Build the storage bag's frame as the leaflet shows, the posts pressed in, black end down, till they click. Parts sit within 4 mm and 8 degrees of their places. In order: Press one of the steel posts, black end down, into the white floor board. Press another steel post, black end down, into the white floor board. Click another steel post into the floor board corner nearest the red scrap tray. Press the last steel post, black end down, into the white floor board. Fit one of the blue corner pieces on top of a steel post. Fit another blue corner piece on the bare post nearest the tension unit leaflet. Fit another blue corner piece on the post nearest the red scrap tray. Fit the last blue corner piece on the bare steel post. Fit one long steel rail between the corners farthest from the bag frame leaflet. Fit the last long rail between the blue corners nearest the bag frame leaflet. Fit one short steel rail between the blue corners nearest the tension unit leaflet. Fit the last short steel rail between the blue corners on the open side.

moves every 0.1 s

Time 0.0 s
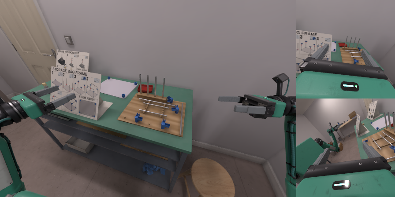C536 R569563327402507517519537591110e624629257 L418559343551507586586497449110e385642262 E512537

R500499499 L500499499
R500498499 L500498499
R500493499e500494500 L500493499e500494500
R500487499e500487500 L500487498e501487500
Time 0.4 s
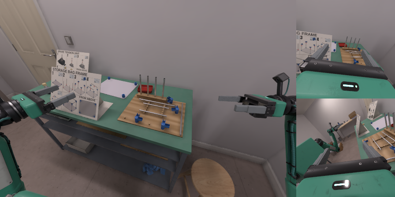C536 R569562327402507517519538591110e624630257 L418558343551507586586497449110e384643263 E512537

R500481498e500481500 L500481498e501482500
R500477498e500479502 L500476498e498478502
R500473499e501476504 L500473499e495475504
R500476499e501478502 L500476499e497477503
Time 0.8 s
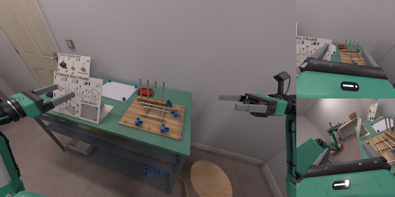C536 R569561327402507517519537591110e624630258 L418557343551507586586497449110e383642263 E512537

R500478499e500479501 L500478499e500479501
R500479499e499480500 L500479499e501480500
R500478499e499479501 L500478499e501479500
R500478499e500479500 L500478499e501479500
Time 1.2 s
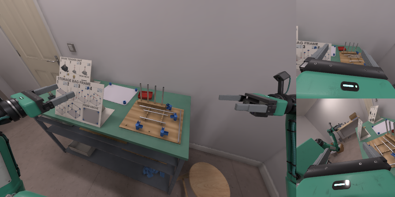C536 R569561327402507517519537591110e624630258 L418557343551507586586497449110e383642264 E512537

R500477498e500478501 L500477498e499478501
R500479498e500479500 L500479498e500479500
R500480499e499480500 L500480499e501480499
R500479499e499479500 L500479499e501480500
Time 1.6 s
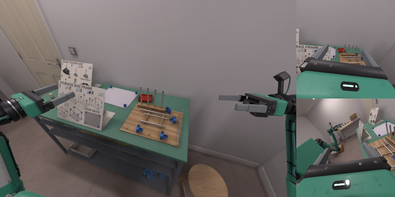C536 R569561327402507517519537591110e624630258 L418557343551507586586497449110e383642264 E512537

R501478499e499479501 L500478499e500479501
R500479498e500479501 L500478498e500479501
R500478498e500479501 L500478498e500479501
R500480499e499480500 L500480498e502480499
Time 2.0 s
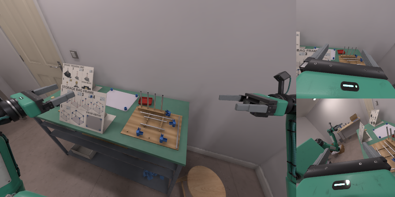C536 R569561327402507517519537591110e624629258 L418557342551507586586497449110e383642264 E512537

R500485499e498483497 L500485499e506484495
R500492499e498490497 L500492499e505491496
Le501497499
hold
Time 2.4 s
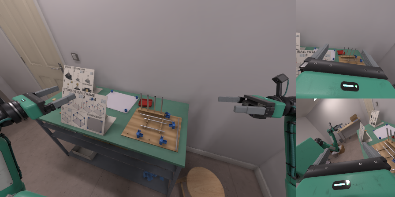C536 R569563327402507517519537591110e623629257 L418559343551507586586497449110e385642262 E512537

hold
hold
hold
hold
R497499499499500498500
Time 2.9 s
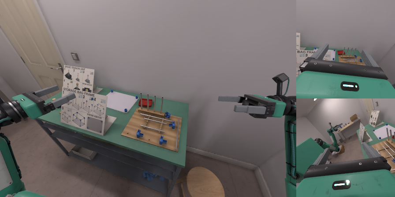C536 R569563327402508517519538591110e624629257 L418559343551507586586497449110e385642262 E512537

R493500499497500496500
R489500500495500493500
R485501500493500490500
R483503501492500487500
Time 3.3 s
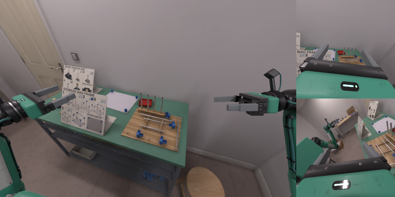C536 R563564327404521516524543587110e627624260 L418559343551507586586497449110e385642262 E512537

R482505501490502485500e517473512
R483508501489504482500e520467511
R486511501488507480500e521463511
R490514501487510479500e522460509
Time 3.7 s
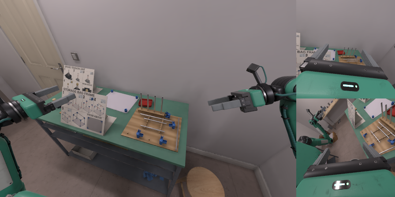C536 R557567328412545516539548579110e635611265 L418559343551507586586497449110e385642262 E512537

R496517501487514478500e522457506
R503519501488517477500e522455502
R511519502489519478500e522453498
R519519502491522478500e521452495
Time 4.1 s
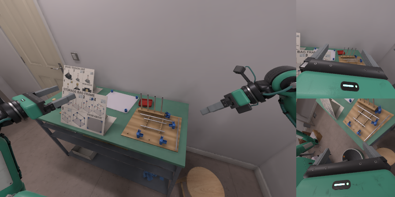C536 R559577330441577524575540553110e644592265 L418559343551507586586497449110e385642262 E512537

R527518501492525480500e519455490
R533516500494527481500e518457486
R538513499496528483500e516458483
R541511497498528485500e514462480
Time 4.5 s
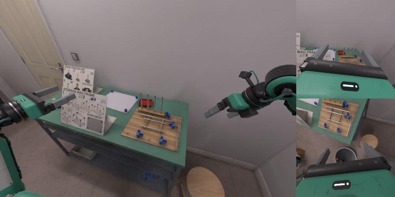C536 R574584330477591534597520514110e652573260 L418559343551507586586497449110e385642262 E512537

R543508496500527487500e512467478
R542506494501526489500e510473479
R540504493502525491500e508478480
R537502492503523492500e506481480
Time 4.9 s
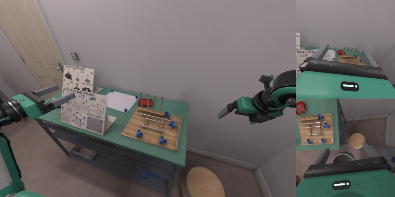C536 R591587328505592539597505477110e657561250 L418559343551507586586497449110e384642262 E512537

R533501492504520494500e506482479
R528501491503517495500e505488483
R523500492503513497500e502493487
R517500494502510498500e501494491
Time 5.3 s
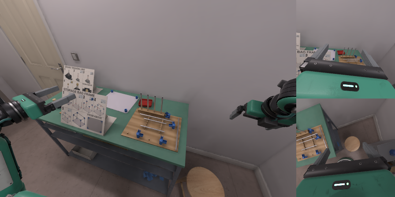C536 R603588325520589541589501455110e659555242 L418559343551507586586497449110e385642262 E512537

R511500495502507498500e501494493
R505499497e500496497
hold
hold
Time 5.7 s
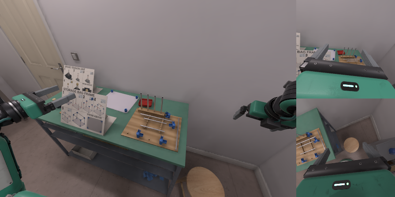C536 R605588325523588541587500451110e660554239 L418559343551507586586497449110e385642262 E512537

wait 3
R499499498
R499498497
R499498498500501500500
hold
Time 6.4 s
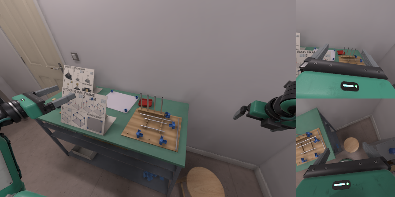C536 R605587324523588541587500451110e660554239 L418559343551507586586497449110e385642262 E512537

R500499499
hold
B501501501
B503505503
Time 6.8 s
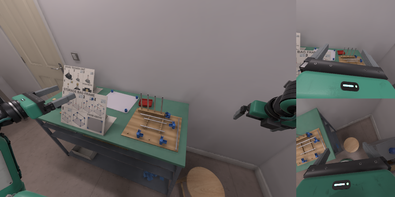C536 R605587324523588541587500450110e659554240 L418559343551507586586497449110e384642263 E512537

B506510506
B510517509
B514523513
B517530516
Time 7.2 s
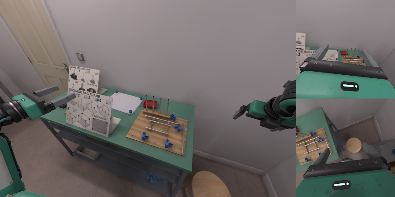C536 R605587325523588541587500450110e660554238 L418559343551507586586497449110e386642262 E512537

B520535520
B523540523
B525545526
B528550527
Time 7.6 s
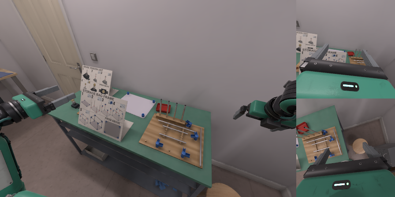C536 R605587324523588541587500450110e661554236 L418559343551507586586497449110e387642262 E512537

B530554530
R497499500 B532557532
B533560534
B534561534
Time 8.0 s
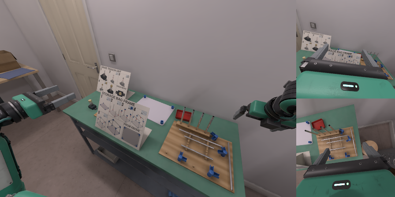C536 R605587324523588541587500450110e659554239 L418559343551507586586497449110e384642262 E512537

B535563535
B536564536
B535564536
B535563535
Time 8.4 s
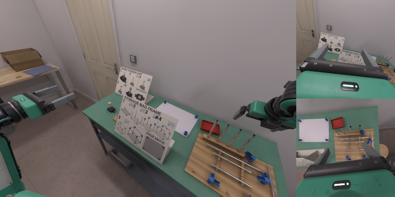C536 R605587324523588541587500450110e663554234 L418559342551507586586497449110e388642261 E512537

B534562535
B533560534
B532557532
B530553530
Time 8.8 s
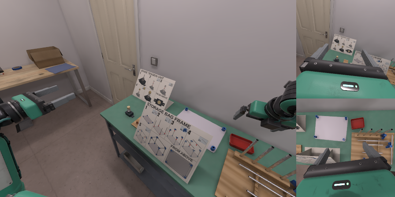C536 R605587324523588541587500450110e663554235 L418559342551507586586497449110e388642261 E512537

B528550529
B526546526
B523541523
B520535520
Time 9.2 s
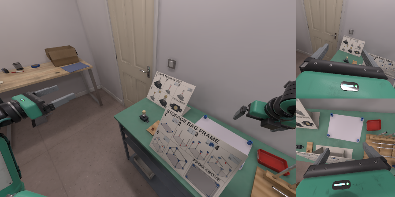C536 R605587324524588540587500450110e662554236 L418559342551507586586497449110e387642261 E512537

B517530517
B514524513
B510517509
B507511506
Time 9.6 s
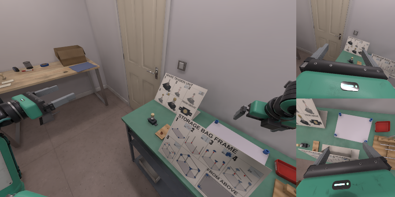C536 R605587324524588541587500450110e661554238 L418559342551507586586497449110e386642261 E512537

hold
hold
hold
hold
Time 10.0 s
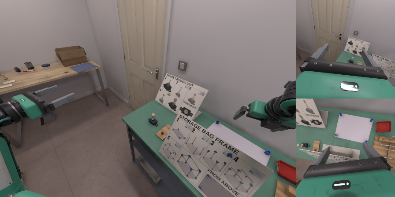C536 R605587324523588541587500450110e659554240 L418559343551507586586497449110e384642263 E512537

hold
hold
hold
hold
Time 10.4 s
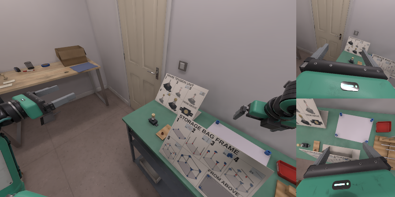C536 R605587324523588541587500450110e660554239 L418559343551507586586497449110e385642262 E512537

hold
E494500
E475502
E446504
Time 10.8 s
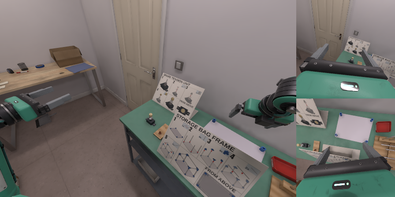C536 R600587330521588542589500455110e659554248 L412559338546507588589497454110e383642256 E509537

E413506
E383508
E362509
E352510
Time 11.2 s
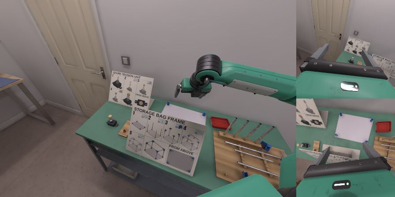C538 R539586365499588547600500503110e630553322 L370558284499507600600497502110e383641198 E480539

E353509
E366509
E390507
E422505
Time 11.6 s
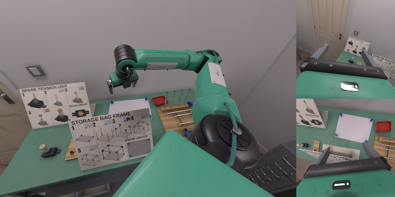C540 R460586366474588539583500555110e561552377 L360557207446507584584497554110e417641141 E448541

hold
hold
hold
hold
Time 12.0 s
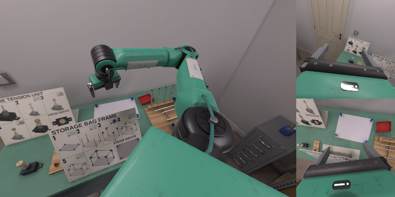C541 R446586361470588536577500564110e545552382 L363557193437507578578497563110e427640133 E442541

hold
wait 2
R511502508
R522505517500501500500
R533508526500503500500
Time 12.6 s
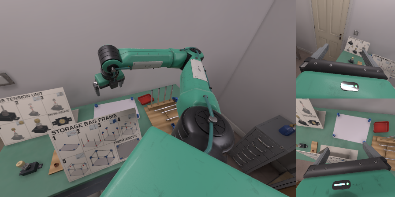C541 R452587366471588536578500563110e552553381 L364557193438507578578497563110e427640133 E442541

R538511531500505500460
R541514534500506500460
R541514533500506500460
R541515533500507500460
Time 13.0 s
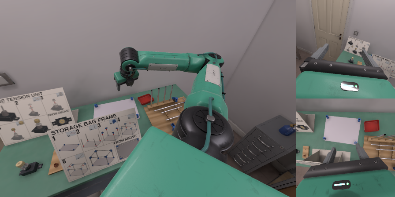C541 R469593380474589538583500556055e572557374 L363557193437507578578497563110e427640133 E442541

R541515533500507500470
R541516533501507500500
R541517533501507500500
R541518533500507500500e531504477 Le500500500
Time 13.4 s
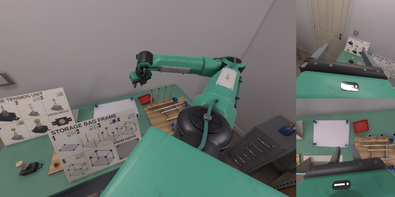C541 R486601395478588541588500547036e589558364 L363557193437507578578497563110e426640133 E442541

R540518533500507500500
R538520532500506500500
R537523531500506500500
R533525529501506500500
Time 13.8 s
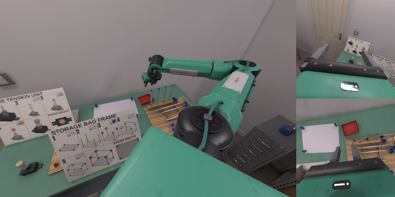C541 R502611409482589543592501539036e599558355 L363557193437507578578497563110e426640133 E442541

R527527525501506500500
R517523517e503501498
R508517509e501503501
R503509503
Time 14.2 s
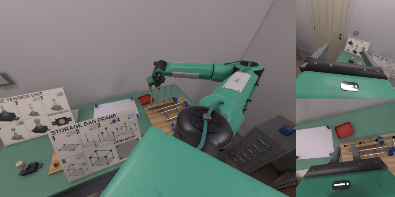C541 R508620416483588544594500535036e601558353 L363557193437507578578497563110e426640133 E442541

hold
hold
hold
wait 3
R499498498
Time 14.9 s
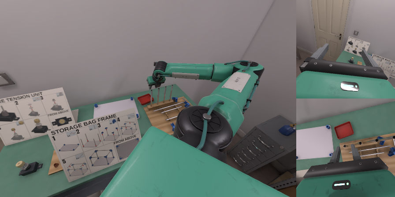C541 R509621416483588544594500535036e601558353 L363557193437507578578497563110e426640133 E442541

hold
hold
hold
R498508501500501500500
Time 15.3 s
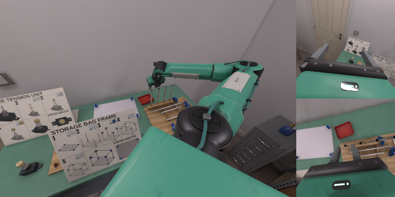C541 R508620416483588544594500535036e601558353 L363557193437507578578497563110e426640133 E442541

R496518503
R495525504
R496527504
R497528504
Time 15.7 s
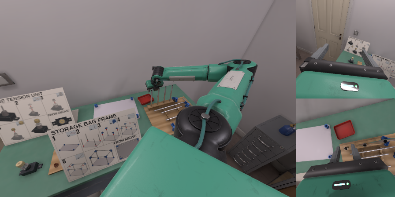C541 R506631418484588544594500534036e597558357 L363557193437507578578497563110e426640133 E442541

R499525504
R500518502
R500510501
R500505500
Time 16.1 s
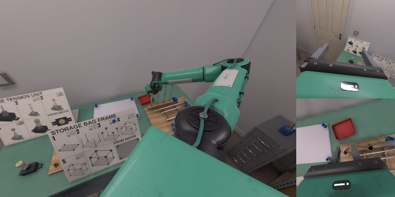C541 R506639420484588544594500534036e594558360 L363557193437507578578497563110e426640133 E442541

R500502499500500499464
R500500499
R500500499
hold
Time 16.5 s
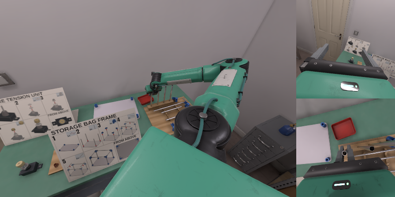C541 R506640420485589544594499534011e594558360 L363557193437507578578497563110e426640133 E442541

hold
hold
hold
R500487499
R499474499500500501500
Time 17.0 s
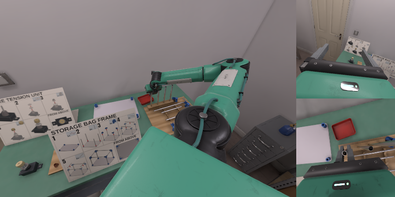C541 R506637420485589544594499534011e594558360 L363557193437507578578497563110e427640133 E442541

R494465500
R485464501e496503504
R471466502e484504513
R459470503e472503522
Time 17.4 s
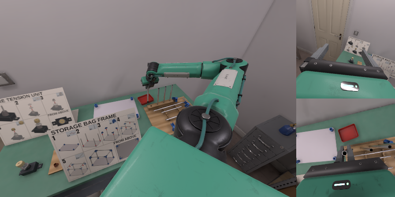C541 R496622421484588544594500534011e592559362 L363557193437507578578497563110e426640133 E442541

R452475502
R451479500
R451483497
R449486496
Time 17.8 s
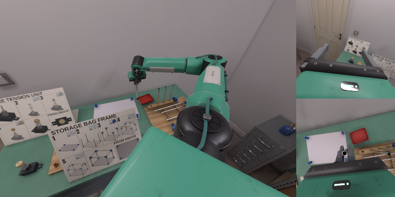C541 R475615421484589544594500534011e576559372 L363557193437507578578497563110e427640133 E442541

R449489495
R448491493e452496518 Le500499500
R448493492
R448495491
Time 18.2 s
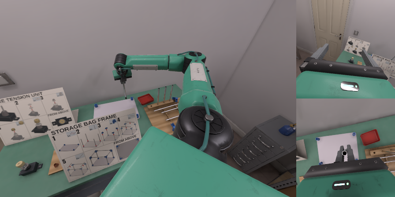C541 R453612419484588544594500534011e556558380 L363557193437507578578497563110e427640133 E442541

R449499490
R449501490
R449503489
R449506489e447501503
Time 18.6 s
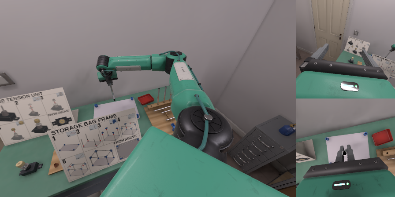C541 R433613415485588544594499534011e535559383 L364557192437507578578497563110e427640133 E442541

R450509489e447500500
R450511490
R452515493
R453518496
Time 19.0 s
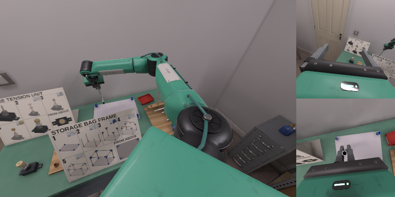C541 R409619412485588544594499534011e513560382 L364557192437507578578497563110e427640133 E442541

R457520502
R464521506
R476517509
R487512509
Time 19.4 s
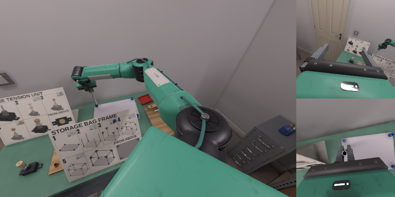C541 R395628415485588544594499534011e496565377 L364557192437507578578497563110e428640133 E442541

R496505506
hold
hold
hold
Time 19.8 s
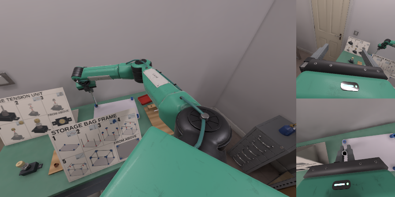C541 R394629416484588544594500534011e494566377 L364557192437507578578497563110e427640133 E442541

R501499500499500500500
hold
hold
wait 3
R502499500
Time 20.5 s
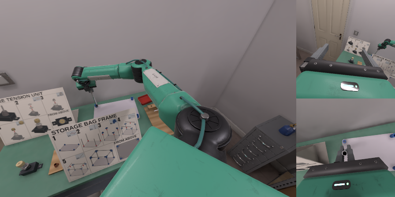C541 R394629416484589544594500534011e494566377 L364557192437507578578497563110e427640133 E442541

hold
hold
hold
R493500509
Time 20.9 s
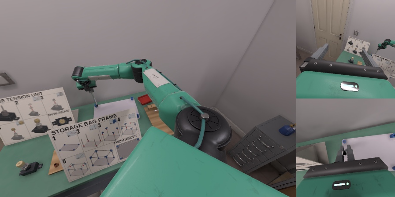C541 R394629416484589544594500534011e494566377 L364557192437507578578497563110e427640133 E442541

R485502519
R482504522501500500500
R484505521
R490508514
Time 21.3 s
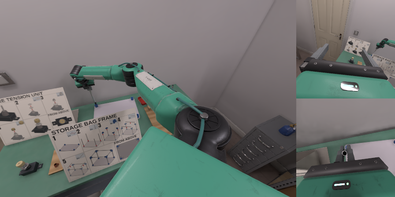C541 R387631426485589544594499534011e484568372 L364557192437507578578497563110e428640133 E442541

R496510506
R501512502
R502511501
R501507500
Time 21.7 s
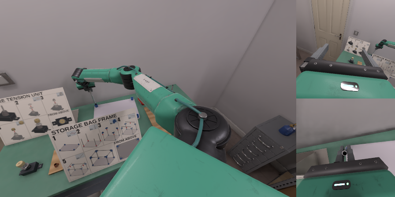C541 R386637427484588544594500534011e481571370 L364557192437507578578497563110e427640133 E442541

hold
hold
R502498499
hold
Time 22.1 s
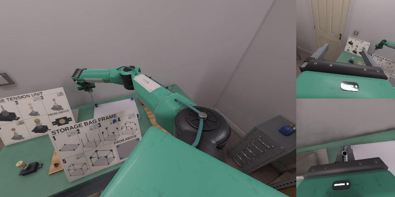C541 R386637426484588544594500534011e481571370 L364557192437507578578497563110e428640133 E442541

hold
R501506500
R501513500
R502516499501500499500
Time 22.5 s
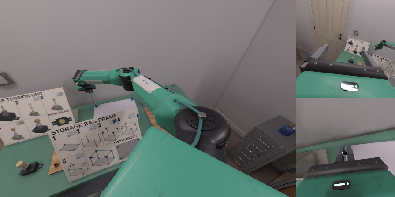C541 R386640427484588544594500534011e480573369 L364557192437507578578497563110e427640133 E442541

R502513499
R503510500
hold
R502505500
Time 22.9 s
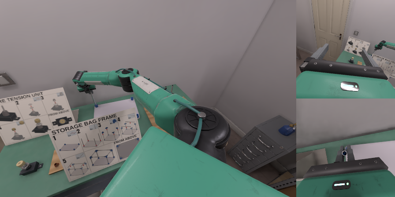C541 R385641427484588545594499534011e479574369 L364557193437507578578497563110e427641134 E442541

R502501500
R503497500
R503493500
hold
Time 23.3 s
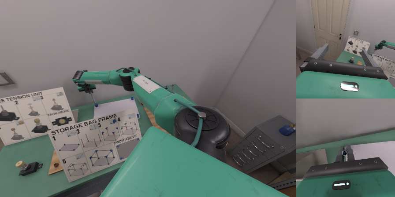C541 R386640426484588545594500534011e481573369 L364557192437507578578497563110e428640132 E442541

R502494499
hold
hold
R501499498
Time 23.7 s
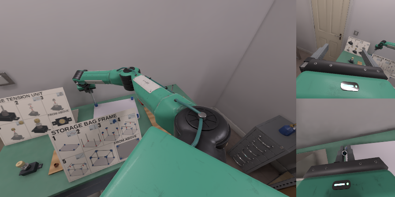C541 R386639427484588545594500534011e481573369 L364557192437507578578497563110e427640132 E442541

R501501498499500499525
R502501498
R502501499
hold
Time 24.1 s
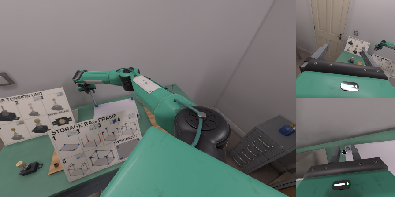C541 R386640427484588544594500534036e480573369 L364557192437507578578497563110e427640133 E442541

hold
hold
R502499499
hold
hold
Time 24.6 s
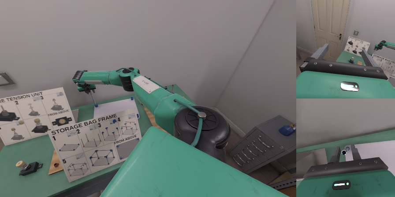C541 R386640426485588544594499534036e480573369 L364557192437507578578497563110e427640133 E442541

R504487494
R507474487
R513463481
R519458478500501500500e526476514
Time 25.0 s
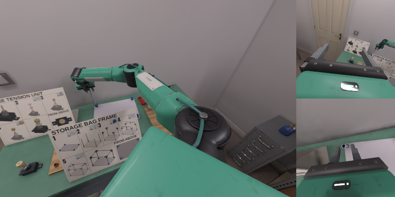C541 R388631422484588544594499534036e487568373 L364557192437507578578497563110e428640133 E442541

R527458478499502500500e530476515 Le499500501
R534462479499503500500e534478515
R540468481499503499500e538485514
R544469482499503499500
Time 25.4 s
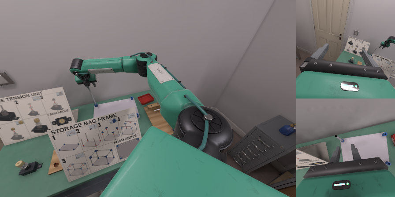C541 R401615413486588545595500531036e502558380 L364557192437507578578497563110e427640133 E442541

R549475485498503499500
R552479487498503499500
R553483490499503499500
R554486492499503500500
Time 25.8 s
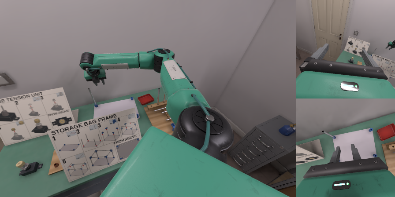C541 R419607408488589544596500528036e522556383 L364557192438507578578497563110e427641133 E442541

R555490494498503500500
R556493496498503499500e548498498
R556495498499503499500e548497495
R556497500499503499500
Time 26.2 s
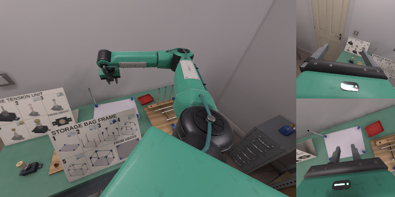C541 R445603406490590543597500523036e544555382 L364557192437507578578497563110e427641133 E442541

R557500502499503499500
R556502503499503499500
R556504505499503500500
R555506506499503500500
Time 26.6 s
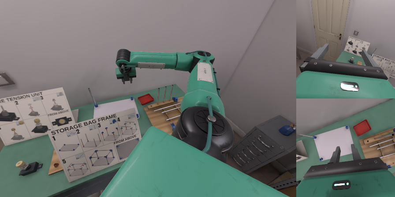C541 R469603407492590543598500519036e566557376 L363557192437507578578497563110e427640133 E442541

R555508507499503500500
R554509508499503499500
R553511510499503499500
R552513512499503500500
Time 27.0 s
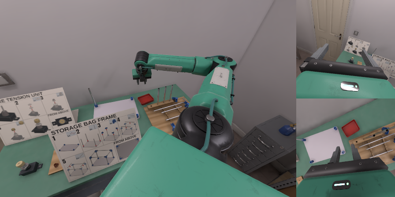C541 R489607410494591542599500515036e586559366 L363557193437507578578497563110e426640133 E442541

R551515513499503500500e535504473
R550517514499503500500e529505474
R546518514500503500500e525503477
R540519514500503500500e519501481
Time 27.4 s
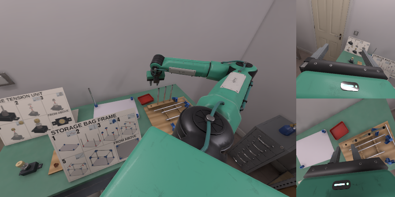C541 R513615417496591541599500510036e599560355 L363557193437507578578497563110e426640133 E442541

R528518510
R516513507
R507506503
R502501500
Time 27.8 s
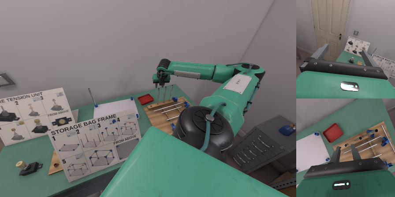C541 R521622421496591540600500509036e602561352 L363557193437507578578497563110e426641133 E442541

hold
hold
hold
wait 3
R499499498
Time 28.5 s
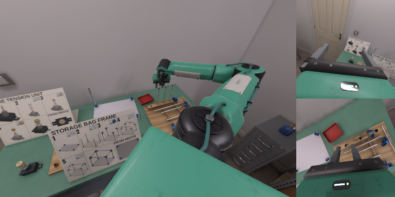C541 R521622421496591541600500509036e603561352 L363557193437507578578497563110e427641133 E442541

hold
hold
hold
R500511502
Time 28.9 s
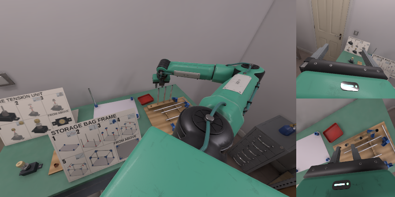C541 R521622421496591541600500509036e602560352 L363557193437507578578497563110e427641133 E442541

R500524506
R500531507
R500532507
R500526504
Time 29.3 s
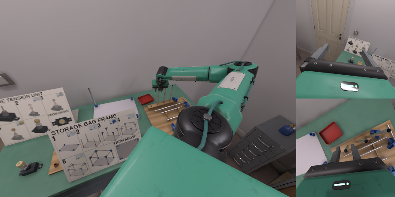C541 R520636424497591540600500509036e599559355 L363557193437507578578497563110e427641133 E442541

R500517502
R500508500
R501502500500500500464
R500500499
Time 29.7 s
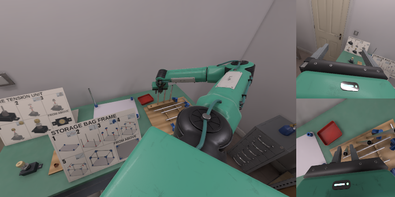C541 R520640425497591540600500509027e597559357 L363557193437507578578497563110e427641133 E442541

R500500499
hold
hold
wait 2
R500486499e504504496
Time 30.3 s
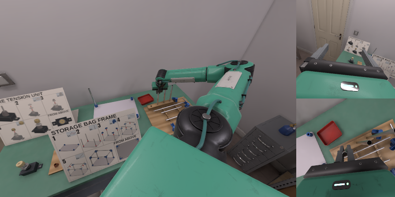C541 R520639425497591540600499509011e597559357 L363557193437507578578497563110e427641133 E442541

R499472498
R495462495500499500500
R488458491500498500500
R475460485500496500500
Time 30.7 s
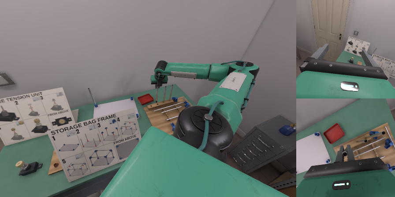C541 R517623423496591540599499511011e599560355 L363557193437507578578497563110e426640133 E442541

R464466479500493500500
R456473475500490500500
R453478473500489500500
R451483472500489500500
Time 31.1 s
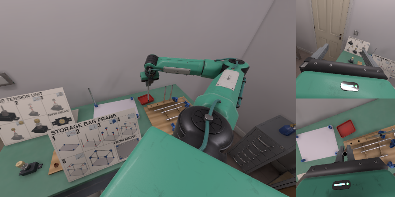C541 R500613414491591540597499523011e593559361 L363557193437507578578497563110e426640133 E442541

R451487472500489501500
R451491472500490501500
R450494471500490500500
R450496472500489500500
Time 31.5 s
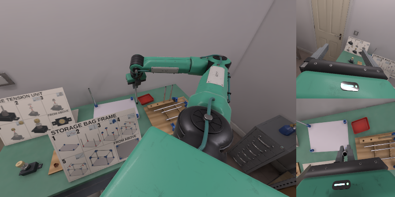C541 R476609401484591538592499540011e579559370 L363557193437507578578497563110e426640133 E442541

R450498472500489500500e460496520
R450501472500489500500e457494519 Le500500500
R450503471500489501500
R450505473500489501500
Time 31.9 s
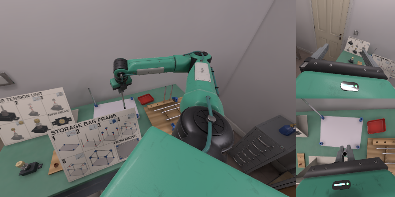C541 R454610389478591534584500554011e561557378 L363557193437507578578497563110e427640133 E442541

R450508473500489500500
R451510474500490500500
R451512474500489501500
R451515476500489501500e449502504
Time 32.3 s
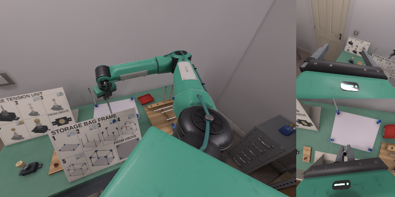C541 R435615380474591531576499565011e540558383 L363557192437507578578497563110e427640133 E442541

R452518477500490500500
R455520480500491500500
R460522485500492501500
R471519492500494501500
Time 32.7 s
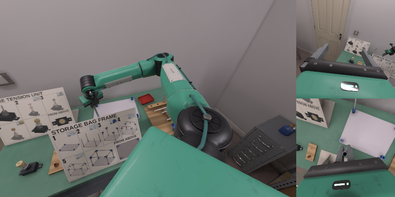C541 R414625371470592527565499576011e521560383 L364557192437507578578497563110e427640133 E442541

R482514497
R493507499
hold
hold
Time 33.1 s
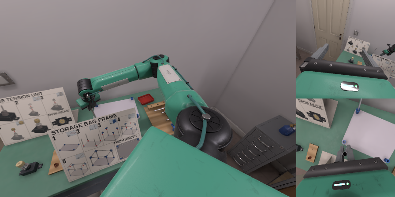C541 R410628371469591526564500577011e516562383 L364557192437507578578497563110e427640133 E442541

hold
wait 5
R502499500
R502499501
hold
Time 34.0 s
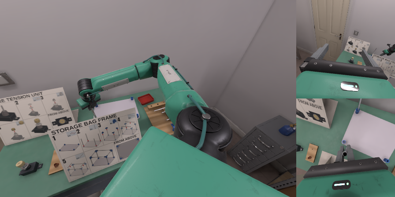C541 R411628371469591526564500577011e516562383 L364557192437507578578497563110e427640133 E442541

hold
hold
R491501501
R480503504
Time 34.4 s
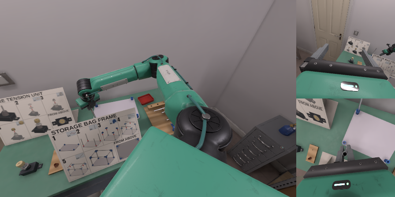C541 R407629372469591526564500577011e514563382 L364557192437507578578497563110e427640133 E442541

R477505504e478500496
R481507503500500501500
R489509502
R497511500
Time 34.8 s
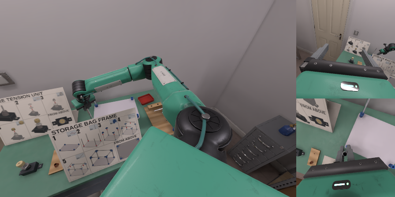C541 R401633373469591526564500577011e507564381 L364557192437507578578497563110e427640133 E442541

R501511500
R501510500
R501505500
hold
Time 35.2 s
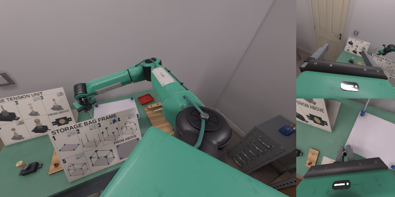C541 R401636373468591526564501577011e507566381 L364557192437507578578497563110e427640133 E442541

hold
hold
R501506500
R501513500
R501516500
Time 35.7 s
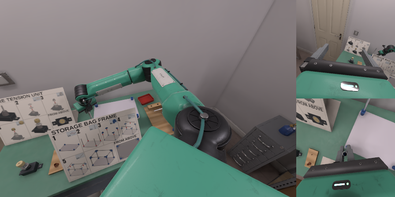C541 R401639373468591526564501577011e506567381 L364557192437507578578497563110e427640133 E442541

R501513500
R502510500
R502509501500500500500
R502505501
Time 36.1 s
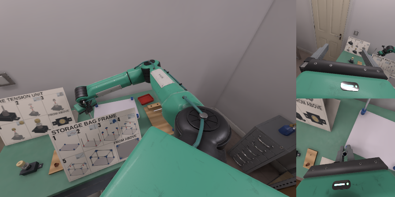C541 R400641374469591526564500577011e505568381 L363557193437507578578497563110e427641134 E442541

R502500501
R502496501
R502493500
R502493500
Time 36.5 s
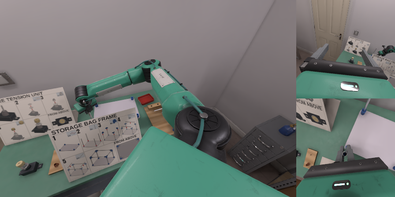C541 R401640373469591526564500577011e507567380 L364557192437507578578497563110e427640133 E442541

hold
hold
hold
R500499499
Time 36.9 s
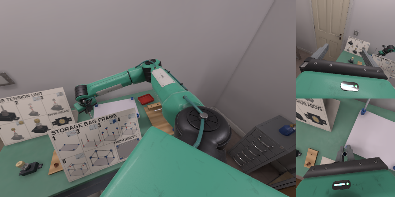C541 R401639373468591526564501577011e507567380 L364557192437507578578497563110e427640133 E442541

R501501499501500500525
R501501499
hold
R501500500
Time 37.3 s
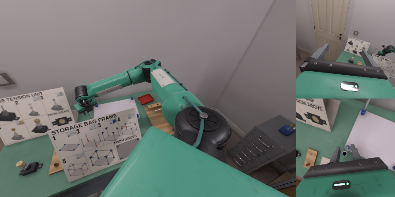C541 R401640373468591526564500577036e506568381 L364557192437507578578497563110e427640133 E442541

hold
hold
hold
hold
R506487496
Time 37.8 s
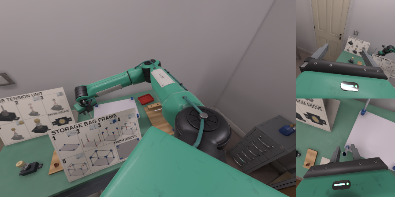C541 R401640373469591526564500577036e506568380 L364557192437507578578497563110e427640133 E442541

R512473492e508485503
R520461490500502500500
R528456490500504500500
R536457493500506500500
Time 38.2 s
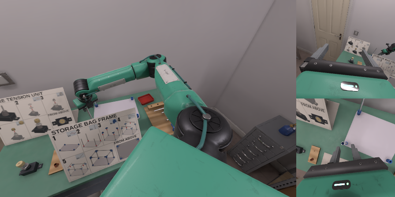C541 R408625370469591527566500575036e513561382 L364557192437507578578497563110e427640133 E442541

R543461497500508500500
R547466502499508500500
R550471505499508499500
R553476508500509499500
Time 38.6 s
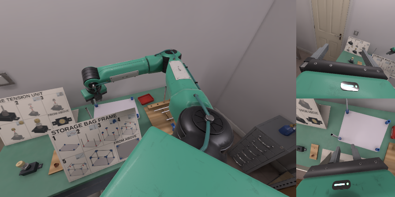C541 R427611370472591530574500567036e531556384 L364557192437507578578497563110e427640133 E442541

R554480511500509499500e547492496
R555484514500509499500
R555487515500509500500
R555490517500509500500
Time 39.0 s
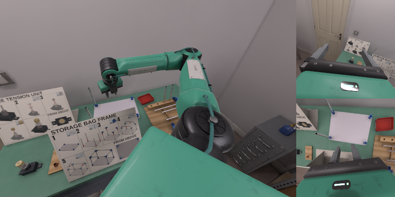C541 R450603376476591534582500557036e553554381 L364556192437507578578497563110e426640133 E442541

R556493520499509499500
R555496522499509499500
R553498522500508499500
R552500523501508500500
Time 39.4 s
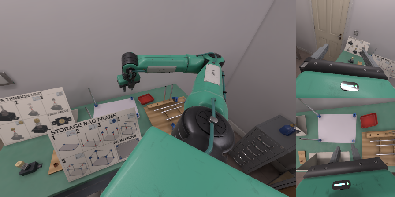C541 R473601385481591536589500546036e575557372 L363556193437507578578497563110e426640133 E442541

R552502525500509500500
R552504526500509500500
R551506527500509499500
R550508528500509499500
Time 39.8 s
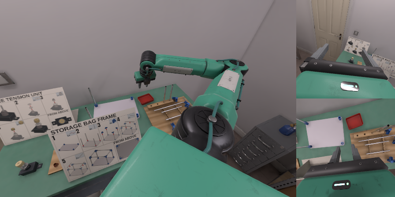C541 R494603396486591538594500534036e594560360 L363556193437507578578497563110e426640133 E442541

R548509530500509500500e527506474
R546511530501508500500
R546513530501508500500
R545515531500509500500
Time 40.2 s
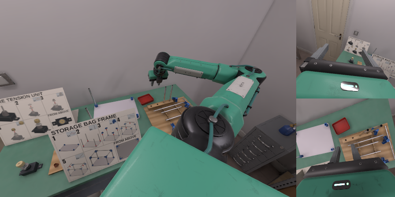C541 R515609410491591540598500522036e604563349 L363557193437507578578497563110e426641133 E442541

R542516532500509500500e511502487
R538519531501508500500e508504490
R533520528501506500500e503503495
R524517521500504500500
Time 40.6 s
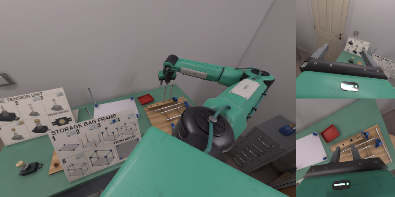C541 R531618423495591540599500511036e608564345 L363557193438507578578497563110e427641133 E442541

R515513513
R506507505
hold
hold
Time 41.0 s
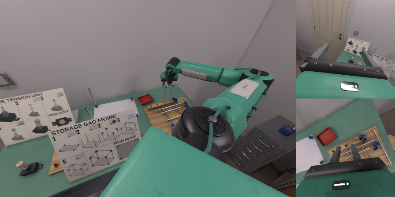C541 R535622427496592540600500509036e608564345 L363558193437507578578497563110e427641133 E442541

R501498498
hold
hold
hold
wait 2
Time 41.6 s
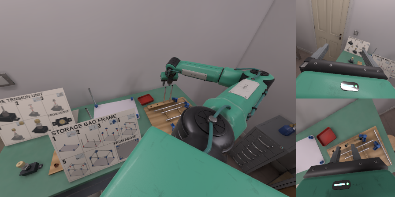C541 R535622427496591540600500509036e608564345 L363558193437507578578497563110e427641133 E442541

R500499498
R499498498
hold
hold
hold
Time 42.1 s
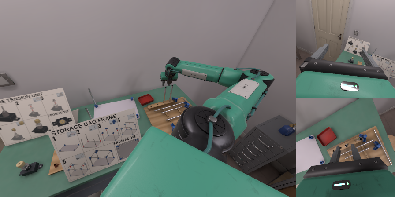C541 R534622427496591540600500509036e608564345 L363558193437507578578497563110e427641133 E442541

R501512501
R501526504501500499500
R500533506e494499508
R499533506e492503509
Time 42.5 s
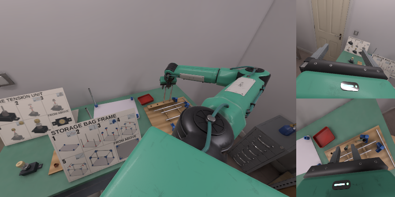C541 R534631429497591541600499509036e606562348 L363557193437507578578497563110e426641133 E442541

R500526504e494502507
R500517502
R501509500
R500502499
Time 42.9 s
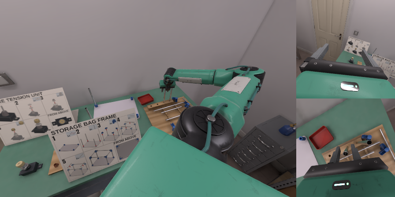C541 R534640430497591541600499509036e604563350 L363557193437507578578497563110e426640133 E442541

hold
hold
R500499499500500500464
hold
hold
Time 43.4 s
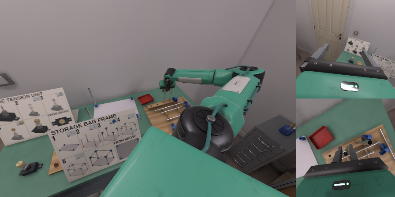C541 R534640430497591541600499509012e604563350 L363557193437507578578497563110e426640133 E442541

R501499499
hold
hold
hold
R500487499
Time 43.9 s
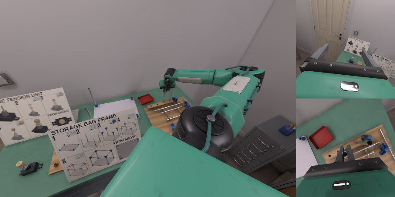C541 R534640431497591541600499509011e604563350 L363557193437507578578497563110e426640133 E442541

R499474499
R493465498
R484463499500499500500
R470466501500497501500e488502513
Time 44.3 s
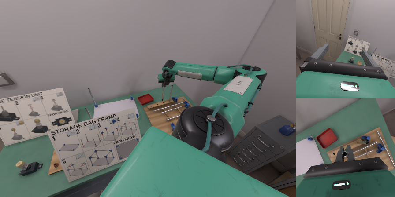C541 R529625431496591541599500510011e604562350 L363557193437507578578497563110e426640133 E442541

R459471502500495500500
R452477503500495500500
R450482503500495500500
R449487503500494500500
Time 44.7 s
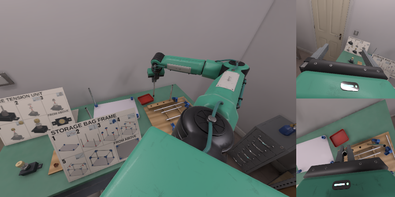C541 R509616433493591540598499518011e594561360 L363557193437507578578497563110e426640133 E442541

R449491504500494500500
R447497505501494501500
R447503506501494501500
R449509508501494500500
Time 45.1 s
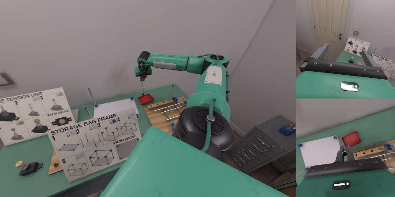C541 R486617436489591539596500527011e577559371 L363557193437507578578497563110e426640133 E442541

R452514510500494500500e457496520
R458519512500495500500e459497518
R466522513501495501500e464499513 Le501500501
R479519511
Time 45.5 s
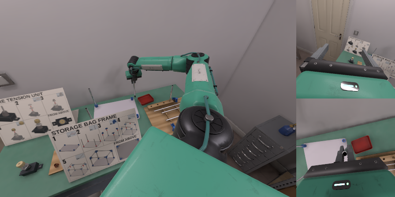C541 R469627441486591539594500534011e560559379 L363558192437507578578497563110e428641133 E442541

R489512508
R496506503
R500501500500500500500
hold
hold
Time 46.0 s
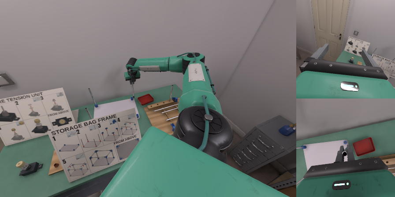C541 R467629443486591539594500534011e556559380 L364557192437507578578497563110e427641133 E442541

hold
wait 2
R493500506
R487502513
R486505514500499499500
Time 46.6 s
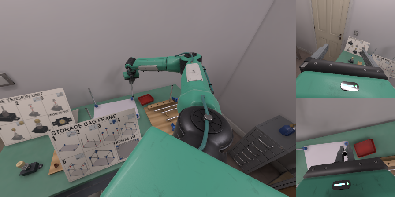C541 R465630445486591538594500534011e552560381 L363557192437507578578497563110e427641133 E442541

R489507511
R494509506
R499510502
R501510499
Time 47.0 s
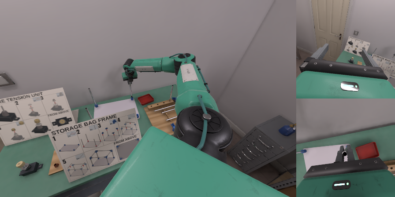C541 R462634450487591538594499535011e547561382 L364557192437507578578497563110e428641133 E442541

R501509499
R500505499
hold
hold
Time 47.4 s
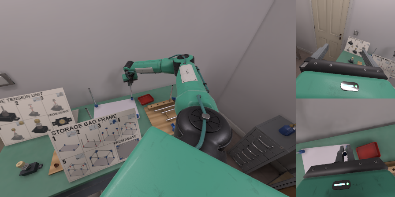C541 R461637450487591538594499535011e546562382 L364557192437507578578497563110e427641133 E442541

hold
hold
R501506499
R501513499
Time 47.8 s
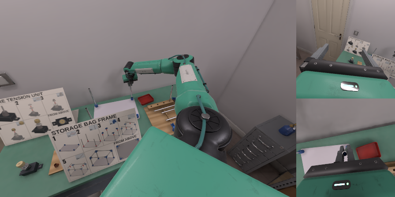C541 R461638450487591538594499535011e546562382 L364557192437507578578497563110e427641133 E442541

R501515499
R500512499
R501510499
Re495500501
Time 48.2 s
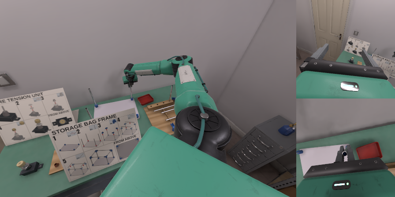C541 R461641451486591539594499535011e544563383 L363558193437507578578497563110e427641134 E442541

R501505499
R501500499
R501496499
R500493499
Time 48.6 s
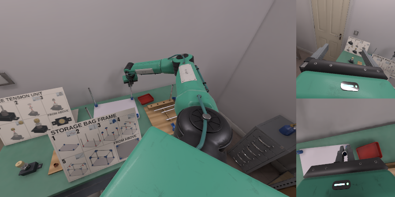C541 R462640449486591539594499535011e546561382 L363556192437507578578497563110e426640132 E442541

R500492499
R501494498
hold
hold
hold
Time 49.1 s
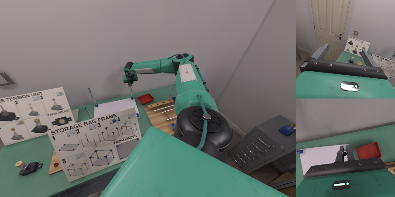C541 R462639450487591539594498535011e546561382 L364556192437507578578497563110e426640132 E442541

R500499499
R500501498500500501525
R500501498
hold
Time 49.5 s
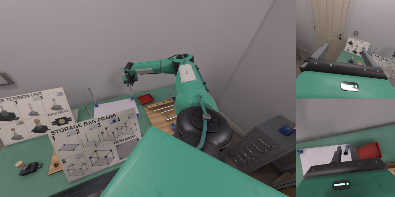C541 R461640450486591539594499535028e545561382 L364556192437507578578497563110e426640132 E442541

hold
hold
hold
R503487494
R506474488
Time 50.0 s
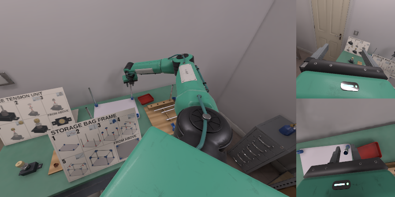C541 R462638449487591539594499535036e547561382 L364557192437507578578497563110e427640132 E442541

R510461484500501500500
R515455482499502500500
R522453483499503500500
R530456486499504500500
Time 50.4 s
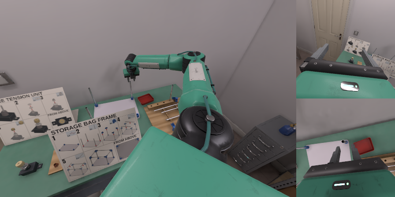C541 R468621442487591539595499532036e558557380 L364557192437507578578497563110e426640133 E442541

R538462489499504500500
R544469492499504499500
R550476495499505499500
R552483496499505500500
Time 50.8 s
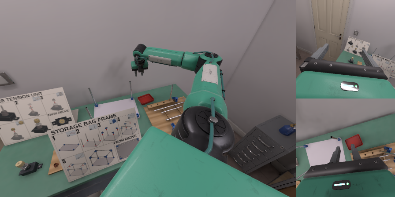C541 R485607439490592539596499526036e573558373 L363557192437507578578497563110e426640133 E442541

R555489497499504500500
R555493496499504500500
R555499496499504500500
R555502495499504499500e533510475 Le501500500
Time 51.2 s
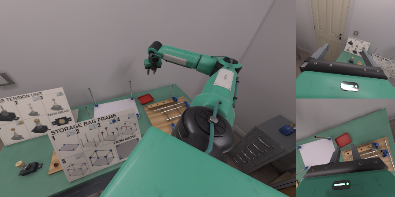C541 R509604438492592538598500520036e589560363 L363557193437507578578497563110e426640133 E442541

R554506494500504499500e532512473
R553509493500505500500e530511472
R553513491499505500500e528510471
R551516490499504500500
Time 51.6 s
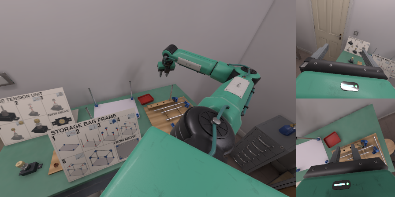C541 R529608436494592538599500515036e602565351 L363557193437507578578497563110e426640133 E442541

R546521489499504500500
R538524490
R524521494500502500500
R512516498e504504494
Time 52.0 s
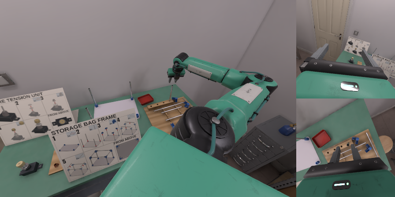C541 R547619432496593537600500510036e610567341 L363557193437507578578497563110e426641133 E442541

R504509499
hold
hold
hold
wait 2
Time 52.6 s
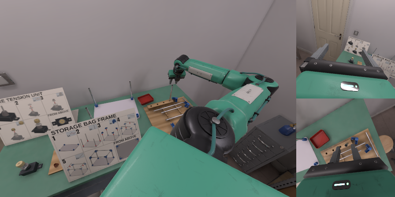C541 R548621432496593537600500509036e611568341 L363557193437507578578497563110e426640133 E442541

R500512501
R501526504
R501533506e495500507
R500533505e493502509
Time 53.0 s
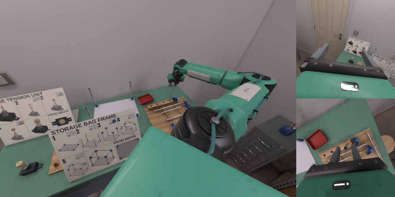C541 R549630434496593537600500509036e609567343 L363557193437507578578497563110e426640133 E442541

R500526504e494500508
R501518502e496500505
R501509500
R500502499
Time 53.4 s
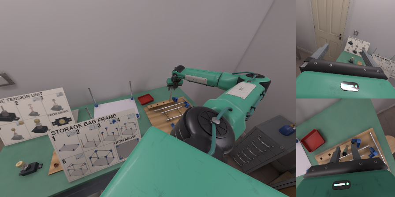C541 R549640436496593537600500509036e608568345 L363557193437507578578497563110e426641133 E442541

hold
hold
R500499499500500499464
hold
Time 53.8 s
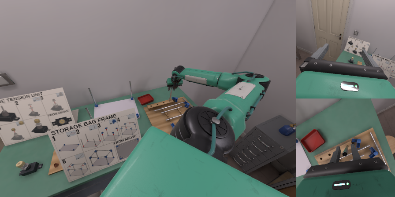C541 R548640436496593537600500509035e607568345 L363557193437507578578497563110e426641133 E442541

hold
hold
hold
hold
R500486499
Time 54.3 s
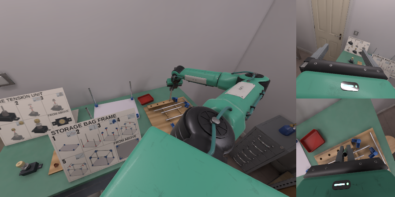C541 R548640436497593537600499509011e607568345 L363557193437507578578497563110e426641133 E442541

R499472498
R495463494e504501495
R489459489e503502496
R478462480e501499499
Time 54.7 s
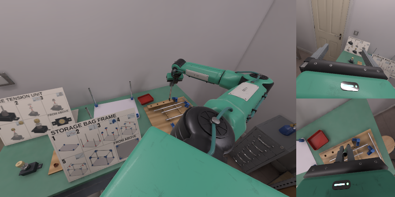C541 R546626434497593537600499509011e609567343 L363557193437507578578497563110e426640133 E442541

R468469473e498498503
R461476468500500500500e495498507
R458481466e491498511
R457488465e490496513
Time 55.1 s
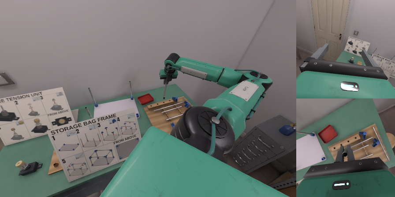C541 R530615421497593538600499509011e607566346 L363557193437507578578497563110e426640133 E442541

R457492465e488496515
R456496465e482496520
R455499465e478495523
R456504466
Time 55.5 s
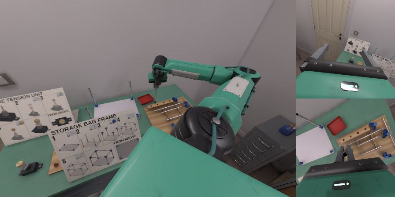C541 R511614407497593538600499509011e600565354 L363557193437507578578497563110e426640133 E442541

R456506467
R456511468
R456515470
R459520475
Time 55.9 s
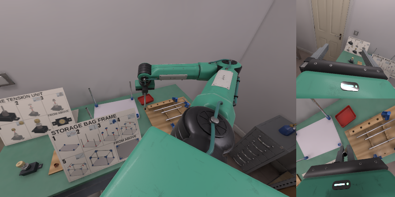C541 R492619394497593538600499509011e586561366 L363557193437507578578497563110e427641133 E442541

R464523481
R476521491
R487517499
R496508501
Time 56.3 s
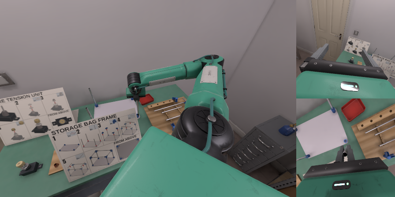C541 R481628390497593537600499509011e574559373 L363557193437507578578497563110e427641133 E442541

R500502500
hold
hold
hold
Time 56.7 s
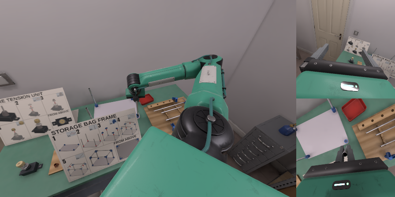C541 R481629390497593537600500509011e573559373 L363557193437507578578497563110e427641133 E442541

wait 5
R501499499
hold
hold
R499501509
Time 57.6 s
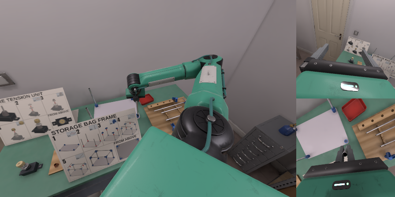C541 R481629390497593537600500509011e574559373 L363557193437507578578497563110e427641133 E442541

R496504517
R496507518
R497508514
R499510507
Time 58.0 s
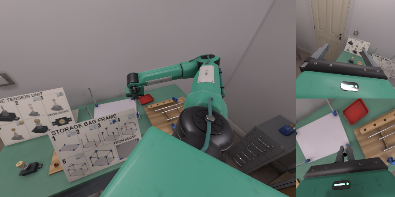C541 R479633397497593537600499509011e571559374 L363557193437507578578497563110e427641133 E442541

R500511501
R501510499
R501509499
R501506499
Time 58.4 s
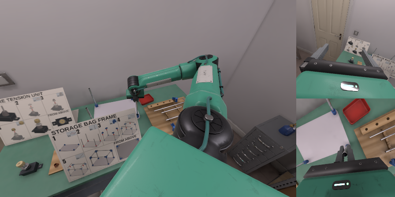C541 R479637398496593537600500509011e570560375 L363557193437507578578497563110e427641133 E442541

hold
hold
hold
R501506499
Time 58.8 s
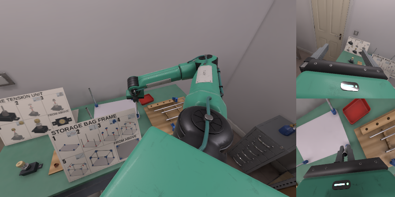C541 R479638398497593537600500509011e570560375 L363557193437507578578497563110e427641133 E442541

R501513500
R501515500
R501512499
R502512500
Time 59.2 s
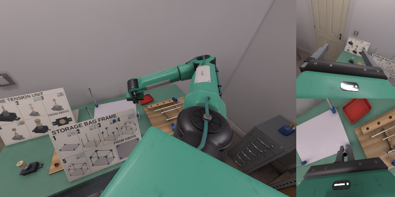C541 R478641398497593538600500509011e568561377 L363558193437507578578497563110e427641134 E442541

hold
R502508500
R502503500
R502499500
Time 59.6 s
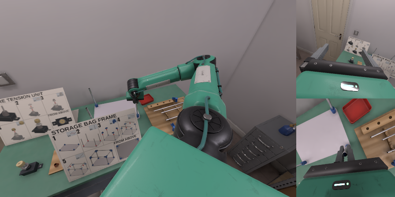C541 R479641398497593537600500509011e569560376 L363557193437507578578497563110e427641133 E442541

R502495500
hold
hold
hold
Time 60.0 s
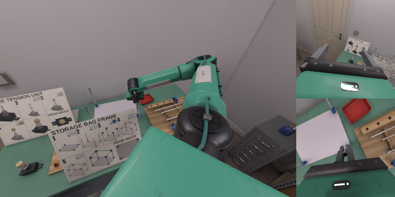C541 R479640398497593537600499509011e569560375 L363557192437507578578497563110e427640133 E442541

hold
R500499499
R500501499500500501525
hold
R501501498
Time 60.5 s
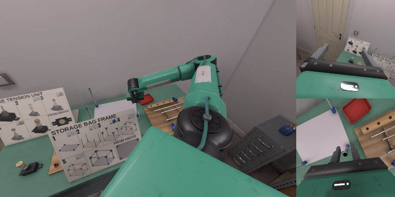C541 R479641398497593537600500509036e569560375 L363557193437507578578497563110e427641133 E442541

hold
R501500499
hold
hold
R501486494
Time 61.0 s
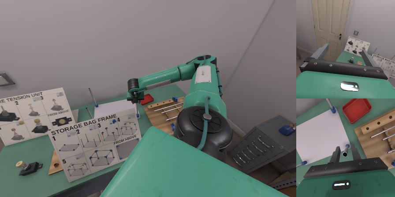C541 R479641398496593537600500509036e569560375 L363557193437507578578497563110e427641133 E442541

R502472488500499500500
R505463483500494500500
R508460481501488500500
R512463481501484500500
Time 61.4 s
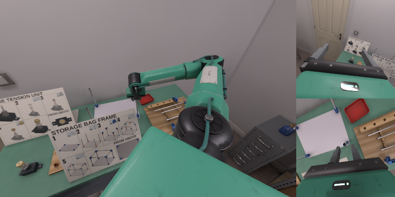C541 R481627392493593537598500518036e576559372 L363557193437507578578497563110e427641133 E442541

R515470482500482500530
R520478483500482500500e533508478 Le499500500
R525483483500481500500
R529489484500481500500
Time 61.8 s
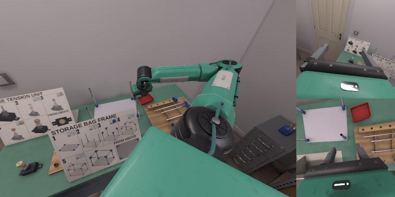C541 R489617384483592534590500544066e591562362 L363557193437507578578497563110e427641133 E442541

R533495485500481500500
R533500487501481500500
R533504489501481500500
R533508490500481500500e535510455
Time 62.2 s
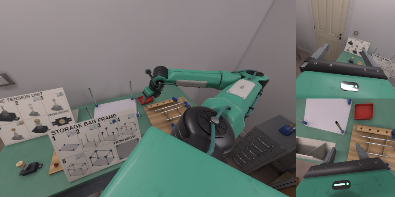C541 R502616379474592529574500568066e608566345 L363557193437507578578497563110e426641133 E442541

R533510491500482500500
R533512491500482500500
R533514491500481500500
R532515492500481500500e519501461
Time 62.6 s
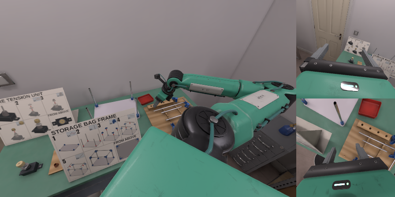C541 R516622375467592520552500585066e619567326 L363557193437507578578497563110e426641133 E442541

R531516493501481501500e514502464
R530518492500481501500e512499468
R530519492500481500500e509499473
R529520493500481500500e507501477
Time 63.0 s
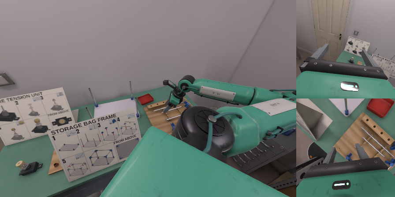C541 R529629372461592510526500597066e625567312 L363557193437507578578497563110e426640133 E442541

R529521494500481500500e505502481
R528522494500481500500
R526524493500481500500
R524526493500481500500e501489500
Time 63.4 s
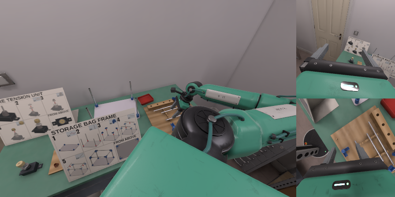C541 R541640370460591499498500600066e626568306 L363557193437507578578497563110e426641133 E442541

R522528494500481500500e499488507
R518530494500482500500e498496509
R513530495501484500500e498506507
R507526496501489500500e497508508
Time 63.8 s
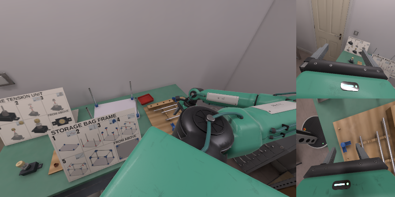C541 R549652367461591488472500596066e626566308 L363557193437507578578497563110e426640133 E442541

R502520497500494500500e497507508
R500511498
R500503499
hold
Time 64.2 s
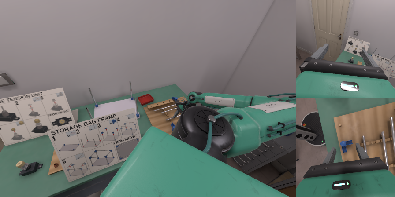C541 R549658367461591486467500594066e625568310 L363557193437507578578497563110e426641133 E442541

hold
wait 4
R499500500
hold
hold
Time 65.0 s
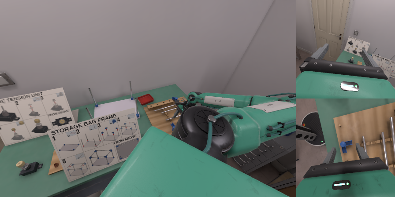C541 R549658367461591486467500594066e625568311 L363557193437507578578497563110e426641133 E442541

R501499499
hold
R498505499500499500500
R493515498500498500500
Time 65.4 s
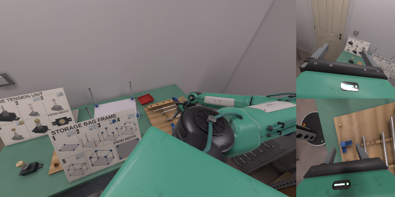C541 R548659367461591486466500594066e625569312 L363557193437507578578497563110e426641133 E442541

R490523498500497499500e495510514
R490527498
R492525497500499500500
R495518497
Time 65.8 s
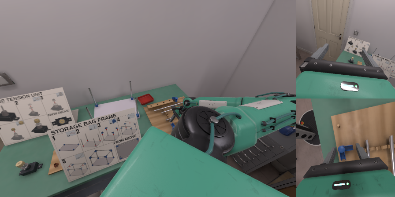C541 R544670366462591485463501593066e622572318 L363557193437507578578497563110e426640133 E442541

R498511498
hold
R499501499501500500460
R500501499501500500460
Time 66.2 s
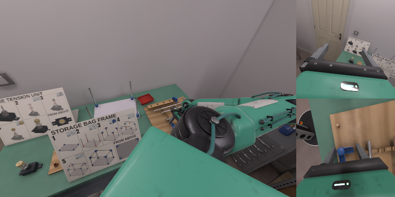C541 R544673366462591485463500593066e621573319 L363557193437507578578497563110e426640133 E442541

R500500499500500500460
R500500499500500500460
R500500499500500500490
R500499499500500500490
R500499499500500500490
hold
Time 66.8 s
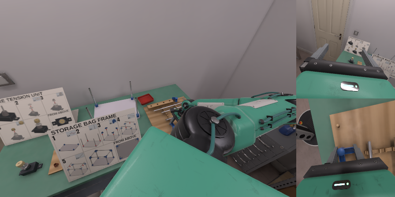C541 R543673365462591485463500593049e621573319 L363557193437507578578497563110e426640133 E442541

hold
hold
R500487500e502498495
R497473500e504493492
R486464500500502500500e503489497
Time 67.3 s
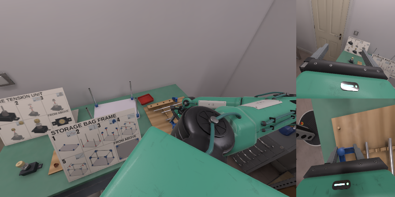C541 R542666366462591486464500593049e622572318 L363557193437507578578497563110e426640133 E442541

R473461501500505500500e499490506
R463462504500509500500e496493513
R458464506500513500500e494496517
R456466507500515500500e492498521
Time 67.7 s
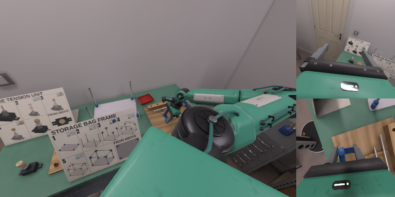C541 R529652368461592490476500597049e621569322 L363557193437507578578497563110e426640133 E442541

R456468507500516501500e487502525
R455470508500516501500e485502529
R454471509500516501500e481500534
R453472511500516501500e475499539
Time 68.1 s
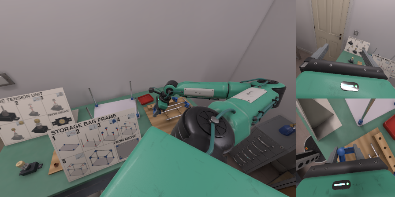C541 R509639371460592500499500600049e614569335 L363557193437507578578497563110e426640133 E442541

R452473511500515500500e472497542
R453475512500515500500e467495543
R452476512500516501500e462492543
R452478513500516501500e459489542
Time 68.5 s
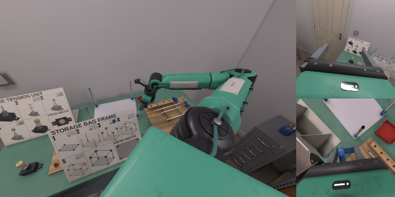C541 R486628378461592510525500597049e600567353 L363557193437507578578497563110e426640133 E442541

R452479514500516500500
R451480514500516500500
R451482515500515500500
R452483516501515500500
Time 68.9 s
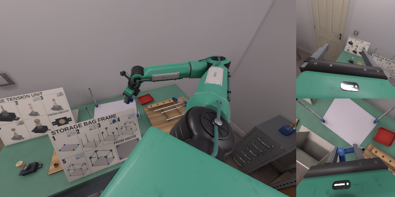C541 R465620385465592518546500589049e580559370 L363557193437507578578497563110e427640133 E442541

R452484517501516501500
R451486517500516501500e442482522
R451488518500515500500e442479518
R451490519500515500500
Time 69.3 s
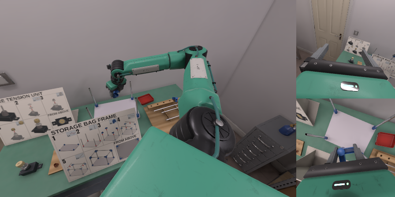C541 R444614393470592526566500575049e555551380 L363557193437507578578497563110e427640133 E442541

R451491520501516500500
R453494521501516500500
R453496522501515501500
R453498523500515501500
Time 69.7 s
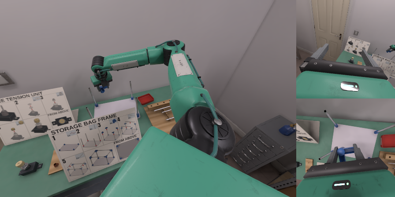C541 R423612403477592532581500558049e531546383 L364556192437507578578497563110e426640132 E442541

R454500524500515500500e439497496
R455503524500515500500e439499492
R455506525501515501500e439503488
R459510525501514501500
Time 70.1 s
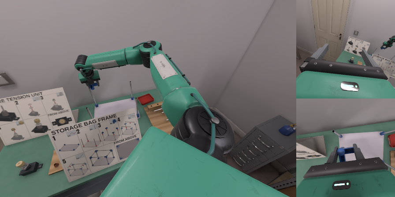C541 R403615413485592537592500538049e505546380 L364557192437507578578497563110e427640133 E442541

R464511524501511500500
R475511519501507500500
R486510513
R496506507
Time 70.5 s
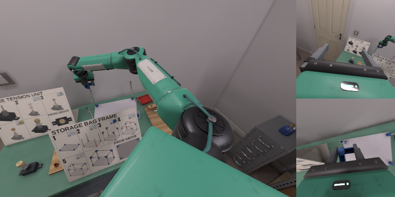C541 R393619420489592538596499530049e489551374 L364557192437507578578497563110e428640133 E442541

hold
hold
hold
hold
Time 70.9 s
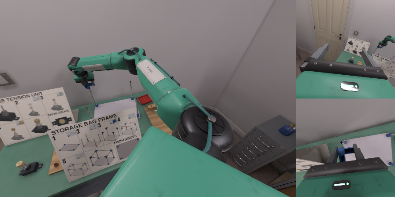C541 R393620421488592539595500530049e488552374 L364557192437507578578497563110e427640133 E442541

hold
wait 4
R502499500
R503499500
hold
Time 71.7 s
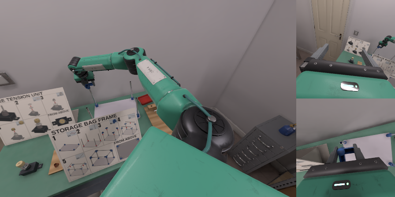C541 R393620421488592538595500530049e488552374 L364557192437507578578497563110e427640133 E442541

hold
R501498499
R500498500
R497499507
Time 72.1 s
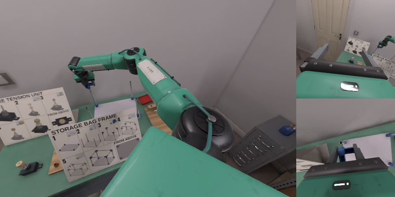C541 R393620421488592538595500530049e488552374 L364557192437507578578497563110e427640133 E442541

R494501514
R494504514
R495506510
R498508506
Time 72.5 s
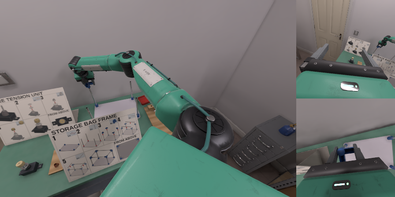C541 R390621426488592538595499530049e483555372 L364557192437507578578497563110e427640133 E442541

R500510502
R502510500
R502508499500501500500
R502505499
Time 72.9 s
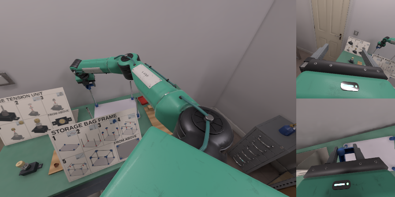C541 R390626427488592538596500530049e481557371 L364557192437507578578497563110e427640133 E442541

hold
hold
hold
R501503499
R501507499
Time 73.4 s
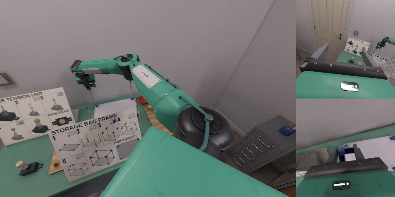C541 R390627427489592538596500529049e481558371 L364557192437507578578497563110e427640133 E442541

R501508499
R501506500500500500517
R502503499
R502501499
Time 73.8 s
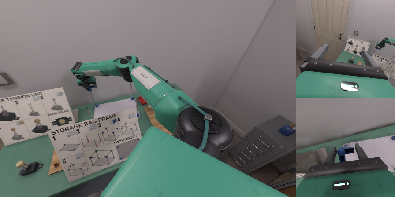C541 R390630427489592538596499529066e481560370 L364557192437507578578497563110e427640133 E442541

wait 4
R501499499
hold
hold
R503486494
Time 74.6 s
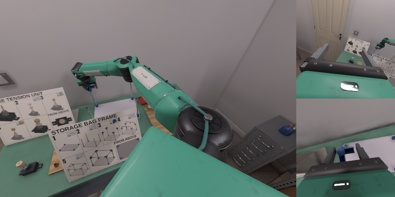C541 R390631427489592538596500529066e480560370 L364557192437507578578497563110e427640133 E442541

R507474488
R520468485
R535470484
R546476484500499500500e550478518
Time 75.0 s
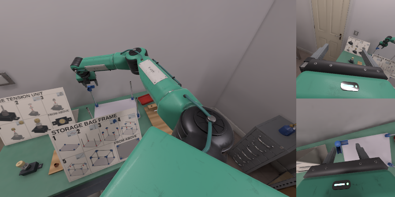C541 R398619422489591539596500529066e493551376 L364557192438507578578497563110e428640133 E442541

R552483485
R555488486
R555491486
R555494486499499499500
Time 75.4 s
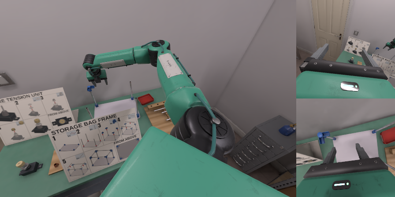C541 R419614415488591539595500530066e517546382 L364557192437507578578497563110e427641133 E442541

R556495486
R557496487e554502500
R557498487499500500500e554505497
R556500487e554509494
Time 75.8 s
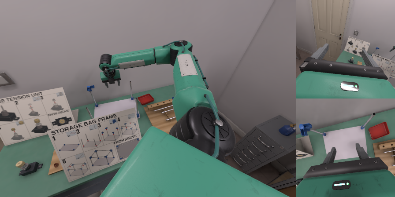C541 R440612410488591538595500531066e542547382 L364557192437507578578497563110e427640133 E442541

R556501487e553513491
R556503487499499499500e555514487
R556503487
R556505487
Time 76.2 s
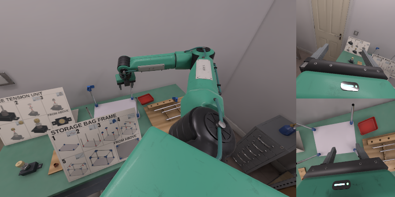C541 R466613404487592537595500532066e566553377 L363557192437507578578497563110e426640133 E442541

R556506487
R556507487
R556508487499499499500
R555509487
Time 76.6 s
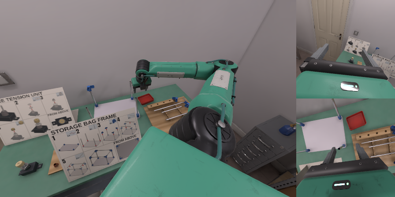C541 R490616399487592537594500533066e589563364 L363556193437507578578497563110e426640133 E442541

R554510487
R554511487e545521453
R554512487500499500500e541523448
R553513488e537518446
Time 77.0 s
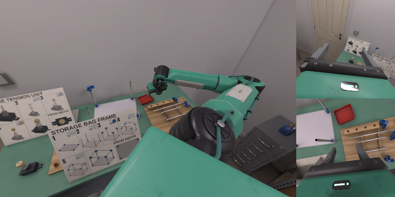C541 R513621394487592536594500534066e608573343 L363557193437507578578497563110e426640133 E442541

R553515488e533513445
R553515488e529509443
R553515487e525506442
R552516487500499500500e521502442
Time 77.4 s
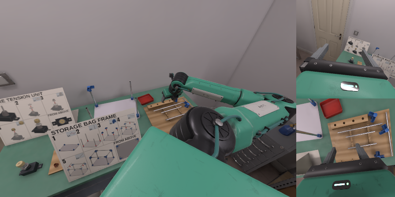C541 R535628389487592536594500534066e621578319 L363557193437507578578497563110e426640133 E442541

R552519488e518490446
R552520489e516467455
R552521489499500499500e513450466
R550522489e508445476
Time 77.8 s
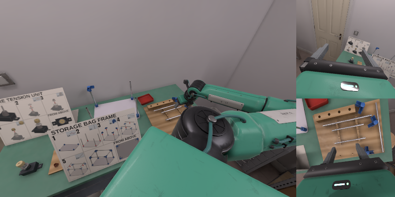C541 R557637384487593535594500535066e627566299 L363557193437507578578497563110e426640133 E442541

R549523489500499500500e502444485
R549525490e498447494
R548526490e494451505
R545527491e490456518
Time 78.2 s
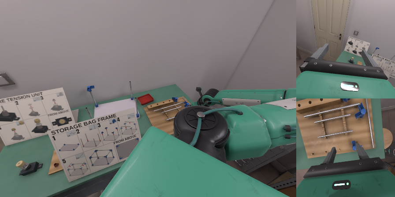C541 R576646380486593535593500536066e627543297 L363557193437507578578497563110e426641133 E442541

R540527493e487463530
R528522496e489477528
R516516498
R507509499
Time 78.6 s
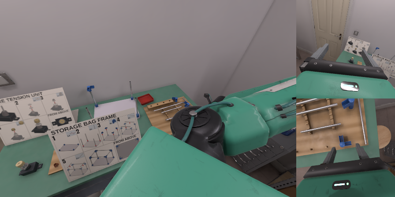C541 R591657377486593535593500536066e623533306 L363557193437507578578497563110e426640133 E442541

hold
hold
hold
hold
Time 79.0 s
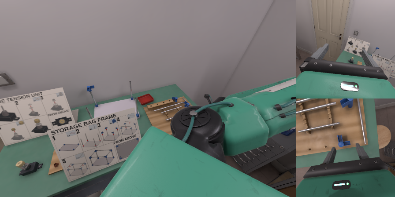C541 R592658377486593535593500536066e623534307 L363557193437507578578497563110e426640133 E442541

R500499500500499500500
hold
hold
hold
hold
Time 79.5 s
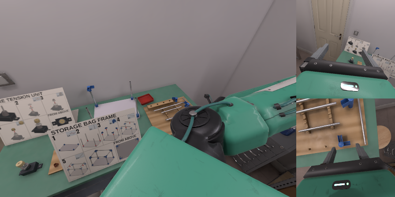C541 R592658377486593535593500537066e623533308 L363557193437507578578497563110e426640133 E442541

R499500499
R498500499
hold
hold
hold
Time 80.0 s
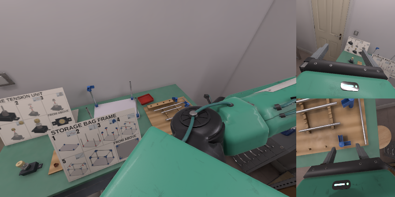C541 R591658377486593535593500537066e623534307 L363557193437507578578497563110e426640133 E442541

R497510502
R494521505500501499500
R494527507
R496527507
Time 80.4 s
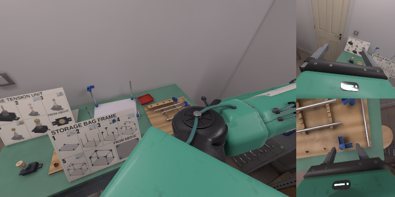C541 R590664379487593535593500536066e625543308 L363557193437507578578497563110e426640133 E442541

R497522505
R498514503
R499507501
R500502500500500500460
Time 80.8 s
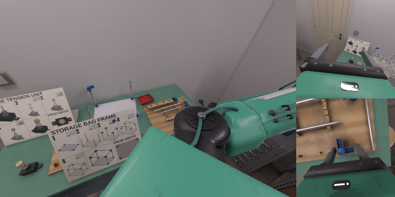C541 R588673381487593535593500536066e625551310 L363557193437507578578497563110e426640133 E442541

R500501499500500500460
R500500499500500500460
R500500500500500500490
R500500500500500500490
R500500500500500500490
hold
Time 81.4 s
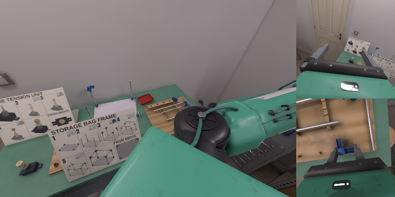C541 R588673381487593535593500536049e625551311 L363557193437507578578497563110e426640133 E442541

hold
hold
R499487500
R496474500
R483467500
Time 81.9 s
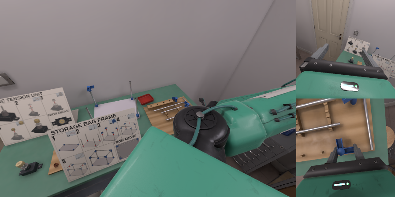C541 R588670381487593535593500536049e625546310 L363557193437507578578497563110e426640133 E442541

R467466501
R458467501
R454470502
R452473501500501500500
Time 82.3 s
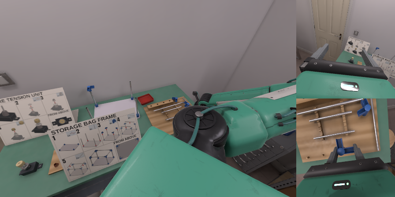C541 R574656382487593535593499536049e625545308 L363557193437507578578497563110e426640133 E442541

R451474501
R451475500
R451476499
R450477498500501501500
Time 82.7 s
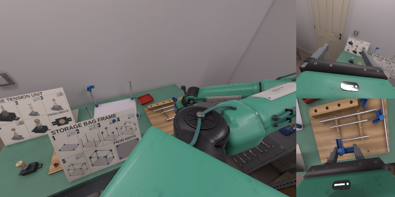C541 R550644382488593535594499535049e623548315 L363557193437507578578497563110e426640133 E442541

R449478498
R450479498e485513536
R449479497e481513540
R449480497e477512543
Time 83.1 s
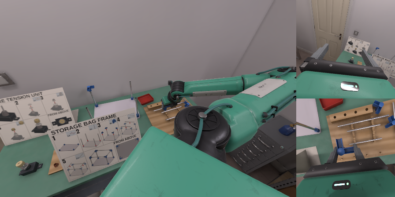C541 R531636382488593535594500534049e617553331 L363557193437507578578497563110e426640133 E442541

R449480496500501500500e472511546
R449481495e467510547
R448482495e462509547
R448482494
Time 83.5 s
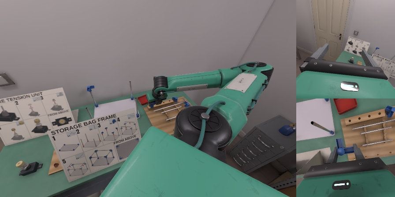C541 R506627380488593535594499533049e603557351 L363557193437507578578497563110e426640133 E442541

R448482494
R448483493
R448485493499501500500
R448485493
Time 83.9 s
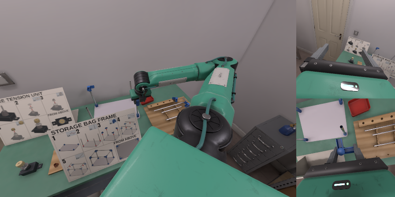C541 R484620378489593535594499533049e582559369 L363557193437507578578497563110e426640133 E442541

R448486492
R448486492501500501500e442498526
R448487492e441496522
R448488491500501501500e440494515
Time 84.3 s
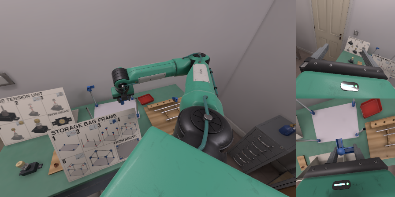C541 R464615375489593535595499532049e557559380 L363557193437507578578497563110e427640133 E442541

R447490490
R447491491
R447492491
R448493490
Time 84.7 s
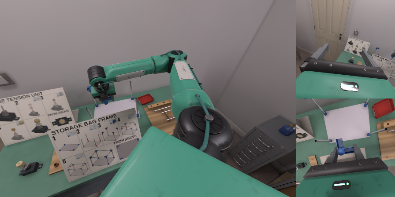C541 R438611371489593535595500531049e532557384 L364557193437507578578497563110e427640133 E442541

R447496490
R447500491500501500500e442497493
R448503492
R454510495
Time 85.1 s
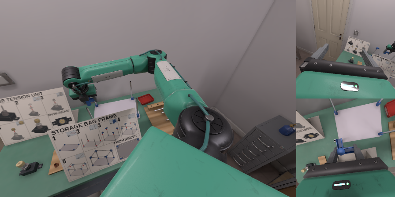C541 R415611368490593535595499530049e508556381 L364557192437507578578497563110e427640133 E442541

R462518499
R478520504
R493516506
R501509505
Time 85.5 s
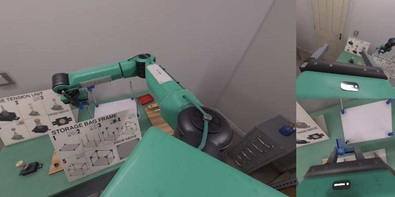C541 R404618368490593535595499530049e498560379 L364557192437507578578497563110e428640133 E442541

hold
hold
hold
hold
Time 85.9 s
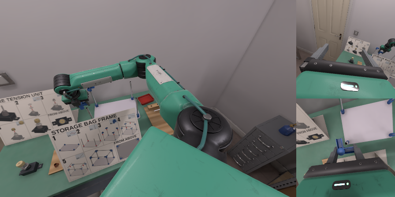C541 R404620369489593535595500530049e498560379 L364557192437507578578497563110e427640133 E442541

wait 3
R502499500
hold
R502499500
R502499500
hold
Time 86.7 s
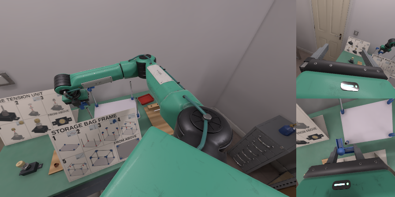C541 R404620369489593535595500530049e499560379 L364557192437507578578497563110e427640133 E442541

hold
R505501509500501500500
R508504517
R507508514
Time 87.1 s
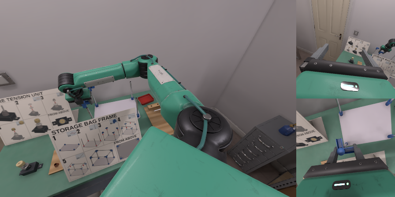C541 R406621374490593535596500529049e501561379 L364557192437507578578497563110e427640133 E442541

R505512507
R503513502501500500500
R501511500
R500507499
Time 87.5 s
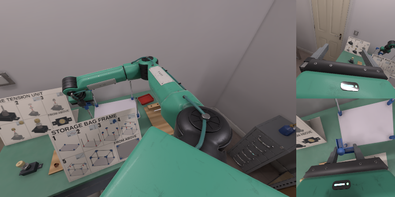C541 R406626375489593536596500530049e502563380 L364557192437507578578497563110e427640133 E442541

hold
hold
hold
R502503500
R502507500
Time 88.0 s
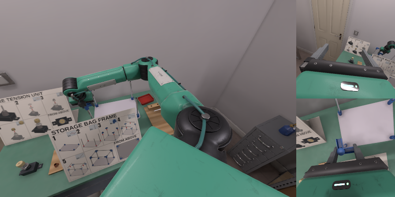C541 R406627375489593536596500530049e502564379 L364557192437507578578497563110e427640133 E442541

R501508500
R501507500500500500517e497501499
R501504500e496498499
Re497500499
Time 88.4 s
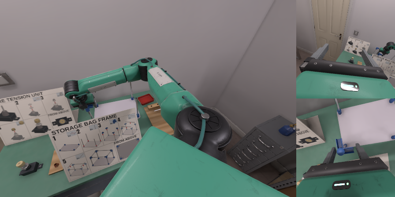C541 R406631375490593536596499530066e501565379 L364557192437507578578497563110e427641133 E442541

hold
hold
R502500500
hold
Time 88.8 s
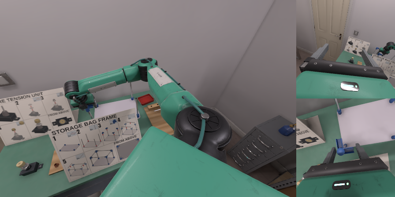C541 R406631375489593536596500530066e501565379 L364558192437507578578497563110e428641133 E442541

R501497499
R502486494
R507475490
R521471493
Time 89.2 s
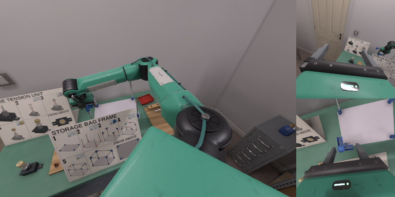C541 R407626373489593536595500530066e502563380 L364558192437507578578497563110e428641133 E442541

R538475499
R549483506500498500500
R554490510500497500500
R557495512500497500500e557496505
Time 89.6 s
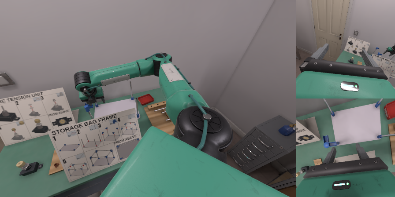C541 R423618374488593536595500531066e521560383 L364558192438507578578497563110e428641133 E442541

R557498512500497499500e559496502
R556499512500497499500e559498497
R555500513500497500500
R555502513500497500500
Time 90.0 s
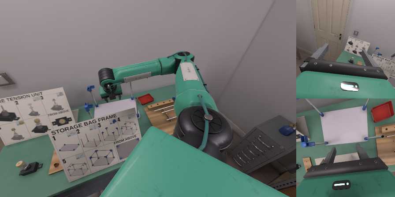C541 R449617380486593535593500536066e547559382 L364557192437507578578497563110e427640133 E442541

R556503513500497499500
R556504512500497500500
R555504512500497500500
R555505513500497500500
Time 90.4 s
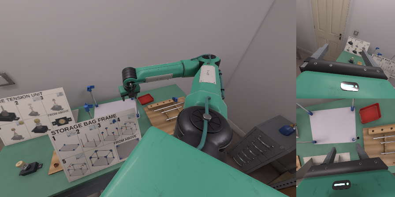C541 R473619385485593535591500541066e574559373 L363557193437507578578497563110e427640133 E442541

R554506513500496500500
R554507513500496500500
R555508512500497499500e547499463
R555509513500497499500e543500462
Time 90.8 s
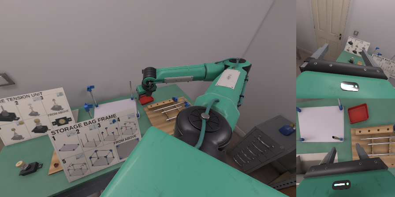C541 R496622391483593533589500546066e596558358 L363557193437507578578497563110e426640133 E442541

R554509513500497500500e540499459
R554510513500497500500e536496459
R554511513500497500500e530495461
R553512513500497500500e526494463
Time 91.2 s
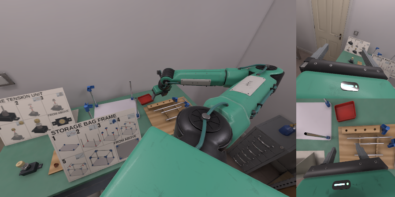C541 R516627396482593532587500549066e611557340 L363557193437507578578497563110e426640133 E442541

R553513513500497500500e521495466
R553514513500497500500e517497469
R553514513500497500500e514497472 Le498500499
R552515513501497500500e512499475
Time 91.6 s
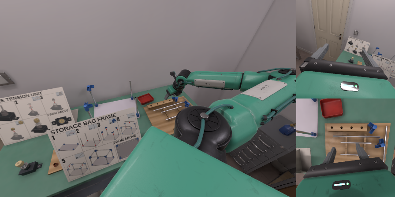C541 R542633403480593531584500554066e619555327 L363556193437507578578497563110e425640133 E442541

R551516513501497500500e509499480 Le503499501
R551519513500497500500e506502486
R551519514500497500500e505505488
R550522514500497500500e504510491
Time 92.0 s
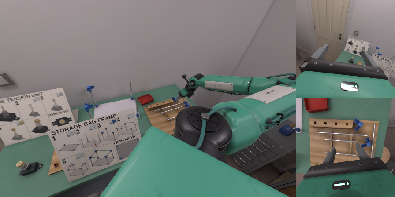C541 R561641408478593530582501557066e622556320 L363557193437507578578497563110e426641133 E442541

R548524513501497499500e503512494
R543526513501497499500e500515499
R537527512500497500500e499518501
R524523509e497515506
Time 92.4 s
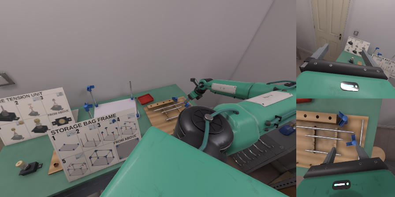C541 R582653415476593529579501562066e622563319 L363557193438507578578497563110e426640133 E442541

R512518505e497511506
R504509502
R501502500
hold
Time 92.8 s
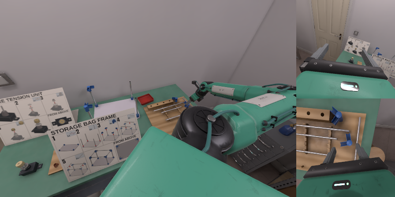C541 R585658417476593529579501562066e622566321 L363557193437507578578497563110e426640133 E442541

hold
hold
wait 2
R499499498
hold
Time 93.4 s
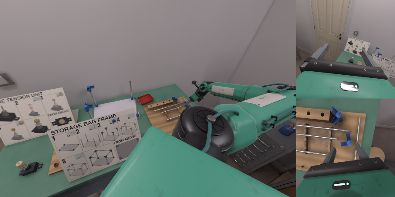C541 R585658417476593529579500562066e622566321 L363557193437507578578497563110e426640133 E442541

hold
hold
R498509503
R495520506500499499500
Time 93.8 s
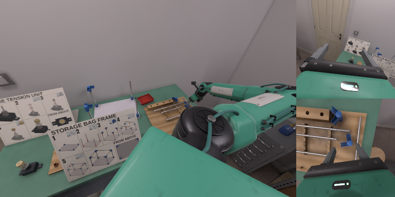C541 R584661418476593529579500562066e621567322 L363557193437507578578497563110e426640133 E442541

R494526507
R495527507e492515513
R496521505
R498513502
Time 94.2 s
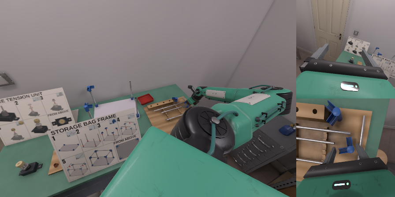C541 R583671420477593529578500563066e618572328 L363557193437507578578497563110e426640133 E442541

R500506499
R499502499
hold
hold
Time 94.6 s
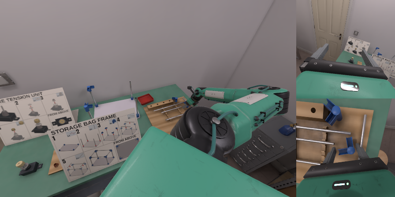C541 R582673421477593529578500563066e617573329 L363557193437507578578497563110e426640133 E442541

R501499499500500500460
R501499499500500500460
R500500499501500500460
R500500499501500500490
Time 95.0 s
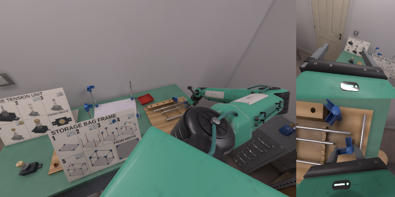C541 R582673421477593529578499563049e617573329 L363557193437507578578497563110e426640133 E442541

R500500499500500500490
R500500499499500500490
hold
hold
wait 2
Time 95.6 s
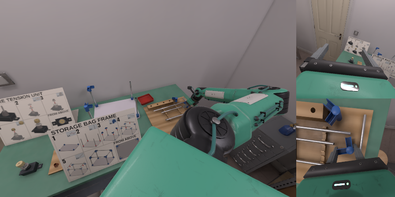C541 R582673421477593529578500563049e617573329 L363557193437507578578497563110e426640133 E442541

R500488499
R497475499
R486466501500498500500e503486498
R473464503500495500500e500488503
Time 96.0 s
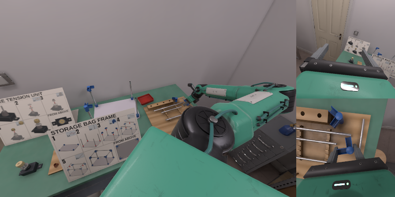C541 R580665421477593529577500563049e618568328 L363557193437507578578497563110e426640133 E442541

R463465505501491500500e497489508
R457468506500487500500e494493512
R455471506500484501500
R454472506500483501500
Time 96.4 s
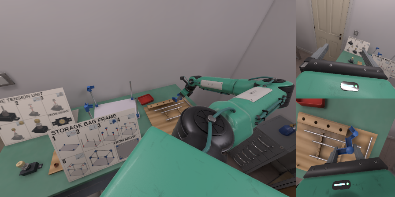C541 R563651424472593524565500576049e616565333 L363557193437507578578497563110e426641133 E442541

R455473506500484500500
R453474505500484500500e486498522
R452475505500484500500e484501523
R453475506500484500500e482502524
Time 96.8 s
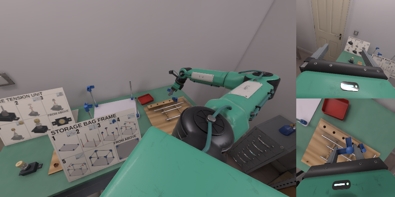C541 R543641426467593517545500589049e610564342 L363557193437507578578497563110e426640133 E442541

R453476506500484500500
R453477506500484501500
R453477506500485501500
R453477506500485500500
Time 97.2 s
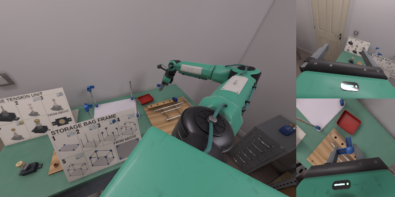C541 R522631430464593508522500597049e600563354 L363557193437507578578497563110e426640133 E442541

R452478506501484500500
R452480506501484500500
R452481507500484500500
R451482507500484500500
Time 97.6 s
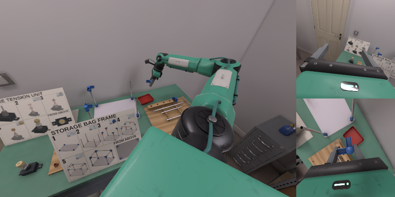C541 R502623433463593499499500600049e586560366 L363557193437507578578497563110e427640133 E442541

R450483507501484500500
R451486508501485500500
R454491509500486500500
R459497508500489500500e454492518 Le499500500
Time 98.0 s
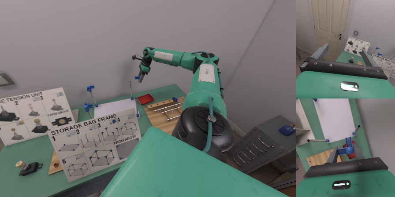C541 R481618437464593491476500597049e566558376 L363557193437507578578497563110e427640133 E442541

R470502507501493501500
R482503505
R493504502
hold
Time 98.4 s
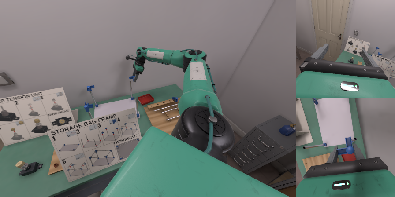C541 R472619440464593489470500595049e557556380 L364557192437507578578497563110e427640132 E442541

R501499499500500500500
hold
hold
hold
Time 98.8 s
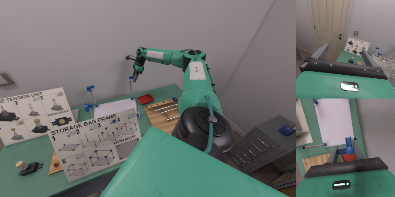C541 R472620440464593489470500595049e556556380 L363557192437507578578497563110e427640133 E442541

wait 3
R501498498
hold
R501498498
hold
hold
R491499503500500499500
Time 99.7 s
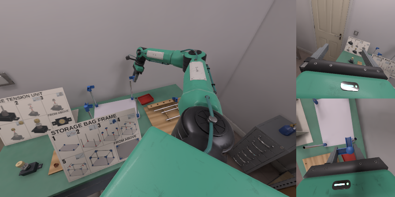C541 R472619440464593489470500595049e556556380 L363557192437507578578497563110e427640133 E442541

R481501507
R477503508500499499500
R481505507
R490508504
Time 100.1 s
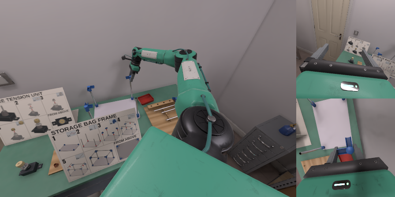C541 R464621443466593488469501595049e546556382 L363557192437507578578497563110e427640132 E442541

R497510501
R501510499
R501510498
R501506499
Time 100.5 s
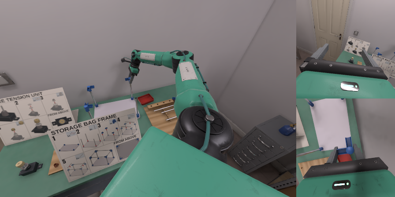C541 R462626444465593489469500595049e544558382 L364557192437507578578497563110e427640133 E442541

hold
hold
hold
R501503498
R501507499
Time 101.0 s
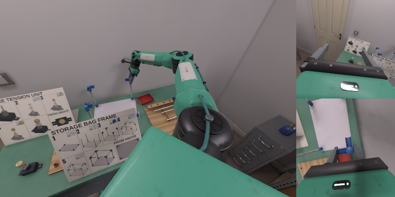C541 R463627444465593488469500595049e544558382 L364557192437507578578497563110e427640133 E442541

R501508499
R501506499500500499517
R501503499
R500501498
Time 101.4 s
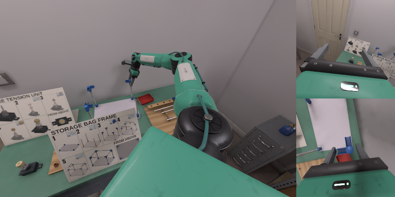C541 R463630444466593488469501595066e543560383 L364557192437507578578497563110e427640133 E442541

hold
R500499498
hold
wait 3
R505485500
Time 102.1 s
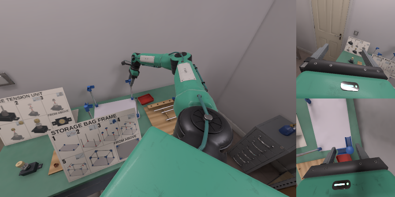C541 R463631444466593488469501595066e543560383 L364557192437507578578497563110e427640133 E442541

R512472502500501500500
R524465501501504500500
R533466500501508500500
R536475498500513499500
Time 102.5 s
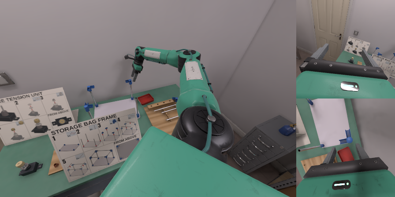C541 R470620445466594491473500596066e553556381 L364557192437507578578497563110e427640132 E442541

R535486497500517498500
R533494497500518498500
R532498497500519498500
R532500496499519498500
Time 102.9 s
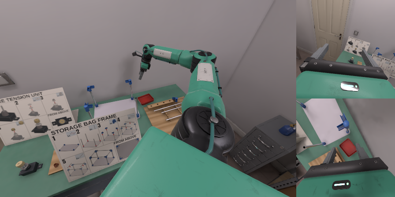C541 R486615444467594501501500600066e568557376 L363557192437507578578497563110e427640133 E442541

R533502495499519498500
R533503495500519498500
R533505495500519498500
R532506495499518498500
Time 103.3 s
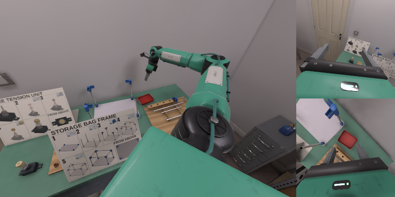C541 R500617443471595509530500595066e579559370 L363557193437507578578497563110e426640133 E442541

R531507495499519498500
R531509495499519498500
R531510494499519498500e517507487
R532510494498519498500e516508487
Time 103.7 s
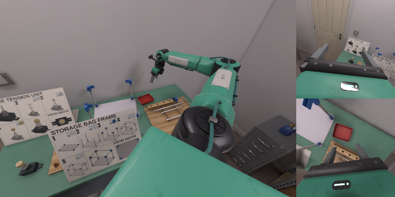C541 R513621441478596515556500583066e588561364 L363557193437507578578497563110e426640133 E442541

R531510495498519498500
R530512495499518498500
R530514494499518498500
R530514494498519499500
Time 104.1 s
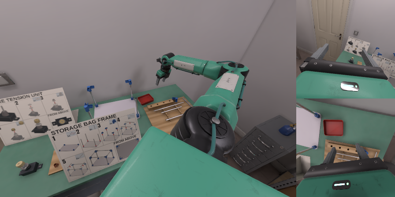C541 R526627439485597518576500565066e595563359 L363557193437507578578497563110e427641133 E442541

R529515495498519499500
R529516495498519499500
R528516495498519499500e509504491
R528516495498519499500
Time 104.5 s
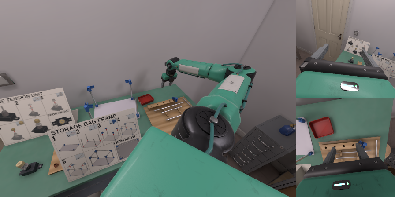C541 R538634438491598518592501540066e599564355 L363557193437507578578497563110e426640133 E442541

R527517495498519499500
R526519495498519499500
R525520495498519499500
R524520496498519500500
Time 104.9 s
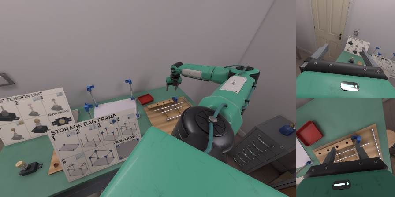C541 R549643436498599517599500512066e601564353 L363557193437507578578497563110e426640133 E442541

R524522496498519500500e501503499
R523524497498518500500e499504501
R520525498498516500500e496502504
R514523500499511500500e495500505
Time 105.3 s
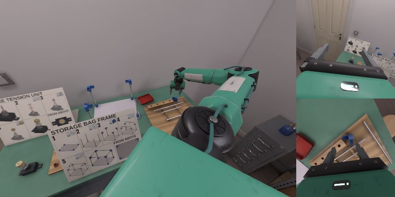C541 R559654435502599514599500486066e601565353 L363557193437507578578497563110e426640133 E442541

R508518501500505500500
R504509500
R501501499
hold
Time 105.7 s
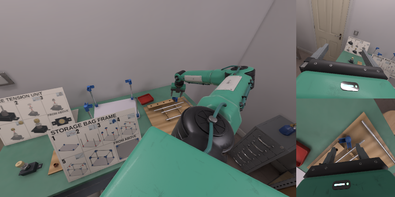C541 R561658436502599513598500481066e600564354 L363557193437507578578497563110e426640132 E442541

hold
hold
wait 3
R500499498
R499499498
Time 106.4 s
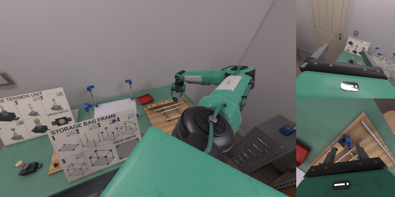C541 R561658436502599513598500481066e600564354 L363557193437507578578497563110e426640133 E442541

hold
hold
hold
R502506509
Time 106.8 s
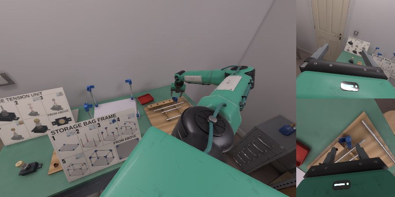C541 R561659436502599513598500481066e600564354 L363557193437507578578497563110e426640133 E442541

R503515518
R502522518e473491524
R502524511501501499500e474490523
R501521504e479494516
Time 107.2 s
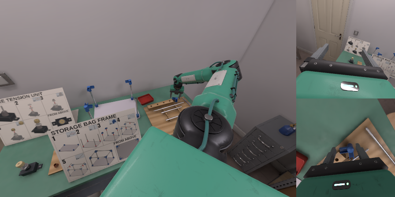C541 R562669443503599513598499481066e589562363 L363557193437507578578497563110e426640132 E442541

R501515500e487499510
R501507499e492499506
R500503498500500500460e496499503
R500500498500500500460e498500502
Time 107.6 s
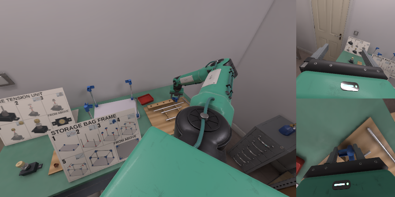C541 R562673443503599514598499480049e585561366 L363557193437507578578497563110e426640133 E442541

R500500499500500500460e498500501
R500500499500500500490
R500500499500500500490
R500500499500500501490
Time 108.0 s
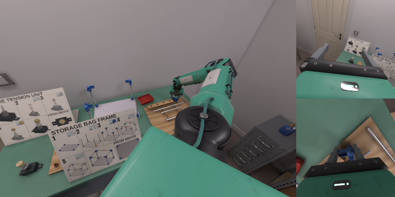C541 R562673443503599513598499480048e585561367 L363557193437507578578497563110e427641133 E442541

hold
hold
hold
R499487499
R498474498
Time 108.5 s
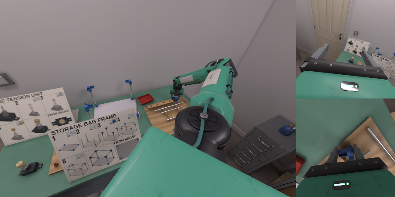C541 R562671443503599513598500481048e587561365 L363557193437507578578497563110e427640133 E442541

R491463492500502500500
R480458486500505500500
R472458482500509500500
R468462479500513500500
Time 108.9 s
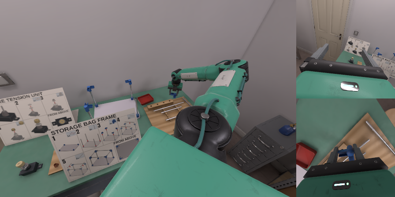C541 R554655439504599514596500473048e595559359 L363557193437507578578497563110e426641133 E442541

R465465478500515500500
R464466477499516500500
R463467476499516500500
R462468476499516500500
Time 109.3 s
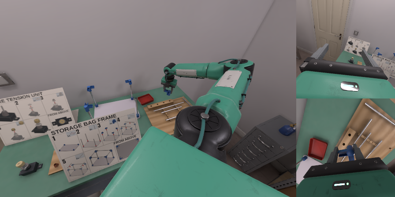C541 R539641429507599513588500452048e596558358 L363557193437507578578497563110e426640133 E442541

R461470475499516500500e492503508
R459471474500516500500e489504509
R459473474500516500500e486503511
R459474474499515500500
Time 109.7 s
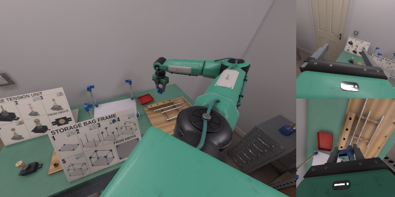C541 R524629420509599511576500435048e592559361 L363557193437507578578497563110e426640133 E442541

R459477475499515500500
R458478474499516500500
R457479473500516500500
R456481473500516500500
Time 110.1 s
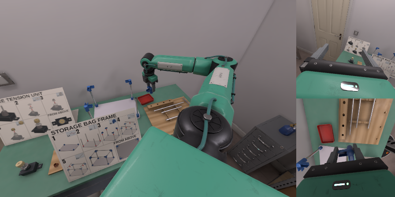C541 R504619408512599508556500417048e583559368 L363557193437507578578497563110e426640133 E442541

R455485473499515501500
R454489473499515501500
R457496475500514500500
R462503479500512500500e465497514 Le501500500
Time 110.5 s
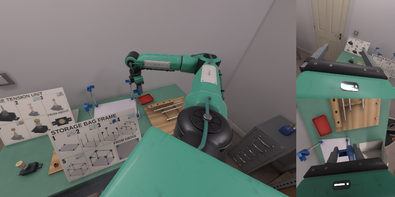C541 R485615398513599505536500407048e569559376 L363557193437507578578497563110e426640133 E442541

R475510488500507500500
R490513497500503501500
R500510499
hold
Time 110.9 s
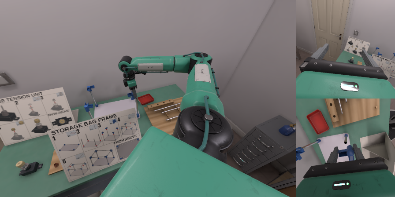C541 R478619395513599504530500405048e563559378 L364557192437507578578497563110e427640133 E442541

R501499499
hold
hold
hold
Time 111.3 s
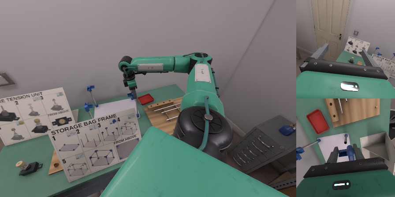C541 R478619395513599504530500405048e563559378 L363557193437507578578497563110e427640133 E442541

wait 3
R501499499
hold
hold
R506501507501500498500
R510504513501500497500
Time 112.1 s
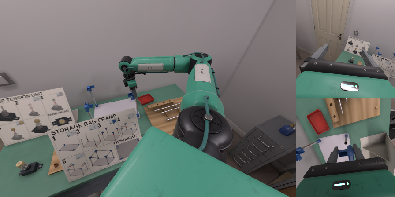C541 R479620396514599504530500405048e563559378 L363557193437507578578497563110e427640133 E442541

R509509511
R505512505501500499500
R502512501
R500510499
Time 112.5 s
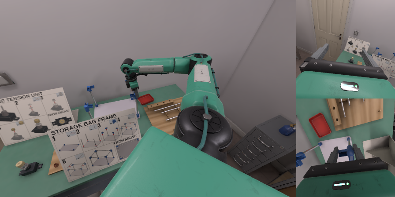C541 R481625399516599505530500405048e563560378 L363557193437507578578497563110e427640133 E442541

R501507499
hold
hold
hold
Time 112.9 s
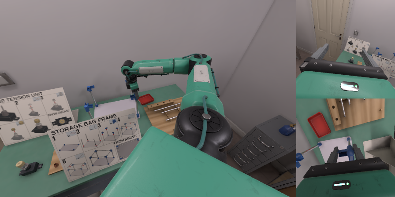C541 R481627399516599505530500405048e563560378 L363557193437507578578497563110e427640133 E442541

R501503500
R501507500
R501509499
R501507499500500499518
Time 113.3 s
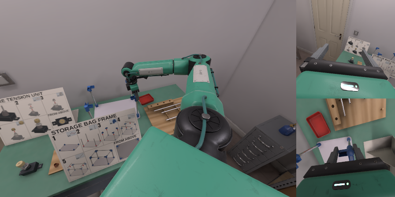C541 R481629400516599505530500405048e562560378 L363557193437507578578497563110e427640133 E442541

R501504499
R501502499500500500500
R500500499
hold
hold
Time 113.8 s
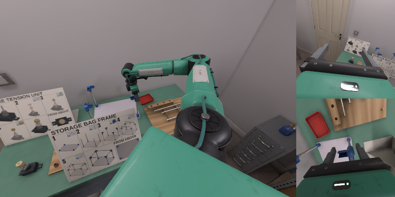C541 R481631400516599505530500405066e562561378 L363557193437507578578497563110e427640133 E442541

hold
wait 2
R499486498
R498472498
R505461500500498500500
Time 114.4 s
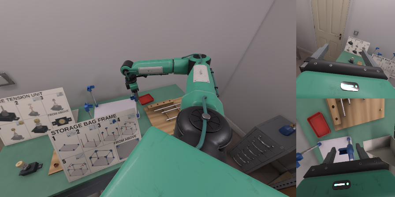C541 R480625399516599505530500405066e562560378 L363557192437507578578497563110e427640133 E442541

R516458503500496500500
R531464507501491499500
R542475510501486498460
R548485513501483498460
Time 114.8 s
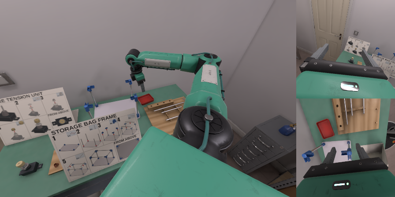C541 R492611403517598508542500409062e573558374 L364557192437507578578497563110e427640133 E442541

R549492514501482498460
R549498513501481498500
R549502513501482498500e536504475
R549505513502482499500e535506474 Le499500501
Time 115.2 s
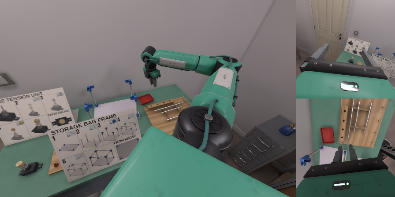C541 R513609409516598513565500424022e589558364 L363557193437507578578497563110e426640132 E442541

R548508513502482499500
R547512513502482499500
R548515513502482498500
R546516512502482499500
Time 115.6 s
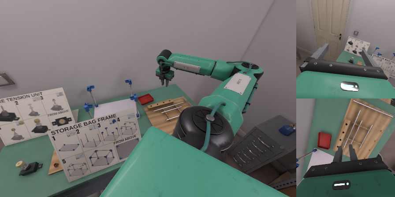C541 R533615415513597520583500444022e602560352 L363557193437507578578497563110e426640133 E442541

R544518512502481499500e522504473
R543521512502481499500
R542523512502482499500
R542525511502482499500
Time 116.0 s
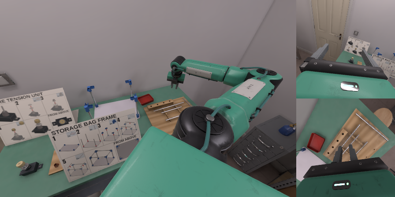C541 R551625421508597524595500469022e611561341 L363557193437507578578497563110e427641133 E442541

R541525511503482500500
R540526510503482500500e511504482
R539528510502482500500e508508486
R537530511502482500500
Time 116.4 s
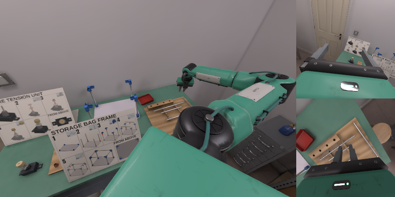C541 R568637426501596528600500496022e616562333 L363557193437507578578497563110e426641133 E442541

R536531511502481500500
R535533510503481500500
R533534509503482500500e500516498
R530534509502484500500e498519500
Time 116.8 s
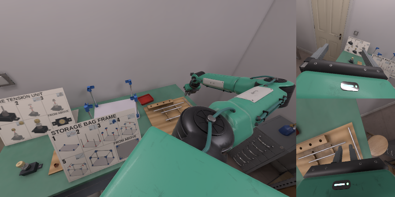C541 R583652431493595530597500523022e616566332 L363557193438507578578497563110e426641133 E442541

R526533508502487500500e496519503
R518526506501491500500
R510518504
R504508501
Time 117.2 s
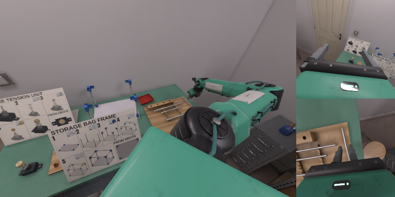C541 R591663434488595530593500536022e614573334 L363557193437507578578497563110e426640133 E442541

R501501499501500500500
hold
hold
hold
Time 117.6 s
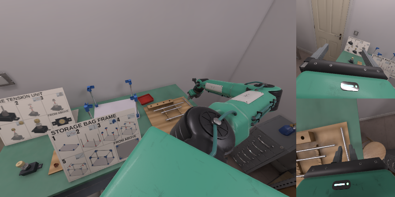C541 R592664434488594531593500536022e614573334 L363557193437507578578497563110e426640133 E442541

hold
hold
hold
R499498499
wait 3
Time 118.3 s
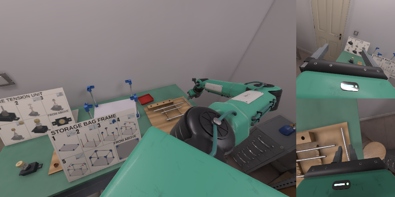C541 R592664434488594531593500536022e614573334 L363557193437507578578497563110e426640133 E442541

R497507502500498500500
R494516506500497500500
R493523508500497500500
R494524508500498500500e488513513
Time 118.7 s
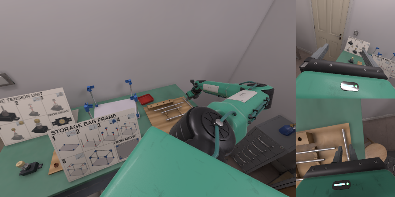C541 R590670436487595530592500539022e611575339 L363557193437507578578497563110e426640133 E442541

R496517505500499500500
R498510502
R500504500
R500501499500500500478
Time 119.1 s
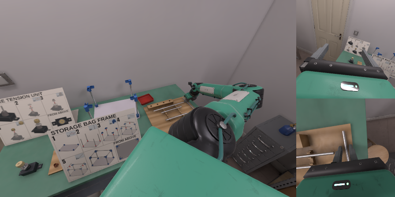C541 R588676438487595530591500540022e608579342 L363557193437507578578497563110e426640133 E442541

R501501499
hold
hold
hold
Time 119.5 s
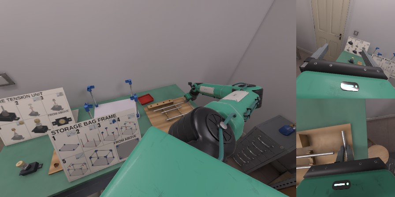C541 R589676439487595529591500540008e608579342 L363557193437507578578497563110e426641133 E442541

R500488499
R497474498
R484465495500498500500e509484492
R470463493500496499500e507485494
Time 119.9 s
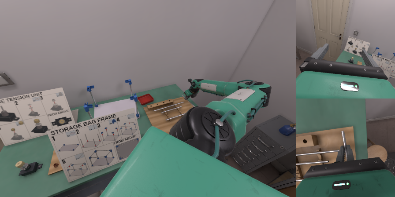C541 R584666437486595529591500542008e610574340 L363557193437507578578497563110e426640133 E442541

R460464492501492498500e504485498
R456467492501489498500e501488501
R454470493501488499500e499491503
R452472493501488499500e497491506
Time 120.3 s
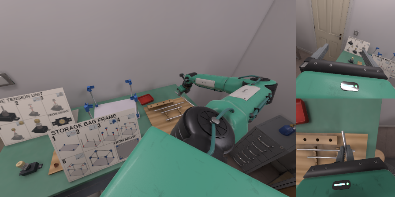C541 R568654435485594529584497554008e611569340 L363557193437507578578497563110e426641133 E442541

R452473493501488498500e494493510
R451472493501488498500e492494512
R451473494501488499500e490495514
R451475494502488499500e488496516
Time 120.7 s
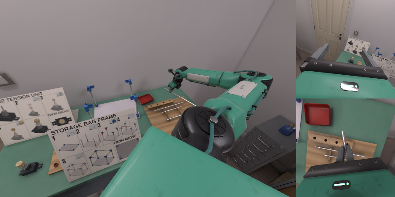C541 R544641432482594527572493569008e608566344 L363557193437507578578497563110e426640133 E442541

R451476495502488499500e487497516
R450476495502488498500e483497520
R450477496502488498500e480497522
R449478496501488499500
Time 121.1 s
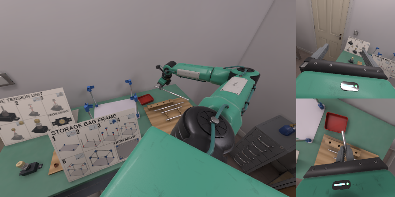C541 R525633431480594527560490580008e601565352 L363557193437507578578497563110e426641133 E442541

R449478497502488500500
R449479496502488499500
R448479497502488499500
R449480498502488499500
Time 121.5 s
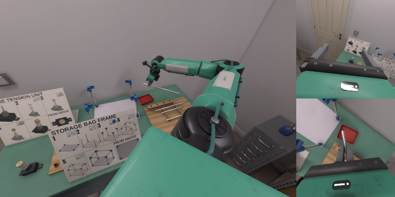C541 R500624431476594525542487590008e591562363 L363557193437507578578497563110e427641133 E442541

R448481499502488499500
R448482498502488499500
R448482499503488500500
R447483499503488500500
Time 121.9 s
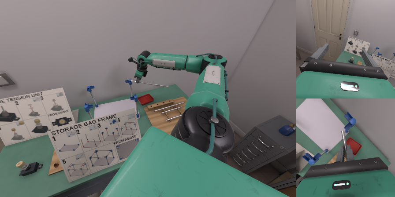C541 R480618430473593524527484595008e576558372 L363557193437507578578497563110e427641133 E442541

R447484500503488500500
R447485500503488500500
R447487501502488500500e453489515
R446488501502488500500
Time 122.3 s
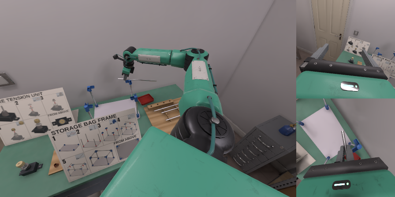C541 R454611432469593521507480598008e558554379 L363557192437507578578497563110e427640133 E442541

R446488501503488500500
R447491501503488500500
R447493502503488501500
R446496502503488501500
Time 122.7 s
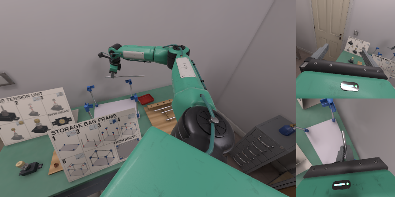C541 R434608433466592519492477597008e537552383 L364557192437507578578497563110e427640133 E442541

R446499502503488501500
R447505501503489500500
R452512499503490501500
R460519497502491501500e456508493
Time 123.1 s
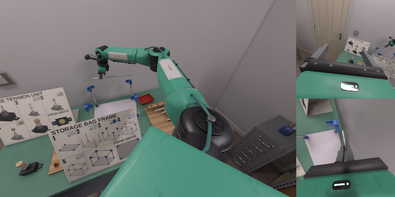C541 R409612433462591515474474593008e515554382 L364557192437507578578497563110e427640133 E442541

R476519497502495501500e471508495
R490515496501498500500
R499509497
hold
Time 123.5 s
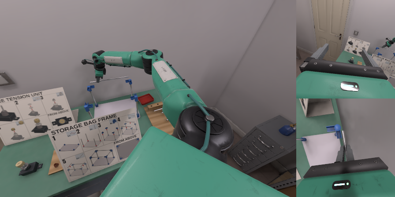C541 R404618432462591515471473592008e507556381 L364557192437507578578497563110e427640133 E442541

R501499499
hold
hold
hold
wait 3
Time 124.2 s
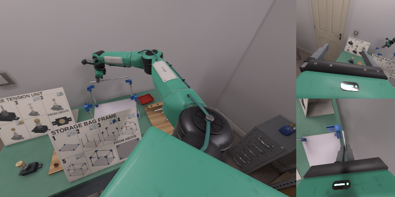C541 R404618432462591515471473592008e507556381 L364557192437507578578497563110e427640133 E442541

R502498499
hold
R502499499
R502499499
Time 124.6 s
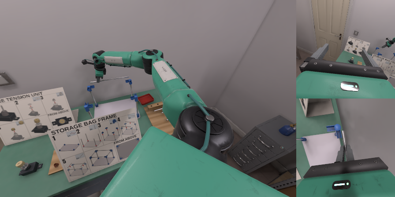C541 R404618432462591515471473592008e507556381 L364557192437507578578497563110e427640133 E442541

hold
R501500498
R500505494501500500500
R499511490
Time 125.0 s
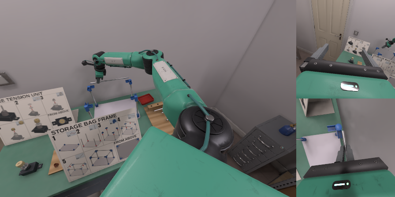C541 R404620431461591515471472592008e508556381 L364557192437507578578497563110e427640133 E442541

R500513492
R501513495
R501512497
R500510498
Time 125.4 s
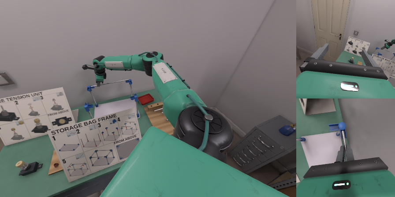C541 R404625429462591515471472591008e508559381 L364557192437507578578497563110e427640133 E442541

R501505499500500501500
hold
hold
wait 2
R501499500500500500514
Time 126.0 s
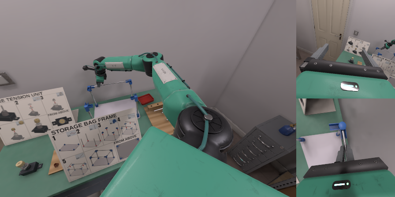C541 R403626429461591516471472591008e508559381 L364557192437507578578497563110e427640133 E442541

hold
hold
hold
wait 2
R507487497
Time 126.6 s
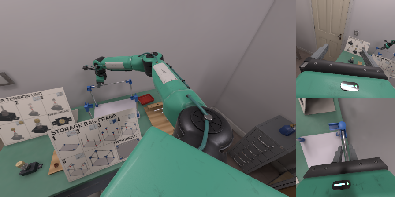C541 R404626429461591516471472591022e508559381 L364557192437507578578497563110e427640133 E442541

R516476497
R531472499
R543476501
R550481502499499499500
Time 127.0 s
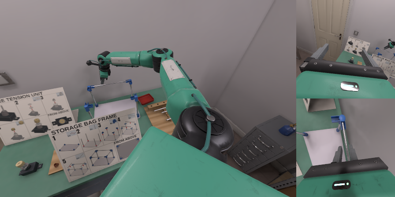C541 R413618429461591516471471591022e522555383 L364557192437507578578497563110e427640133 E442541

R553487501498499498500
R554492500
R555496499499499498500e547499496
R556500498498499498500e545501494
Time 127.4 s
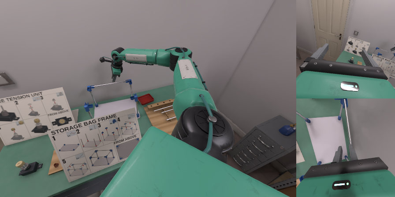C541 R435613430463592514470473591022e543554382 L364557192437507578578497563110e427640133 E442541

R555503497e544503492
R554507496499500498500
R554509494499499498500
R553513493
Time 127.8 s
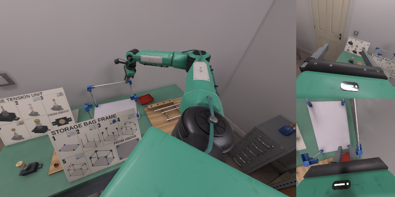C541 R461616428465593512468476592022e563556378 L363557192437507578578497563110e427641133 E442541

R552515492499499498500
R551517491498499498500
R549518490
R548521490499500498500
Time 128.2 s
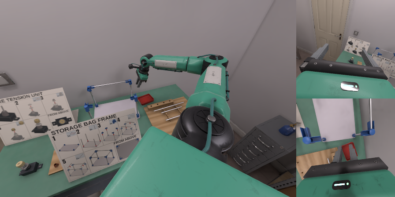C541 R483624425466594510467478592022e579559370 L363557193437507578578497563110e427641133 E442541

R548523489499500498500
R547526488499499498500e528506479
R546528487499499498500e526508479
R543529486e525503480
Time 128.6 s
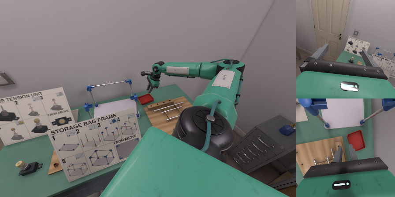C541 R503635420469595508465480592022e592561361 L363557193437507578578497563110e426640133 E442541

R541530485499500499500e520501482
R541533485498499498500
R538534485
R534535486499500499500
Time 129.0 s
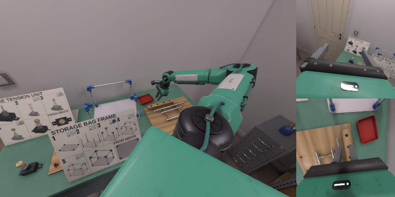C541 R520649414470595506464483592022e600561354 L363557193437507578578497563110e426640133 E442541

R528534487499500499500
R518527490500500499500e502500498
R510519494e500504499
R504508497e500503500
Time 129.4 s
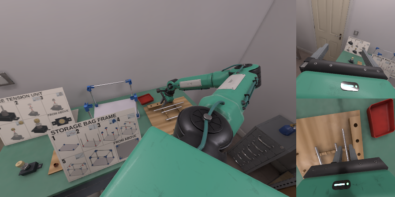C541 R528662410472596506464484592022e602561352 L363557193437507578578497563110e426640133 E442541

hold
hold
R500498498
hold
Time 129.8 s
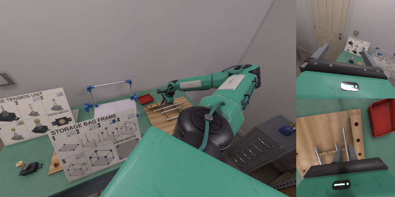C541 R529662410472596506464484592022e602562352 L363557193437507578578497563110e426640133 E442541

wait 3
R500499499
R499499499
hold
hold
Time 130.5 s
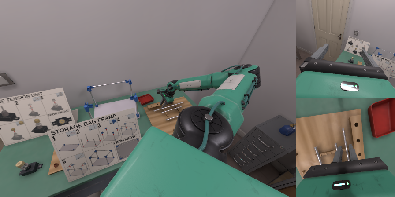C541 R528662410472596506464484592022e602561352 L363557193437507578578497563110e426640133 E442541

hold
R498508500
R495517500
R492522500499500499500
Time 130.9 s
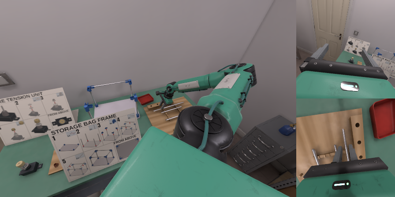C541 R527666410472596506464484592022e599561355 L363557193437507578578497563110e426640133 E442541

R493523501e479497520
R494518500e482494517
R497511499
R499504499
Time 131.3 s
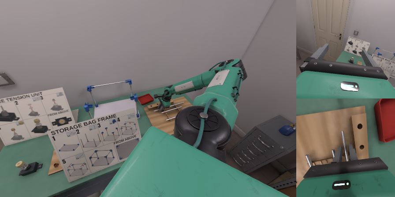C541 R525675411472596505464485592022e592560361 L363557193437507578578497563110e426640133 E442541

R500501499
hold
hold
R500499499500500500478
hold
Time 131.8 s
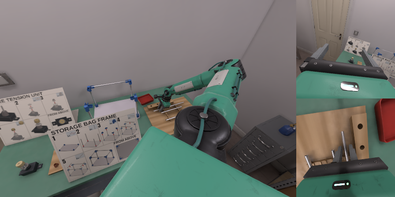C541 R524675411472596505464485592022e592560362 L363557193437507578578497563110e426640133 E442541

R500499499
hold
hold
hold
R500486499
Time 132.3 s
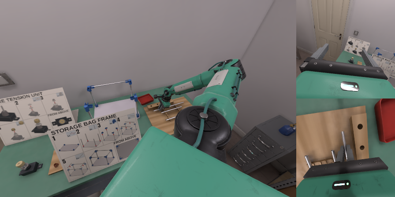C541 R524675411472596505464485592008e591560362 L363557193437507578578497563110e426640133 E442541

R497473500
R487464503
R475460508501500500500
R466460510
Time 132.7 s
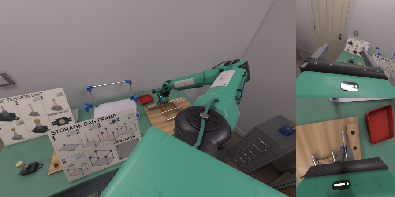C541 R519662413472596505464484592008e594559360 L363557193437507578578497563110e426640133 E442541

R461462511501501501500
R459464509502501501500
R459464507
R458465504501501501500
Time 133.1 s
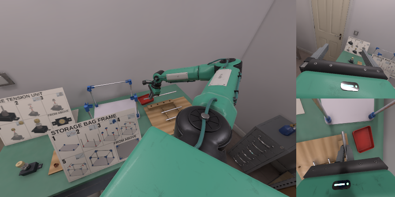C541 R502646417472596507465483592008e589559364 L363557193437507578578497563110e426640133 E442541

R456466503501501501500
R455468501502501500500
R455468499502500500500
R454469496502500501500
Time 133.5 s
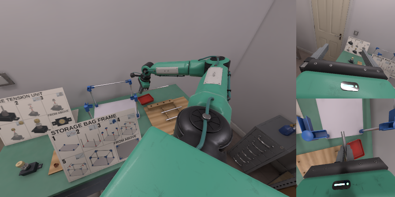C541 R482632418471595510466481592008e579560371 L363557193437507578578497563110e427640133 E442541

R454470494502501501500
R454472491
R453472489501501501500
R454475486502501501500e465492513 Le500501500
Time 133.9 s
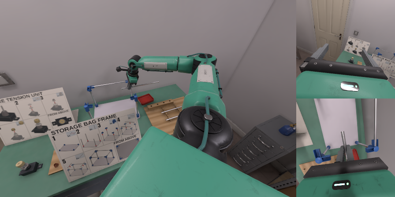C541 R462621416470595512468478592008e565559377 L363557193437507578578497563110e427640133 E442541

R454477483
R454478479502500500500
R455482475
R455485471502501501500
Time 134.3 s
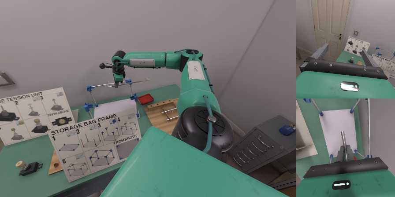C541 R442612407470594514468476592008e550555381 L363557192437507578578497563110e427640133 E442541

R457489469
R460496464e463493504
R464503461501500501500
R471512462502501501500
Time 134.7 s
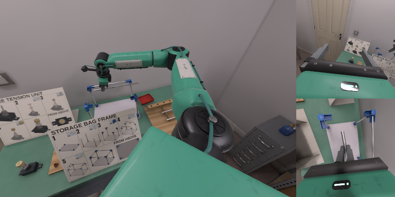C541 R425610393469594516469474592008e535553383 L364557192437507578578497563110e427640133 E442541

R480520465
R490520475
R498516486
R501509494
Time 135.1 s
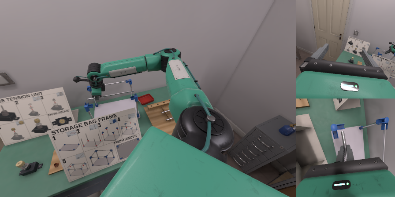C541 R419618382469593518470473592008e528555384 L364557192437507578578497563110e427640133 E442541

hold
hold
hold
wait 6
R502499499
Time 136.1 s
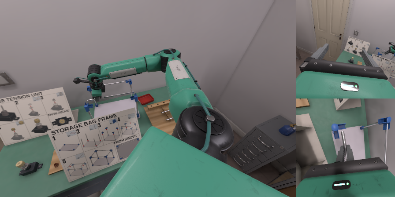C541 R419619382469593517470473592008e528556384 L364557192437507578578497563110e427640133 E442541

hold
hold
hold
R501506492501500500500
R501512485
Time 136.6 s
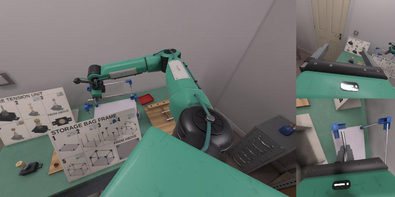C541 R419620381469593518470473592008e528556384 L364557192437507578578497563110e427640133 E442541

R500515486501501499500
R500513493
R501513497
R502511499
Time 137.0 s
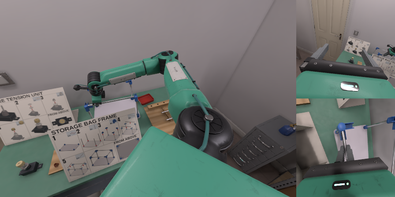C541 R419626377470593519471472591008e526558384 L364557192437507578578497563110e427640133 E442541

R502506500
hold
R501502500
hold
hold
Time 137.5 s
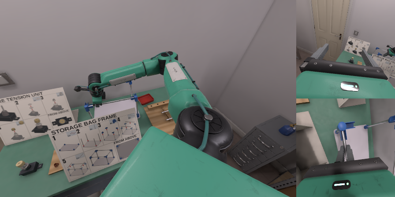C541 R419628377470593519471472591008e525559384 L364557193437507578578497563110e427640133 E442541

R501501500
R501500500500500500514
hold
R501498500
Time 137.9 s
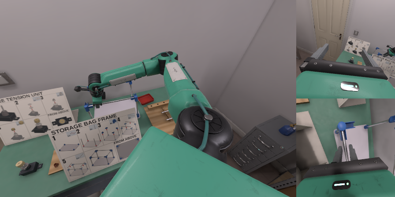C541 R419628377470593519471472592022e526559384 L364557192437507578578497563110e427640133 E442541

hold
R501498499
hold
hold
R507487497
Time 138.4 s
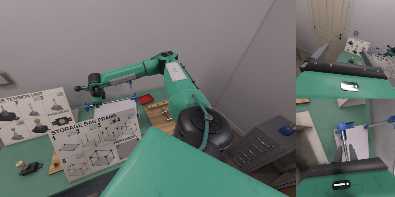C541 R419628377470593519471472591022e526559384 L364557192437507578578497563110e427640133 E442541

R514475495500501500500e512488500
R527472496499506501500
R537477497498512500500
R539484500497516500500
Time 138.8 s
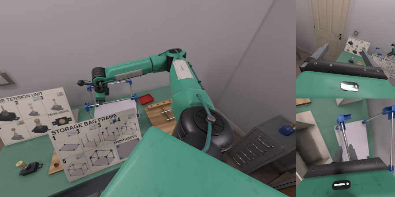C541 R429618376471593520480473594022e536555384 L364557192437507578578497563110e427640133 E442541

R534490501497518500500
R531496502497519500500
R530497502498519501500
R531498501498518501500
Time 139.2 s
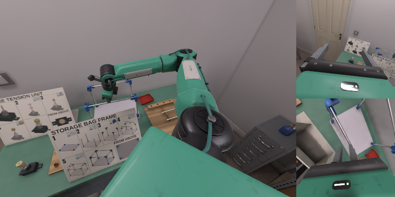C541 R443615377476594524507477597022e547556382 L363557192437507578578497563110e427640133 E442541

R533499501497518501500
R532501502497519501500
R532502502498519501500
R531502502498519501500
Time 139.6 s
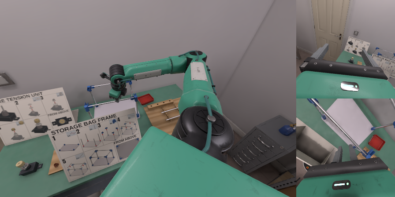C541 R456616378481595527533481592022e558557380 L363557193437507578578497563110e427640133 E442541

R531502502498519502500
R531503502498518502500
R532504502498518502500
R531504503498519502500
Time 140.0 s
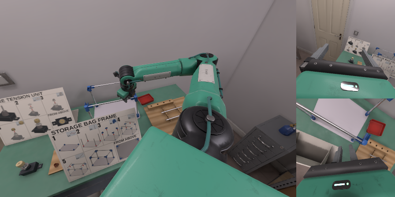C541 R469617379486595528558485580022e569558375 L363557193437507578578497563110e427640133 E442541

R531505503498519502500
R530506502499519502500
R531506502499519502500
R531506502499518502500
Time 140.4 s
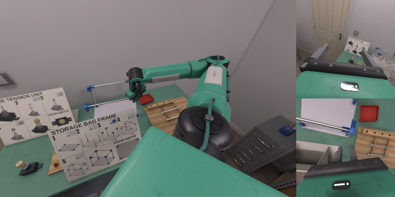C541 R482620380491595530579489560022e580559370 L363557193437507578578497563110e427640133 E442541

R530507502499518503500
R530508502500519503500
R530508503500519503500e522504484 Le500500500
R530508502500518502500
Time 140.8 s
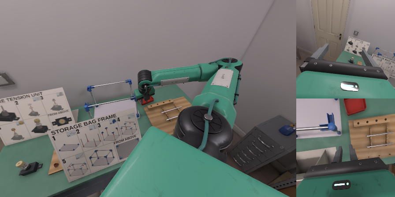C541 R495624382495595531593493536022e590560363 L363557193437507578578497563110e426640133 E442541

R529508502500518502500
R530509502500519503500
R530509503500519503500
R530510502501519502500
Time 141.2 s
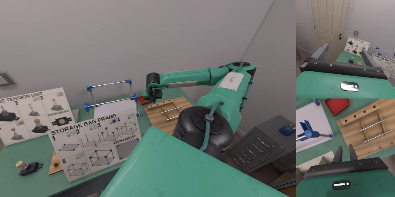C541 R508628383500595531600497509022e599560356 L363557193437507578578497563110e426640133 E442541

R529510502501519502500
R528510503501518503500e516503482
R529511503501518503500e517504481
R529512503502519502500e514502484
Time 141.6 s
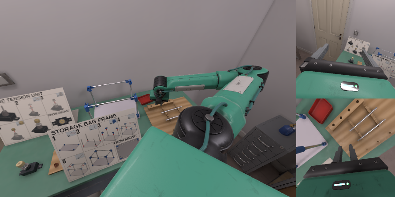C541 R520633385505595532598501481022e606561348 L363557193437507578578497563110e426640133 E442541

R529512502502519502500e511502485
R528512502502518502500
R528512503502518502500
R528513502502519502500
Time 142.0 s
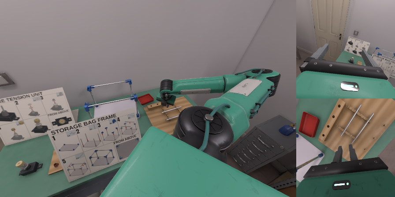C541 R532638386511594533589505455022e611561341 L363557193437507578578497563110e426640133 E442541

R528513502502519502500
R528514502502519502500
R526515503502518501500e507504490
R526516503503518501500e505506491
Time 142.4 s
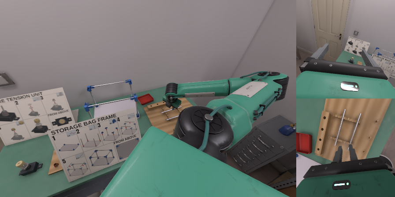C541 R543645388518593531573509432022e614562336 L363557193437507578578497563110e426640133 E442541

R526516503503519501500e506505491
R526516503503519501500e504505493
R525517502502518501500e502506495
R525520503502517500500
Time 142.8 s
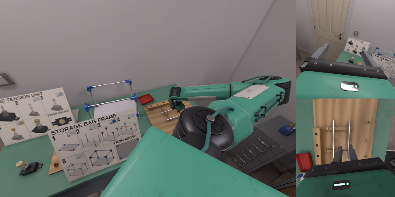C541 R554653389525592529551513415022e616565333 L363557193437507578578497563110e426640133 E442541

R523521504503516500500
R517520504502511500500
R511516503501505500500
R506509501
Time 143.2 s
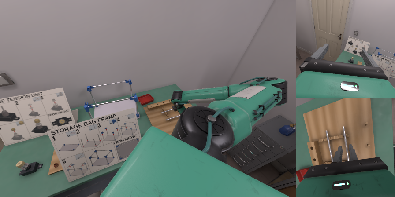C541 R561661391530592527537515408022e615566334 L363557193437507578578497563110e426640133 E442541

R502502499
hold
hold
hold
R502508502
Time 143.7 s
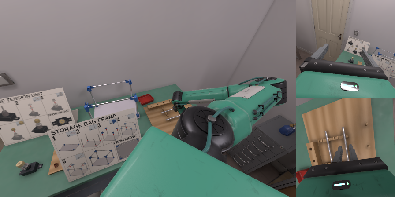C541 R562662391530592527536515408022e615566334 L363557193437507578578497563110e426640133 E442541

R504517504e496505506
R505522505
R505522506501501501500
R504517504
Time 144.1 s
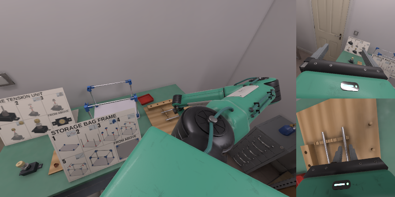C541 R564671394530592527536516408022e613568338 L363557193437507578578497563110e426641133 E442541

R502510502500500500500
R501505500
R501502499500500500478
R501500500
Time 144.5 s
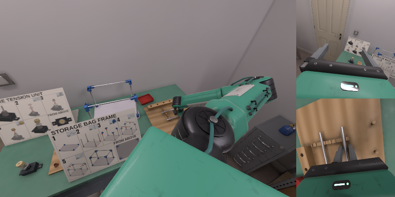C541 R565674394530592527536515408020e611568340 L363557193437507578578497563110e426641133 E442541

hold
R500500499
hold
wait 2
R500487499
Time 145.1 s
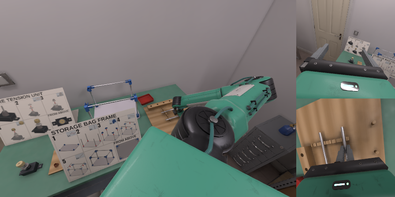C541 R565675394529592527536516408008e611568340 L363557193437507578578497563110e426641133 E442541

R498474499e509498487
R488464500500498500500e507497490
R477459501500496500500e502496498
R469458502500492500500e497495505
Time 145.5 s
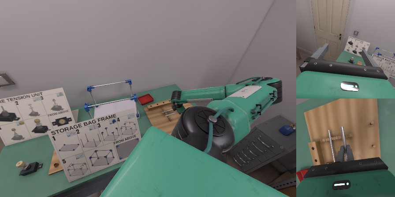C541 R559661395528592528538516409008e613567337 L363557193437507578578497563110e426641133 E442541

R464460503500489500500e494497509
R460462503500488500500e490499514
R459464503500488500500e488500517
R458465503500488500500
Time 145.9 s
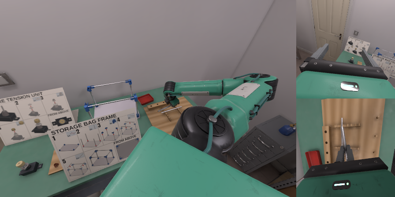C541 R543644397523592532553516417008e610566342 L363557193437507578578497563110e426640133 E442541

R457466503500487500500
R456467503500487500500
R455469503500488500500
R454471503500488500500
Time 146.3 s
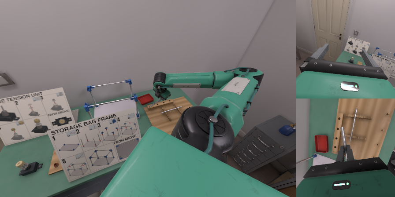C541 R524631398517592536568515428008e602564352 L363557193437507578578497563110e426640133 E442541

R453472503501487501500
R453473503501487501500
R452474503500488500500
R450476503500488500500
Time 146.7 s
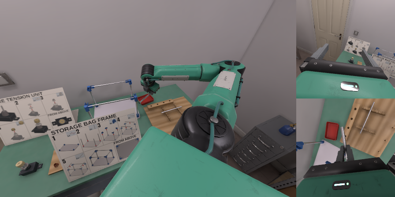C541 R503619400510592539580516442008e589561364 L363557193437507578578497563110e426640133 E442541

R449478503500488500500
R450480503500487501500
R450481503500487501500
R449483503501488501500e458486519 Le500499500
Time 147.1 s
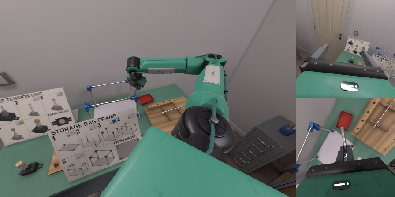C541 R481611402502592539589516458008e573557374 L363557193437507578578497563110e427640133 E442541

R448485502500488500500
R446485503500487500500
R447489502500487500500
R447491503501487501500
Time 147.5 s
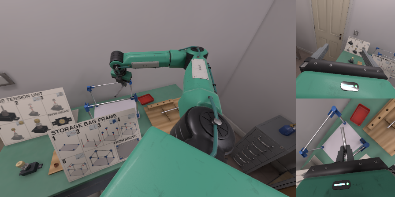C541 R461606403497592539595515473008e554552380 L363557193437507578578497563110e427640133 E442541

R446493503501488501500
R446495503500488501500e454489505
R447498502500487501500e454491503 Le499500500
R446499502501487501500
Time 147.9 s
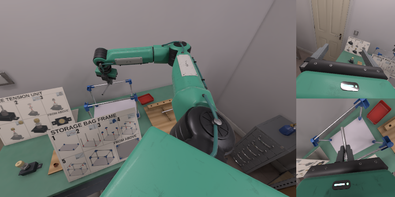C541 R435603405488592537599515494008e535547383 L364557192437507578578497563110e426640133 E442541

R446503502501488501500
R447507503500488501500
R448509503500487501500
R449513503500487501500
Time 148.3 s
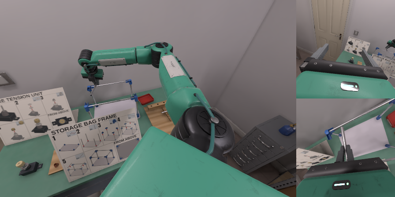C541 R411607407481592534598515512008e515549382 L364557192437507578578497563110e427640133 E442541

R450515502501488501500e453508491
R454519502501489501500e456509489
R462521501501491501500
R475519501500495500500
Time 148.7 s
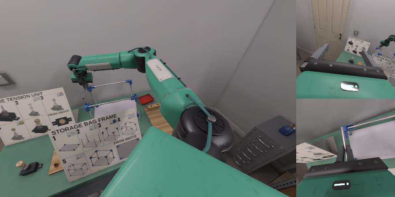C541 R391615408476592531595516528008e497553378 L364557192437507578578497563110e428641133 E442541

R487514500500498500500
R496507500
R501502500
hold
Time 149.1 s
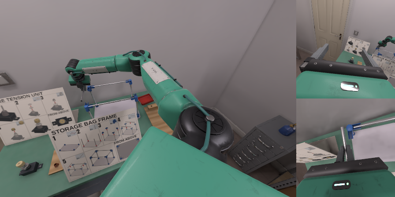C541 R387619408475592531594516529008e493555376 L364557192437507578578497563110e427640133 E442541

hold
hold
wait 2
R510504497501499500500
R518509494
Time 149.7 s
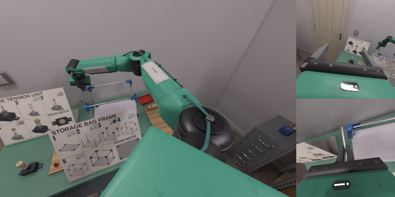C541 R389620407475592531594515530008e494555377 L364557192437507578578497563110e428641133 E442541

R516512495
R509513497
R504513499
R502512499
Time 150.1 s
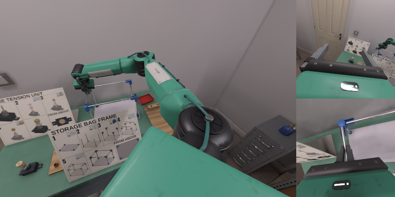C541 R393626406475592531594515530008e498557378 L364557192437507578578497563110e427641133 E442541

R501507499
hold
hold
hold
hold
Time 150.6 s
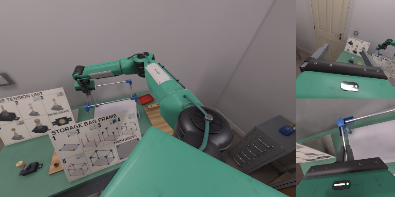C541 R393628406475592531594515530008e498558378 L364557192437507578578497563110e427641133 E442541

R501499500500500500514
hold
hold
hold
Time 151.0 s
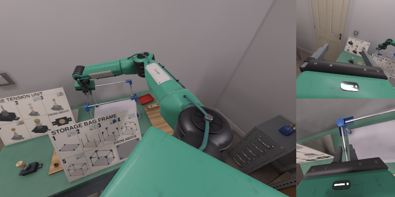C541 R393628406475592531594515530022e498558378 L364557192437507578578497563110e427640133 E442541

hold
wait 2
R507488498
R515477497
R531477504500503501500
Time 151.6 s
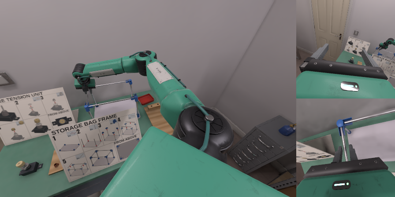C541 R396623405475592531594515530022e502556379 L364557192437507578578497563110e428640133 E442541

R546484513500507500500
R553491518500511500500e541494508
R554496518500514500500e538496506
R554499517500515500500e540498504
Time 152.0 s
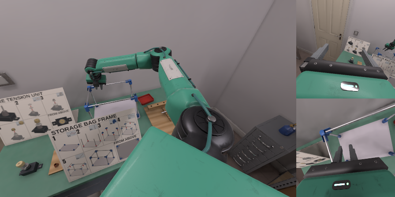C541 R416619412479591535597516516022e519553383 L364557192437507578578497563110e427641133 E442541

R555500515500515499500e541499502
R556501513500515499500
R557503511500515500500
R556505510500515500500
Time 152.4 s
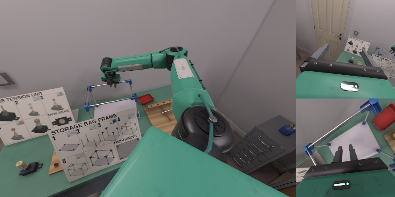C541 R440619418487591539599516494022e538554383 L364557192437507578578497563110e427640133 E442541

R557507509500515499500
R556508506499515499500
R556509505500515500500
R556509503500515500500
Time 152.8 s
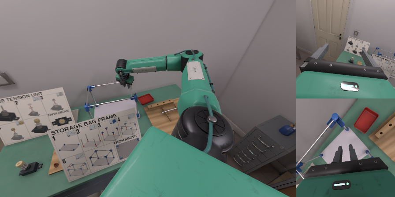C541 R461623421496592540595516475022e556557380 L364557192437507578578497563110e427640133 E442541

R556510501500515500500
R556511500500515500500
R556513499500515499500
R555514497500515499500
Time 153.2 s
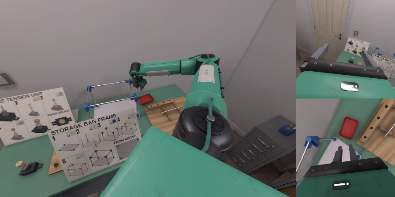C541 R485628422504591540587516454022e572559374 L363557192437507578578497563110e426640133 E442541

R554515495500515500500
R554515494500515500500
R554517492500515500500
R553518491500515500500e528504480 Le500500501
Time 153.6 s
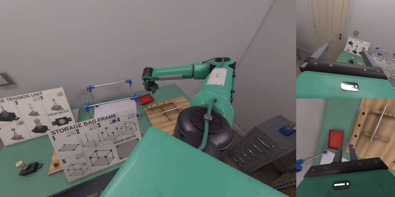C541 R511636420514591538573516434022e586560366 L363557193437507578578497563110e426640133 E442541

R552519490500515500500e526505480
R551520489500515500500e524503480
R552522488500515499500e523500480
R549523487500515500500e520500481
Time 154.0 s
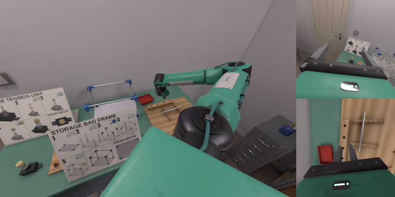C541 R533645416523591534556516419022e598561357 L363557193437507578578497563110e426640133 E442541

R547525486499515500500e517500483
R543527487500513500500e513501486
R537528489500511500500
R527523492500507500500
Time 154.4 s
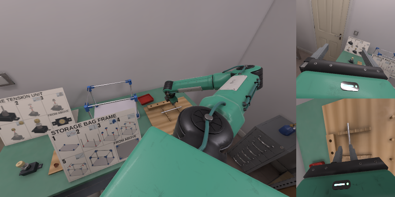C541 R549655411528591529541516410022e603561350 L363557193437507578578497563110e426641133 E442541

R515516497500503500500
R506508499
hold
R500499498
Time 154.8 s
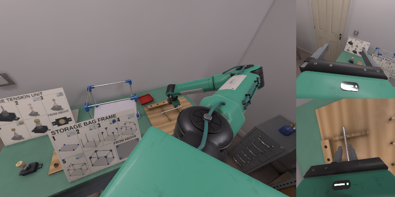C541 R555662410529592528537516408022e604561350 L363557193437507578578497563110e426641133 E442541

hold
hold
hold
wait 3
R499499499
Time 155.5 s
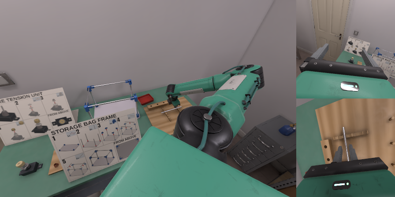C541 R555662410529592528537516408022e604561350 L363557193437507578578497563110e426641133 E442541

hold
R500499499
hold
hold
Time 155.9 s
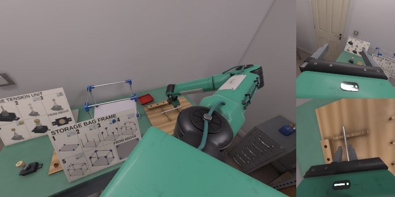C541 R555662410529592528537516408022e603561351 L363557193437507578578497563110e426641133 E442541

R502507501
R504517504
R505523506
R506523506
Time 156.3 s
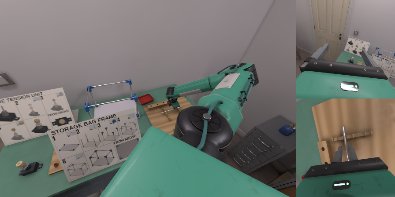C541 R556668412529592528537516408022e600561354 L363557193437507578578497563110e426641133 E442541

R505517504
R503510501e491498509
R502504499e493497507
R501501499500500500478e496498504
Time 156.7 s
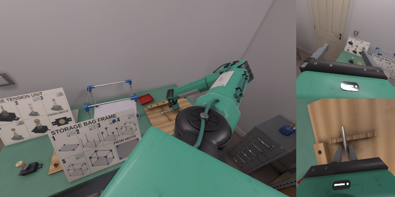C541 R558674413530592527537516408022e596560358 L363557193437507578578497563110e426640133 E442541

R501500500e497501502
R500500500
hold
hold
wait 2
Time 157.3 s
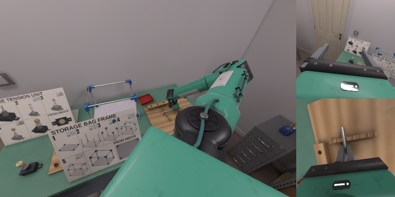C541 R558674413529592527537516408008e596560358 L363557193437507578578497563110e426640133 E442541

R500487499
R498472499
R490461501500496500500
R481457504499491499500e510500490
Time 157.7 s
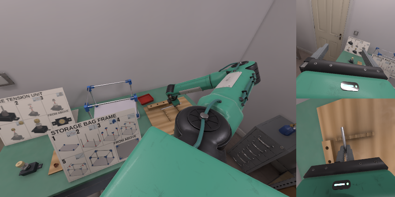C541 R554662414528592528541515410008e600559354 L363557193437507578578497563110e426640133 E442541

R475459506499486499500e506501495
R473465507499483499500e502501498
R472468507499481499500
R472469507499481499500
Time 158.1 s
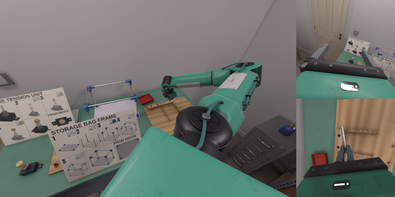C541 R542647417522592533562513423008e602559352 L363557193437507578578497563110e426641133 E442541

R471470507499481499500
R470471507499481498500
R469472507499481498500
R469473507499481498500
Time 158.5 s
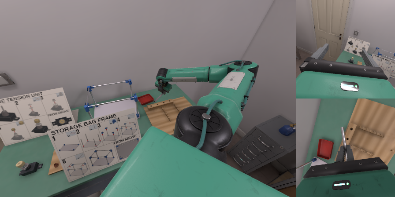C541 R529636421514592536582509444008e599559355 L363557193437507578578497563110e426641133 E442541

R468474507499482499500
R467475507499482499500
R466476508499481499500
R465477508500481498500
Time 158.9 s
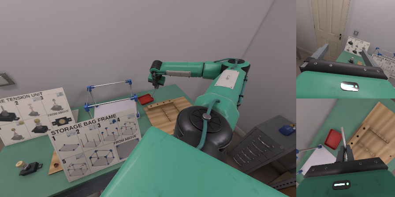C541 R517627424507593537593507465008e594559360 L363557193437507578578497563110e426641133 E442541

R464478507500481498500
R464479507500481498500
R463481507500481499500
R462484507500481499500
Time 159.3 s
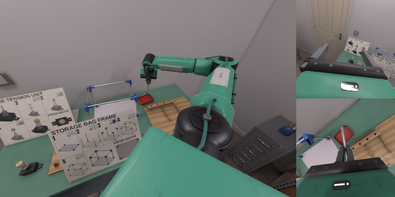C541 R499617428498593538600504496008e585559367 L363557193437507578578497563110e427641133 E442541

R461487506501481498500
R460490506501481498500
R460496506501483498500
R462501505501485499500
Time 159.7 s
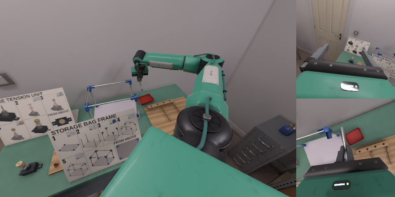C541 R482615431491593537597500523008e574559373 L363557193437507578578497563110e427641133 E442541

R471507502500489500500
R482509499500495500500e485498507 Le500500499
R492506498
hold
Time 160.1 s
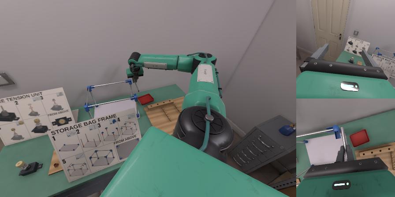C541 R475618432489593536595500530008e567558376 L364557192437507578578497563110e427640133 E442541

hold
hold
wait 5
R502498498
hold
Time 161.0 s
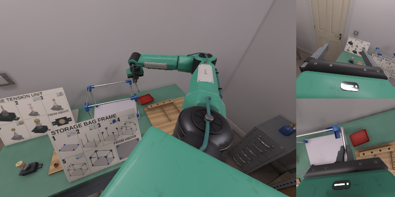C541 R475618432489593536595500530008e567559376 L363557193437507578578497563110e427640133 E442541

hold
hold
R491505495
R483511492500499499500
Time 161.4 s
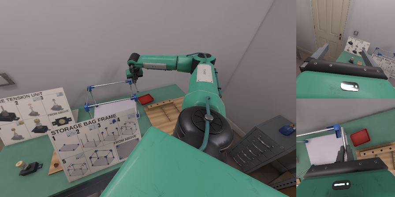C541 R472620431489593536595500530008e566559377 L363557193437507578578497563110e426640133 E442541

R485514492
R491513495
R498513497
R501511498
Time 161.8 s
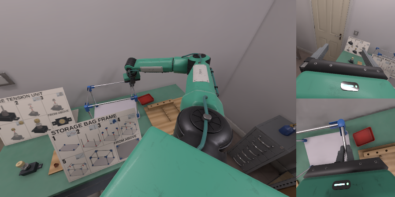C541 R469626429489593536595499531008e562560378 L364557192437507578578497563110e427640133 E442541

R501506499
hold
hold
hold
hold
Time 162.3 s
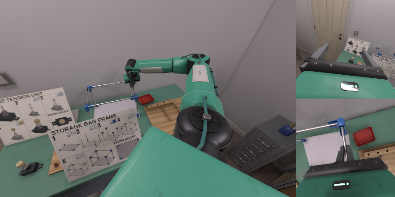C541 R469627429489593536595499531008e561560378 L363557192437507578578497563110e427640133 E442541

hold
R501498499500500500514
hold
hold
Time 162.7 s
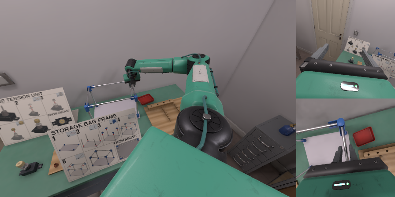C541 R469627429489593536595499531022e561560378 L363557192437507578578497563110e427640133 E442541

hold
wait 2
R502486494
R503472488500500500540
R505458484500500500540
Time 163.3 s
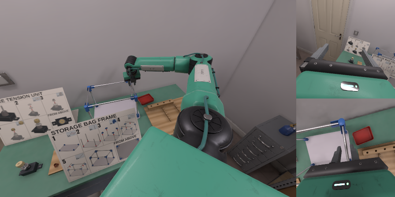C541 R470622427489593536595499531029e563559377 L363557192437507578578497563110e427640132 E442541

R506450482500500500540
R504446483500500500520
R503445484
R503447486
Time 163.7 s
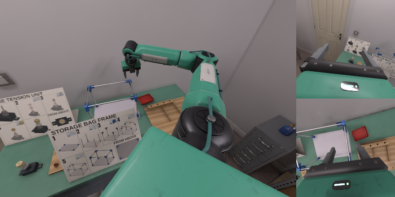C541 R471597420489593536595500531070e567557376 L363557193437507578578497563110e427640133 E442541

R503452488
R502463491e496491500
R501476493
R501487496
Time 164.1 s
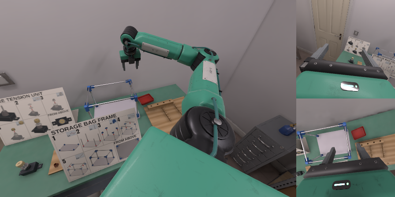C541 R472584417489593536595499531070e566554377 L363557193437507578578497563110e427640133 E442541

hold
hold
hold
hold
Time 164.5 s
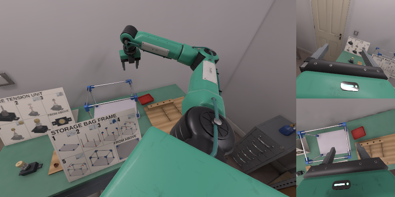C541 R472583417489593536595499531070e566554376 L363557193437507578578497563110e427640133 E442541

hold
hold
hold
hold
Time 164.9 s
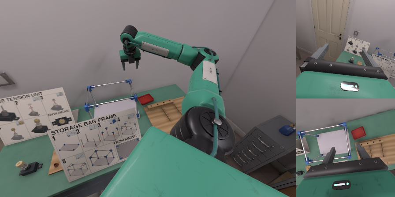C541 R472583417489593536595499531070e566554377 L363557193437507578578497563110e427640133 E442541

done
